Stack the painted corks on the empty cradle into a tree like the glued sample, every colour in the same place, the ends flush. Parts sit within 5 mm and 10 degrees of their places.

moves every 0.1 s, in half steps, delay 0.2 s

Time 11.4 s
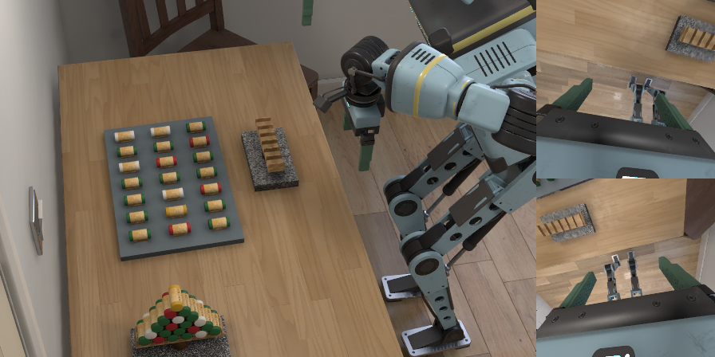C545 R522795677500600500481500598110e531753752 L546808574500600500481500598110e610750531

hold
B501501500
B502504500
B504508500
B506512500
B508515500
B509519500
B511522500
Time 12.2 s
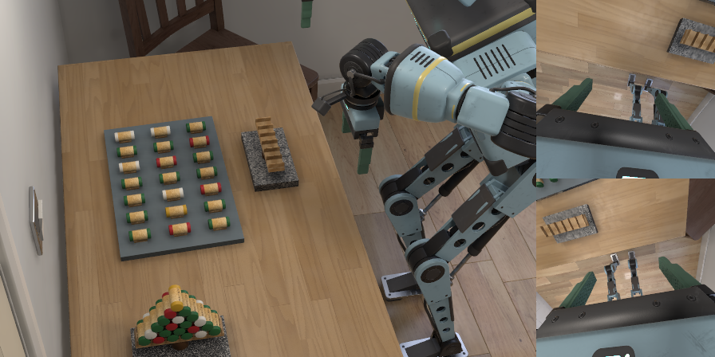C545 R521795672500600500481500598110e530754747 L545808570500600500481500598110e609750525

B513525500
B514528500
B515531500
B516533500
B518535500
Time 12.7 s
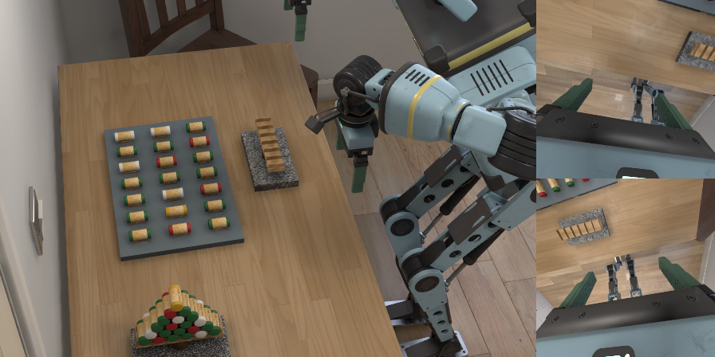C545 R516795658500600500481500598110e525754732 L541808555500600500481500598110e604750510

B519536500
B519537500
B519538500
B519539500
B519539500
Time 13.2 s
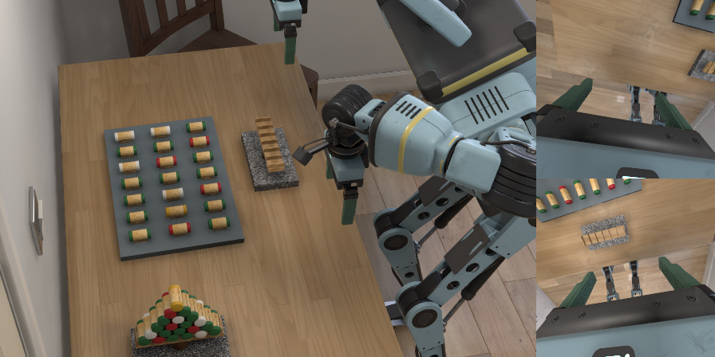C545 R510795637500600500481500598110e519754710 L535808534500600500481500598110e598750489

B519538499
B519537499
B519536500
B518535500
B516533500
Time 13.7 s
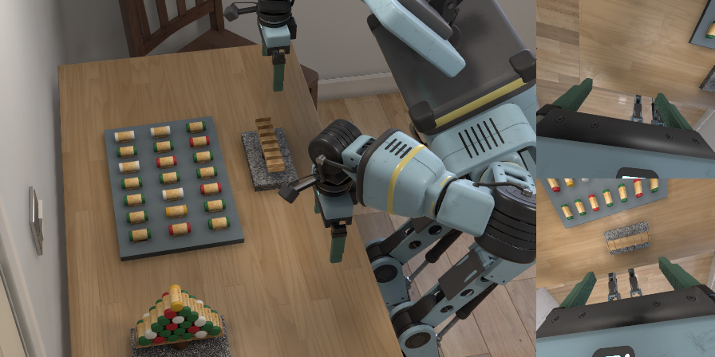C545 R504795615500600500481500598110e513753688 L528808512500600500482500598110e592750467

B515530500
B514527500
B513525500
B511522500
B509519500
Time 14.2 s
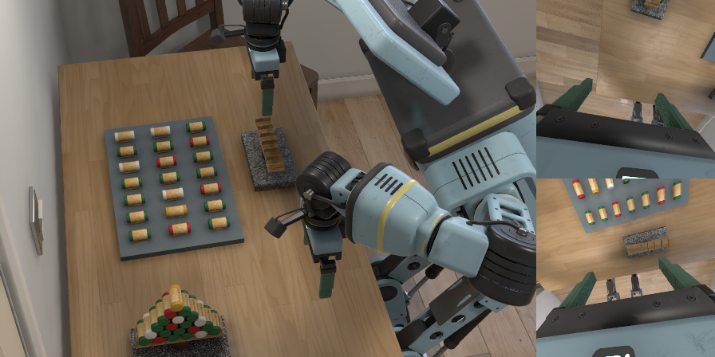C545 R499795597500600500481500598110e508753671 L523808494500600500482500598110e587750450

B507515500
B506511500
B504507500
hold
hold
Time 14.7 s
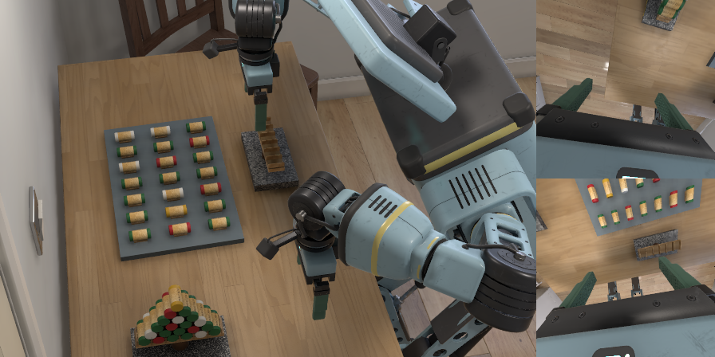C545 R496795588500600500481500598110e506753663 L521808485500600500482500598110e584750442

hold
hold
hold
R497506502500516500500
R494514509500532500493
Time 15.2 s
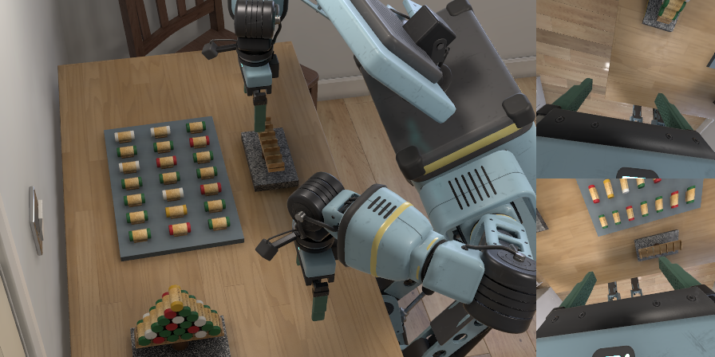C545 R496795588500600500481500598110e506753663 L521808485500600500482500598110e584750442

R488522514500538500500
R483528518500540500493
R480534521500540500500
R478540525500538500492e505510523
R474544527500538500500
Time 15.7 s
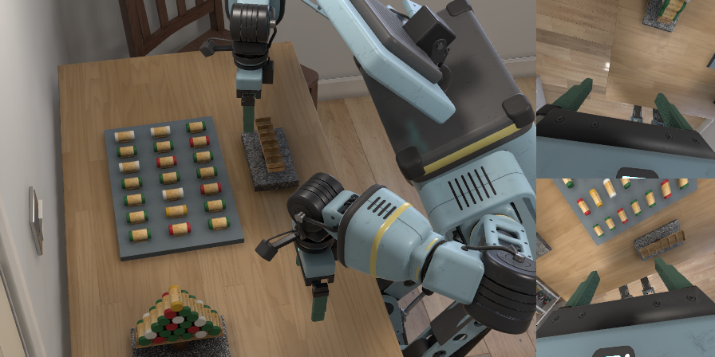C545 R493800591500600500511500599096e506756667 L520808485500600500482500598110e584750441

R472546531500538500492
R472548531500538500500
R472546531500540500492
R472546531500538500500
R472546531501538502493
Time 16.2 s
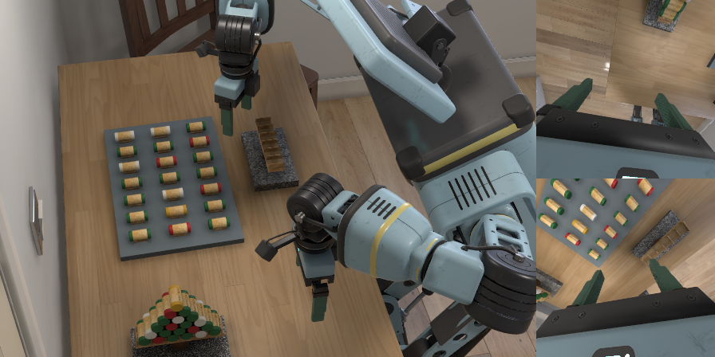C545 R486812598500600500546500589074e507761673 L520808485500600500482500598110e584750441

R472546531501538502500e505512516
R472546531500538500500
R471546529500538500500
R471546529500538500500
R474548530500538500500
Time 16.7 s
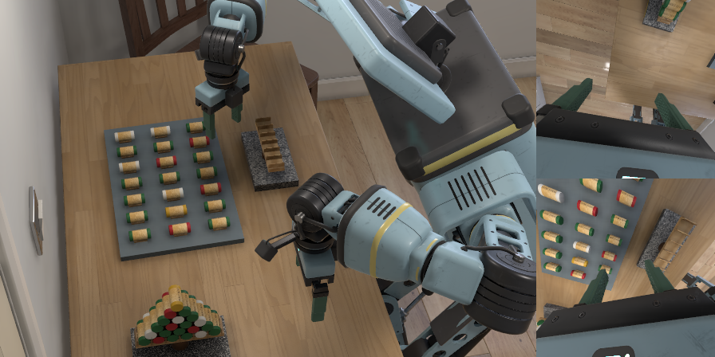C545 R478825607500600500575500567065e507766678 L521808485500600500482500598110e584750441

R475548529501538502497
R475548529501540502497
R476548526500538500500
R479546524500530500500
R482542520500522500500e499510503
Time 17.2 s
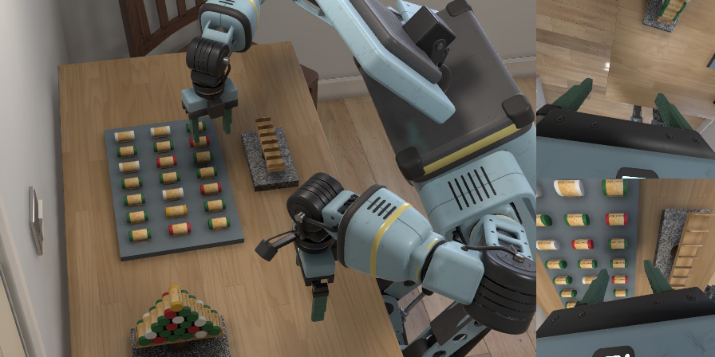C545 R471838614500600500594500535062e507773681 L520808485500600500482500598110e584750441

R488534514500512500500e498510501
R491526508e498508501
R494520506e498508501
R496514505501500502500
hold
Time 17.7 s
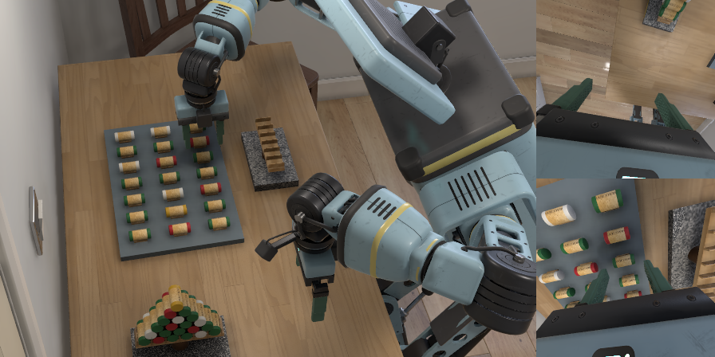C545 R467847618501600500598499522062e507776682 L520807485500600500482500598110e584750441

hold
hold
hold
hold
R499522494
R499542491500498500492
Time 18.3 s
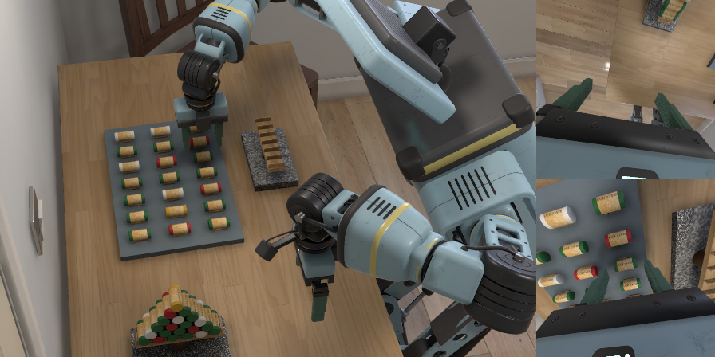C545 R467849619500600500598500522062e507776682 L520808485500600500482500598110e584750441

R500540493
R501526497
R500512500
hold
hold
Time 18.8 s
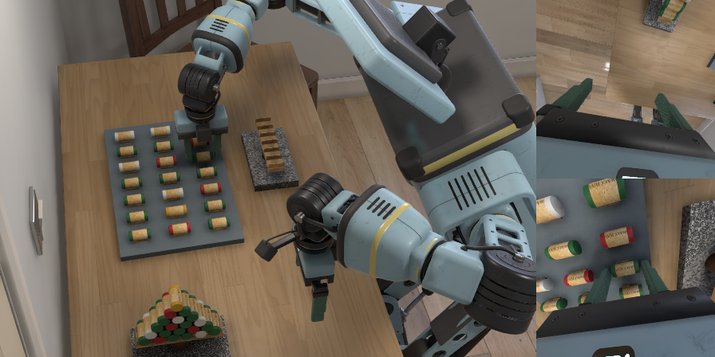C545 R467857617500600500597500522054e505780680 L520808485500600500482500598110e584750441

R500500500500500500486
hold
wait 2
R500498500
R500484500
R501466502
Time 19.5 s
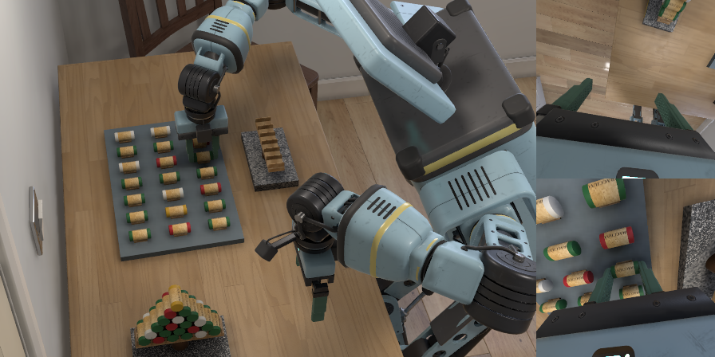C545 R467857617500600500597500522044e505780680 L520808485500600500482500598110e584750441

R513448506
R530440515499502498500
R550444528e538478543
R568454539e549480554
R577466542500502500500
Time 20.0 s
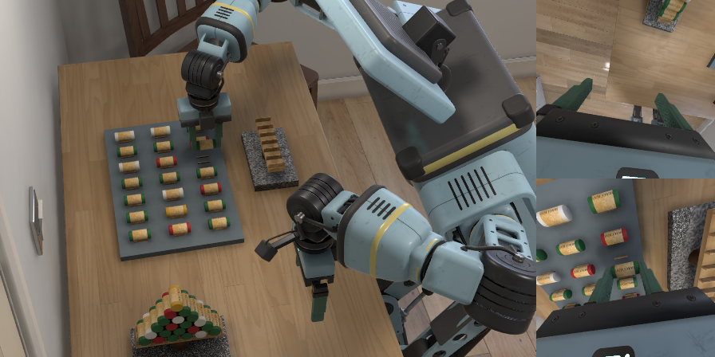C545 R471845620500600500598500522044e511775687 L520808485500600500482500598110e584750441

R579474546
R579484546499502498500
R577490542
R566498535
R550502528
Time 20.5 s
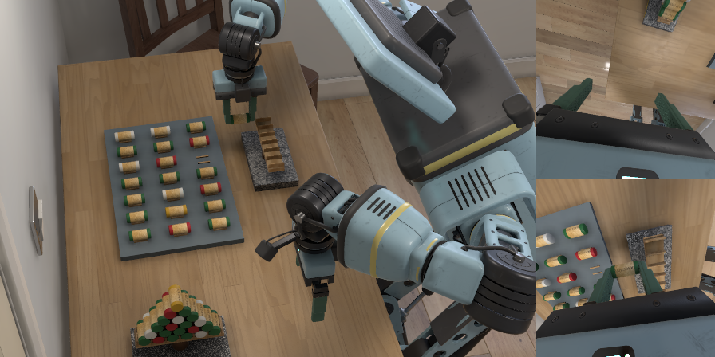C545 R492837632499600499598501520044e527777703 L520808485500600500482500598110e584750441

R532502518
R518500510
hold
hold
hold
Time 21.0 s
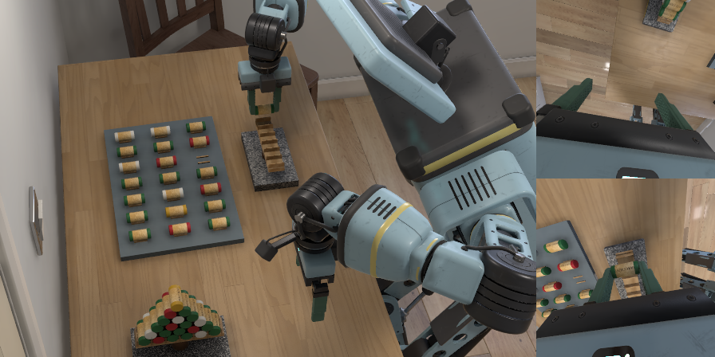C545 R502837638500600500598500520044e534780708 L520808485500600500482500598110e584750441

hold
hold
R500524496500502500500
R498544492e488498491
R499542494e489502493
R499526498501500502512
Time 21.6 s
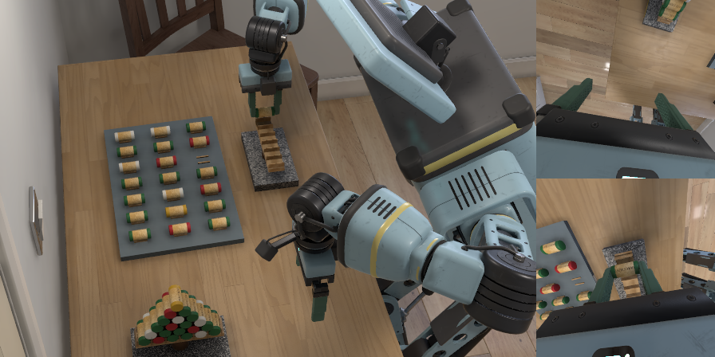C545 R501842637500600500598500519044e532780707 L521808485500600500482500598110e584750441

hold
R500504500500500500500
R500500500
R500496500500500500507
R500480500
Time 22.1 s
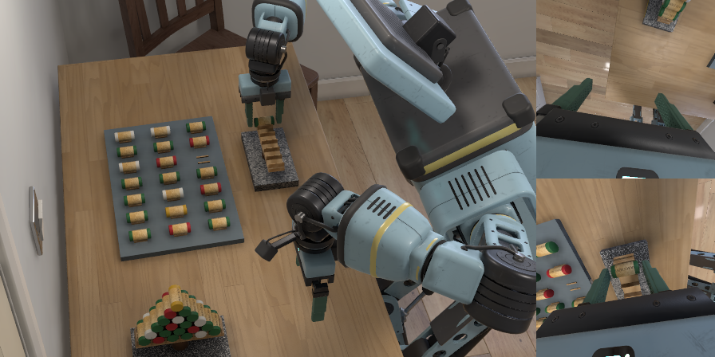C545 R501846636500600500598500519056e531781707 L520808485500600500482500598110e584750441

R495464496
R475460478
R454464455
R437480438e432458438
R427496430e428464427
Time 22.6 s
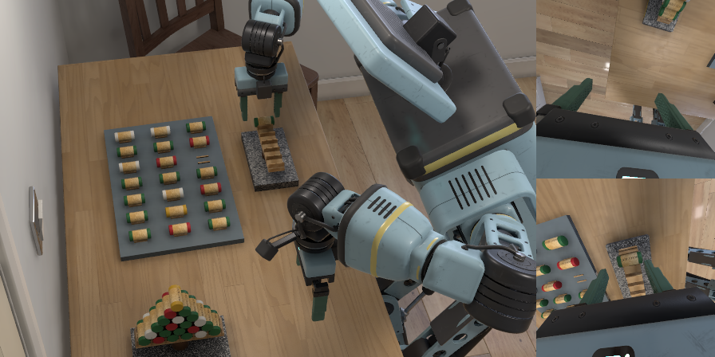C545 R496838632500600500598500519063e526777702 L521808485500600500482500598110e584750441

R423504427e429476421
R426508428e437484423
R424510429
R424514429498498501500
R423516427
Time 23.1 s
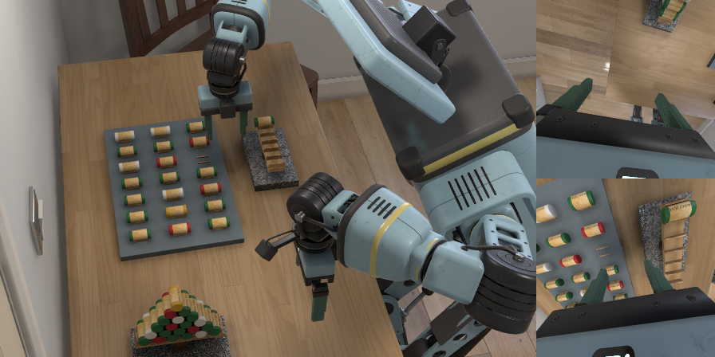C545 R476838612501600500598499519063e508770681 L520808485500600500482500598110e584750442

R424518429501498502500
R428522431
R433528435e468518416
R447534450
R463536466
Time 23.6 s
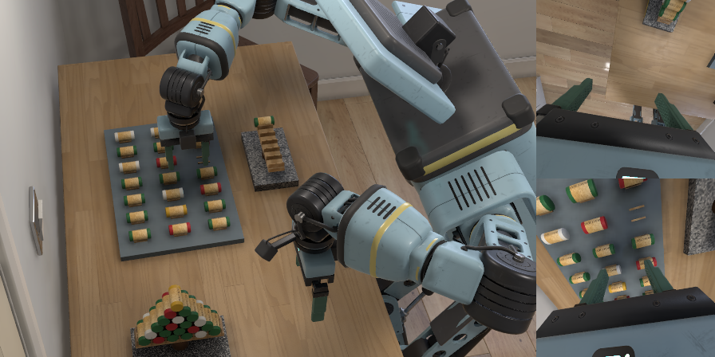C545 R457844593501600500598499521063e496774657 L520808485500600500482500598110e584750441

R478530483
R489518493
hold
R500502500
hold
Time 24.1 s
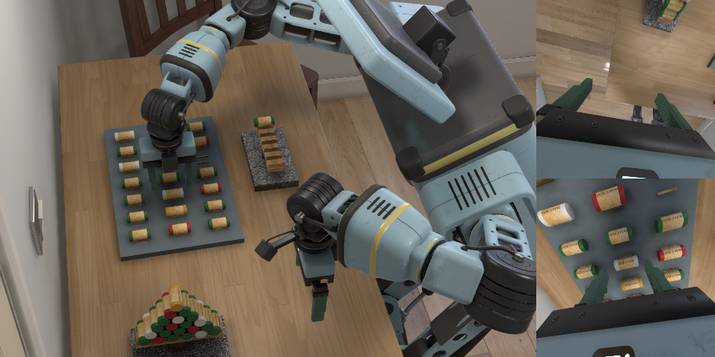C545 R451850588501600500598499521063e493779650 L520808485500600500482500598110e584750441

hold
R502518499500498500500
R502536499500496500491
R503536501
R500524500
R500512500
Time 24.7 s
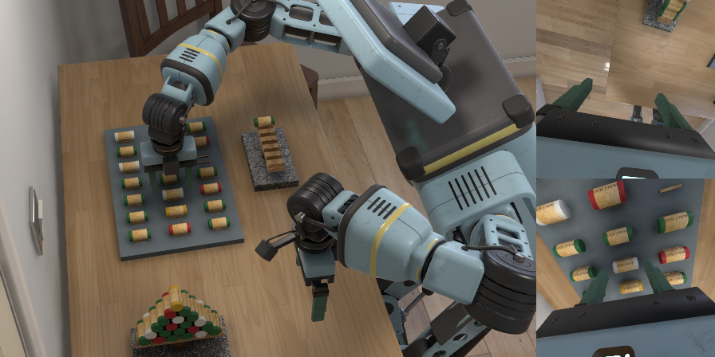C545 R452855587501600500597499522054e493781650 L520808485500600500482500598110e584750441

hold
hold
R500500500498500501486
hold
hold
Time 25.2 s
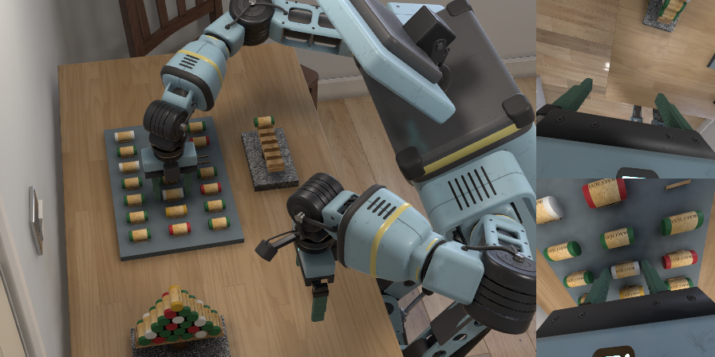C545 R452857587500600500597500522054e493782650 L520808485500600500482500598110e584750441

hold
R500490500
R500472500502500499495
R509456506
R526448519500500500500
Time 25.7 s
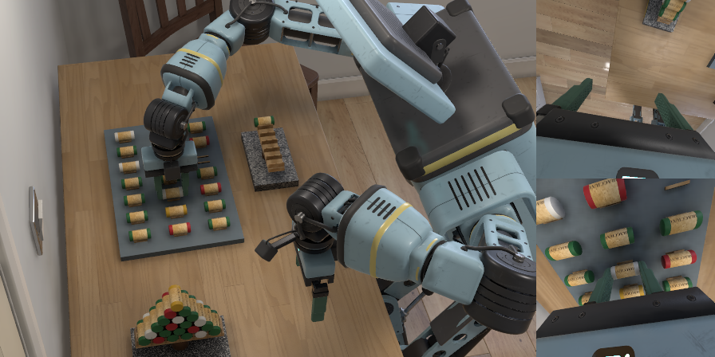C545 R452854588500600500597500522044e493781650 L520808485500600500482500598110e584750441

R544452539e521460558 Le498500501
R563466553
R572478562499502498500
R575482562
R576482564501502497500
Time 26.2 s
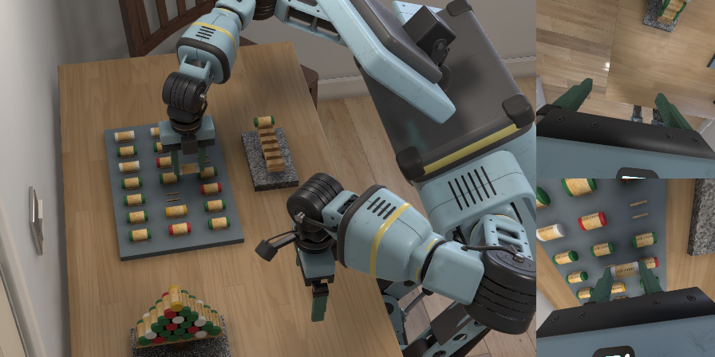C545 R465844598499600500598501522044e499773666 L520808485500600500482500598110e584750441

R578482563e545488575
R576484564502502499500e550492575
R576488564e553498573
R576492564501502497500
R576496564
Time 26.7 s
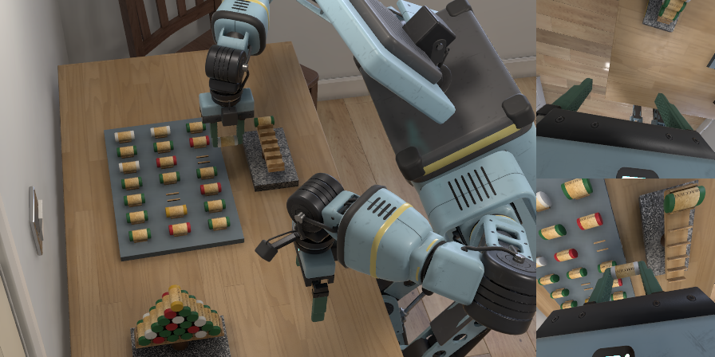C545 R485839616499600500598501521044e512771687 L520808485500600500482500598110e584751441

R569498556499502498500
R555500544
R537502531
R520502518502500499500
R510500508
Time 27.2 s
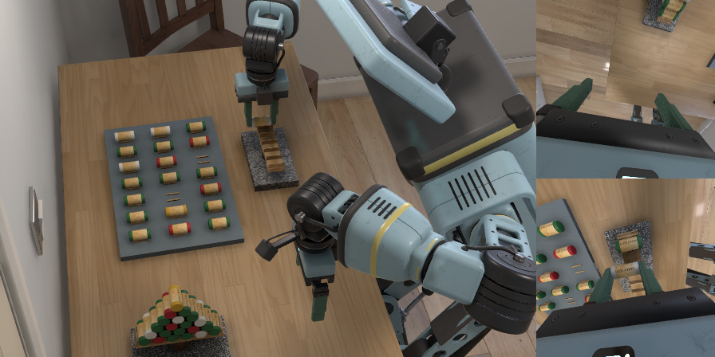C545 R501839629500600499598501520044e526776702 L521808485500600500482500598110e584751441

hold
R501500502
hold
hold
R500520500
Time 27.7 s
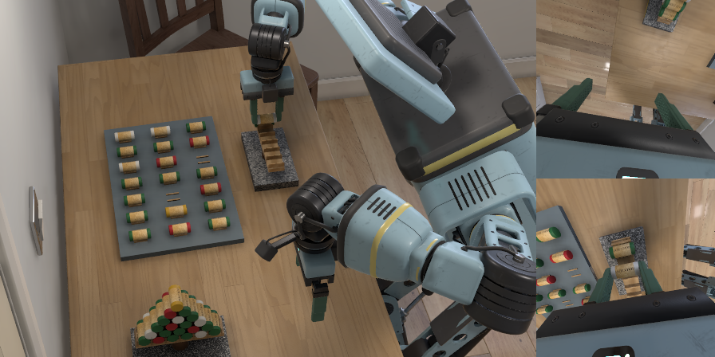C545 R502839630500600500598500520044e527777703 L520808485500600500482500598110e584751441

R500540500e495508499
R500538500e495502496
R500524500500500500512e496504498
R502512499
hold
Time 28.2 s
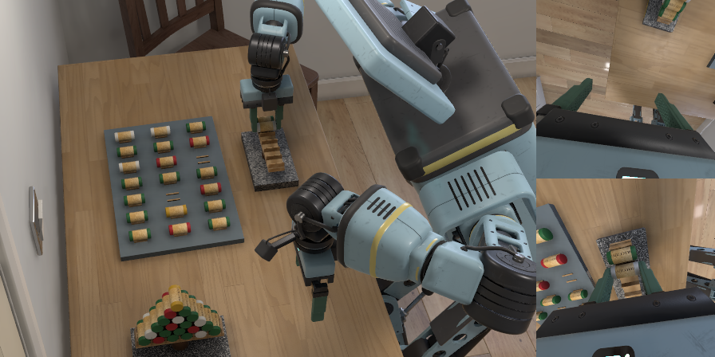C545 R503846630500600500598500520052e526778703 L520808485501600500482500598110e584751441

hold
R500496500500500500507
R498482501
R495464496
R479454485
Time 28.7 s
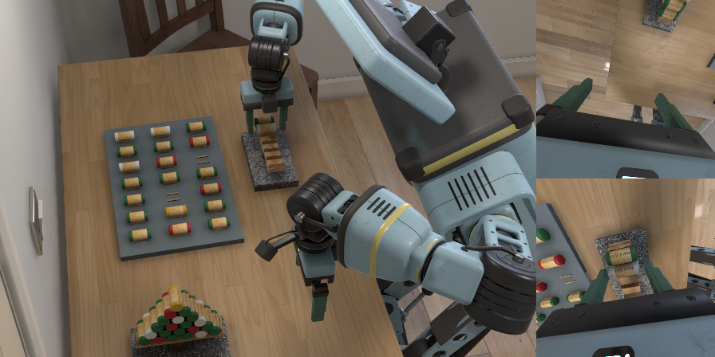C545 R502845630500600500598500520063e526778703 L520808485500600500482500598110e584751441

R458456469
R439474453e450466448
R425496442500498500500e439472434
R422512440e439484430
R423520442e442494427
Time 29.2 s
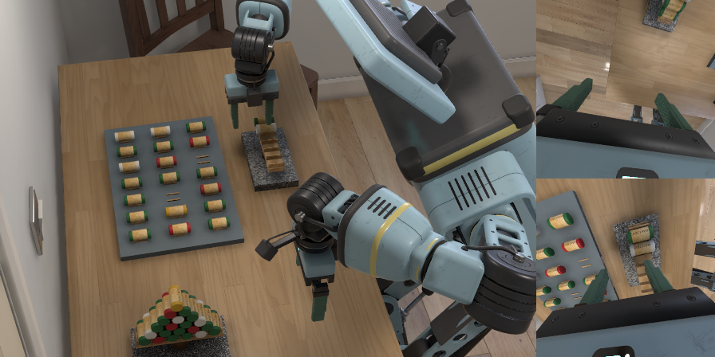C545 R490836621501600500598500520063e517771692 L520808485500600500482500598110e584750441

R426530444501498502500
R432540450
R449546463
R468544477
R484532489
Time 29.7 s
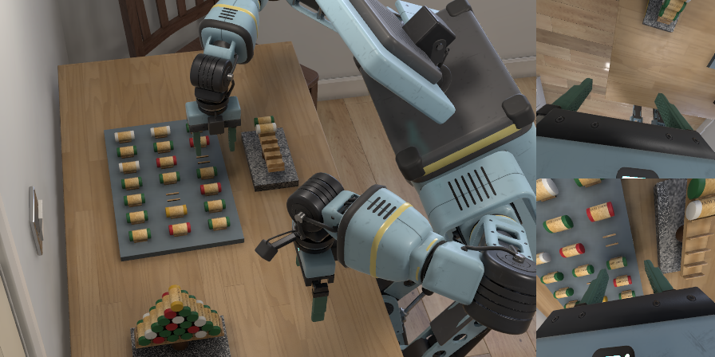C545 R472845607501600501598499521063e503773675 L520808485500600500482500598110e584750441

R492520495
hold
hold
hold
hold
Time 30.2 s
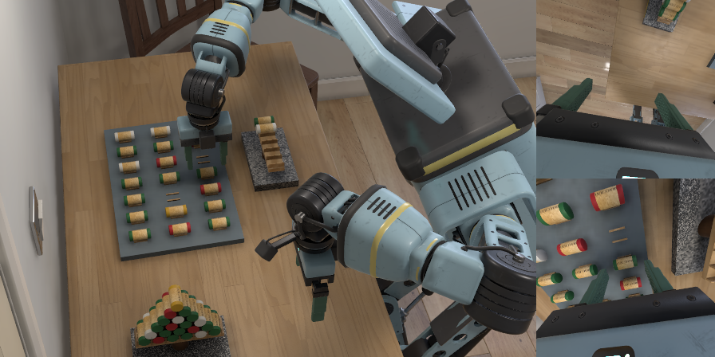C545 R470850605500600500598500521063e501775672 L520808485500600500482500598110e584751441

R500518500498498501500
R498536501498498501491
R499536503500498500500
R500524500
R502512499
hold
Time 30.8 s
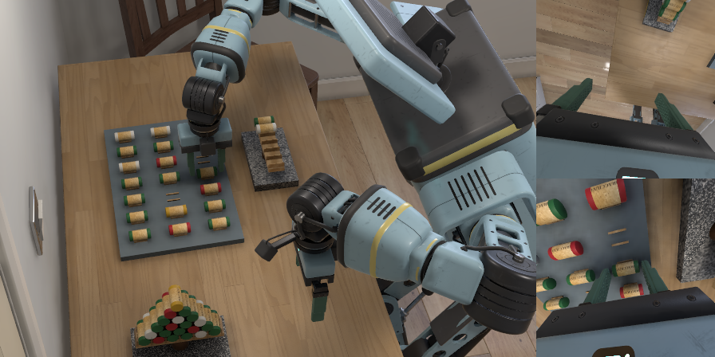C545 R469856605500600500597500523054e501779672 L520808485500600500482500598110e584751441

hold
R500500500500500500486
hold
hold
hold
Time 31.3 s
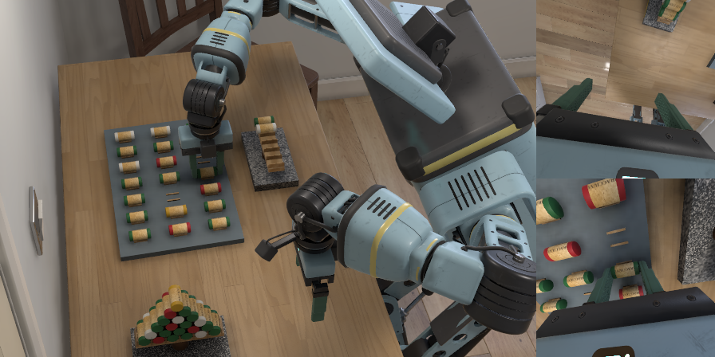C545 R470857605500600500597500522044e501779672 L520808485500600500482500598110e584751441

R500488500e502490499
R498468501500500500495e504478500
R511448507
R537438519500502500500
R562438533
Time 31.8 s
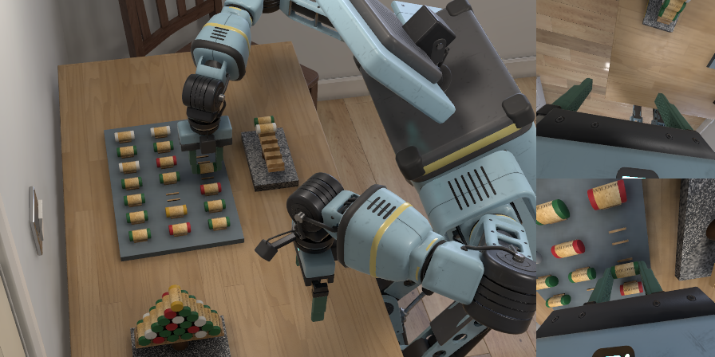C545 R470851606500600500597500523044e502775673 L520808485500600500481500598110e584750441

R581452545501502497500
R591468550501504497500e552488567
R597480552e556498569
R589490547e552504560
R570498539
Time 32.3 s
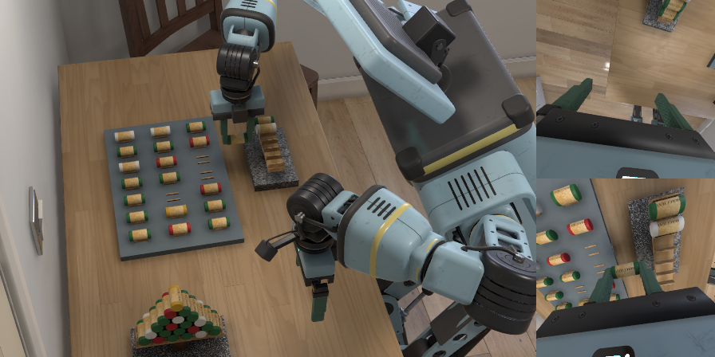C545 R492839617499600500598501520044e515771690 L520808485500600500482500598110e584750441

R550502528501502497500
R528500516
R513500506
R504502502
hold
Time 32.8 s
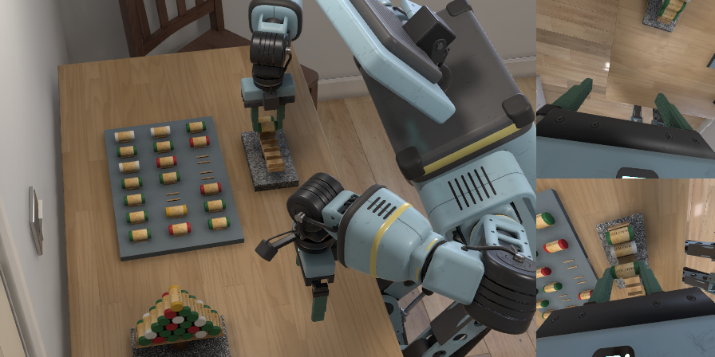C545 R504839624500600500598500519044e522773698 L520808485500600500482500598110e584750441

hold
hold
R500518500
R502536499
R502536499
R500526500500498500512
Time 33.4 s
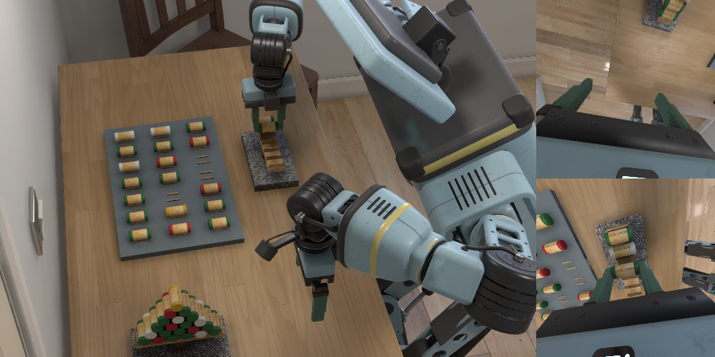C545 R504841624500600500598500519044e521775698 L521808485500600500482500598110e584750441

hold
R500504500
R500500500
R500496500498502501507
R500480500
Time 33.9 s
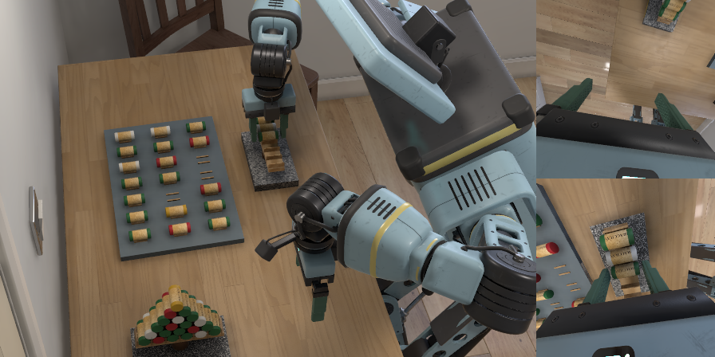C545 R504846624500600500598500520056e521776698 L520808485500600500482500598110e584750441

R494462501500500500500
R471454513e511480503
R441458526
R419476540500498500500
R408498544
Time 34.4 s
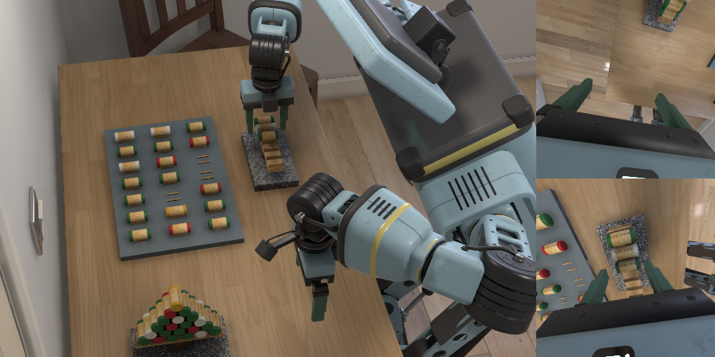C545 R499838626500600500598500520063e523774699 L521808485500600500482500598110e584751441

R404512546
R403520545e483506487
R406530542501498502500e477504481
R413540541e477506481
R434546533e478512483
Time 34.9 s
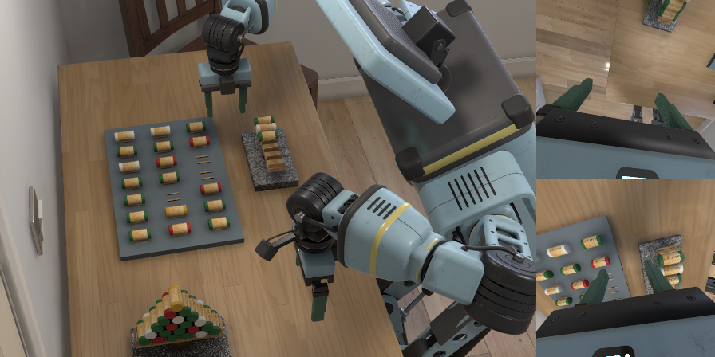C545 R474839637500600499598500521063e521776698 L520808485500600500482500598110e584750441

R457544521e484516489
R477534512
R490520503
R496506500
hold
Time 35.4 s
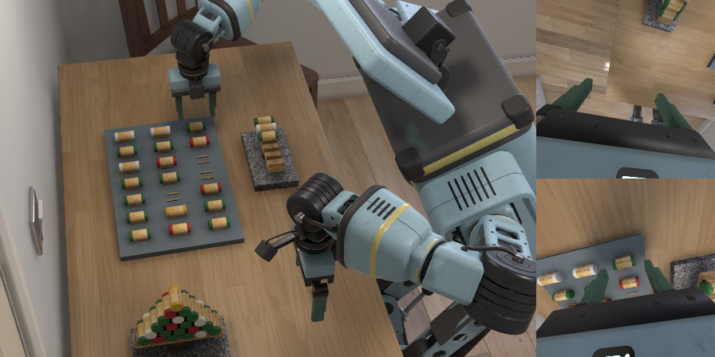C545 R461849644500600499598500521063e517779695 L520808485500600500482500598110e584751441

R500502500
hold
R502504499
R501518497502498499500
R501534497502498499491
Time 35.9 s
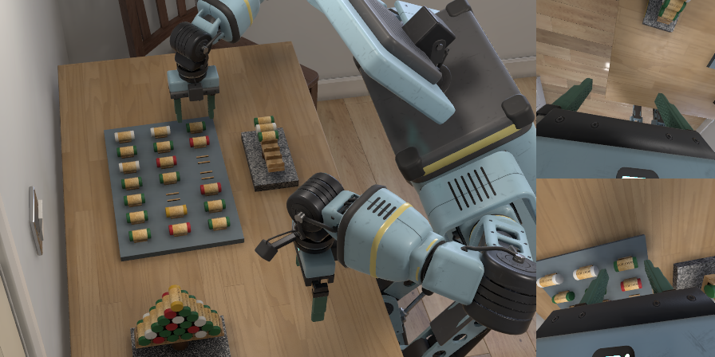C545 R461850643500600499598500521063e517779695 L520808485500600500482500598110e584751441

R499534498
R500524500
R500512500
hold
hold
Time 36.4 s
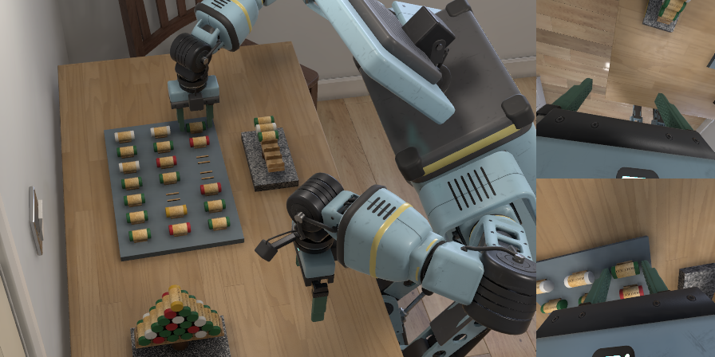C545 R461857643500600500598500522054e515782694 L520808485500600500482500598110e584751441

R500500500500500500486
hold
hold
hold
R500496500
R500478500500500500495
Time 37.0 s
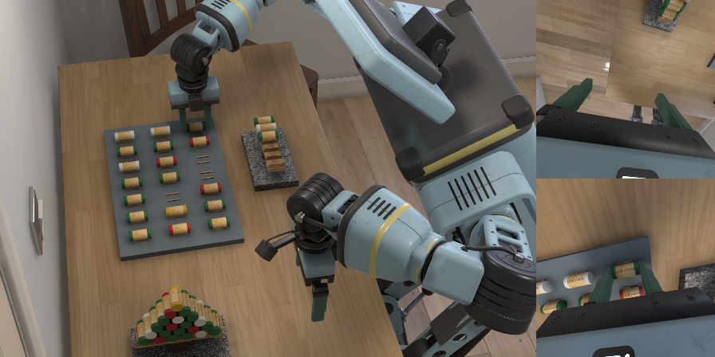C545 R461857643500600500598500522044e515782694 L520808485500600500482500598110e584751441

R505458497
R523442484
R546438472
R568448459500502500500e520476514
R587464450e518476510
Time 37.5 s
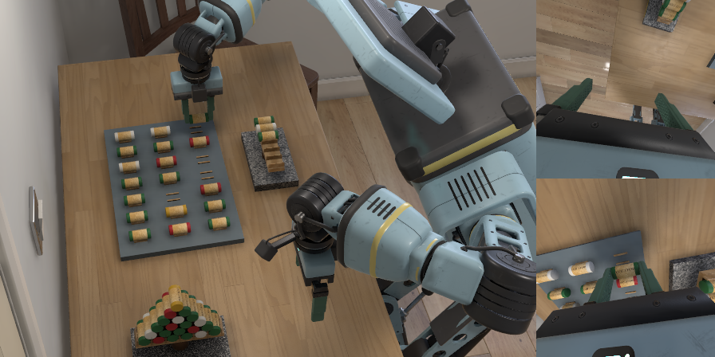C545 R466845640500600500597500522044e518778696 L520808485500600500482500598110e584751441

R593474446499502498500
R595480445
R594486443499502498500
R592496444
R579500452
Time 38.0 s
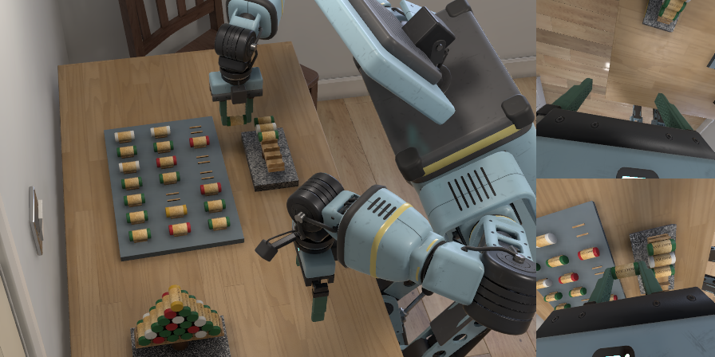C545 R491838626499600500598501520044e520774697 L520808485500600500482500598110e584751441

R560504464e487482482
R538504477e490488487
R519502489e494494490
R507502496
hold
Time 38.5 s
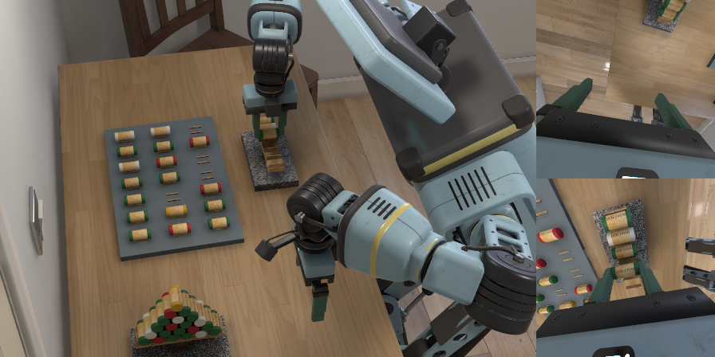C545 R505839618500600500598500520044e518770693 L520808485500600500482500598110e584750441

hold
R501520502
R503536501
R501536502
R501524502500502500512
R500512500
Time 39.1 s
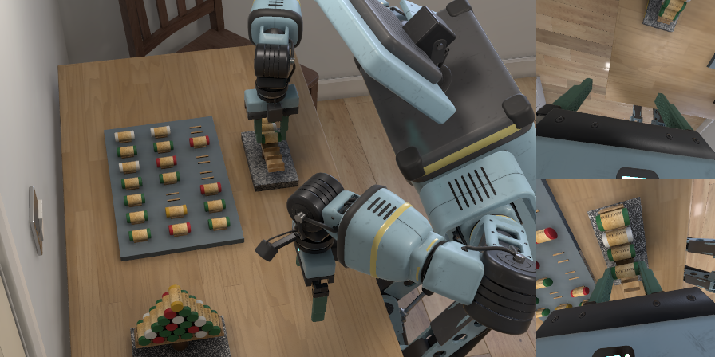C545 R505844618500600500598500520044e516773693 L520808485500600500482500598110e584751441

R500504500500500500500
hold
R500496500500500500507
R500480500
R496464500
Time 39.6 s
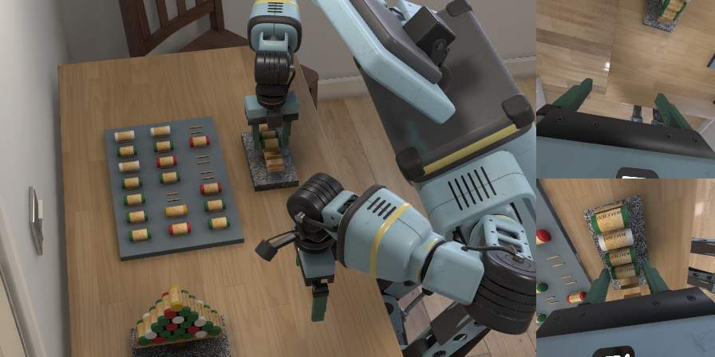C545 R505846618500600500598500520062e516774693 L520808485500600500482500598110e584751441

R472456508
R447456516
R423474523500498500500e505490501
R408496530
R402510531
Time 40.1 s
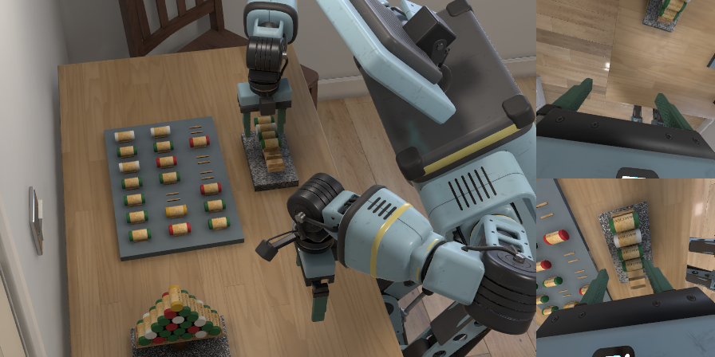C545 R497836620500600500598500520063e518771694 L521808485500600500482500598110e584750441

R404520530
R408532530501498502500
R416542527
R438546521e479514480
R459544513501500502500
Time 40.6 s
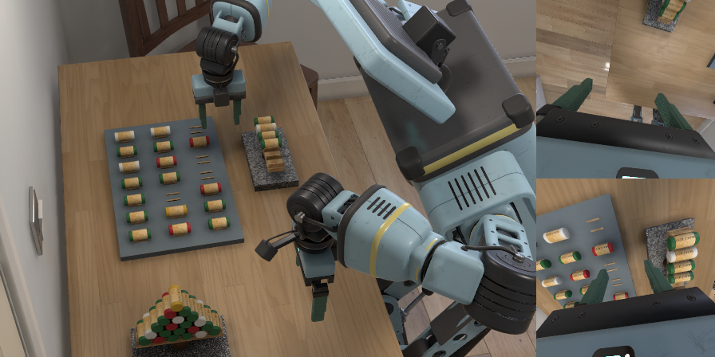C545 R472841628501600500598500521063e514775691 L520808485500600500482500598110e584750441

R480532505
R492518502
R497508499
hold
R500500500
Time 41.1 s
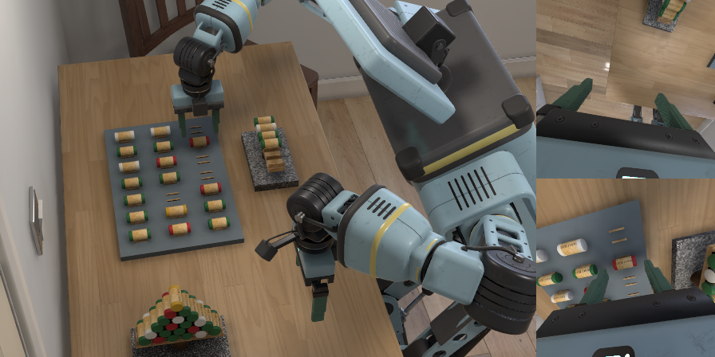C545 R464849630500600500598500521063e512777689 L520808485500600500482500598110e584751441

hold
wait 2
R500518500500498500500
R500534500500498500491
R500536500
R500524500
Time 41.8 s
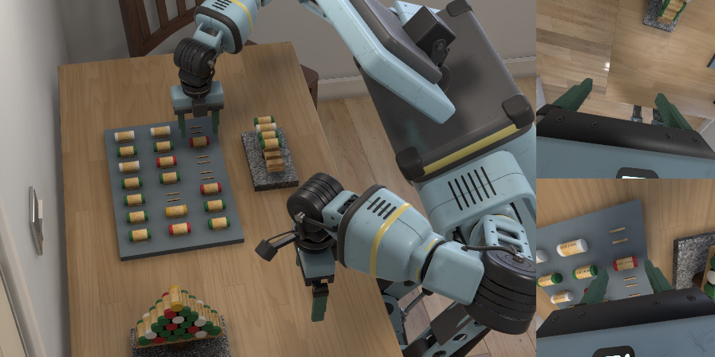C545 R464852630500600500598500522063e511779688 L521808485500600500482500598110e584751441

R502512499
R500504500
hold
R500500500500500500486
hold
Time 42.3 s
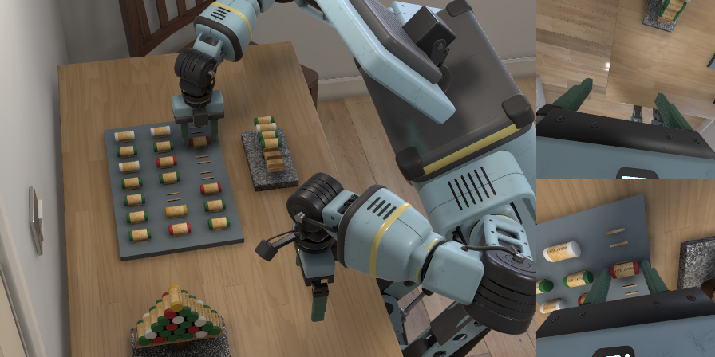C545 R464857630500600500598500522054e510780688 L520808485500600500482500598110e584751441

hold
hold
R500496500
R500482500500500500495
R502462499
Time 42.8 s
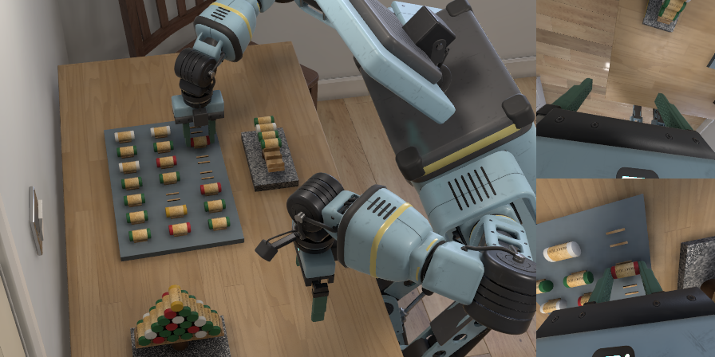C545 R464856630500600500598500522044e511780688 L520808485500600500482500598110e584751441

R518444491
R540436481e514470508
R566446470500502500500e518466510
R584462461
R592474459
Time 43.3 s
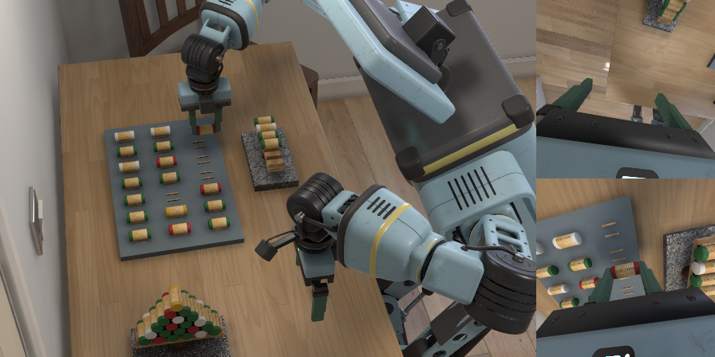C545 R472843627499600500598501522044e514774690 L520808485500600500482500598110e584750441

R594478458501502497500
R594488458
R591494457499502498500e494482487
R576500463
R559502474
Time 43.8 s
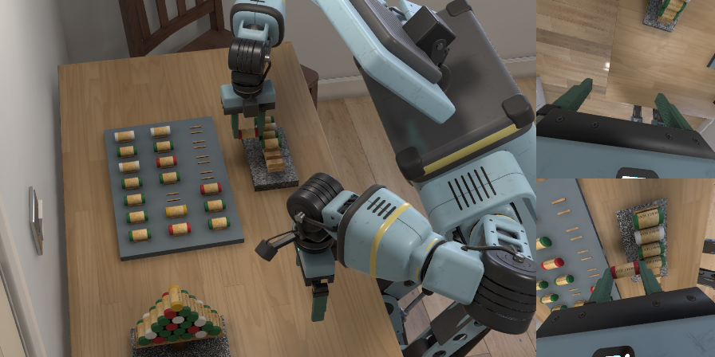C545 R497838616500600500598500520044e515770689 L520808485500600500482500598110e584751441

R538504482
R520502490
hold
hold
hold
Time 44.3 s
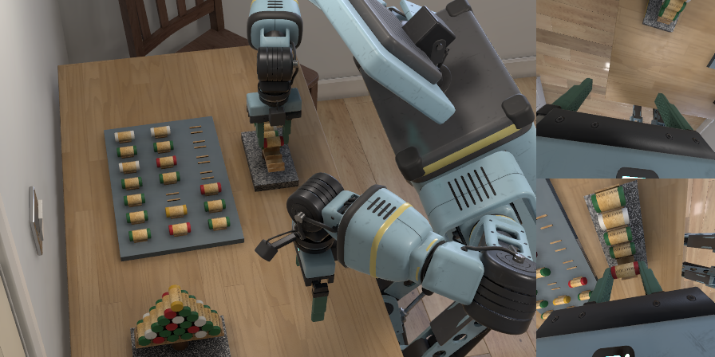C545 R507839612500600500598500520044e513768687 L520808485500600500482500598110e584751441

R500520500
R500536500
R502536499
R500524500500500500512
R501512502
R500504500
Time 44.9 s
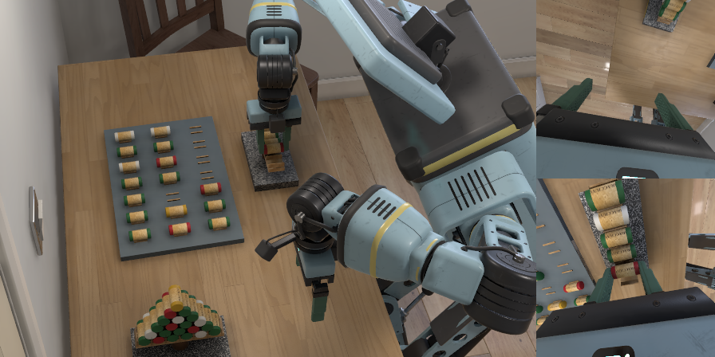C545 R507845611500600500598500520045e511772686 L520808485500600500482500598110e584751441

hold
R500496500500500500507
R500480500e505484501
R495464496e507476500
R479454477e495472480
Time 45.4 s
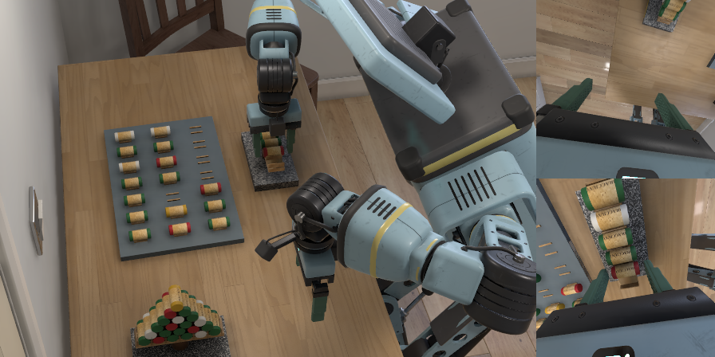C545 R507845612501600500598499520063e511771686 L520808485500600500482500598110e584750441

R460458457e480472459
R441476437
R432498429500498500500
R427510425
R427520425
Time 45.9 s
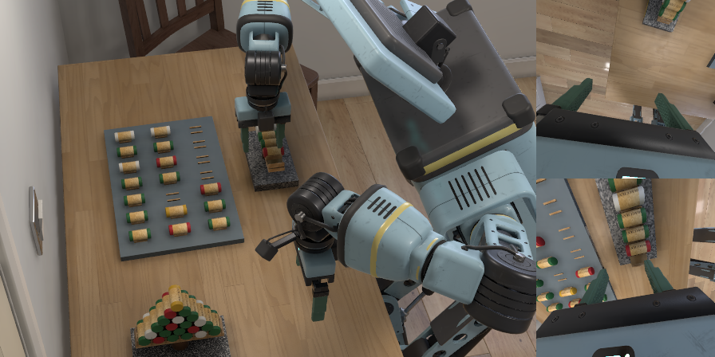C545 R497836601501600500598499520063e505765674 L521808485500600500481500598110e584750441

R432532429499498503500e464518421
R437540435e470522427
R452546452e478524443
R470546469
R483534484
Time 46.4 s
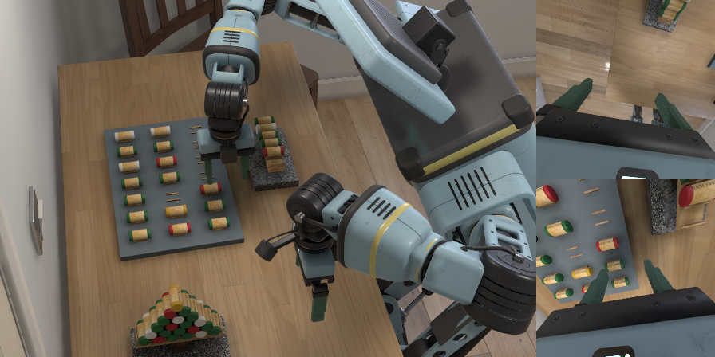C545 R479843582500600500598500521063e496771654 L520808485500600500482500598110e584750441

R491518494
R496508498
hold
hold
R499518503500498500500
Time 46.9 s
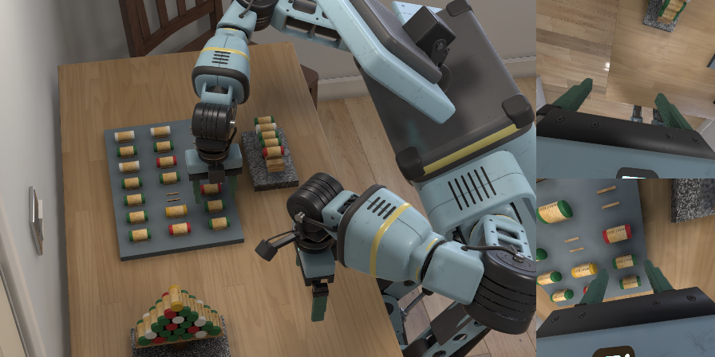C545 R476850579500600500598500521063e495774651 L520808485500600500482500598110e584750441

R497536507500498500491
R497536507
R499524503
R500512500
hold
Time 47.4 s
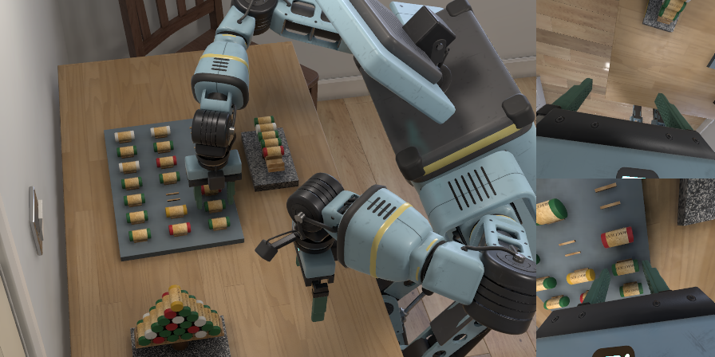C545 R475856580500600500598500522054e494777651 L520808485500600500482500598110e584750441

hold
R500500500500500500486
hold
hold
hold
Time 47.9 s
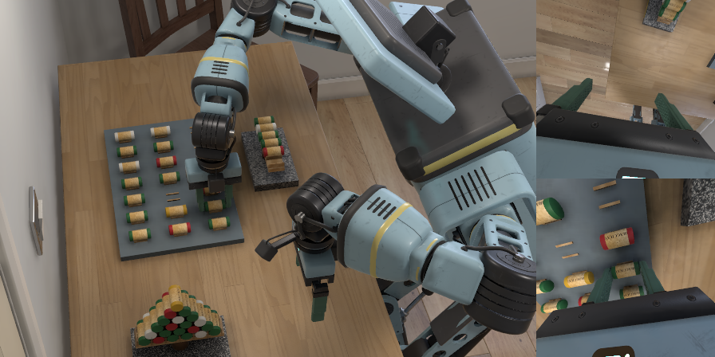C545 R475857580500600500598500522044e494778651 L520808485500600500482500598110e584750441

R500496500500500500495
R500482500
R503466501
R515450510
R528440523
R548446537500502500500e522462548
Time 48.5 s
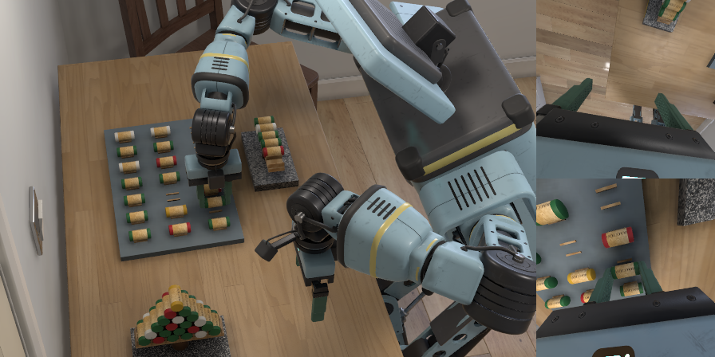C545 R476852580500600500597500522044e495774653 L520808485500600500482500598110e584750441

R565460550e527464556
R574472556501502497500e529474564
R575478558501502497500e530484561
R574486556e531490563
R570492554e531496559
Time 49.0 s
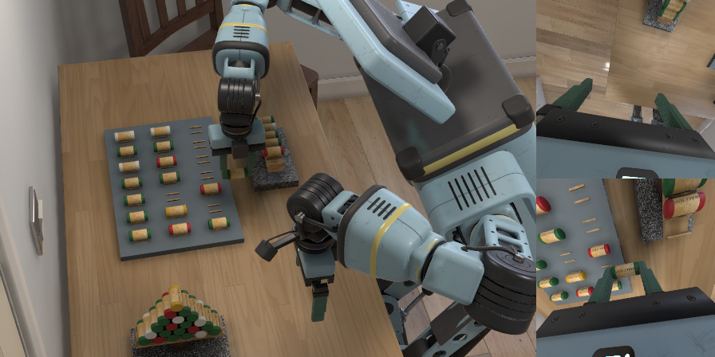C545 R491840592500600500598501521044e502766668 L521808485500600500482500598110e584750441

R559498544501502497500e526498547
R547500535
R530502522
R514502512500500500500
R506500506
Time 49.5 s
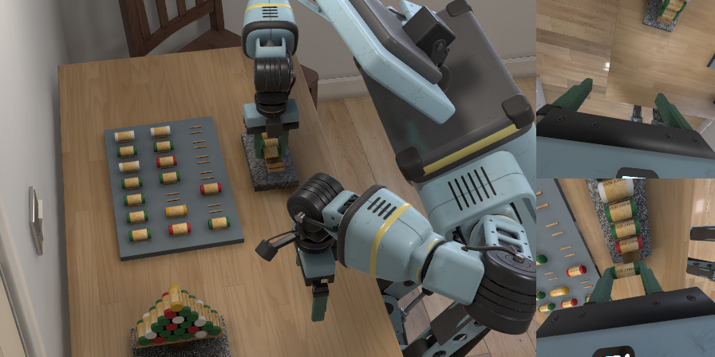C545 R507839604500600500598500520044e509766680 L521808485500600500482500598110e584751441

hold
hold
hold
R498520501
R498538501
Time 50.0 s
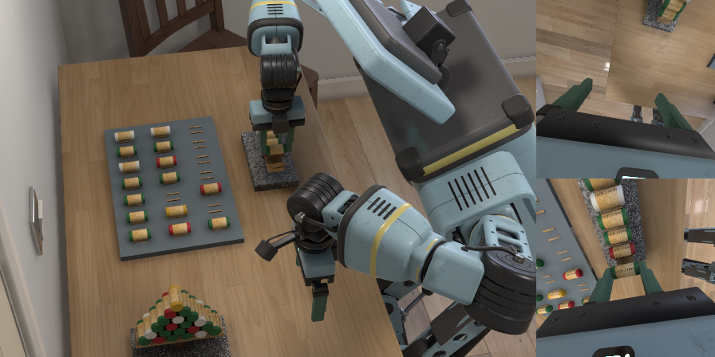C545 R508839605500600500598500520044e509766680 L520808485500600500482500598110e584751441

R498538501
R500524500500500500512
R500512500
hold
hold
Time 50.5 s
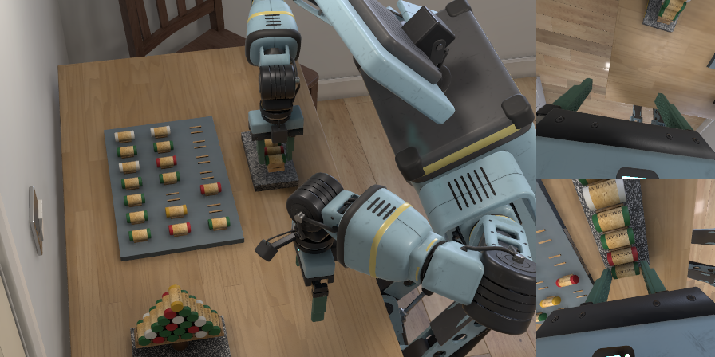C545 R508846605500600500598500520056e507770680 L520808485500600500482500598110e584751441

R500496500500500500507
R500480500
R495462499e510476505
R467454499
R437458496
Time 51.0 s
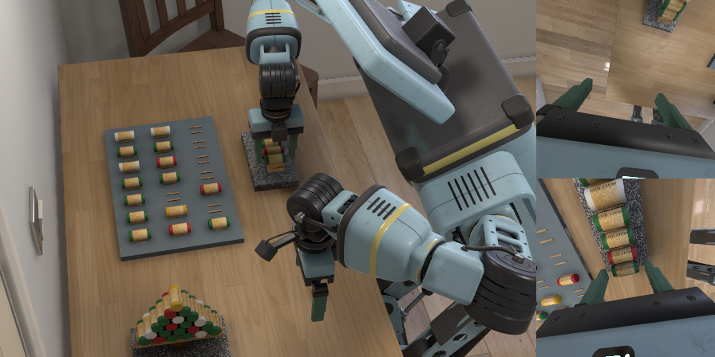C545 R507842605500600500598500520063e508768680 L520808485500600500482500598110e584751441

R411476493
R397496492e484504477
R393508492e480506470
R393512492501498502500
R394516494
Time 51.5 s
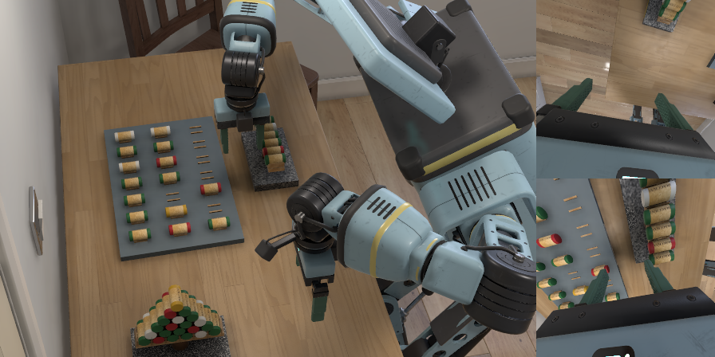C545 R484837603501600500598499520063e506767676 L520808485500600500482500598110e584750441

R394520494
R395528493
R404534492499498503500e474526453
R424540494e478522455
R449540496e483524468
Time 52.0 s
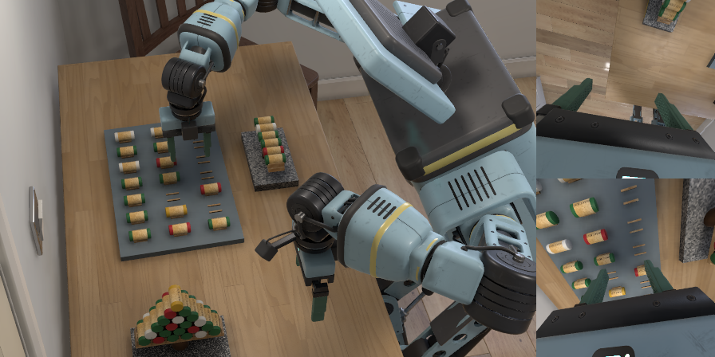C545 R456843601501600500598499521063e498774664 L520808485500600500482500598110e584750441

R473532498
R487518498
R497510499
R500504500
hold
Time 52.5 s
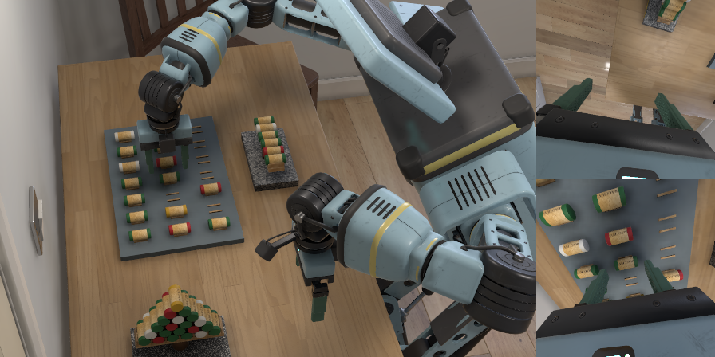C545 R449849601500600500598500521063e496778659 L520808485500600500482500598110e584750441

hold
R502518499
R503534498500498500491
R503536498
R501524497
R502512499
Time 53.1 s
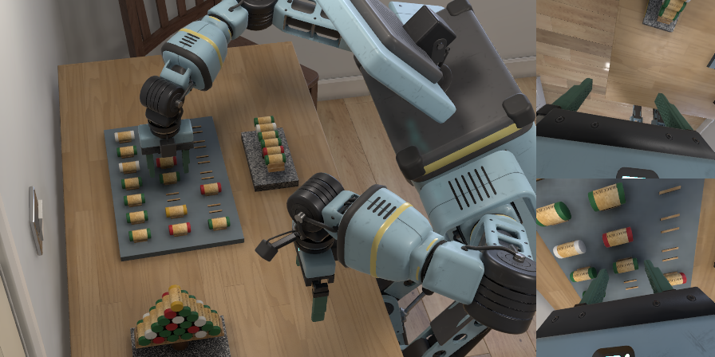C545 R449854600500600500598500522056e495781659 L520808485500600500482500598110e584750441

hold
R500500500
R498500501500500500486
hold
hold
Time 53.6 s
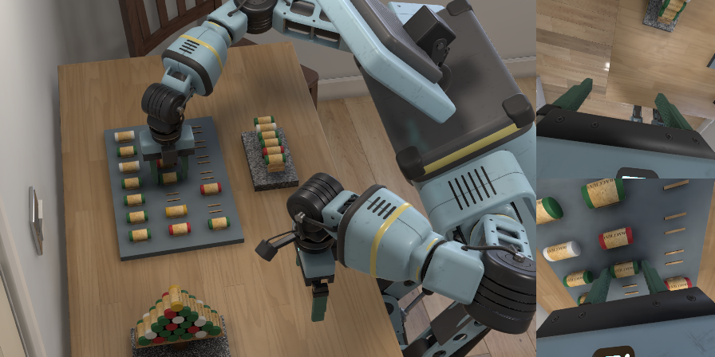C545 R449857600500600500597500522054e495781659 L520808485500600500482500598110e584750441

hold
R502496499
R500478500500500500495
R504458502
R525446515
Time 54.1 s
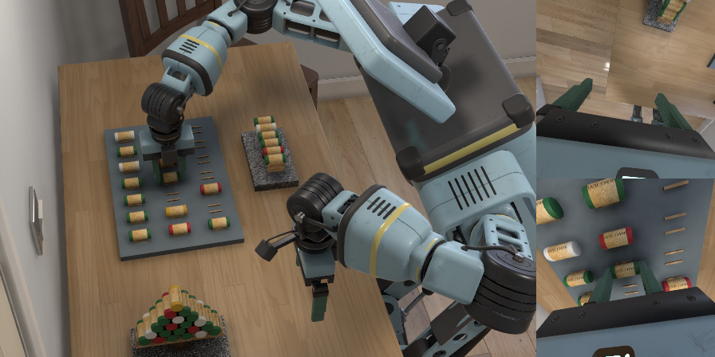C545 R449855600500600500597500522044e495781659 L520808485500600500482500598110e584750441

R549442531
R569450545e537460569
R585462552501502497500
R592468556501502497500
R591468557
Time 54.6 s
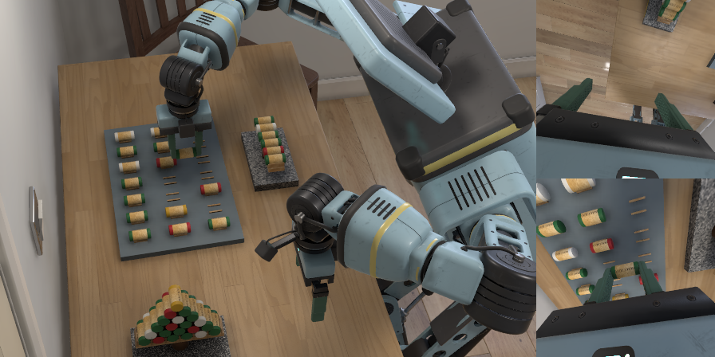C545 R464842609499600500598501522044e503772674 L520808485500600500482500598110e584751441

R591472557499502498500
R593476558
R592484556501502497500e564508571
R590490556e565514566
R576496548
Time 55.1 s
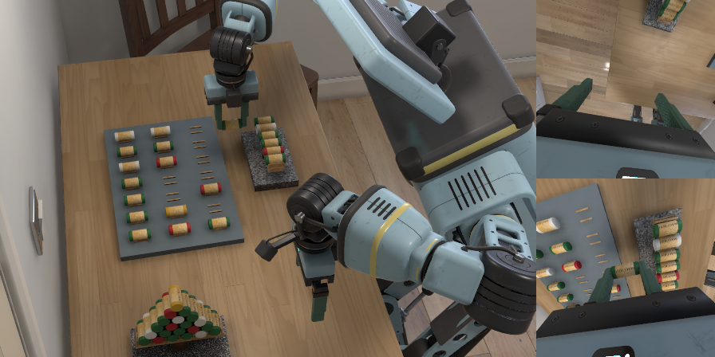C545 R488835625499600500598501520044e519772695 L520808485500600500482500598110e584750441

R559500537e546534545
R538502524
R520502514
hold
hold
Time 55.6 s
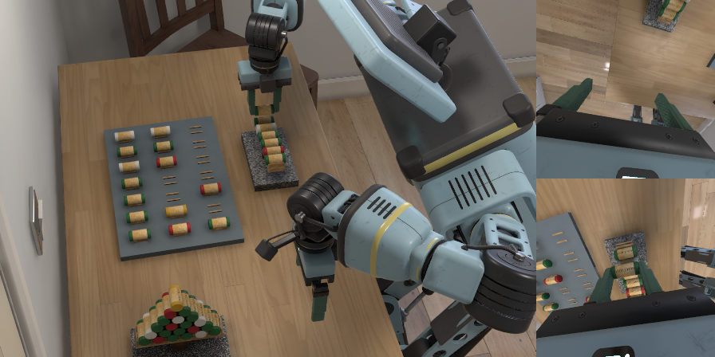C545 R502834634500600500598500520044e530778705 L520808485500600500482500598110e584750441

hold
R501520502500502500500
R501536502
R500536500
R500524500500500500512
R502512499
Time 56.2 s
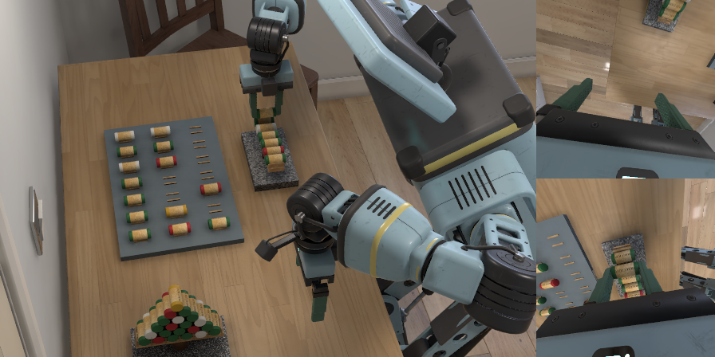C545 R502839634500600500598500519044e530780706 L520808485500600500482500598110e584750441

R500504500
hold
R500498500500500500507
R500482500
R497466495
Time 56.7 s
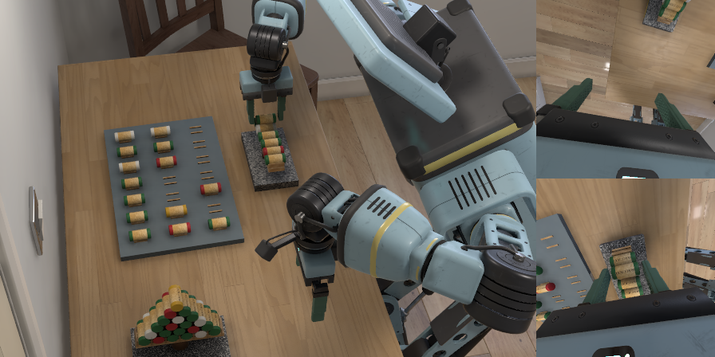C545 R502841634500600500598500519062e530780706 L520808485500600500482500598110e584750441

R484458477
R469462456e458460462
R455478436
R446496425
R443512420498498501500
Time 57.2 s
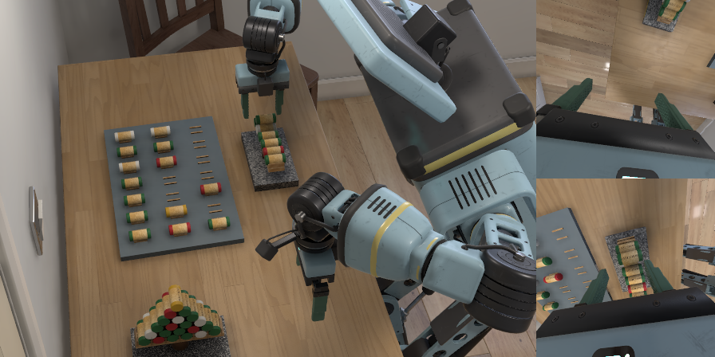C545 R498833627500600500598500519063e522773698 L521808485500600500482500598110e584750441

R444520422
R445526424e443494420
R447532424
R450540429501498502500
R455546436
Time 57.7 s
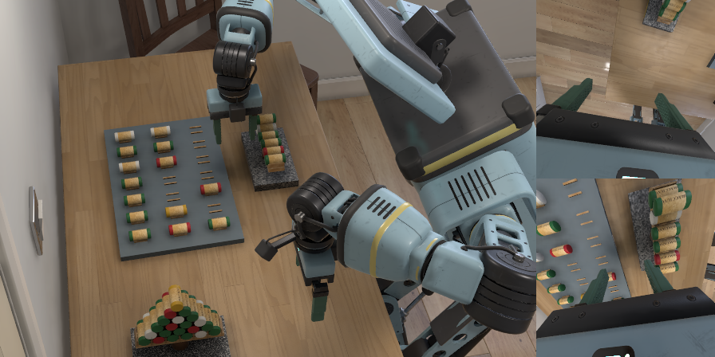C545 R483837606501600500598499520063e505771676 L520808485500600500482500598110e584750442

R464546452
R476542468
R488530484
R493516492
R498508497
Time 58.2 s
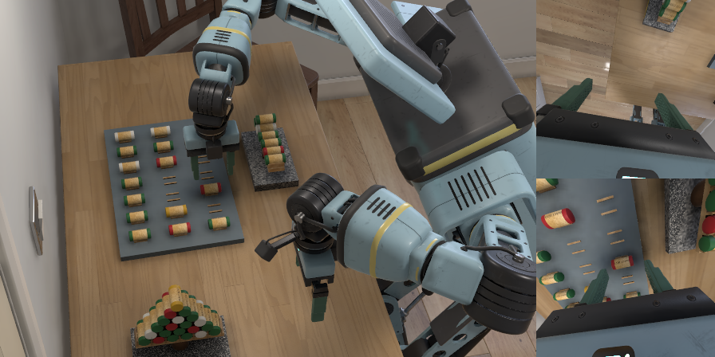C545 R473848593501600501598499521063e497776663 L520808485500600500482500598110e584750441

hold
hold
hold
hold
R499518503
R498534504500498500491e497510499
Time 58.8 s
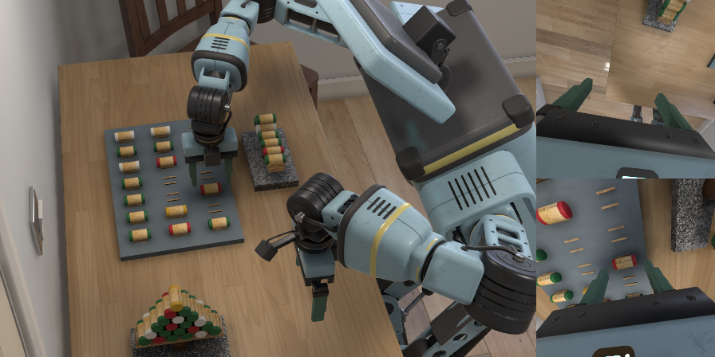C545 R473850592500600500598500521063e497777663 L520808485500600500482500598110e584750441

R498536504
R498524501
R500512500
hold
hold
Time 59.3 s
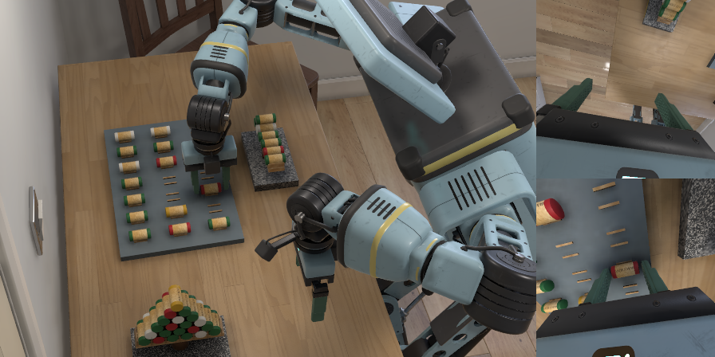C545 R472857592500600500598500522054e496779662 L520808485500600500482500598110e584750441

R500500500500500500486
hold
hold
hold
R500496500
R500480500500500500495
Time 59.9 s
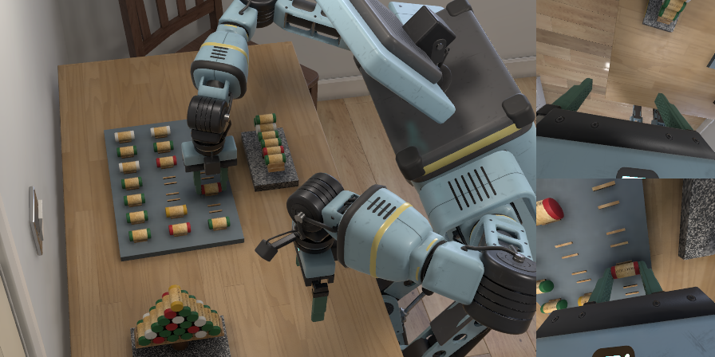C545 R472857592500600500598500522044e496780662 L520808485500600500482500598110e584750441

R502460503
R515444517
R532436534
R549440554500502500500
R559450567e545474575
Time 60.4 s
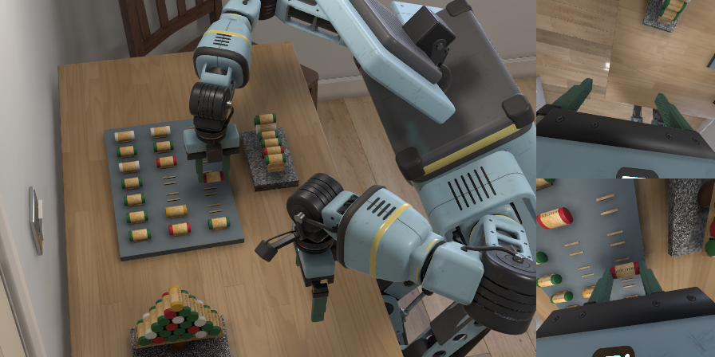C545 R476845596500600500598500522044e500774668 L520808485500600500482500598110e584750441

R565460573499502498500e552482578
R567466576e559492581
R568476578501502497500
R566486575
R557494564
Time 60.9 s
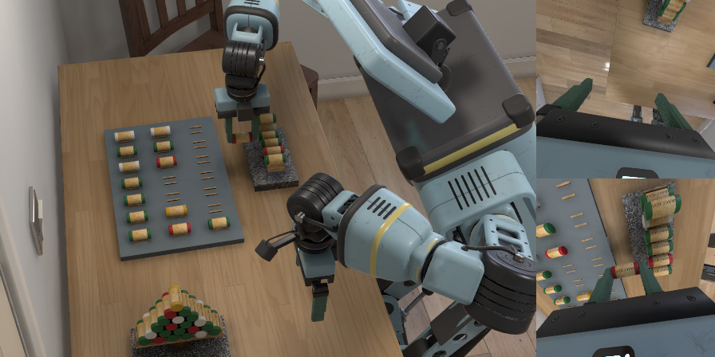C545 R493835616500600499598501520044e514771690 L520808485500600500482500598110e584750441

R543500549
R528502530
R515502517
R506500506
hold
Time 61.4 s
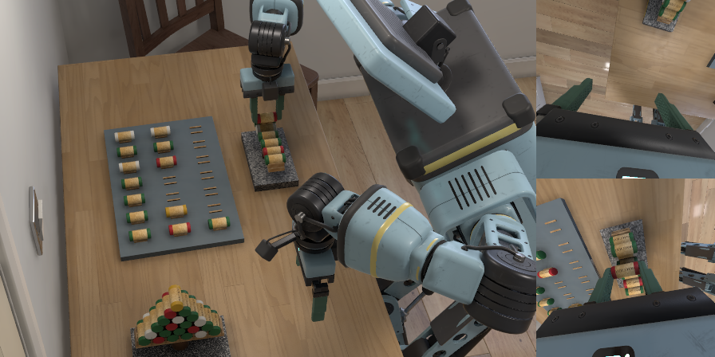C545 R503834627500600500598500520044e525775701 L521808485500600500482500598110e584750441

hold
hold
R500520500
R500536500
R501536502
R501524502500502500512
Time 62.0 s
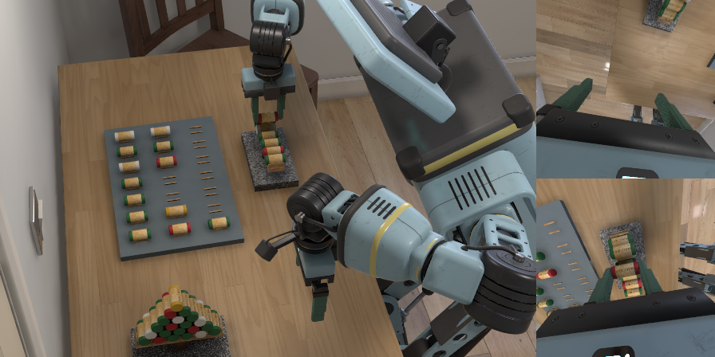C545 R503837628500600500598500520044e525777701 L521808485500600500482500598110e584750441

R500512500
hold
hold
R500496500500500500507
R500480500e503484498
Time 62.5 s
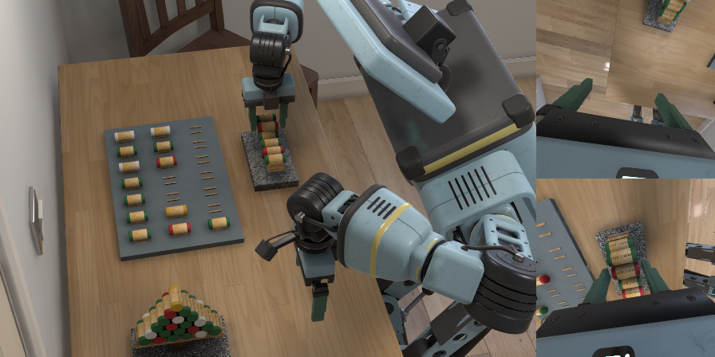C545 R503841628500600500598500519056e524778701 L520808485500600500482500598110e584750441

R499464494
R488454472
R478456448
R468474424
R462496411500498500500
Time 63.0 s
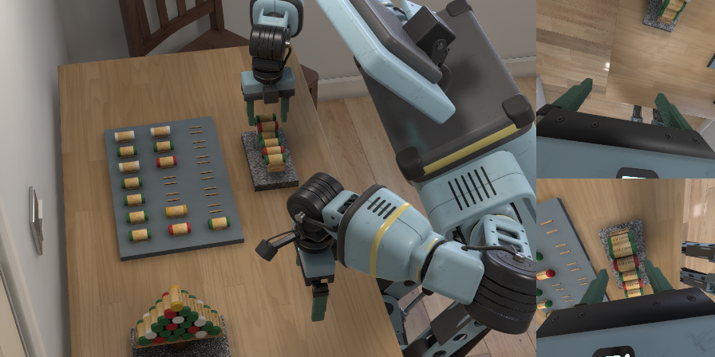C545 R502834624500600500598500519063e520772696 L521808485500600500482500598110e584750441

R459510405e435474408
R459516405
R462520406
R462524406
R460526407499498503500
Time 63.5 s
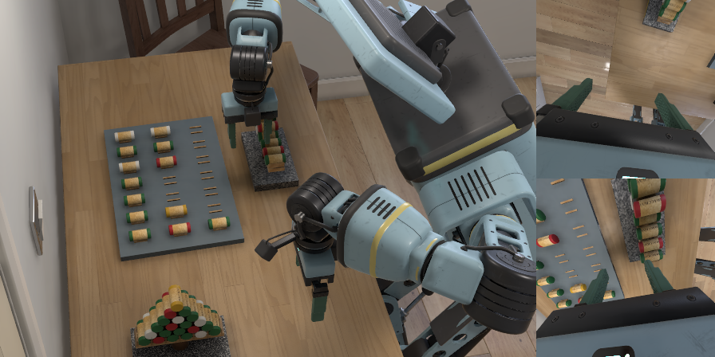C545 R492834599501600500598499520063e504767672 L520808485500600500482500598110e584750442

R460528410
R462534413e472516407
R465540418e479518415
R474544438
R482542459
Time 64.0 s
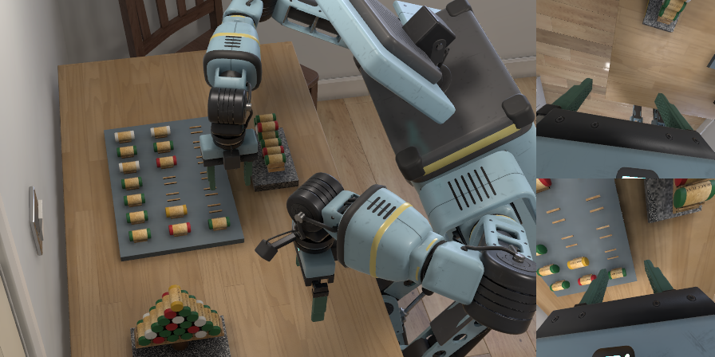C545 R482842575501600501598499521063e495771647 L520808485500600500482500598110e584750442

R488530479
R493518492
R498508497
hold
R500500500
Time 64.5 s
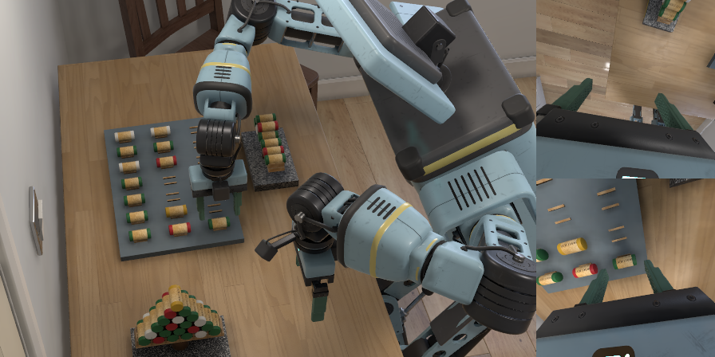C545 R478850567500600500598500521063e493776640 L520808485500600500482500598110e584750441

hold
hold
hold
R498518504500498500500
R497536507500498500491
R499536505
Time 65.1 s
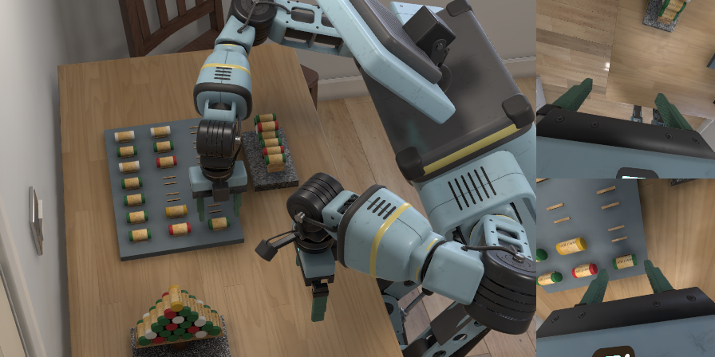C545 R478851567500600500598500521063e493776640 L521808485500600500482500598110e584750441

R499524503
R500512500
hold
hold
R500500500500498500486
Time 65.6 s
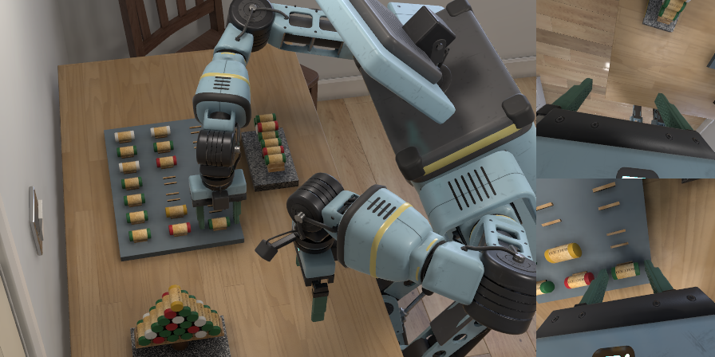C545 R478857567500600500598500521054e492779640 L520808485500600500482500598110e584750441

hold
hold
hold
R500496500500502500495
R500480500
R502460503
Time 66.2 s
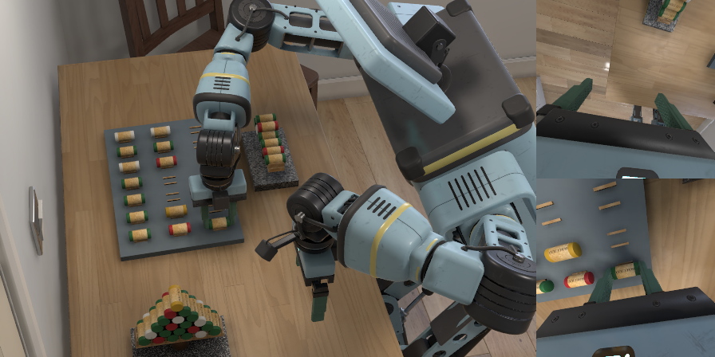C545 R478856567500600500598500522044e492779640 L520808485500600500482500598110e584750441

R512446523
R524440548
R535448570e521458578
R543460586
R546468591502502499500
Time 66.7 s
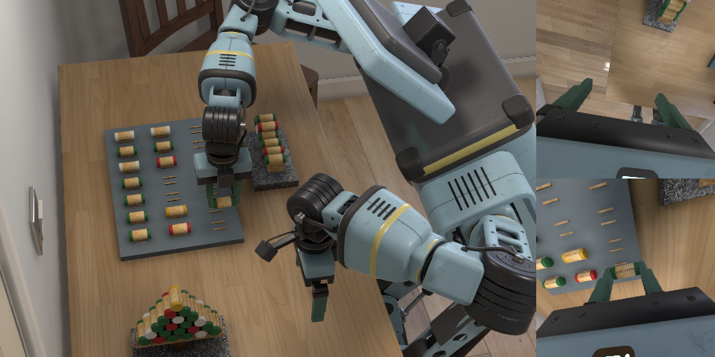C545 R483843577499600499598501522044e495771651 L520808485500600500482500598110e584750441

R547470593
R547472593501502497500
R548476595
R548484595e558502596
R546490591502502499500e562508591
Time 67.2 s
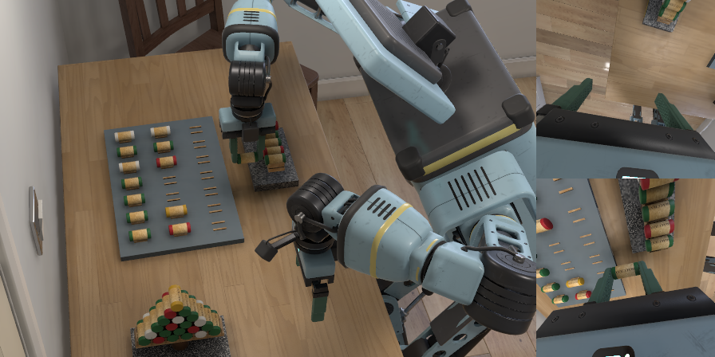C545 R495835602500600500598501520044e506768678 L520808485500600500482500598110e584751441

R540496578e556514574
R529500560
R518502538
R510502520
hold
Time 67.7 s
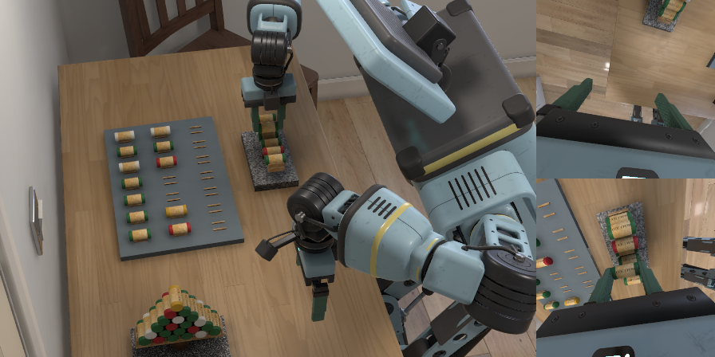C545 R504834620500600500598500519044e520771695 L521808485500600500482500598110e584750441

R501500502
hold
hold
R499520503
R499536503
R499536503
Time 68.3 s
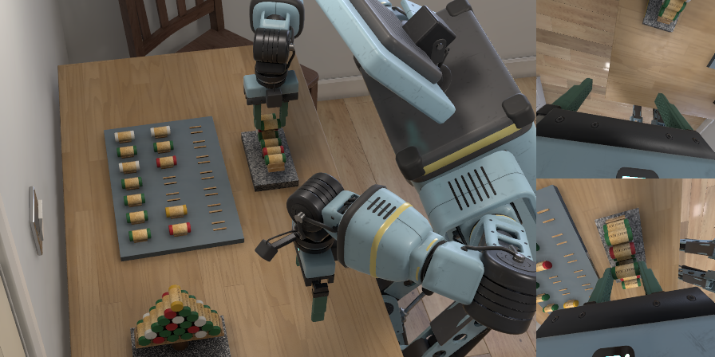C545 R505836621500600500598500519044e520773696 L521808485500600500482500598110e584750441

R500524500498500501512
R500512500
R500504500
hold
hold
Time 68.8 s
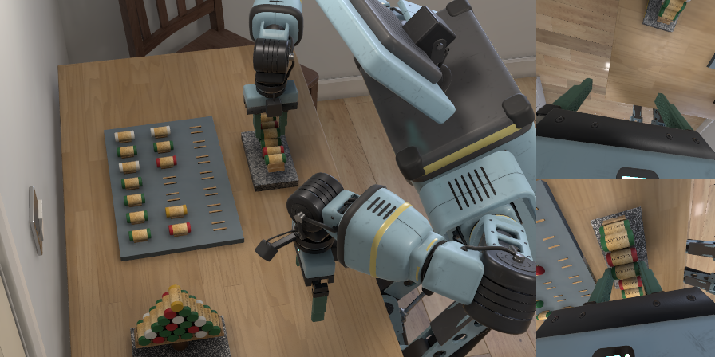C545 R504841622500600500598500519044e520775697 L521808485500600500482500598110e584750441

hold
R500496500500500500507
R500478500
R491462501
R460458503e501480495
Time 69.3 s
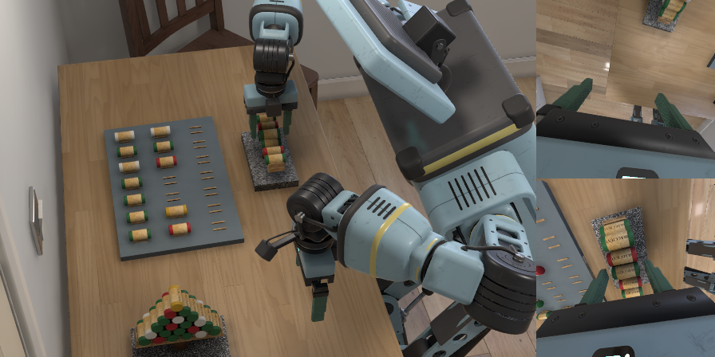C545 R504840622500600500598500519063e520775697 L520808485500600500482500598110e584750441

R427466507e494484490
R403486510e482496483
R394504510500498500500e476498475
R390516511
R390520511501498502500
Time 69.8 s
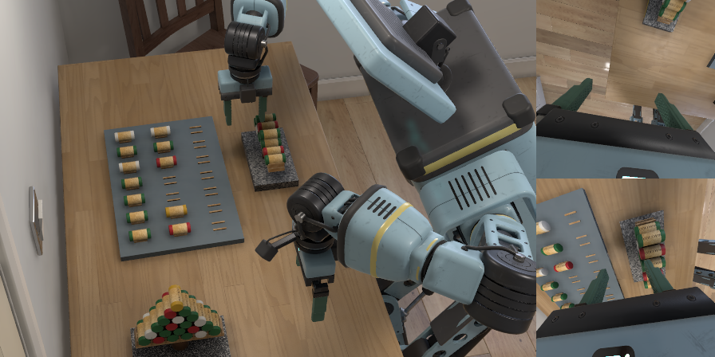C545 R485833623500600500598500520063e517772693 L520808485500600500482500598110e584750441

R392526511
R392530511
R394536510501498502500
R402540508e463516450
R424544506
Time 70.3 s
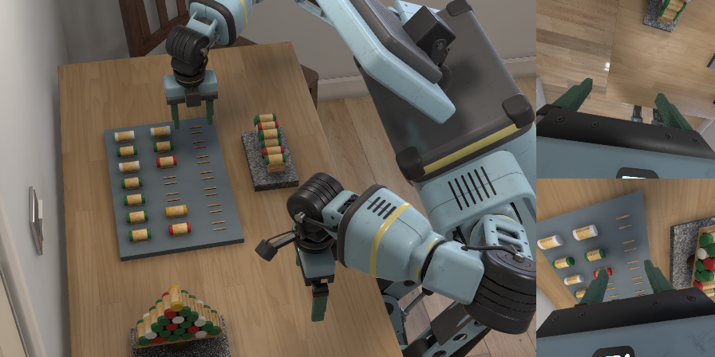C545 R456840626501600500598499521063e507776682 L520808485500600500482500598110e584750441

R448542506
R470532504
R487520501
hold
hold
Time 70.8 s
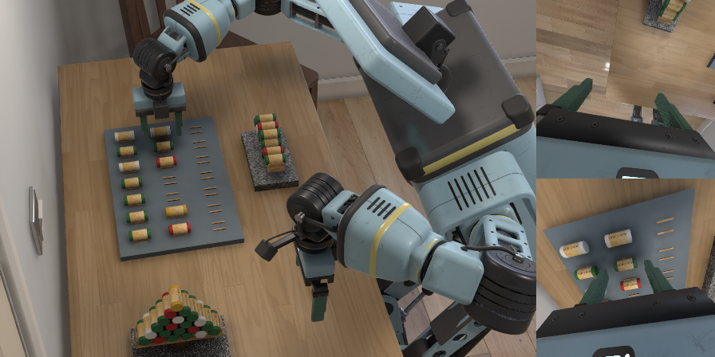C545 R443849627500600500598500522063e502780675 L520808485500600500482500598110e584751441

R500500500
hold
R500504500
R502518496
R505534492500498500491
R503534493
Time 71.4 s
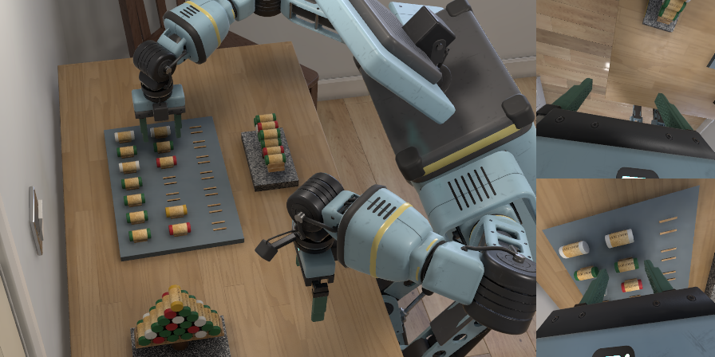C545 R443851626500600500598500521063e501781675 L520808485500600500482500598110e584751441

R501524497
R500512500
hold
hold
R500500500500500500486
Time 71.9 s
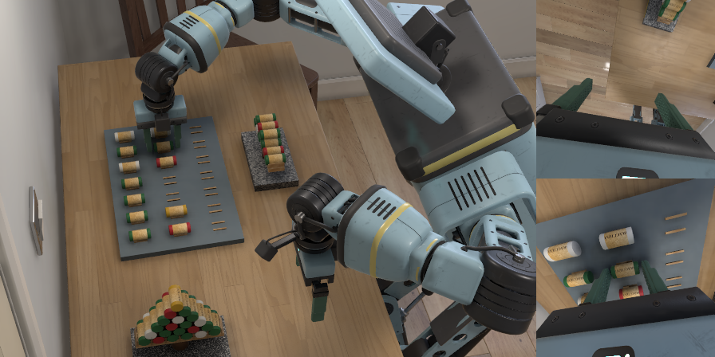C545 R443857625500600500597500522054e501784674 L520808485500600500482500598110e584751441

hold
hold
hold
R500496500
R500478500500500500495
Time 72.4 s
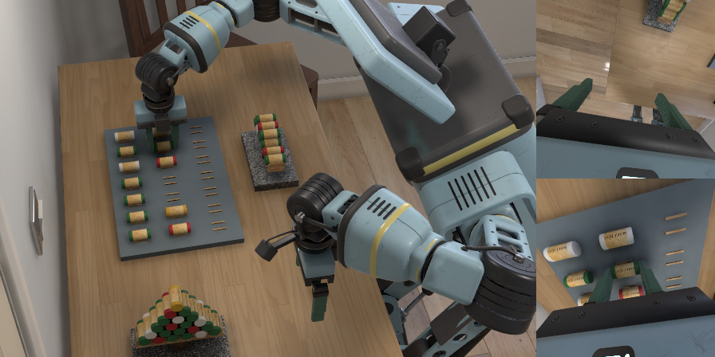C545 R443857625500600500597500522044e501784674 L520808485500600500482500598110e584751441

R504458500
R526442496
R554436489e525460529
R581446484500502500500
R599460482
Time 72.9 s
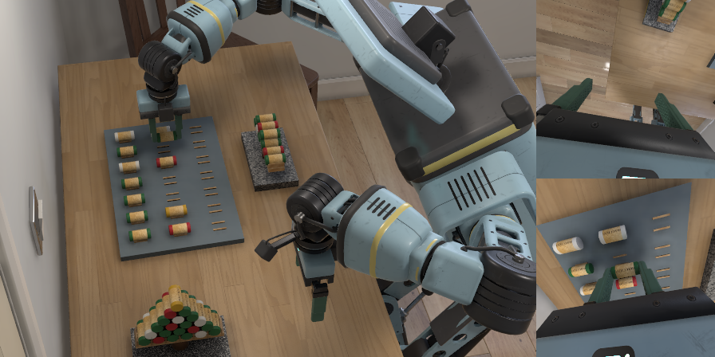C545 R449845625499600500597501522044e504778678 L520808485500600500482500598110e584750441

R606470483
R607468480499502498500
R609472479e528480527
R609476479498502497500e525482522
R611484479e521488520
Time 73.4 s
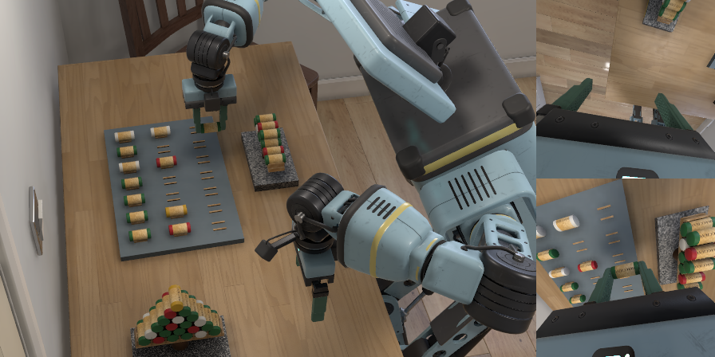C545 R477836620499600500598501521044e513772688 L520808485500600500482500598110e584750441

R607492480501502497500e513488511
R590500483
R571504485
R544504492
R523502495
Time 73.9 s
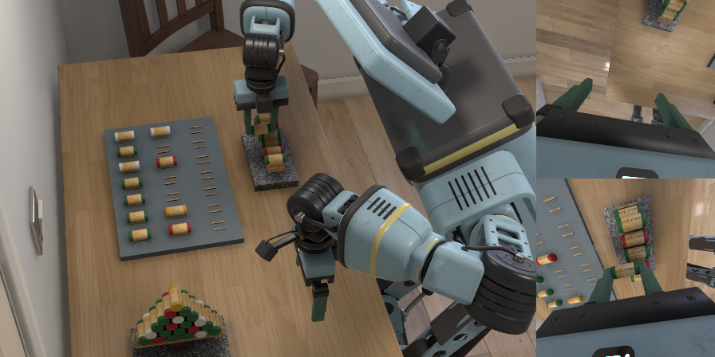C545 R503834616500600500598500520044e516770691 L521808485500600500482500598110e584750441

hold
R502500499
hold
hold
R500520500
R499538498
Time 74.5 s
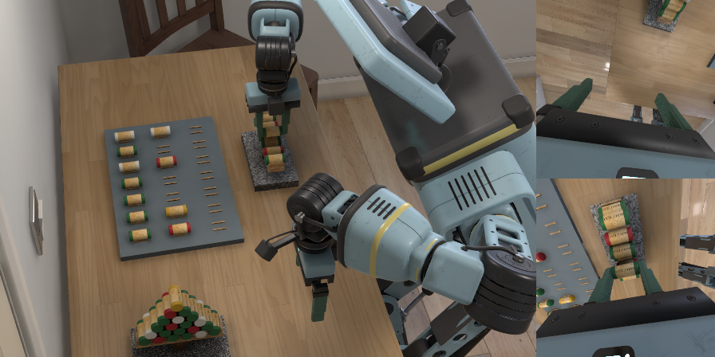C545 R506834615500600500598500520044e516770691 L520808485500600500482500598110e584750441

R501536497
R502524499498500501512
R501512502
hold
hold
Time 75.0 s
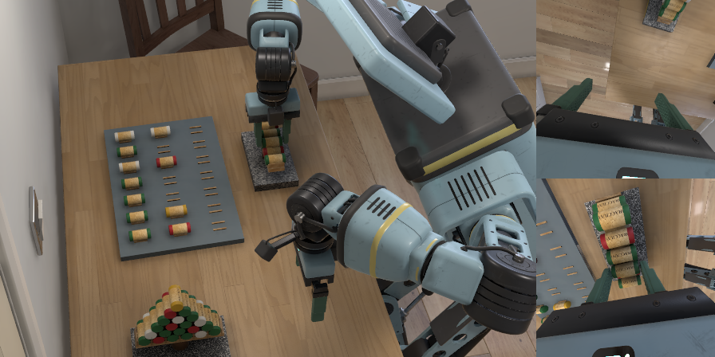C545 R506842615500600500598500520056e514773691 L520808485500600500482500598110e584750441

R499496498500500500507
R499480498e503486498
R494462501e509476499
R470454511
R440458525
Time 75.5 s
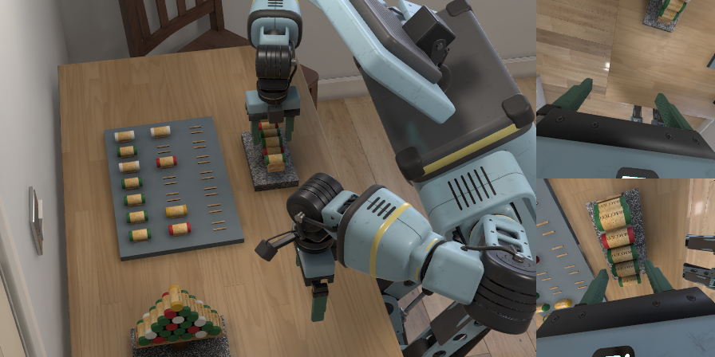C545 R505837615500600500598500520063e515770691 L520808485500600500482500598110e584750441

R417478533
R403498537
R400510539501498502500
R400516539501498502500e490506492
R400520539
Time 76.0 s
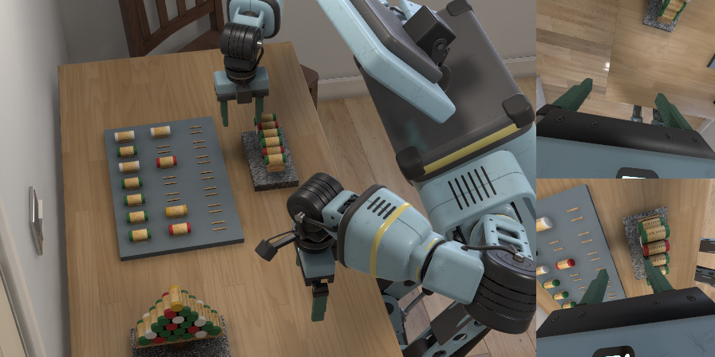C545 R483833623500600499598500520063e517773693 L520808485500600500482500598110e584750441

R400522539501498502500
R400526539
R401528537
R405534536
R410540533501498502500
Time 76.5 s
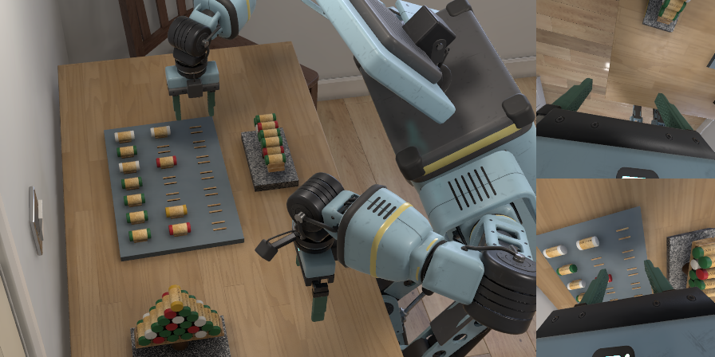C545 R457839633500600499598500521063e511776688 L520808485500600500482500598110e584750441

R429542526e471514464
R452542517e477514474
R475530508
R489520504501500502500
hold
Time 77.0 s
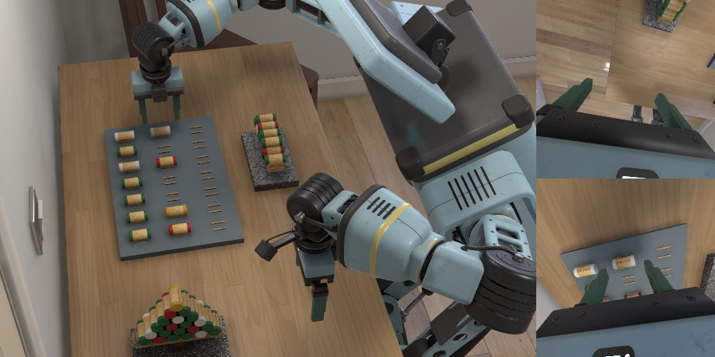C545 R440849639500600499598500522063e505781680 L520808485500600500482500598110e584750441

hold
hold
hold
R503504493
R504510488500498500500
R502520492
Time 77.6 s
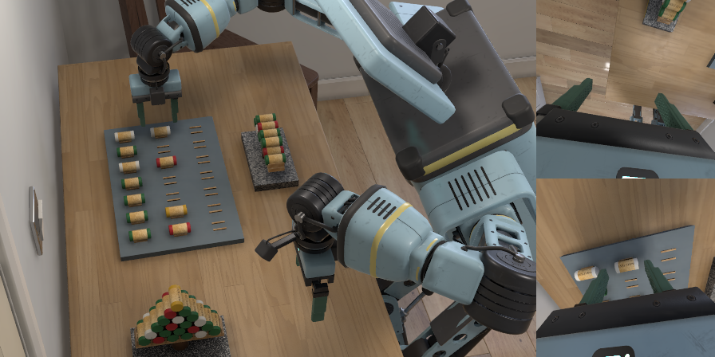C545 R440850639500600500598500522063e504781680 L520808485500600500482500598110e584750441

R501528497500500500491
R501528502
R501524502
R500512500
hold
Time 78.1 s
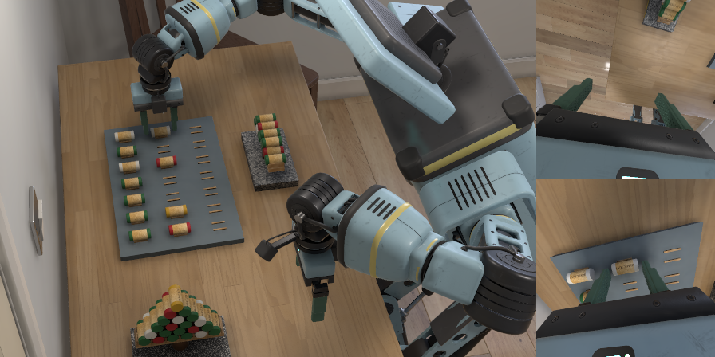C545 R440856638500600500597500522054e504784679 L520808485500600500482500598110e584750441

hold
R500500500500500500486
hold
hold
hold
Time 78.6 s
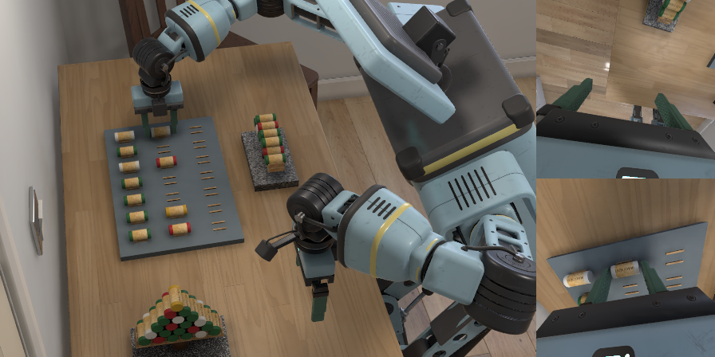C545 R440857638500600500597500522045e504784679 L520808485500600500482500598110e584750441

R500490500500500500495
R500470500
R512450493
R535438484
R561444473
R581458463e526470528
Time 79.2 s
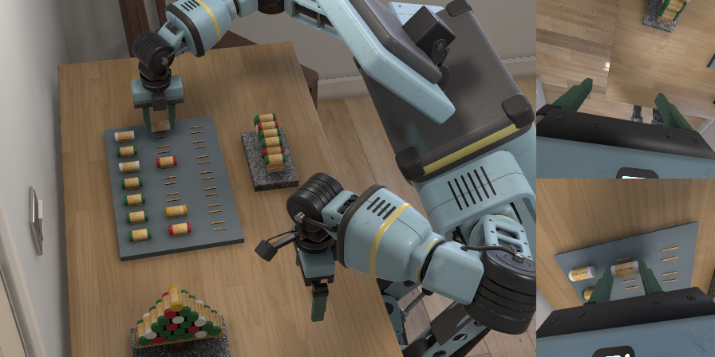C545 R442849637500600500597501522044e506780682 L520808485500600500482500598110e584750441

R594472458499502498500e524474525
R597476455
R599474454
R599474454501502497500
R599478454
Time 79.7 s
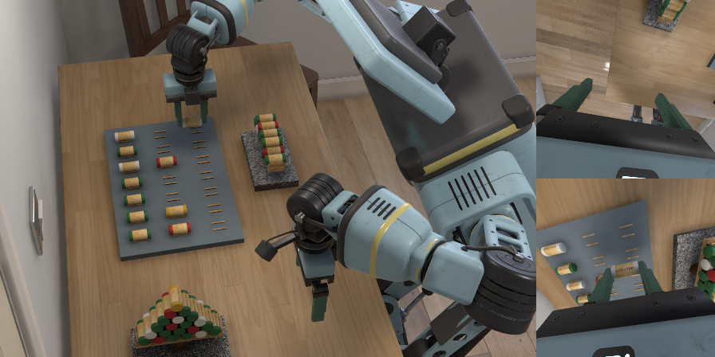C545 R465839627499600500598501522044e512774689 L520808485500600500482500598110e584751441

R598480453499502498500e507478500
R600486453
R600492453499502498500
R589498458
R573502466
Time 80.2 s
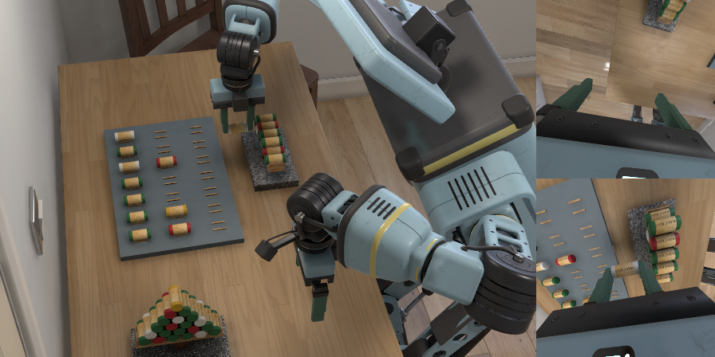C545 R492834615499600500598501520044e514769688 L520808485500600500482500598110e584750441

R551504476
R529504487e496488489
R512502493e498492492
hold
hold
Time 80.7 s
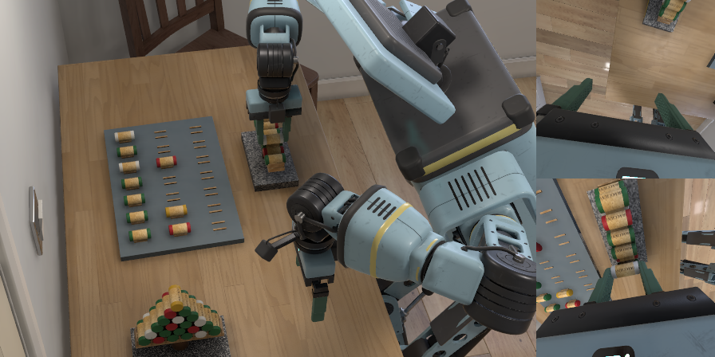C545 R507834609500600500598500520044e512767684 L520808485500600500482500598110e584750441

hold
R500518500
R502536499
R502536499
R500524500500500500512
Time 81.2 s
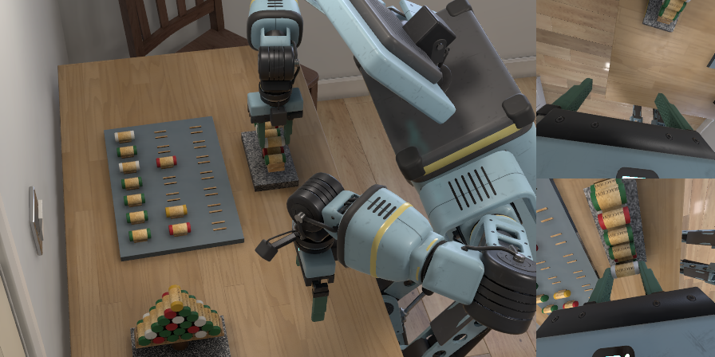C545 R507838608500600500598500520044e510769684 L521808485500600500482500598110e584750441

R500512500
hold
hold
R500496500500500500507
R498480501
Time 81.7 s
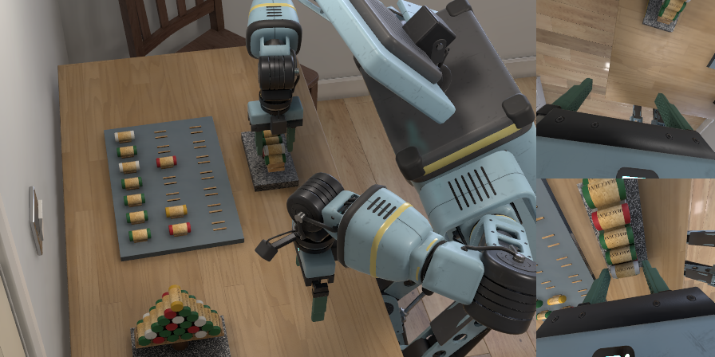C545 R507841608500600500598500520056e510770683 L520808485500600500482500598110e584750441

R493464500
R465460500e508480502
R433464501e503484498
R409480504e495496491
R397498504
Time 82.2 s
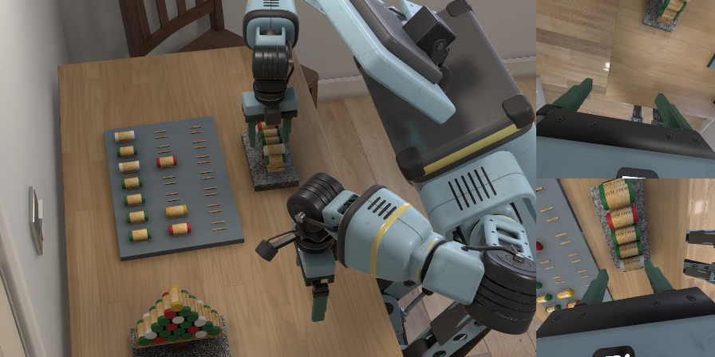C545 R500833608500600500598500520063e511767684 L521808485500600500482500598110e584750441

R394510503
R393512501
R394516503501498502500
R394518503e473510460
R394518503
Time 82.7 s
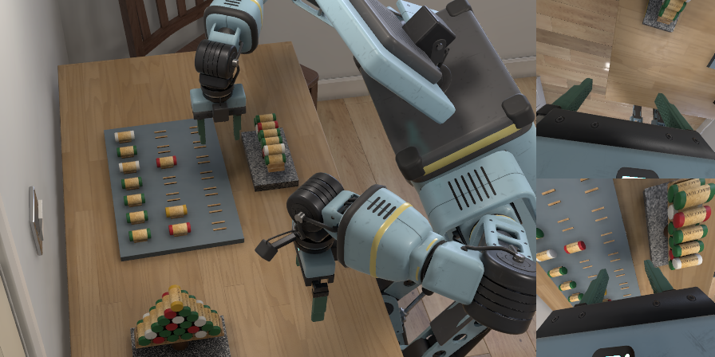C545 R472835609501600500598499520063e505771677 L520808485500600500482500598110e584750441

R393518501
R394522503
R396522502
R398526501500498504500
R405532501
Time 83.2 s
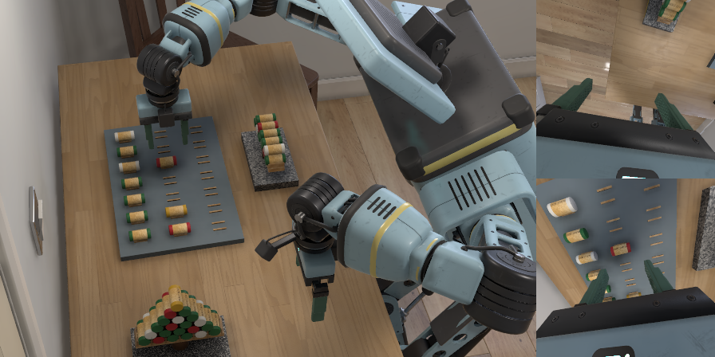C545 R443840609501600500598499520063e497776663 L520808485500600500482500598110e584750441

R427538502
R447538502
R469528500
R487518498
hold
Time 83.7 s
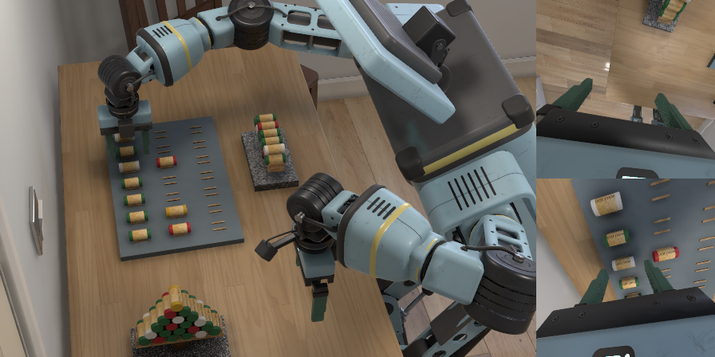C545 R425849610500600500598500521063e492786647 L520808485500600500482500598110e584750441

hold
hold
R501504495500498500500
R505510490
R505522492500498500500
R502530499500498500491
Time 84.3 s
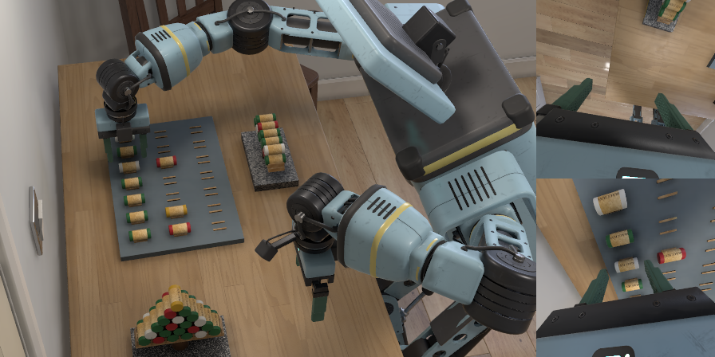C545 R425850609500600500598500522063e492787647 L520808485500600500482500598110e584750441

R500530500
R500522500
R500512500
R500504500
hold
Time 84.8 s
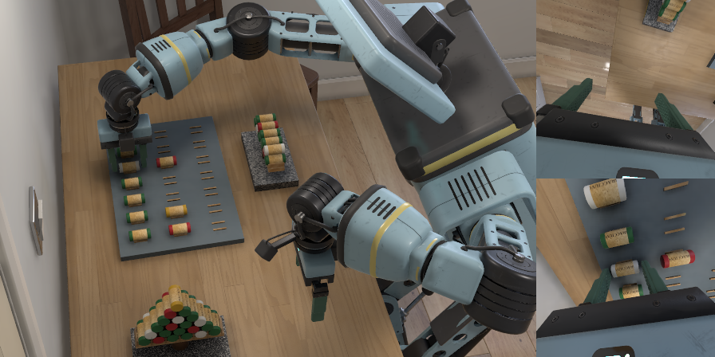C545 R426857608500600500597500523054e492790646 L520808485500600500482500598110e584750441

R500500500500500500486
hold
hold
hold
R500496500
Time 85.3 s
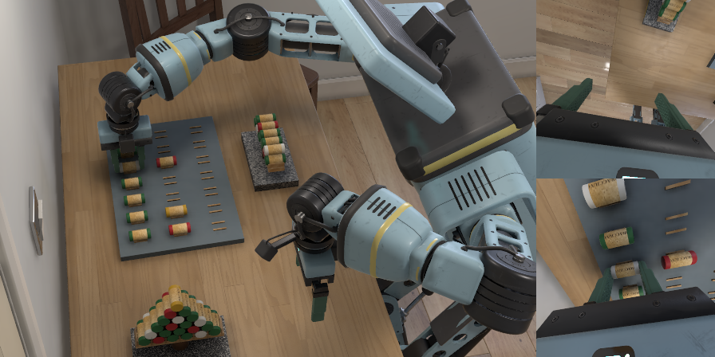C545 R426857608500600500597500523044e492790646 L520808485500600500482500598110e584750441

R500480500500500500495
R504462500
R524448504e508456533
R548444513
R572450522499502498500
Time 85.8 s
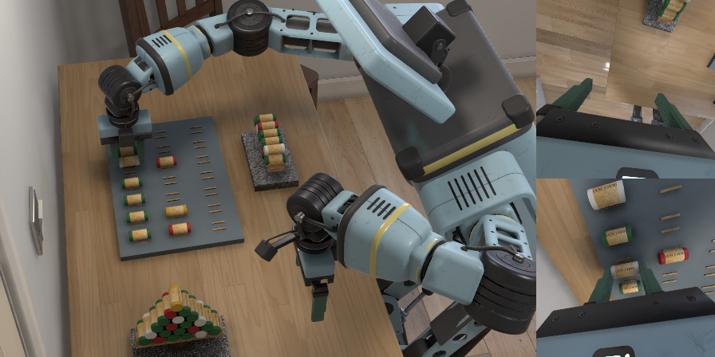C545 R428850608499600500597501523044e493785650 L520808485500600500482500598110e584751441

R588464526
R596472528501502497500
R598472527
R598472527
R598472527499502498500e548478572
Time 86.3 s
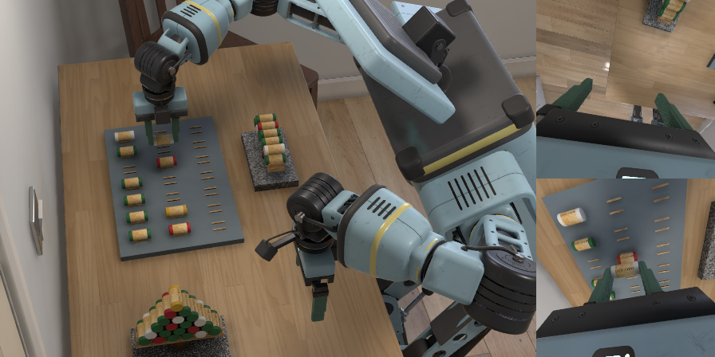C545 R451839615499600500598501522044e502775673 L520808485500600500482500598110e584751441

R598472527
R598472527
R598476527501502497500
R600480526
R598486527e550504552
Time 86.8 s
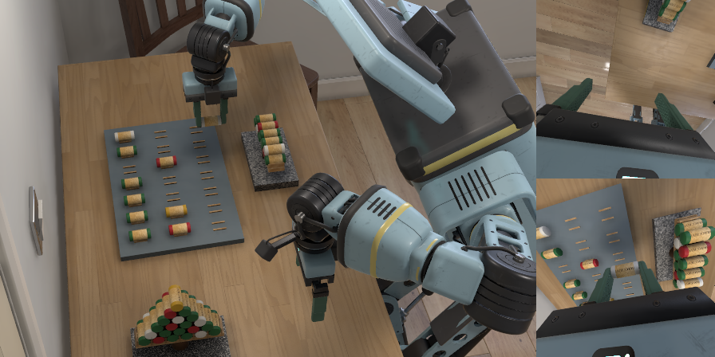C545 R477832623499600500598501521044e515772690 L520808485500600500482500598110e584751441

R595492526499502498500e552504548
R582496523
R562500518
R539500511
R520502506
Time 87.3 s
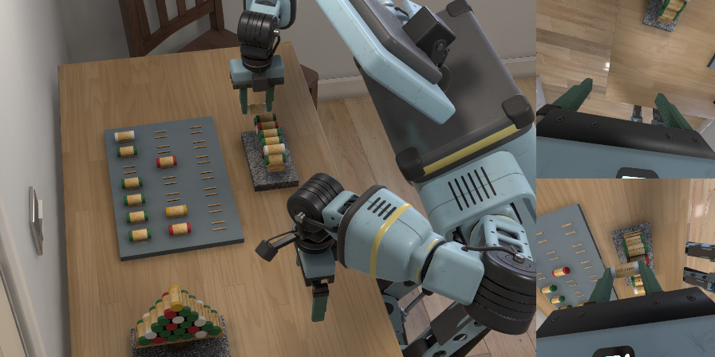C545 R500830630499600500598501519044e527774702 L521808485500600500482500598110e584751441

R508502502
hold
hold
hold
R500518500
R500536500
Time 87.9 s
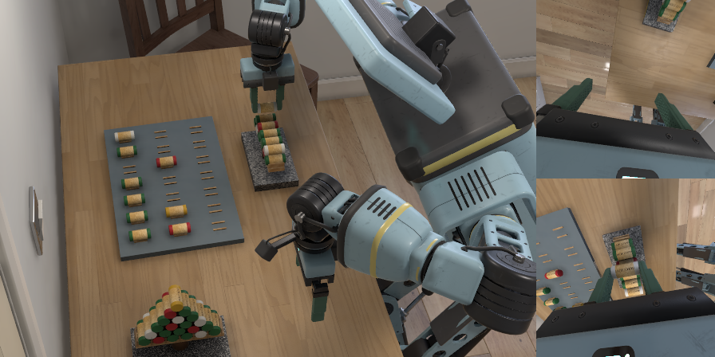C545 R503830630500600500598500519044e528775703 L520808485500600500482500598110e584751441

R500536500
R500524500500500500512
R500512500
hold
hold
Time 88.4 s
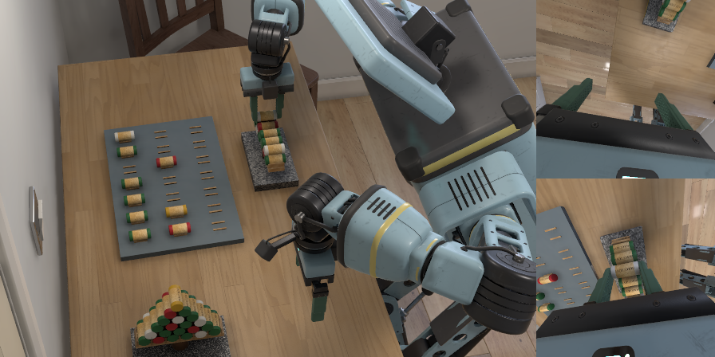C545 R503837630500600500598500519052e527777703 L520808485500600500482500598110e584751441

R500498500500500500507
R500480500
R493462497
R467458485e483470480
R437466473e463466462
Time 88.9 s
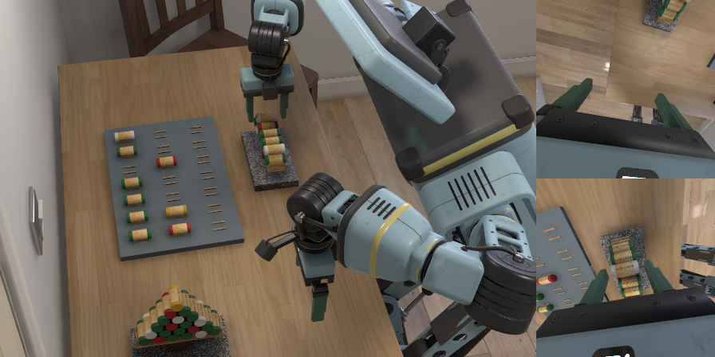C545 R502834630500600500598500519063e527776703 L520808485500600500482500598110e584751441

R414484463e448474449
R407502458e443482441
R402512458501498502500e443488436
R402518458e445498435
R402522458e448502433
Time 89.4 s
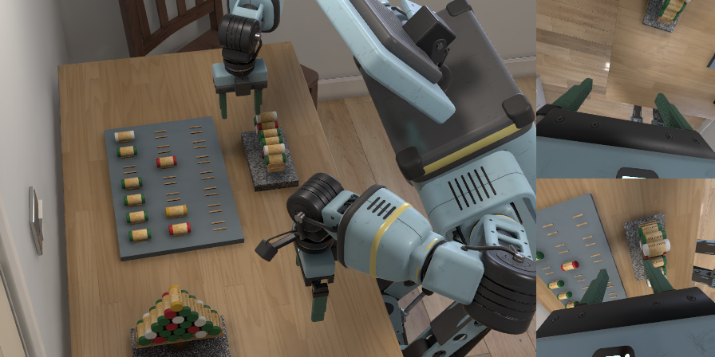C545 R483829621501600500598499520063e514770689 L520808485501600500482500598110e584750441

R402526458e450506429
R404526457
R404526457
R402526458499498503500
R402528458
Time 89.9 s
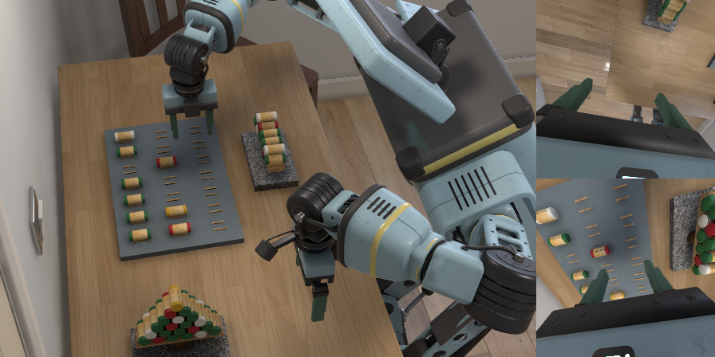C545 R457835610501600500598499520063e501772669 L520808485500600500482500598110e584750441

R408534460
R414540463
R431542471
R454540481
R473530490502500503500
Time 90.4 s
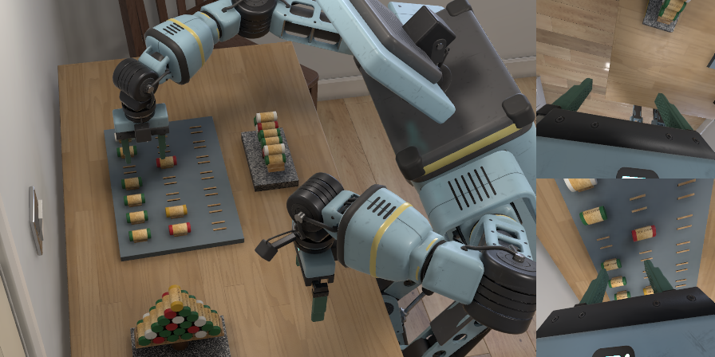C545 R433844599501600499598499521063e492782644 L520808485500600500482500598110e584750441

R488518496
R496508500
R498504501
hold
hold
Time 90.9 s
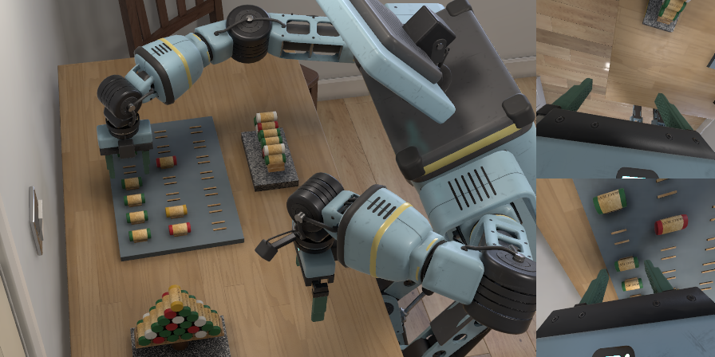C545 R428850596500600500598500521063e492786639 L520808485500600500482500598110e584750441

R503518498500498500500
R506534494500496500491
R504536495
R501524497
R500512500
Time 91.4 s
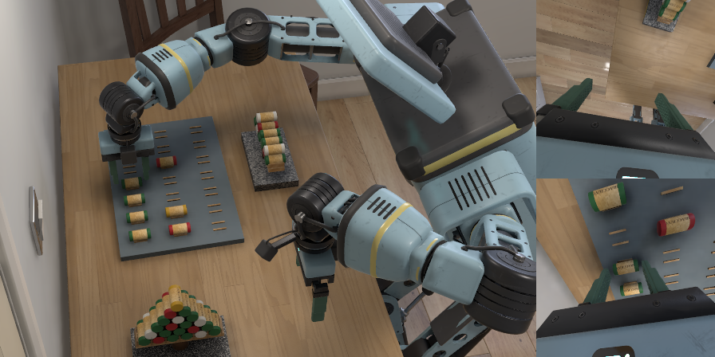C545 R428855596500600500597500523054e491789639 L520808485500600500482500598110e584750441

hold
R500500500
R500500500500500500486
hold
hold
hold
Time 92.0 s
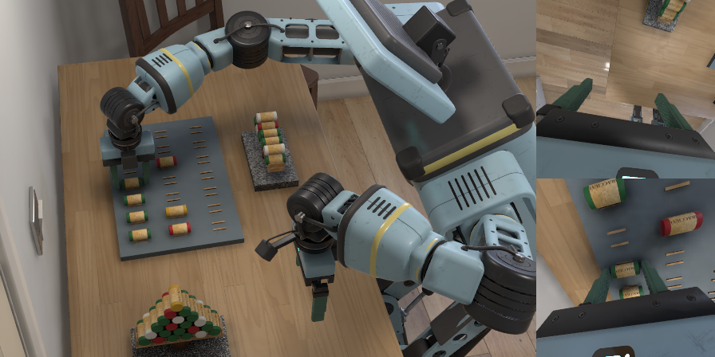C545 R428857596500600500597500523046e491790639 L520808485500600500482500598110e584750441

R500490500
R500472500500500500495
R512454504
R535444512499500498500e509452550
R558446523e514446573
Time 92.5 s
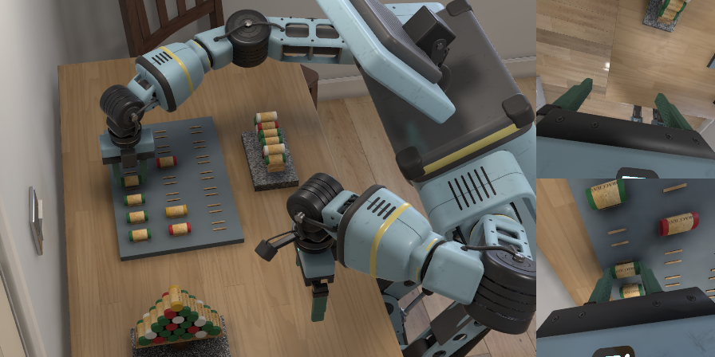C545 R429853596500600500597500523044e492786641 L520808485500600500482500598110e584750441

R579458530e522452590
R591470534499502498500e527462591
R594474536
R596472535
R598474534501502497500
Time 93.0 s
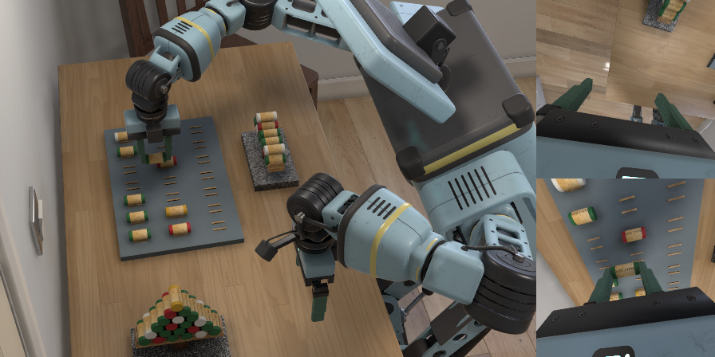C545 R447841603499600500598501522044e498774664 L520808485500600500482500598110e584750441

R595472534
R596472535e545480566
R596474535499502498500e547482563
R599476536
R598480534
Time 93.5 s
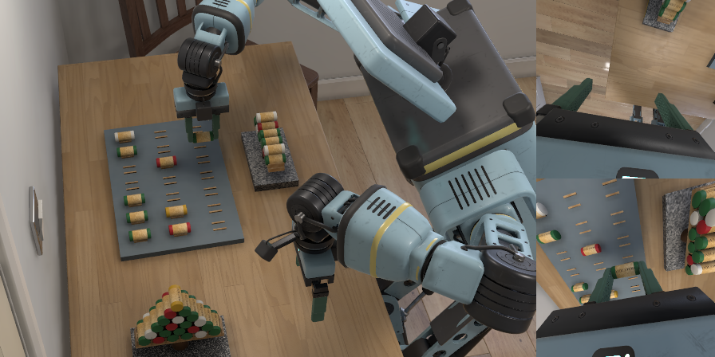C545 R473834613499600500598501521044e509769683 L520808485501600500481500598110e584751441

R598490534
R588494533501502497500
R573498528e539502537
R552500520e527504526
R531502509e514502512
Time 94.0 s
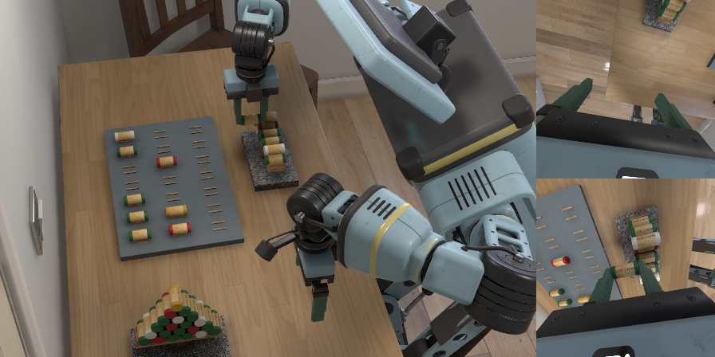C545 R498830622499600500598501520044e521770697 L520808485500600500482500598110e584750441

R515502505e507504508
hold
hold
hold
R500518500
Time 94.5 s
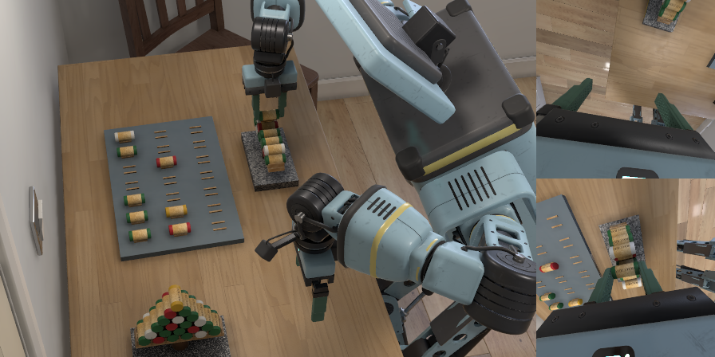C545 R504830624500600500598500519044e524771699 L520808485500600500482500598110e584750441

R500536500
R501536502
R500524500500500500512
R500512500
hold
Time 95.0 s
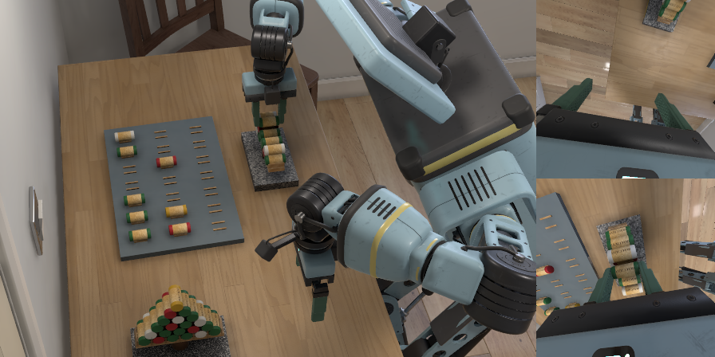C545 R504836624500600500598500519044e522774699 L520808485500600500482500598110e584750441

hold
R500496500500500500507
R500480500
R492464498
R460462492e492476486
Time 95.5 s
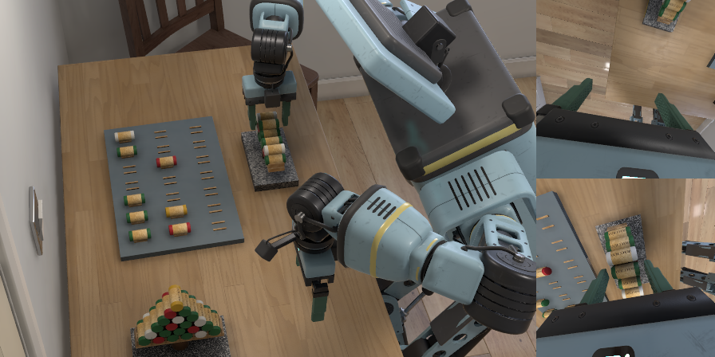C545 R504836624500600500598500520063e523774699 L520808485500600500482500598110e584750441

R429472487
R405490482500498500500
R398508482
R396520483e457498451
R398528482
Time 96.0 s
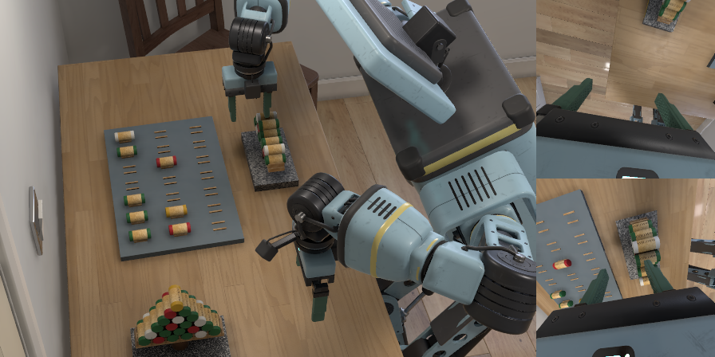C545 R488830621501600500598499520063e516770691 L520808485500600500481500598110e584750441

R400536481501498502500
R401542483
R404548483
R411552484e459526440
R430550489e470520450
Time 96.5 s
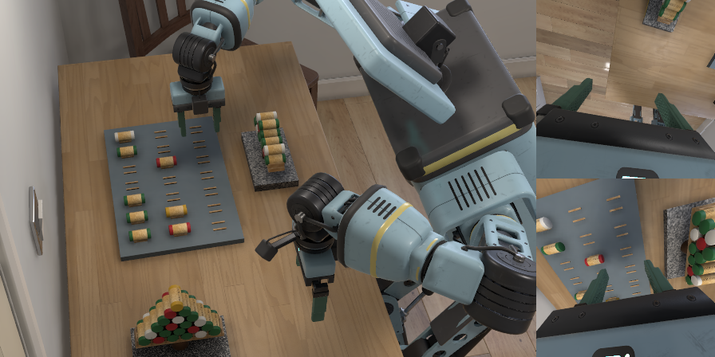C545 R461838616501600500598499521063e504774676 L520808485500600500482500598110e584750441

R451544492e478524467
R474532495e489520481
R487518498
hold
hold
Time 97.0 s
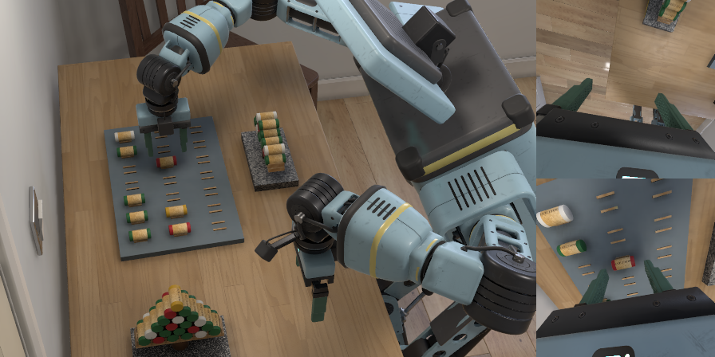C545 R446849613501600500598499521063e498779668 L520808485500600500482500598110e584750441

hold
R499518498501498502500
R501536497501498502491
R502536499500498500500
R500524500
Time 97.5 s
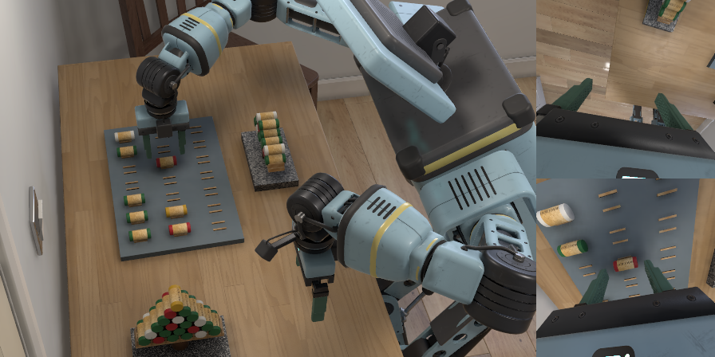C545 R446852613500600500598500522062e498781667 L521808485500600500482500598110e584750441

R500512500
hold
hold
R500500500500500500486
hold
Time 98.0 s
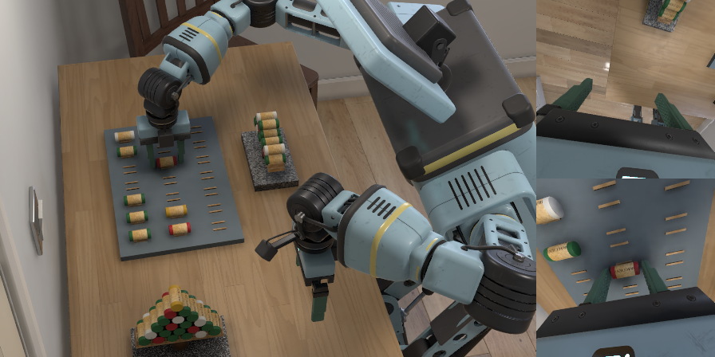C545 R446857613500600500597500523054e498783667 L520808485500600500482500598110e584750441

hold
hold
R500496500
R500480500500500500495
R503458501
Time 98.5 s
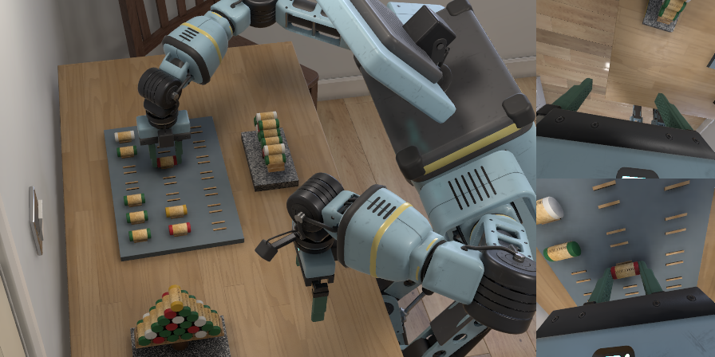C545 R446857613500600500597500523044e498783667 L520808485500600500482500598110e584750441

R520436502
R543426502
R570434504500502500500e531456544
R591448508
R601454509499502498500
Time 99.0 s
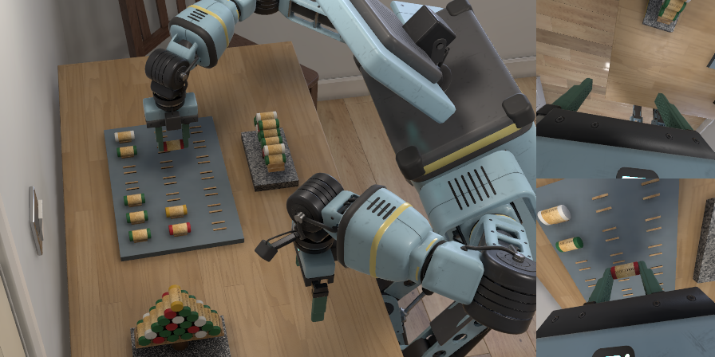C545 R455841614499600500598501522044e502774674 L520808485500600500482500598110e584750441

R602456506
R605462507501502497500
R607470508501502497500e537480538
R607480508
R605490507
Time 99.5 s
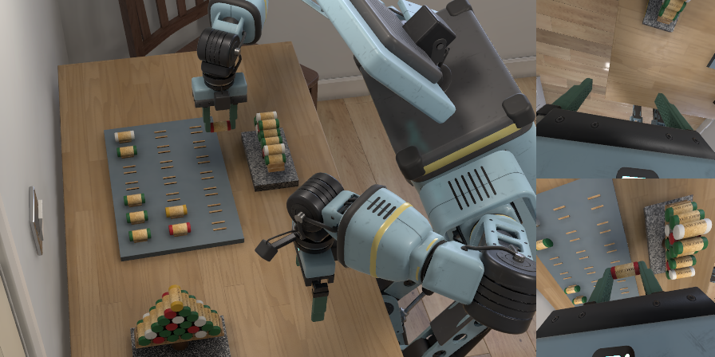C545 R483830616499600500598501521044e513769687 L520808485500600500482500598110e584750441

R590500506499502498500
R569504505
R543504502
R522504501501500497500
R509502499
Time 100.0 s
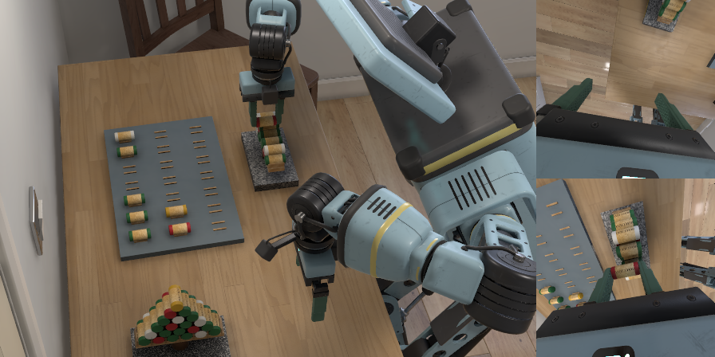C545 R504830618499600500598501520044e519769694 L521808485500600500482500598110e584750441

hold
hold
hold
R500520500e498500497
R500540500
R500538500
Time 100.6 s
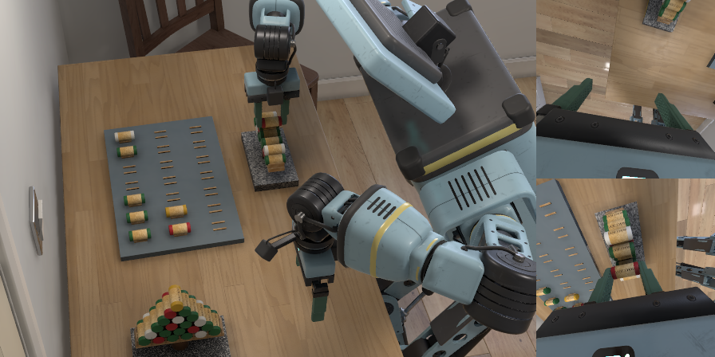C545 R505830618500600500598500520044e519769693 L520808485500600500482500598110e584750441

R500524500500500500512
R500512500
hold
hold
R500496500500500500507
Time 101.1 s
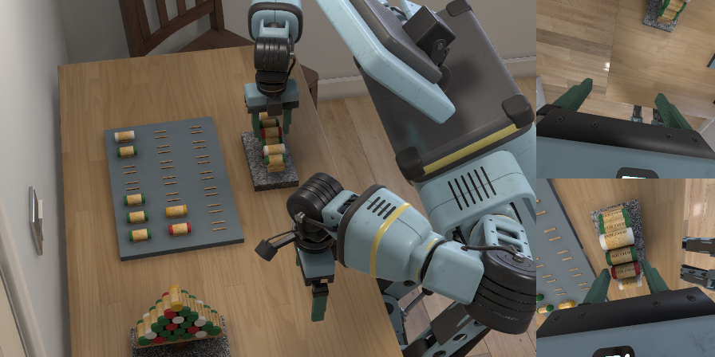C545 R505838618500600500598500520056e517771693 L520808485500600500482500598110e584750441

R500480500
R494462501
R464454503
R434458503e498484492
R409478504e488488484
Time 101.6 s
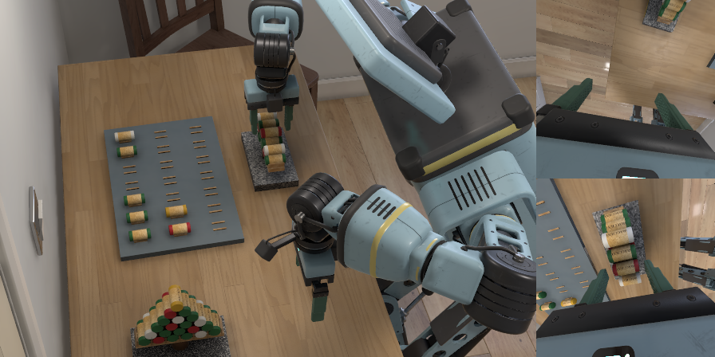C545 R504832618500600500598500520063e518769693 L521808485500600500482500598110e584750441

R396498506e478498476
R392514507
R390520508
R392524507501498502500
R394526506e465510458
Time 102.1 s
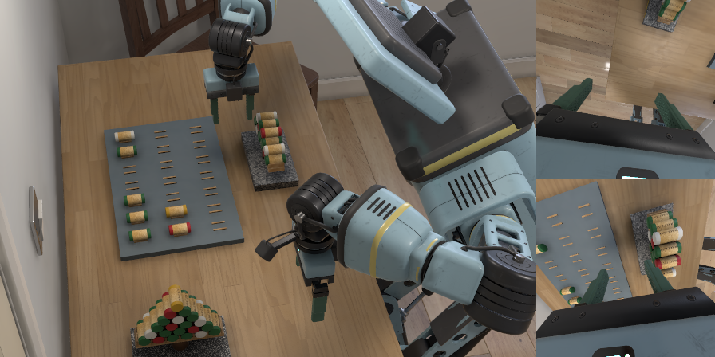C545 R478829619501600500598499520063e512770686 L520808485500600500482500598110e584751441

R394528506e466512455
R392528507e461520447
R394530506e463522443
R394530506499498503500
R400534504
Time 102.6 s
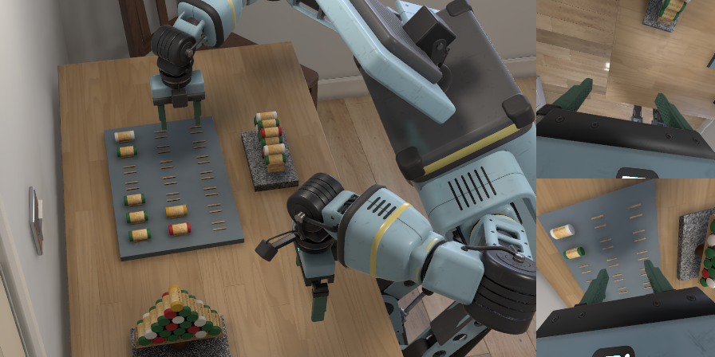C545 R449836620501600500598499520063e502774673 L520808485500600500482500598110e584750441

R407538505
R428542504
R447544502502500503500
R468536501
R484522500
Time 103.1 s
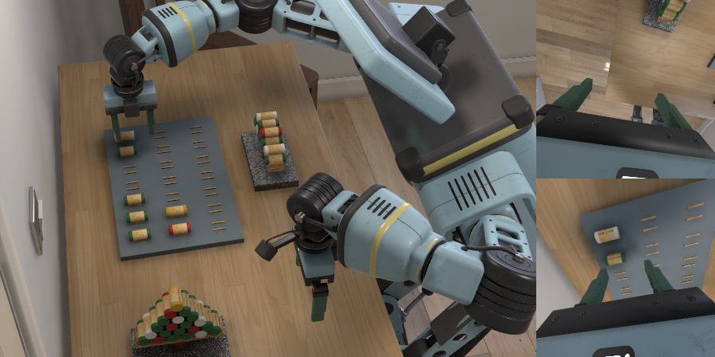C545 R426845621501600499598499521063e494784654 L520808485500600500482500598110e584751441

R494510501
hold
hold
hold
R501518497500498500500
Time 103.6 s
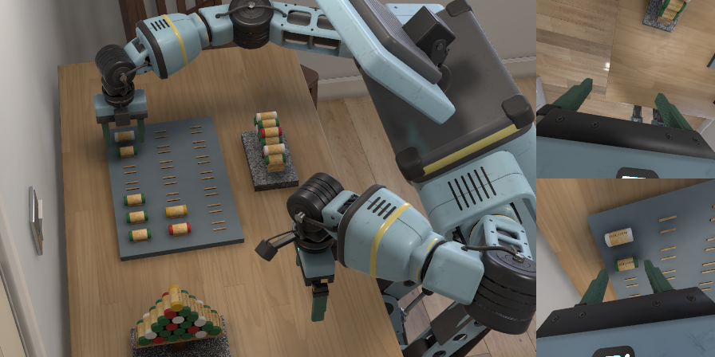C545 R422850622500600500598500521063e493786652 L520808485500600500482500598110e584751441

R503536493500496500491
R501536495
R499524498
R500512500
hold
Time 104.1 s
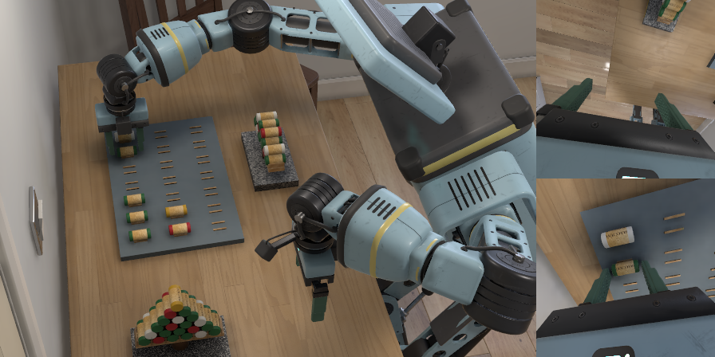C545 R423856621500600500597500523054e493790651 L520808485500600500482500598110e584751441

hold
R500500500500500500486
hold
hold
hold
R500496500
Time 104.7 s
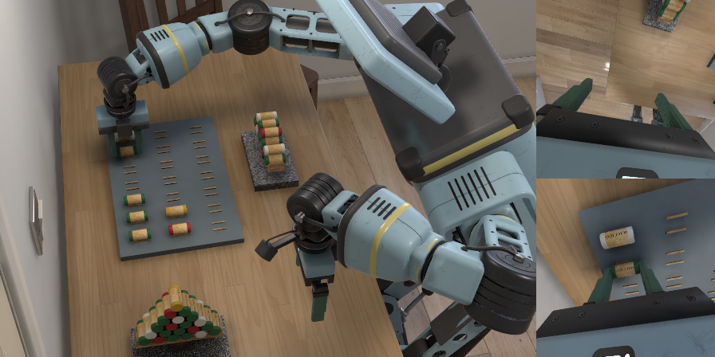C545 R423857621500600500597500523044e493790651 L520808485500600500482500598110e584751441

R500480500500500500495
R504460500
R524444497
R550438493
R576448491499502498500e525446569
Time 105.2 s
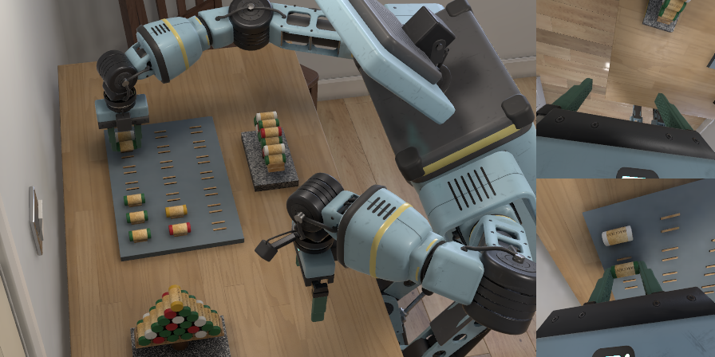C545 R425849620499600500597501523044e494785655 L520808485500600500482500598110e584751441

R594464490
R603472489
R607474487
R606472485499502498500
R607472487
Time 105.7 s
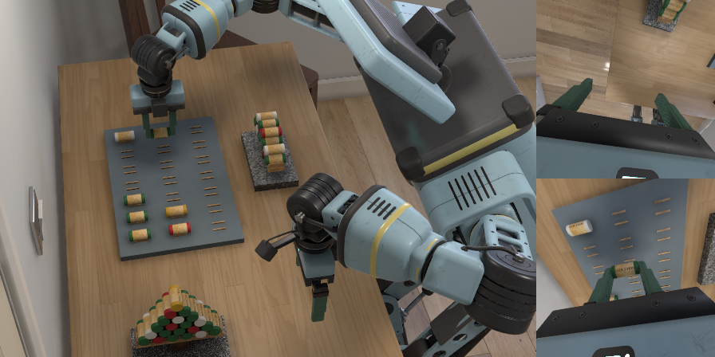C545 R449838618499600500598501522044e502774674 L520808485500600500482500598110e584751441

R607472487e531478540
R607474487500502496500e528478530
R608476486e526482528
R610482485e524484525
R608486486499502498500e521486520
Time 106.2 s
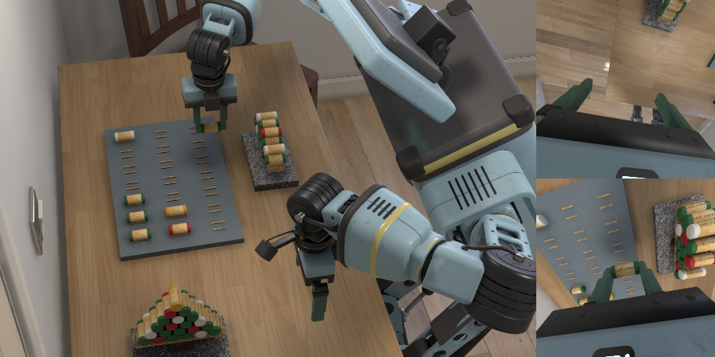C545 R478831615500600500598500521044e511769684 L520808485501600500482500598110e584750441

R607494487e518490517
R590498490e512490509
R571502490
R545504494
R524502497
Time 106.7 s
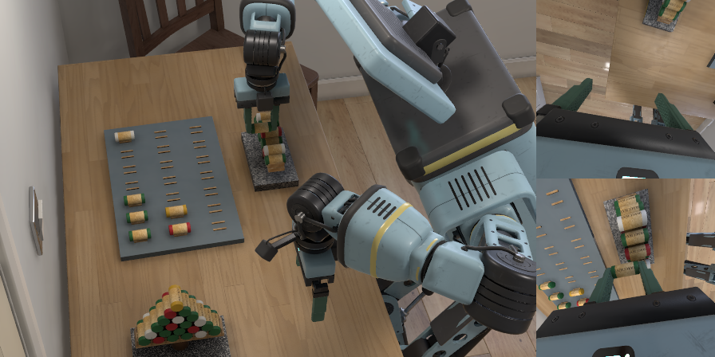C545 R503830612500600500598500520044e515766688 L521808485500600500482500598110e584750441

R511500498
hold
hold
hold
R499520498
R499538498
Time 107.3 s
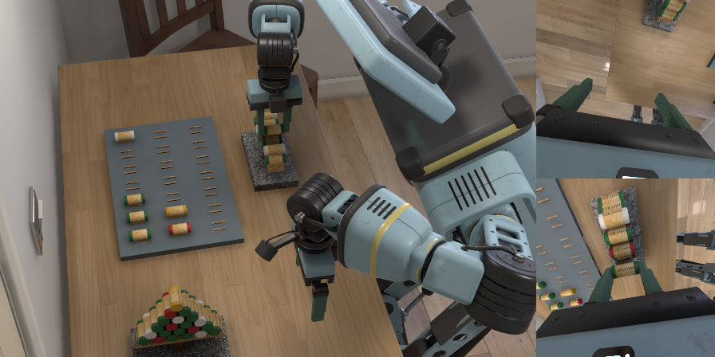C545 R506830612500600500598500520044e515765688 L520808485500600500482500598110e584750441

R500536500
R500524500500500500512
R500512500
hold
hold
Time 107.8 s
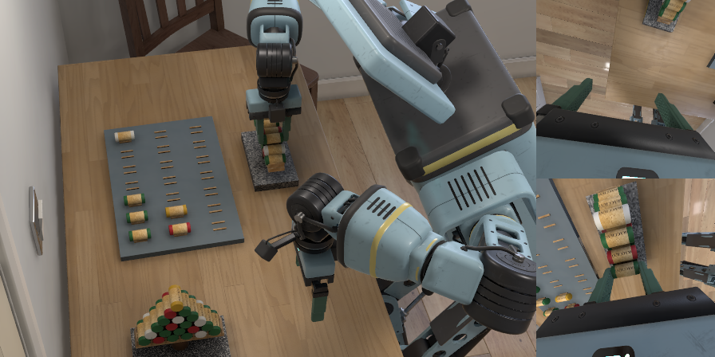C545 R506837611501600500598499520056e513769687 L520808485500600500482500598110e584750441

R500498500500500500507
R500480500
R495462499e509478499
R469454488
R442458477
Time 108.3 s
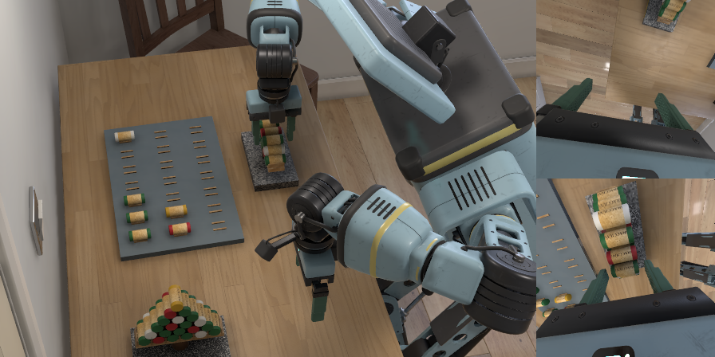C545 R506834611500600500598500520063e514767687 L520808485500600500482500598110e584751441

R419476470
R405498466e467498452
R400512462e462504446
R400520462e462508441
R401526464501498502500
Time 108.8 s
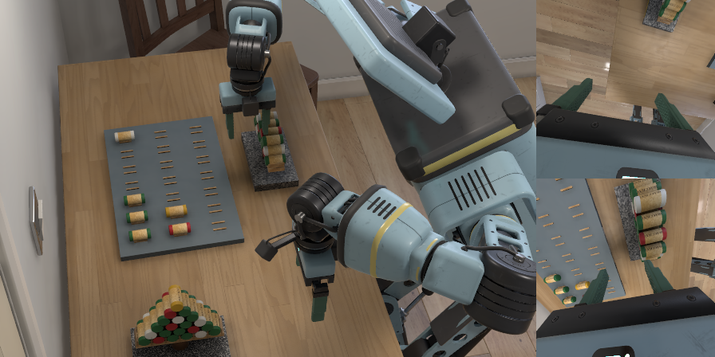C545 R487828604501600500598499520063e507765676 L520808485500600500482500598110e584750441

R401528464
R401528464
R401528464499500503500
R402530466
R404532465499498503500e475532419
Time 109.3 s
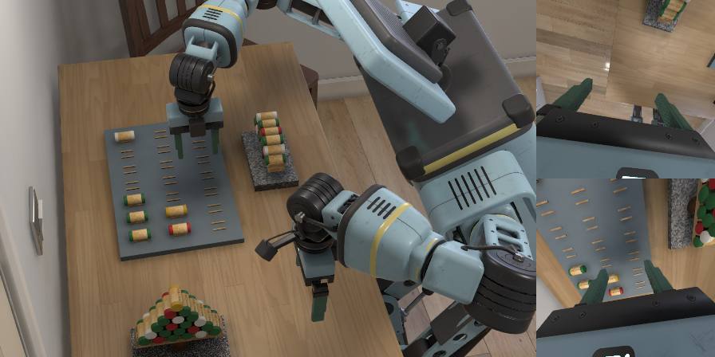C545 R461834594502600500598498520063e497771658 L520808485500600500482500598110e584750441

R408536467e480534412
R416538469
R434544477
R452540482
R470536490
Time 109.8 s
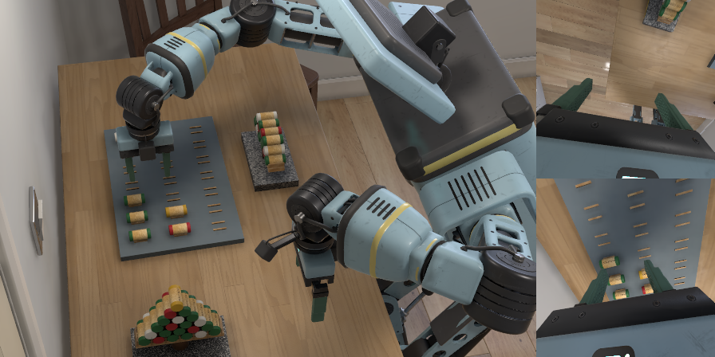C545 R437843585501600500598499521063e492781636 L520808485500600500482500598110e584750441

R485522495
R495510499
R498504501501500502500
hold
hold
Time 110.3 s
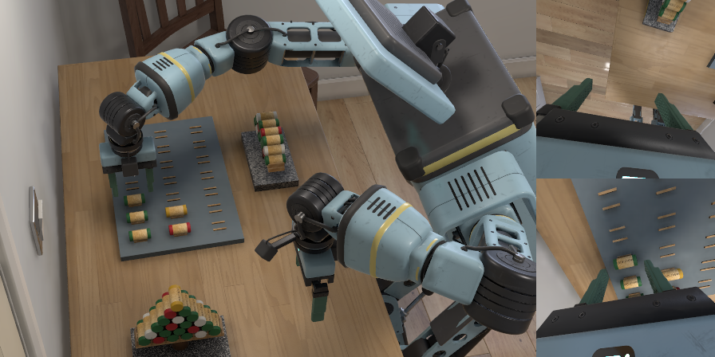C545 R431850583501600500598499521063e492786630 L520808485500600500482500598110e584750441

R500518500500498500500
R501536502500496500491
R501536502
R501524502
R500512500
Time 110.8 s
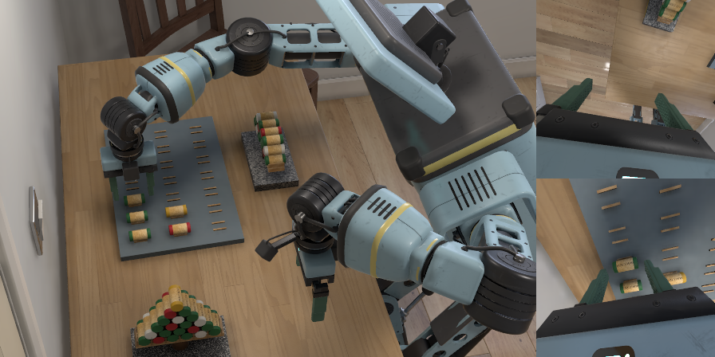C545 R431854583500600500597500523056e492789630 L520808485500600500482500598110e584751441

R500504500
hold
R500500500500500500486
hold
hold
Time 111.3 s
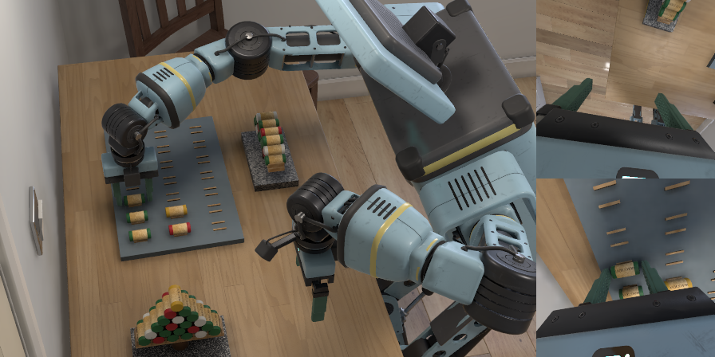C545 R431857583500600500597500523054e491790630 L520808485500600500482500598110e584751441

hold
R500496500
R500478500500500500495
R504458502
R524444513
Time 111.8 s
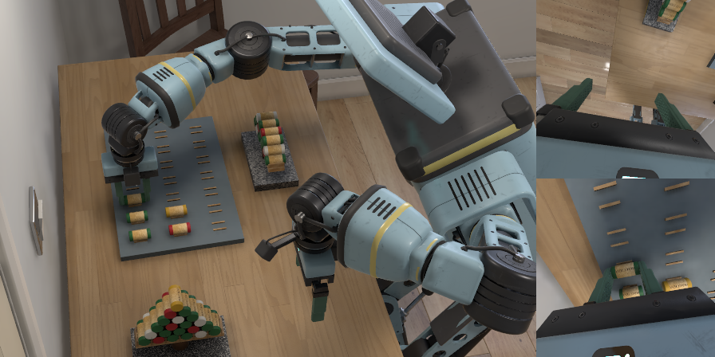C545 R431855583500600500597500523044e492789630 L520808485500600500482500598110e584751441

R548442529
R569448545500502500500
R585460552
R591466555e529456602
R590466556e535462596
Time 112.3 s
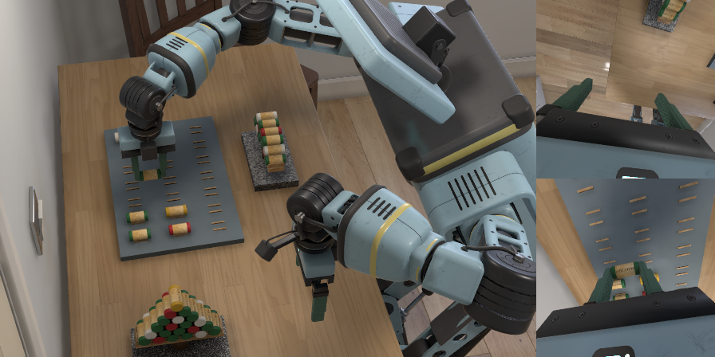C545 R445841592499600500598501522044e494776651 L520808485500600500482500598110e584751441

R590466556500502496500e539466588
R589464554e543470584
R591468555501502497500
R591464555
R592468556499502498500
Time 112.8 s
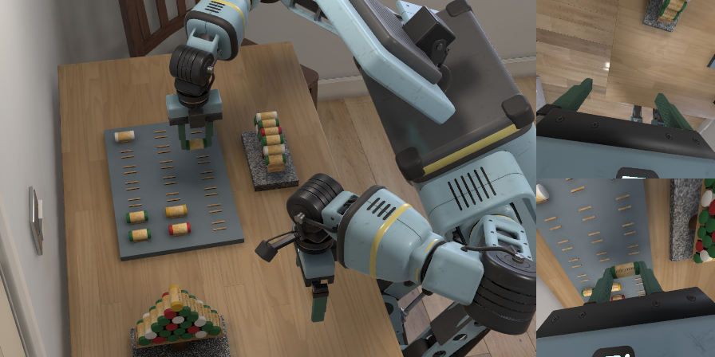C545 R469832606499600500598501521044e505768675 L520808485500600500482500598110e584751441

R592472556
R592482556501502497500
R591488555e558510565
R578494544
R560500534e536526541
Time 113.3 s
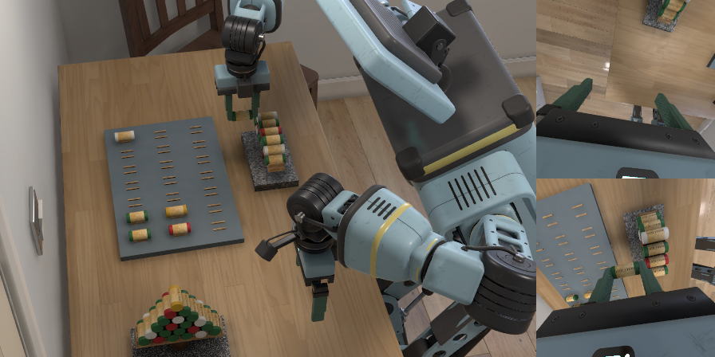C545 R494826622499600500598501520044e520769695 L520808485500600500482500598110e584750441

R537502522e521528527
R518502515e513512513
R508500505e506502506
hold
hold
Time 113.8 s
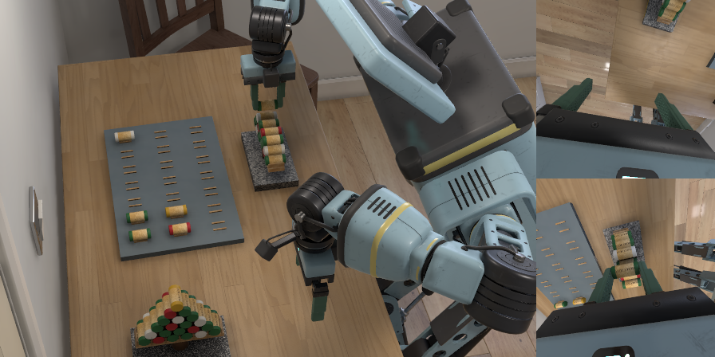C545 R503826627500600500598500520044e526773701 L520808485500600500482500598110e584751441

hold
R500520500
R500536500
R500536500
R500524500500500500512
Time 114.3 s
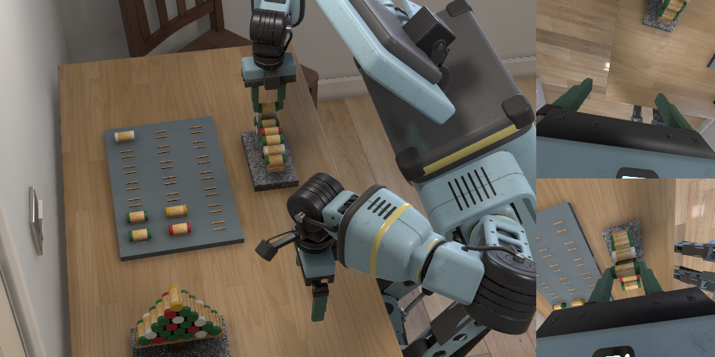C545 R503829627500600500598500520044e525774701 L520808485500600500482500598110e584751441

R500512500
R500504500
hold
R500496500500500500507
R499478498
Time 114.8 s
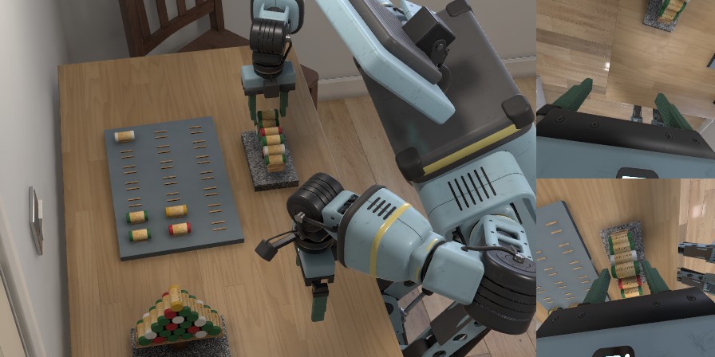C545 R503833627500600500598500520056e525776701 L520808485500600500482500598110e584751441

R493462500
R463460504
R427466507e486484485
R403486510e477486477
R394504510503500501500e468492470
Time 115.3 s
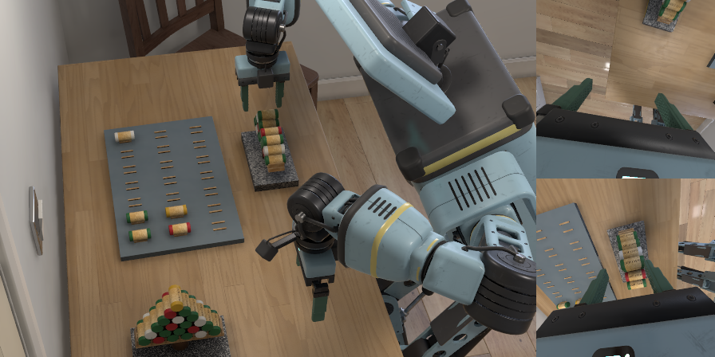C545 R495825628500600500598500520063e524773699 L521808485500600500482500598110e584751441

R392518511504498502500e463500466
R392524511504498502500e461502463
R392530511504500502500e458506458
R394532510504500502500e459506455
R394534510504498502500
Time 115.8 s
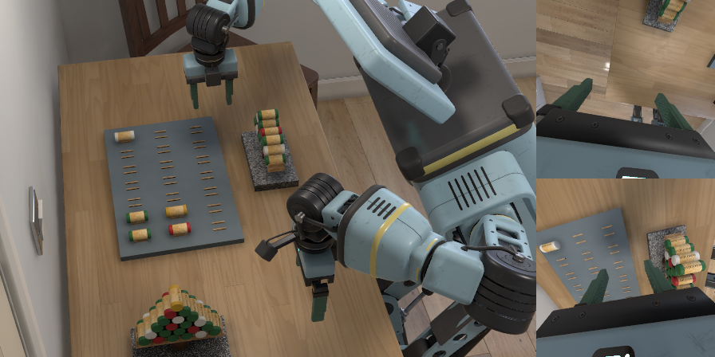C545 R467828630500600502598499520063e514772690 L521808485500600500482500598110e584750441

R394534510504498502500
R394536510505500504500
R394536510505500504500
R400538509504498502500
R409542508
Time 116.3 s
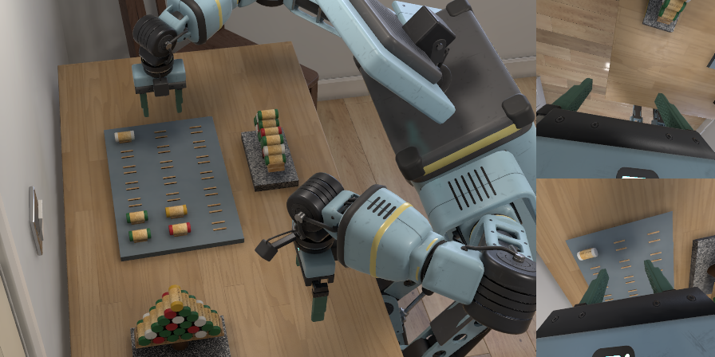C545 R438837633500600506598499521063e502777674 L520808485500600500482500598110e584750441

R427544507502500503500
R445544505502500503500
R466534502
R484522500
R494510501
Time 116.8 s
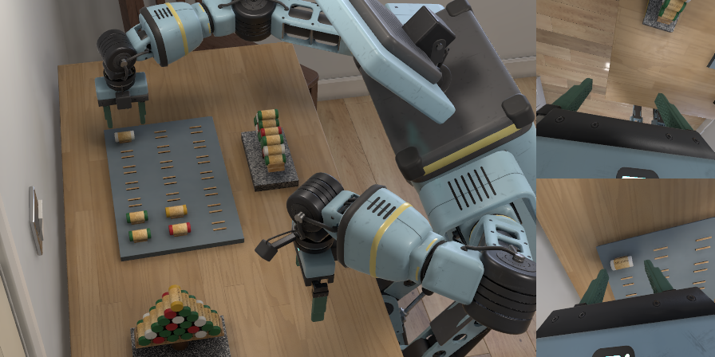C545 R420848634499600507598499521063e494787656 L520808485500600500482500598110e584750441

hold
hold
R500520496500498500500
R501536495500498500491
R500538496500498500500
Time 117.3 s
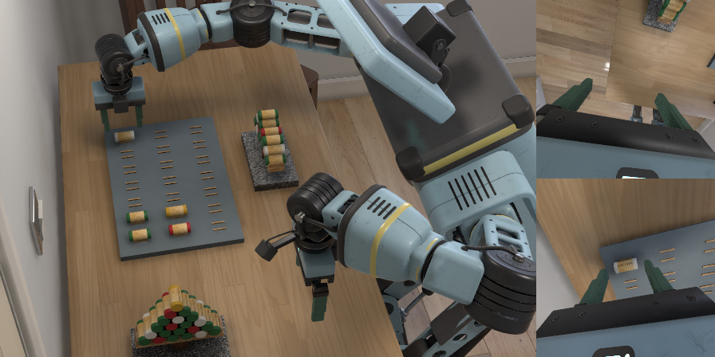C545 R420851634498600507598500522063e493788655 L521808485500600500482500598110e584750441

R500524500
R500512500
hold
hold
R500500500500500500486
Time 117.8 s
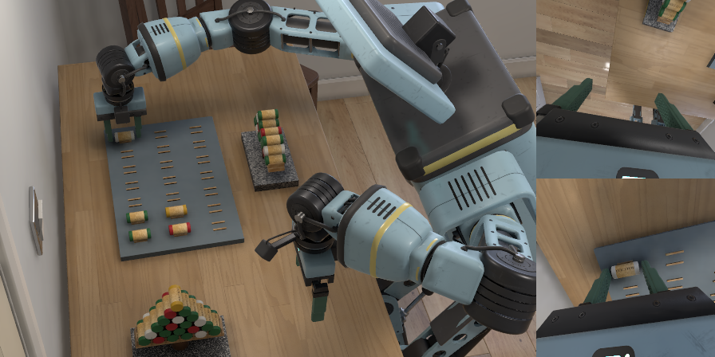C545 R420857634498600507597500522054e493791654 L520808485500600500482500598110e584750441

hold
hold
hold
R500496500
R500478500500500500495
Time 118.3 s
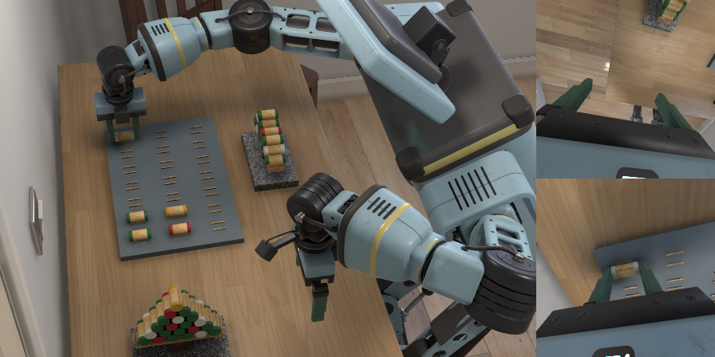C545 R420857634498600507597500522044e493791654 L520808485500600500482500598110e584750441

R504458500
R526442496
R552436490e523442561
R577446488497502499500
R592460486496502498500
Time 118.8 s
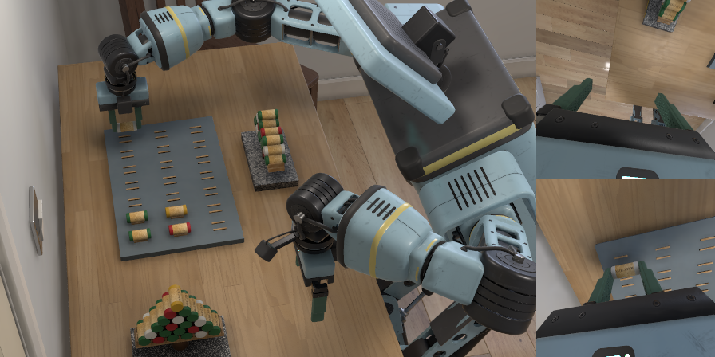C545 R425845633498600507597501523044e496783662 L520808485500600500482500598110e584750441

R600468484
R604466482496502498500
R606466483495502496500
R608464482495502496500
R608466482e540480546
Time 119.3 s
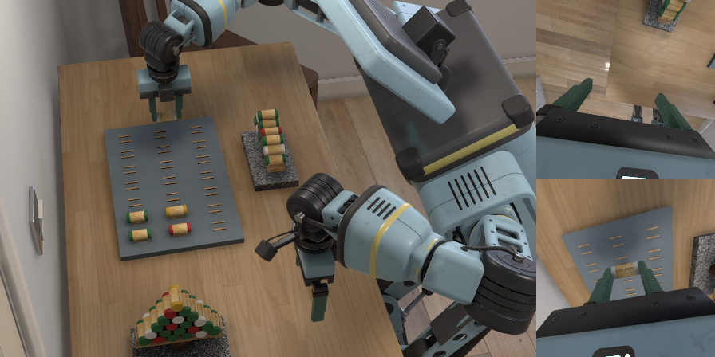C545 R452835629498600504598501521044e507775682 L520808485500600500482500598110e584751441

R608466482496502498500e538480540
R608468482
R608472482496500498500
R608480482495500496500
R608490482e525492522
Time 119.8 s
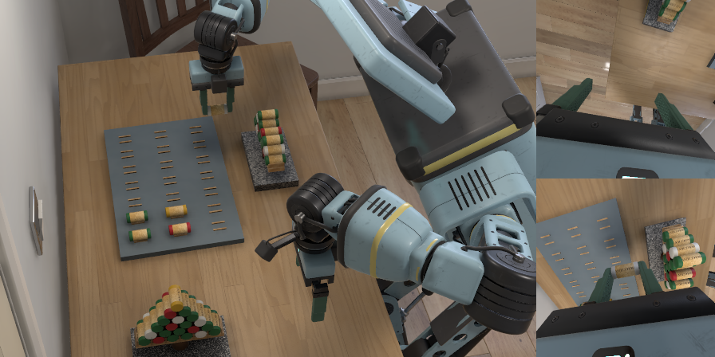C545 R481826625498600502598501520044e517771692 L520808485500600500482500598110e584750441

R596496484498502497500
R576500487
R550504491
R526504496
R511502498
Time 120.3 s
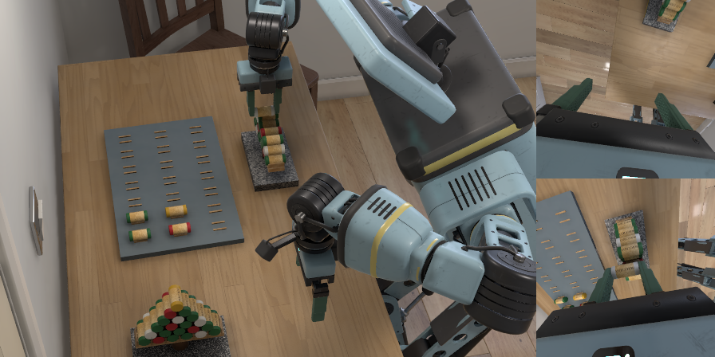C545 R503825621500600500598500520044e521770696 L521808485500600500482500598110e584750441

hold
hold
R500518500
R501536502
R501536502
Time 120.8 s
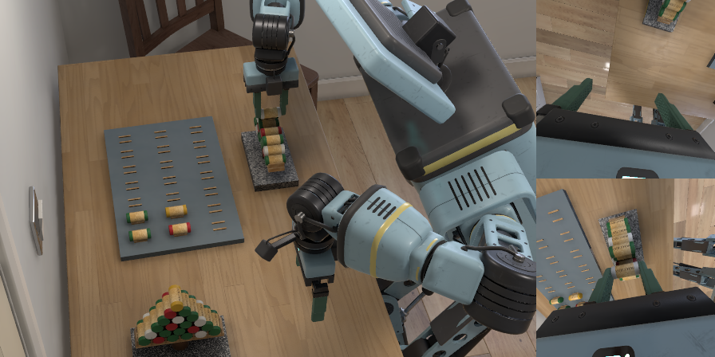C545 R505827621500600500598500520044e521771696 L521808485500600500482500598110e584750441

R500524500500500500512
R500512500
hold
hold
R500496500500500500507
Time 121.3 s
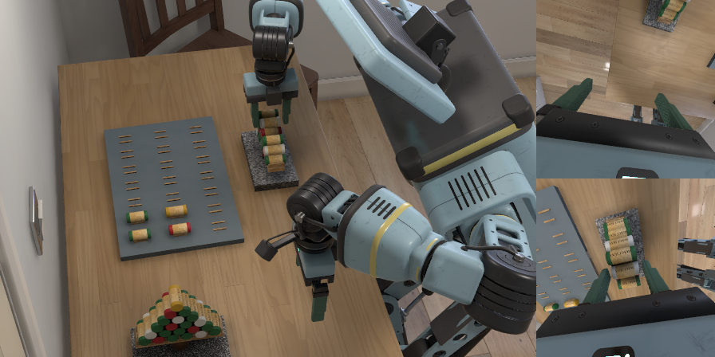C545 R505833621501600500598499519056e520773697 L520808485500600500482500598110e584750441

R499482498
R495464496e502480496
R478454483e491470482
R454456467e475466462
R433476451498500501500
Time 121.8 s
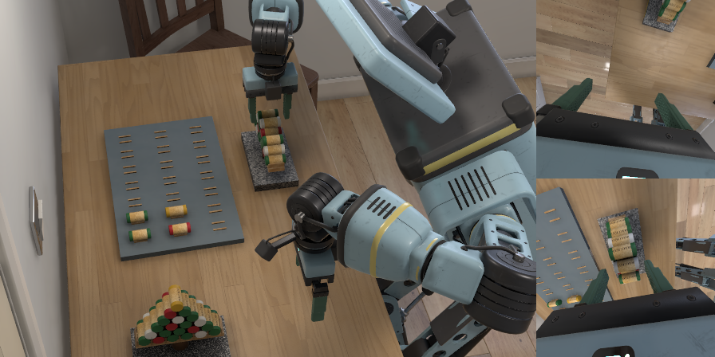C545 R503826620500600500598500519063e520770695 L521808485500600500482500598110e584750441

R421498443496500500500
R417514440
R415518441496498500500
R418524442e457504433
R418528442496500500500
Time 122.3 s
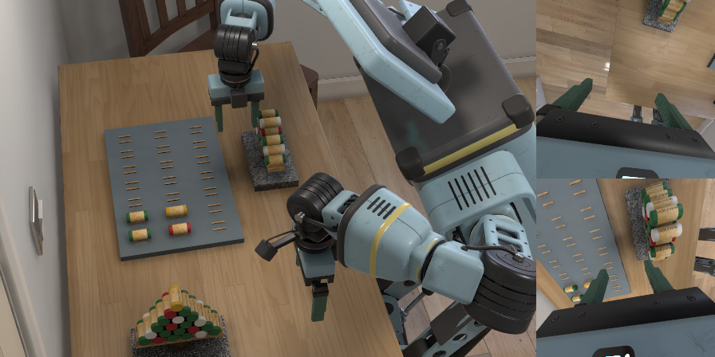C545 R482825605501600498598499520063e507768679 L520808485500600500482500598110e584750442

R418532442496500500500
R419532444
R419532444497498502500
R418532442494498501500
R420532441e476526418
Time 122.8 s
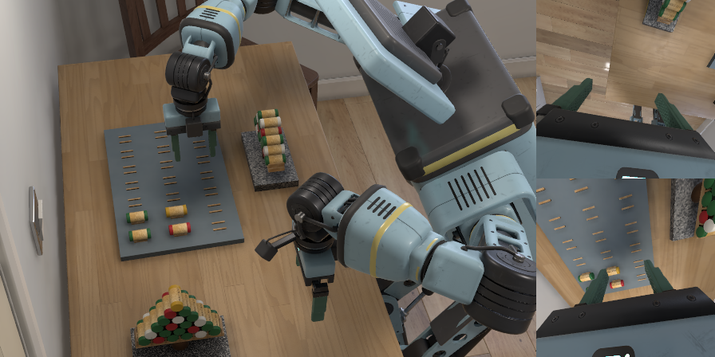C545 R461833589502600494598499521063e497772659 L520808485500600500482500598110e584750442

R421534443497500502500
R422538444497500502500
R428546450
R445546463498500501500
R463544473
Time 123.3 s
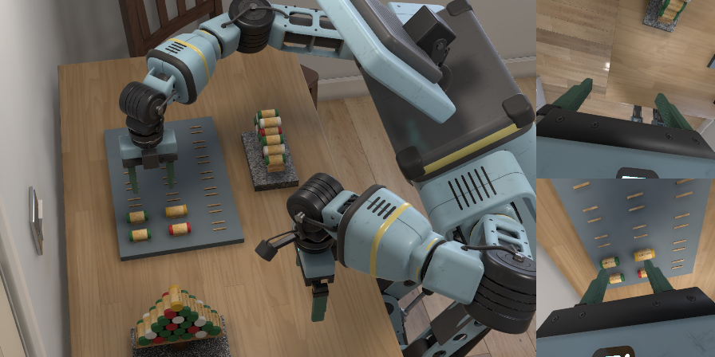C545 R440842573503600491598499521063e492782634 L520808485500600500482500598110e584750441

R480532486
R490518495499500503500
R496508500
hold
hold
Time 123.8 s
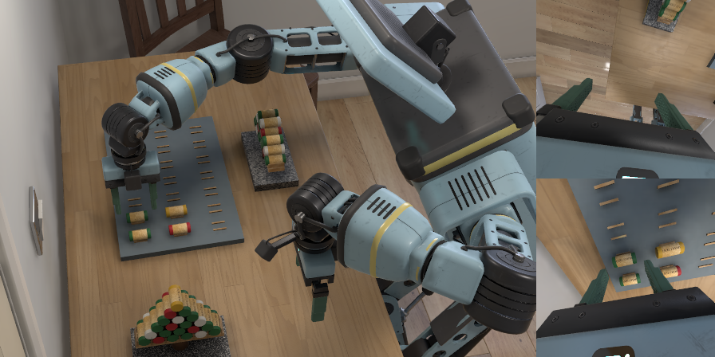C545 R435849570502599490598500521063e492788625 L520808485500600500482500598110e584750441

hold
R499518503500498500500
R499536505500498500491
R499538505
R499526503
R500512500
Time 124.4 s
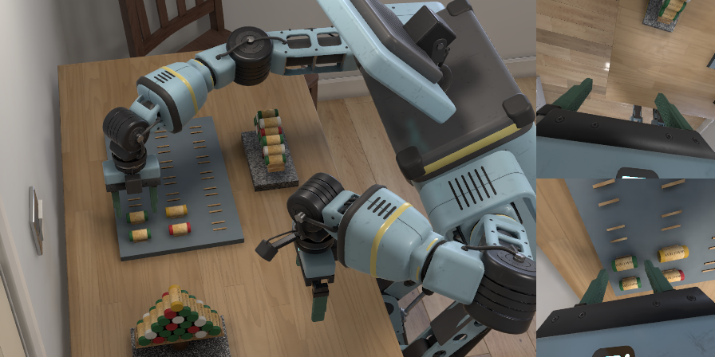C545 R434854570502599490598500522055e492791625 L520808485500600500482500598110e584750441

hold
hold
R500500500500500500486
hold
hold
hold
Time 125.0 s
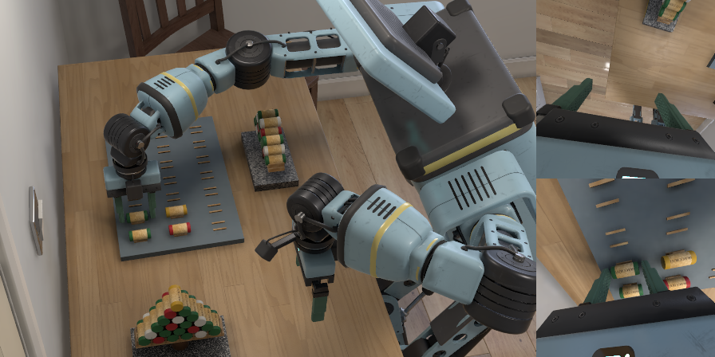C545 R434857570502599490598500522048e492792625 L520808485500600500482500598110e584750441

R500490500
R500470500500500500495
R511450507
R536440520
R559444537502500499500
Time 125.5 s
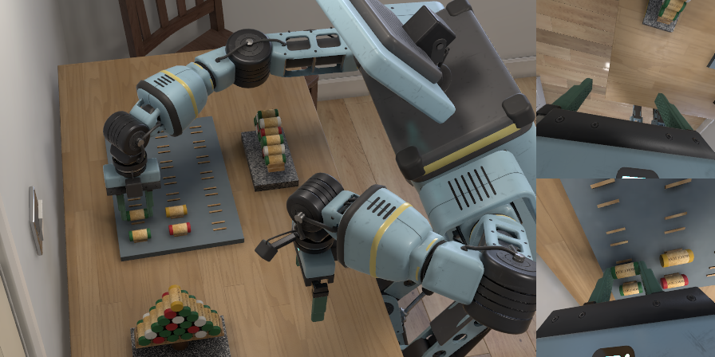C545 R435852570502599490598500522044e492789627 L520808485500600500482500598110e584750441

R576454548e509444600
R585464552503502498500e514452597
R589466554504502500500e520458588
R589466554504500500500e526466585
R590464553503500498500e530470580
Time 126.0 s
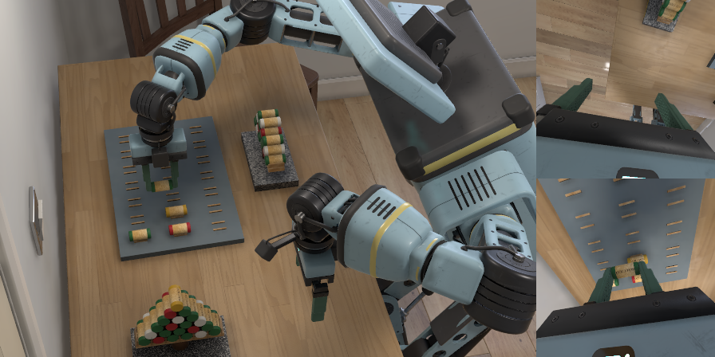C545 R453840582501600492598501521044e495775653 L520808485500600500482500598110e584751441

R591464555505502497500e533470574
R591466555506502499500
R591468555506502499500
R591470555
R592476556504500500500e543486563
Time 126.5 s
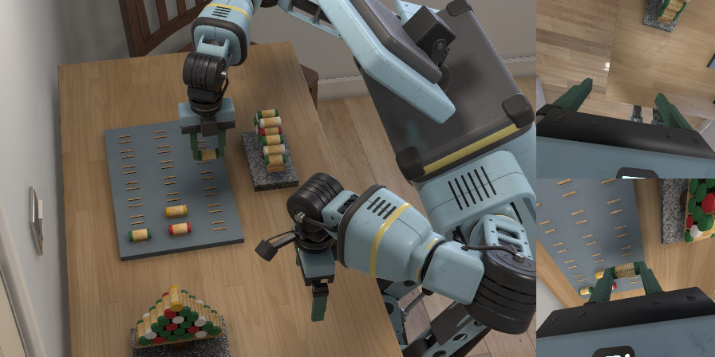C545 R477830597500600496598501521044e504768673 L520808485500600500482500598110e584750441

R592484556504500500500e545488559
R585490552503502498500
R570496542
R551500530502500499500
R529502517
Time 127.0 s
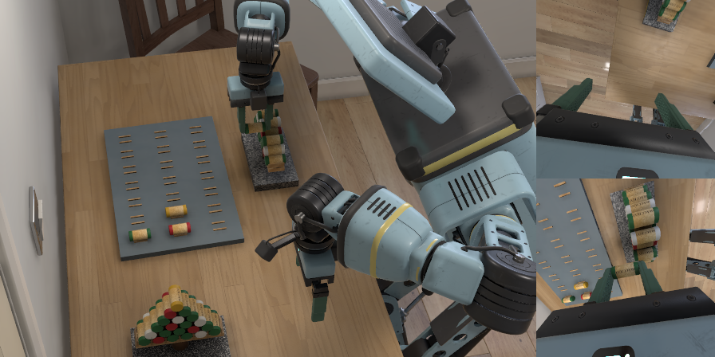C545 R500825611499600499598501520044e515767689 L521808485500600500482500598110e584751441

R514500508
hold
hold
hold
R500520500
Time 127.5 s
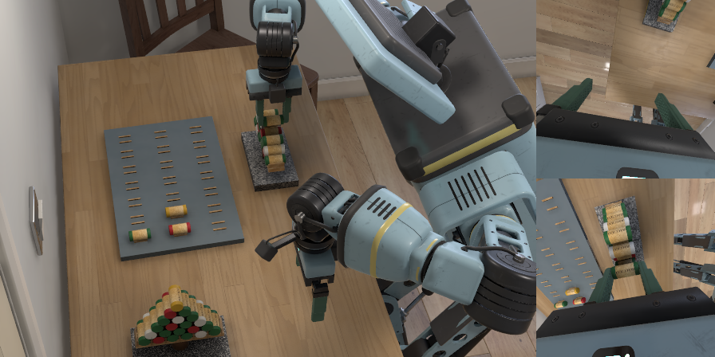C545 R506826615500600500598500520044e517767691 L520808485500600500481500598110e584751441

R500536500501500497500
R501536502
R499524503500500500512e498506501
R500512500e500498500
hold
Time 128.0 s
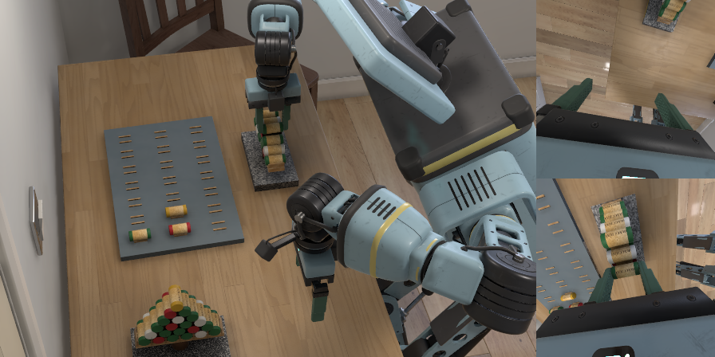C545 R506832615501600500598499520046e516770691 L520808485500600500482500598110e584750441

hold
R500496500500500500507
R500480500
R496462498
R478452483
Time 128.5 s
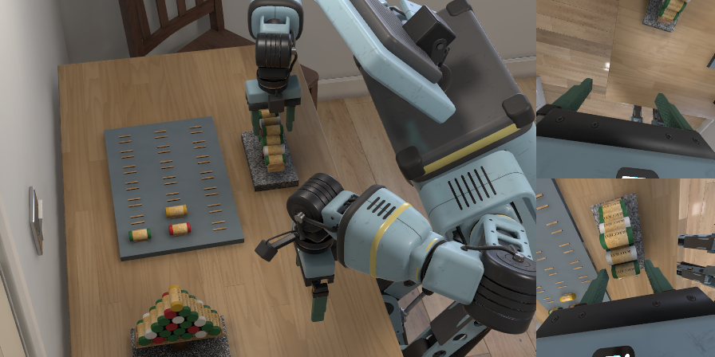C545 R506831615501600500598499520063e516769691 L520808485500600500482500598110e584750441

R457452463
R435472446495500499500e469480453
R422496437490500499500e463494447
R417512433488500500500e460506445
R419520432487500498500e460514445
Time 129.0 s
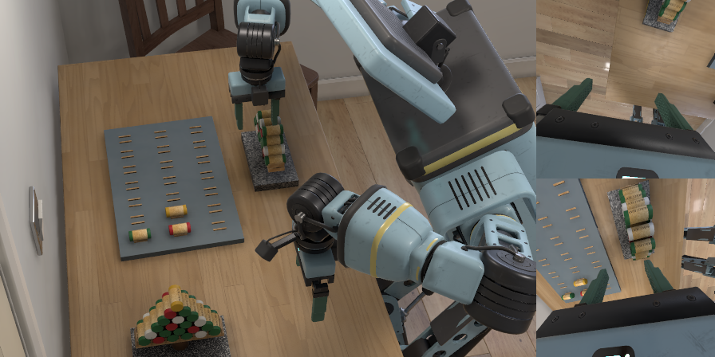C545 R493822604502600497598499520063e510765681 L520808485500600500481500598110e584750441

R420526434487500498500e460520442
R419530435488498500500e462526441
R419532435488498500500e464528437
R420532434487500498500e468528435
R420532434487500498500
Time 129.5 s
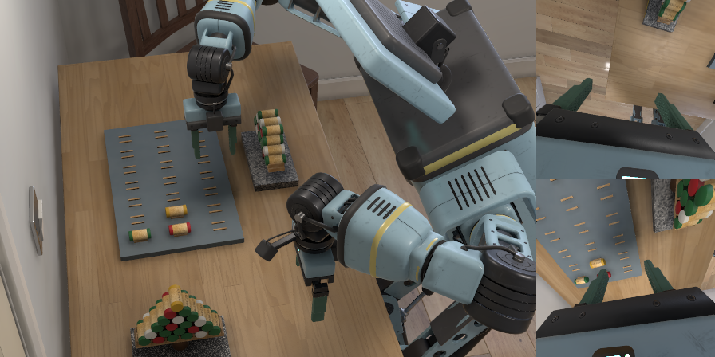C545 R472829586504599486598499521063e499770665 L520808485500600500482500598110e584751441

R420532434488500500500
R420534434487500501500
R421534435487500501500
R424540441488500500500
R431544444491500501500
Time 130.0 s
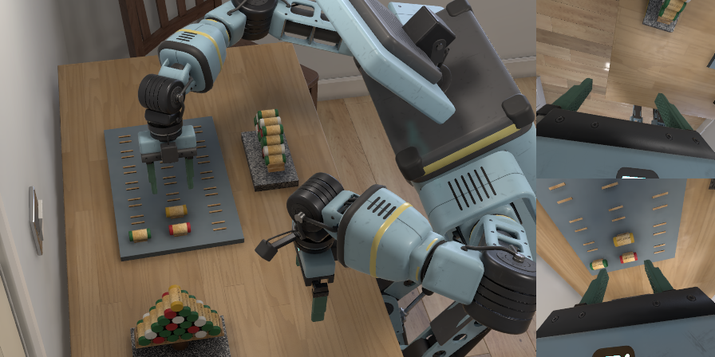C545 R450837568506596474598499521063e492780644 L520808485500600500482500598110e584750441

R445548456
R463546469498500501500
R478536483
R491522494
R497510499
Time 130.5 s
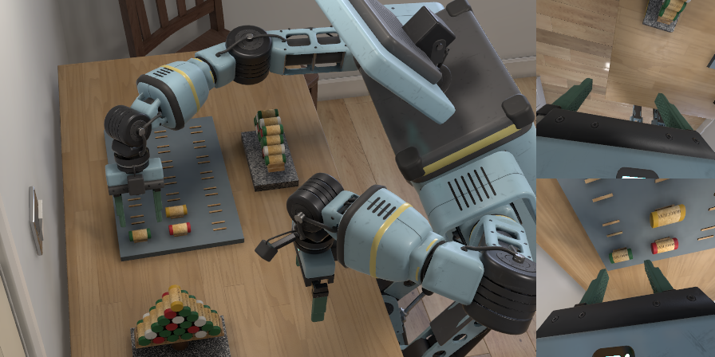C545 R438848557507595470598499521063e492791624 L520808485500600500482500598110e584750441

hold
hold
R498500501
hold
R500502500
R500518500
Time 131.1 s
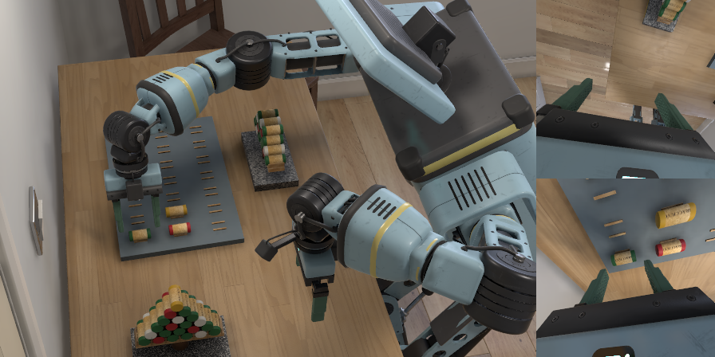C545 R437849557507595470598500521063e492792623 L520808485500600500482500598110e584750441

R498536504500498500491
R498538504
R498528501
R500514500
hold
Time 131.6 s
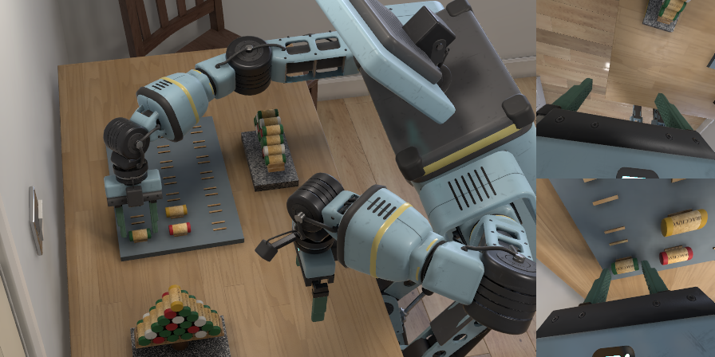C545 R437855557507595470598500522054e492796623 L520808485500600500482500598110e584750441

hold
R500500500500500500486
hold
R500500500
hold
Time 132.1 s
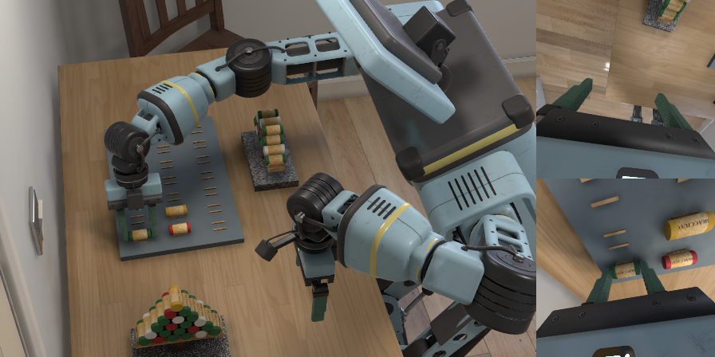C545 R437857557507595470598500522045e492796623 L520808485500600500482500598110e584750441

R500498500
R500482500500500500495
R502460503
R518444517
R538440536
R555446556503500501500e499446603
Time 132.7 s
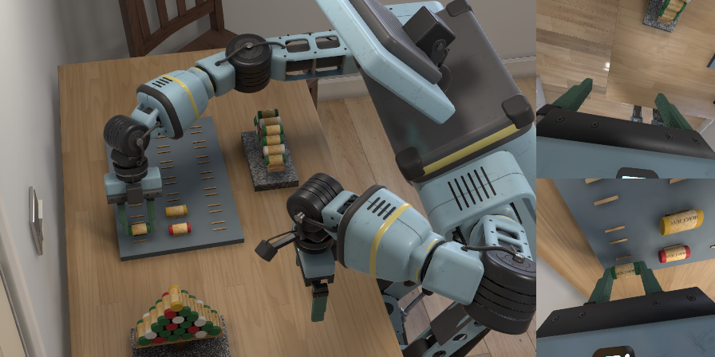C545 R439849559507595470598500522044e492791627 L520808485500600500482500598110e584750441

R566456567507500500500e508444603
R574462572512500500500
R577464573512502500500
R575466574513502499500
R575464574513500499500
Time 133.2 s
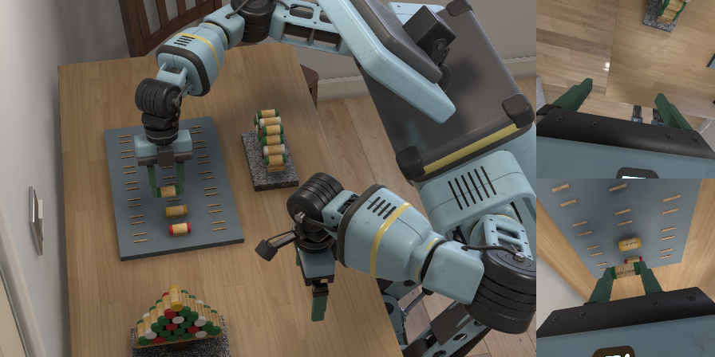C545 R456837576504597477598501521044e494778654 L520808485500600500481500598110e584750441

R575464574513500502500
R575464574513500502500
R575464574512500500500e540472567
R575466574512502500500e544470562
R575468574514502501500
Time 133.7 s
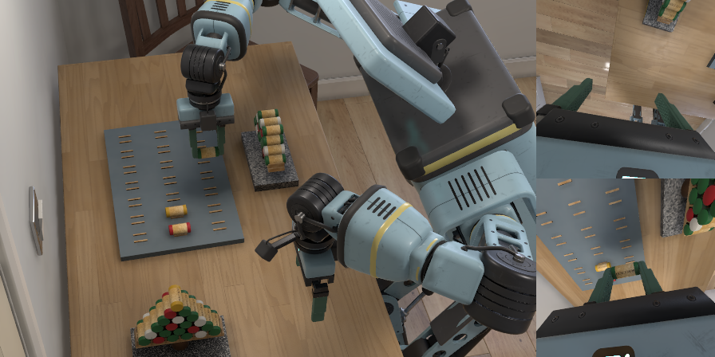C545 R476828596502599488598501521044e504770674 L520808485500600500482500598110e584750441

R578472575514500501500
R578480575512500500500
R575488574509500499500
R564492564506500499500
R552498551
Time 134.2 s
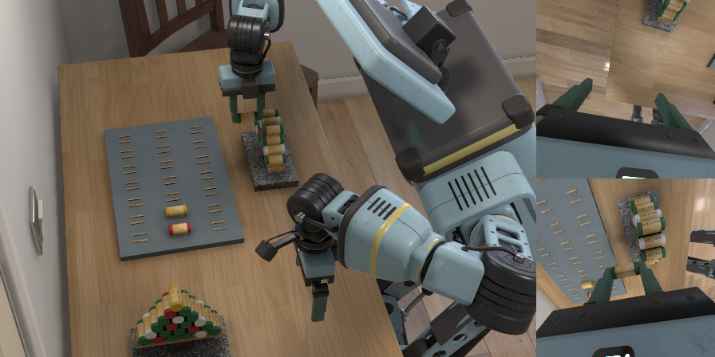C545 R496821616500600498598501520044e517768691 L520808485500600500482500598110e584751441

R533502531
R517502516e517502516
R506500506e507496503
Re503496501
hold
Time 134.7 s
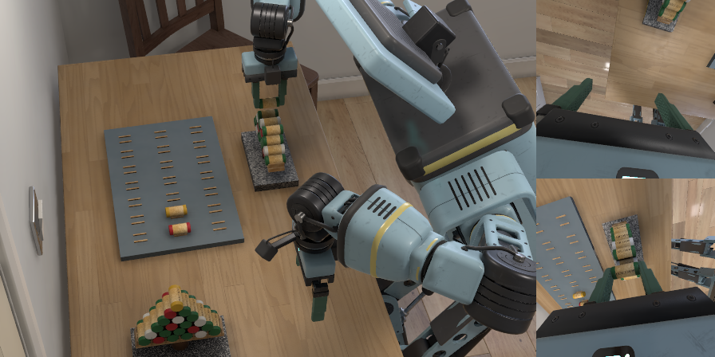C545 R504821624500600500598500520044e524770699 L520808485500600500481500598110e584750441

hold
R500520500
R498538501
R499538503
R500524500501502502512
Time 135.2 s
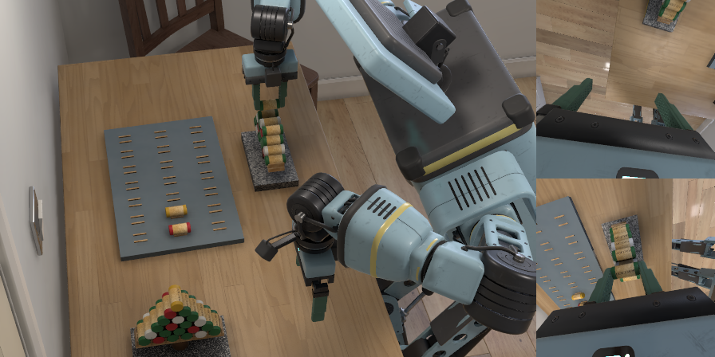C545 R504825624501600500598499520044e524771699 L521808485500600500482500598110e584750441

R500512500
R500502500500500500500
R500500500
R500496500500500500507
R500480500
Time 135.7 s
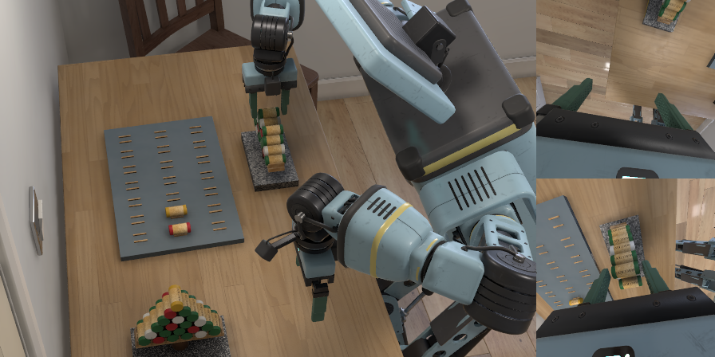C545 R504829624500600500598500519056e523773699 L520808485500600500482500598110e584750441

R497462495
R480454475
R462458448e463458450
R448480429e448460429
R439502418
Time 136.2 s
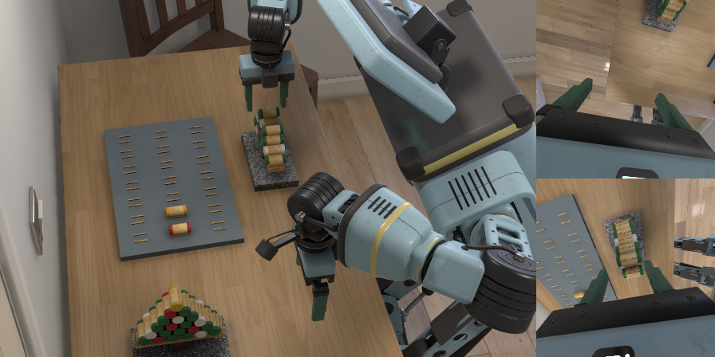C545 R500820619500600500598500519063e519767693 L521808485500600500482500598110e584750442

R438518416
R438528416
R437538419499498503500
R438544421e456510415
R441544421
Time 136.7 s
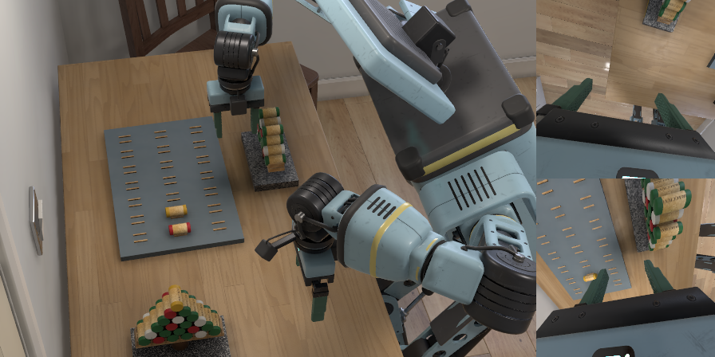C545 R483824596500600501598499520063e504765670 L520808485500600500482500598110e584750442

R441544421
R442546423
R440548424
R443552425
R447554432
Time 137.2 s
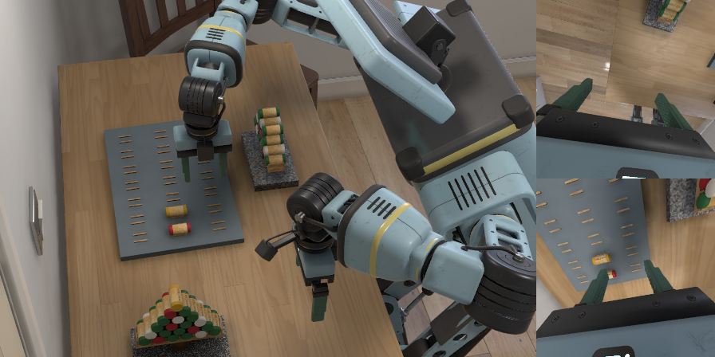C545 R468836575501600500598499520063e495771646 L520808485500600500482500598110e584750442

R459554448499498503500
R472548465
R484534482
R493520492
R497510499
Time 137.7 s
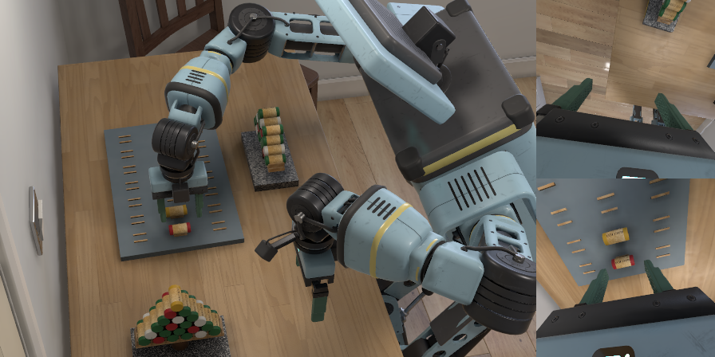C545 R458848562500600500598500521063e492781630 L520808485500600500482500598110e584750441

hold
hold
hold
R498518504
R496534505500498500491
R498536504e499510494
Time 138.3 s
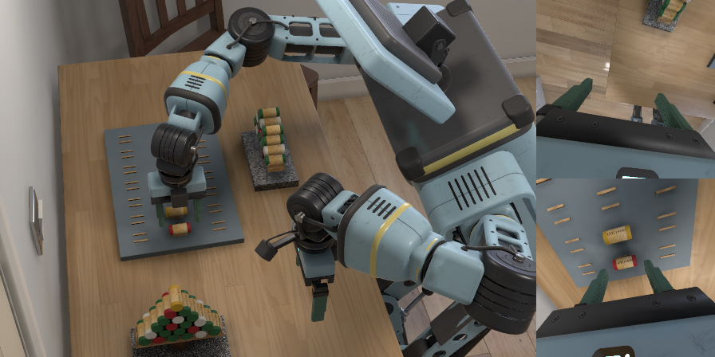C545 R458850562500600500598500521063e492782630 L520808485500600500482500598110e584750441

R501524502e499506494
R500510500
hold
R500500500
R500500500500500500486
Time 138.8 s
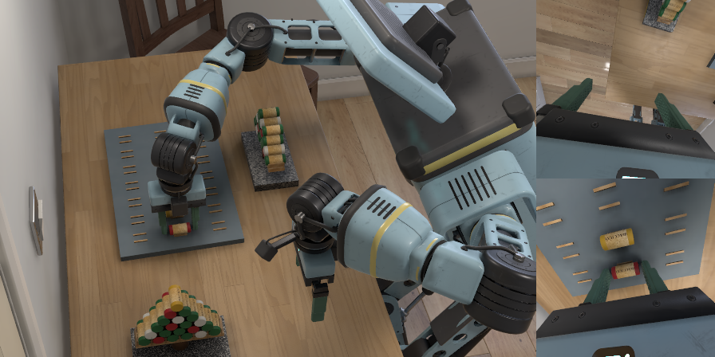C545 R457857563500600500598500522054e492784630 L520808485500600500481500598110e584750441

R500500500
hold
hold
R500496500
R500478500500500500495
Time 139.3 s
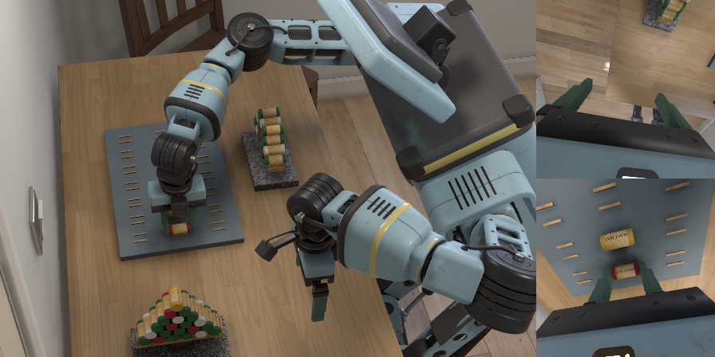C545 R457857563500600500598500522044e492784630 L520808485500600500482500598110e584750441

R504458502
R520440521
R538432543
R552436562
R562446572501502497500
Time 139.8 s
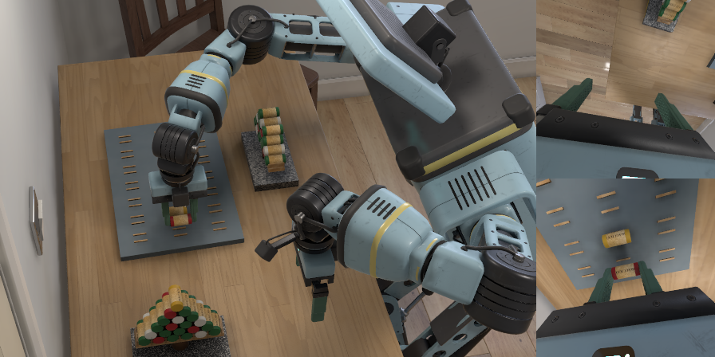C545 R460847566499600500598501522044e493777637 L520808485500600500482500598110e584750441

R569450575e524458590
R570450577e530460589
R568450578e535468589
R568450578501502497500e538476587
R571454579e544482588
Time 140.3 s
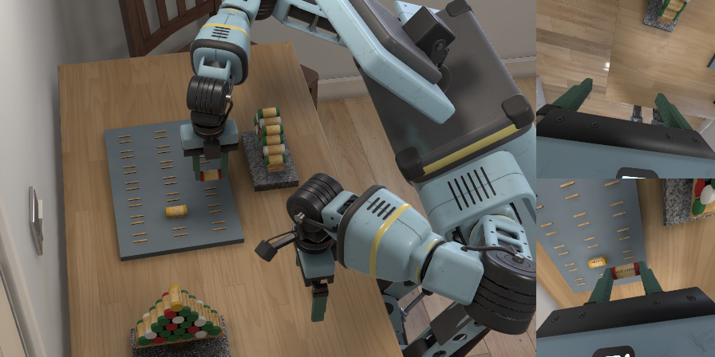C545 R477832586499600500598501521044e500766662 L520808485500600500482500598110e584750441

R571460579e550484587
R573472582501502497500
R570480581
R561490570
R549498554
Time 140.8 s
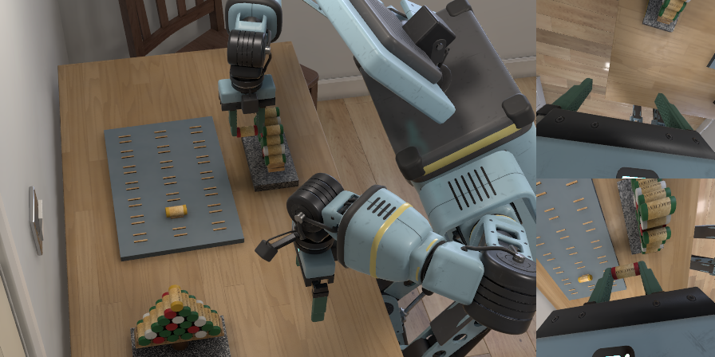C545 R496822607500600500598500520044e513764685 L521808485500600500482500598110e584750441

R530502534
R515500517
R506500506
hold
hold
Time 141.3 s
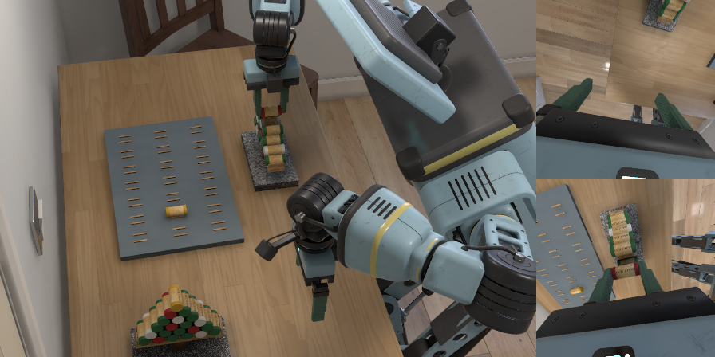C545 R505821618500600500598500520044e520767693 L520808485500600500481500598110e584750441

R499520503
R500536504e500510504
R499536503
R498524501498500501512
R500512500
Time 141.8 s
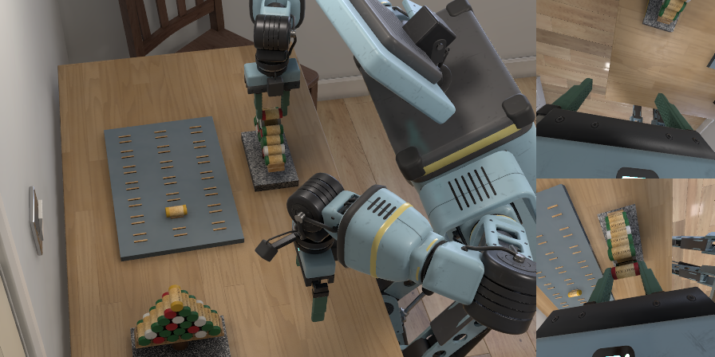C545 R505826618500600500598499520044e519769694 L520808485500600500482500598110e584751441

hold
hold
R500496500500500500507
R499480498
R494464494
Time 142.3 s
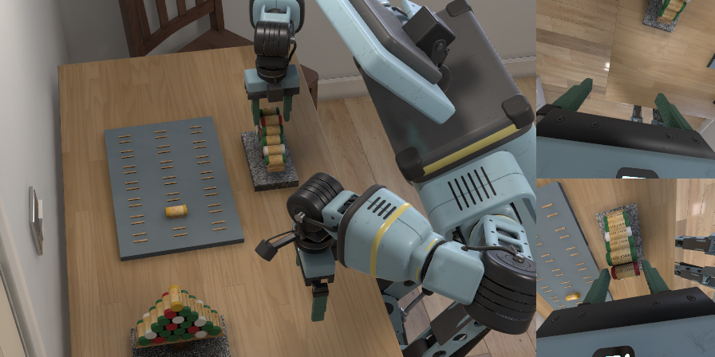C545 R505828618500600500598500520062e519769694 L520808485500600500482500598110e584751441

R472458477
R448466457
R429486440e454476435
R420508434e450482425
R420526434
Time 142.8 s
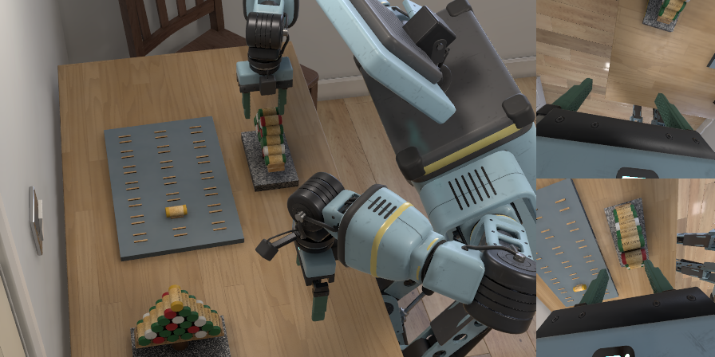C545 R498820612500600500598500520063e513764685 L521808485500600500482500598110e584750442

R423538434501498502500
R424546436
R426550439
R426554439
R429556440e467530422
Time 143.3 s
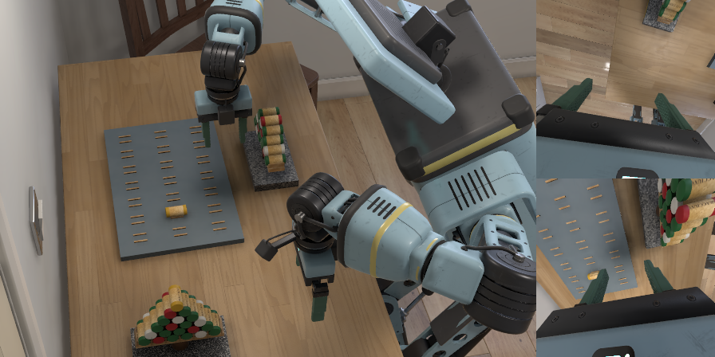C545 R477828594501600501598499520063e500767664 L520808485500600500482500598110e584750442

R433560443e472532423
R435560446499498503500e477538427
R449558458e483536440
R464548471
R479534485
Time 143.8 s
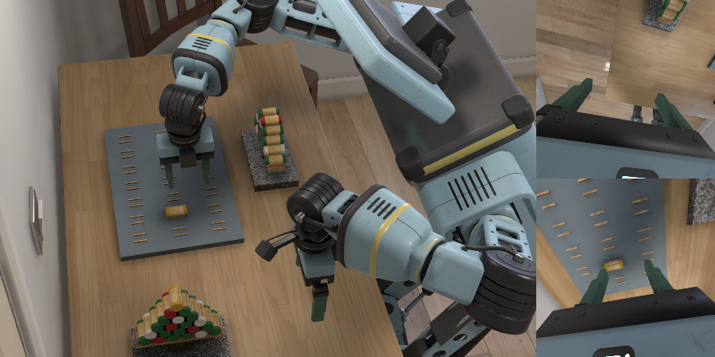C545 R459843578501600500598499521063e493777644 L520808485500600500482500598110e584750441

R491518494
R497510499
hold
hold
hold
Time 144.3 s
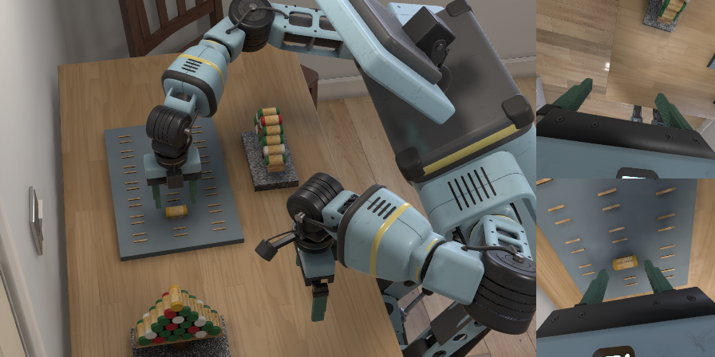C545 R455850575500600500598500521063e492780641 L520808485500600500482500598110e584751441

R501518502
R499534503500498500491
R499536503
R500524500
R502512499
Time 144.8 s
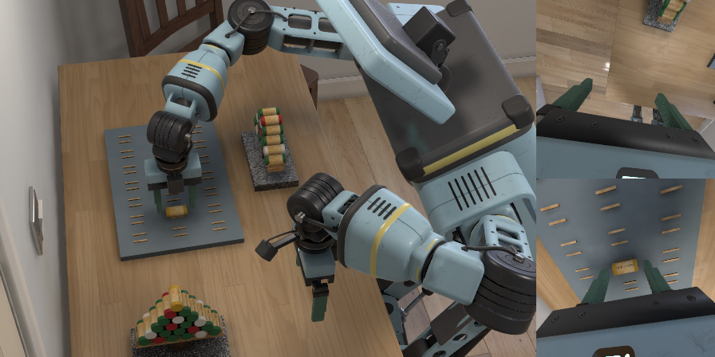C545 R455855575500600500598500522054e492783641 L520808485500600500482500598110e584751441

hold
hold
R500500500500500500486
hold
hold
hold
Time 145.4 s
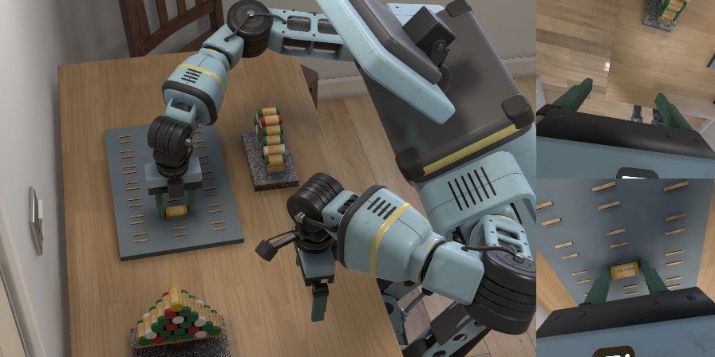C545 R455857575500600500598500522044e492784640 L520808485500600500482500598110e584751441

R500498500
R500480500500500500495
R502458503
R517438516
R536428532
R554428547
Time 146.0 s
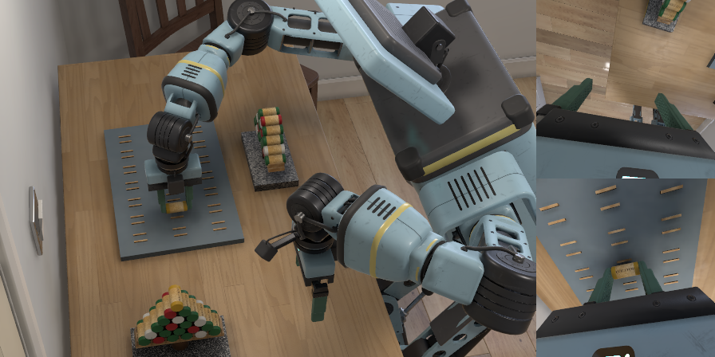C545 R455851576500600500598500522044e493779643 L520808485500600500482500598110e584751441

R565436557
R569442564499502498500e531456579
R572442564
R570442563501502497500
R570442563
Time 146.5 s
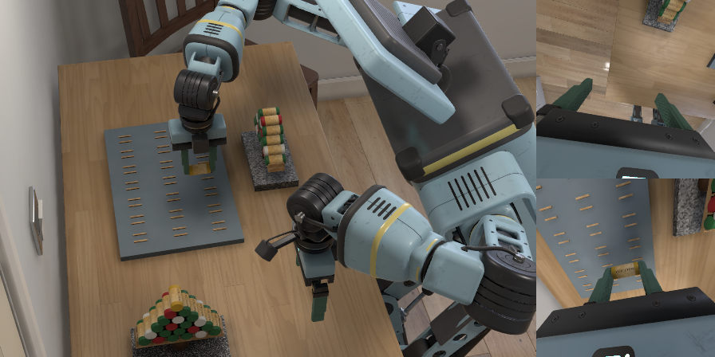C545 R471833590499600499598501521044e500767664 L520808485500600500482500598110e584750441

R572446564502502499500
R575454567
R577466570501502497500e555494576
R576478568e557502575
R566490558e547516563
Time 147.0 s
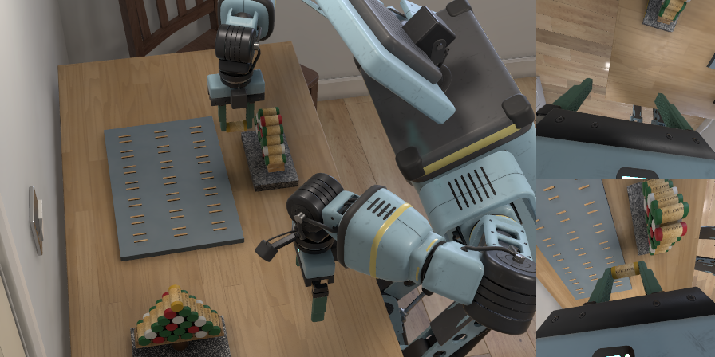C545 R491819608499600500598501520044e513763685 L520808485500600500482500598110e584750441

R551496546e532532549
R532500530
R517502516
hold
hold
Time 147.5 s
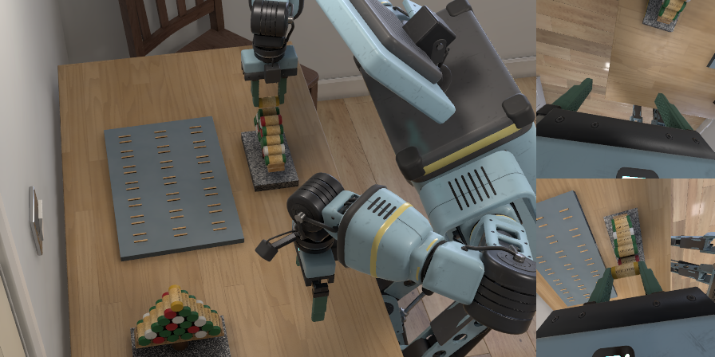C545 R504817621500600500598500520044e521768696 L520808485500600500482500598110e584750441

R500500500
hold
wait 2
R500518500
R500536500498500501500
R499536503
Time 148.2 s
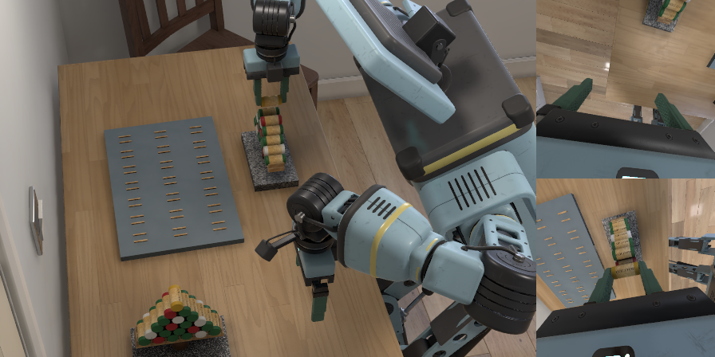C545 R505817621500600500598500520044e521769696 L520808485500600500482500598110e584750441

R501524502500500500512
R500512500
hold
hold
R500496500500500500509
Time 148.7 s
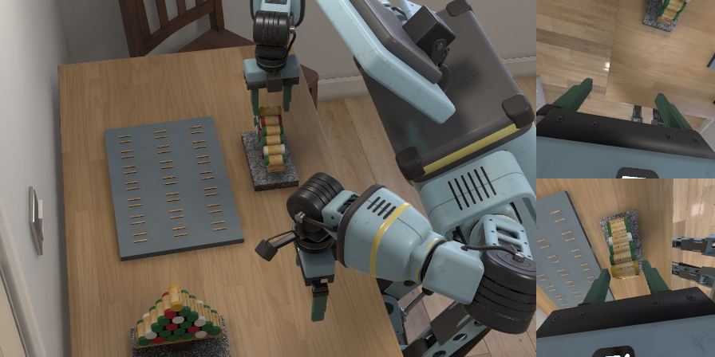C545 R505824621500600500598500520056e521772697 L520808485500600500482500598110e584750441

R500478500
R496458500500500500505
R474440507e507474496
R447434513500500500505
R422448521
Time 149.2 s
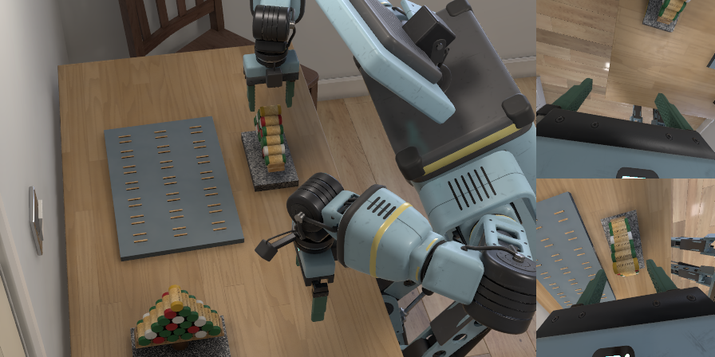C545 R504818621500600500598500520070e522769696 L520808485500600500482500598110e584750441

R406468526500500500503
R408478525
R422484521501500502500
R446490514
R466494509e494492490
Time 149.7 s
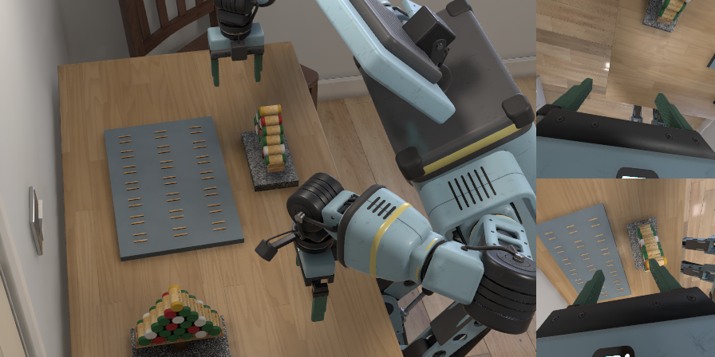C545 R482806627500600499598500520078e519767693 L520808485500600500482500598110e584750441

R484498505
hold
R500500500
hold
hold
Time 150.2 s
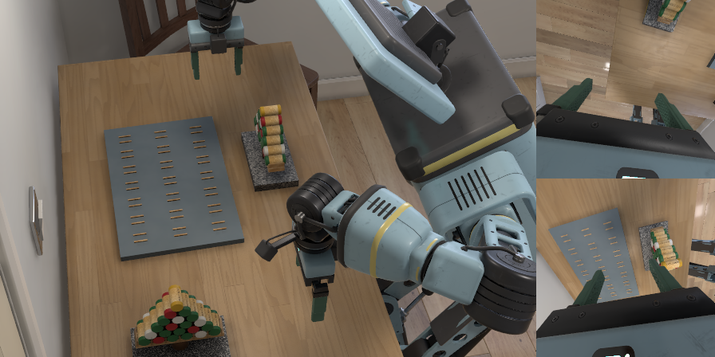C545 R476805629500600500598500520078e518766692 L520808485500600500482500598110e584750441

hold
hold
hold
hold
hold
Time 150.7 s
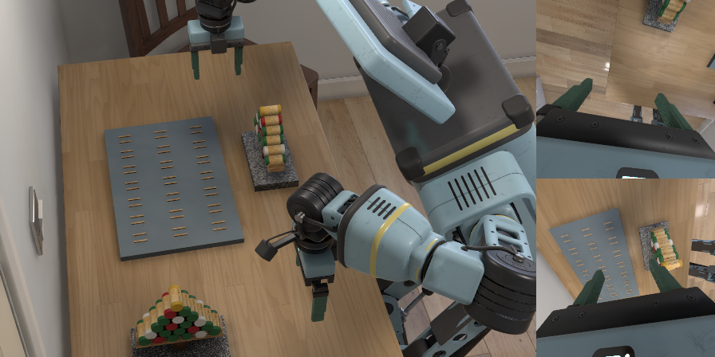C545 R476805629500600500598500520078e518766692 L520808485500600500482500598110e584751441

hold
hold
hold
hold
hold
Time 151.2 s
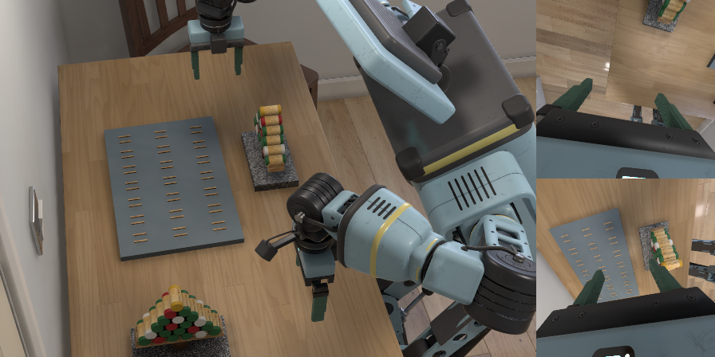C545 R476805629500600500598501520078e518766692 L520808485500600500482500598110e584751441

done
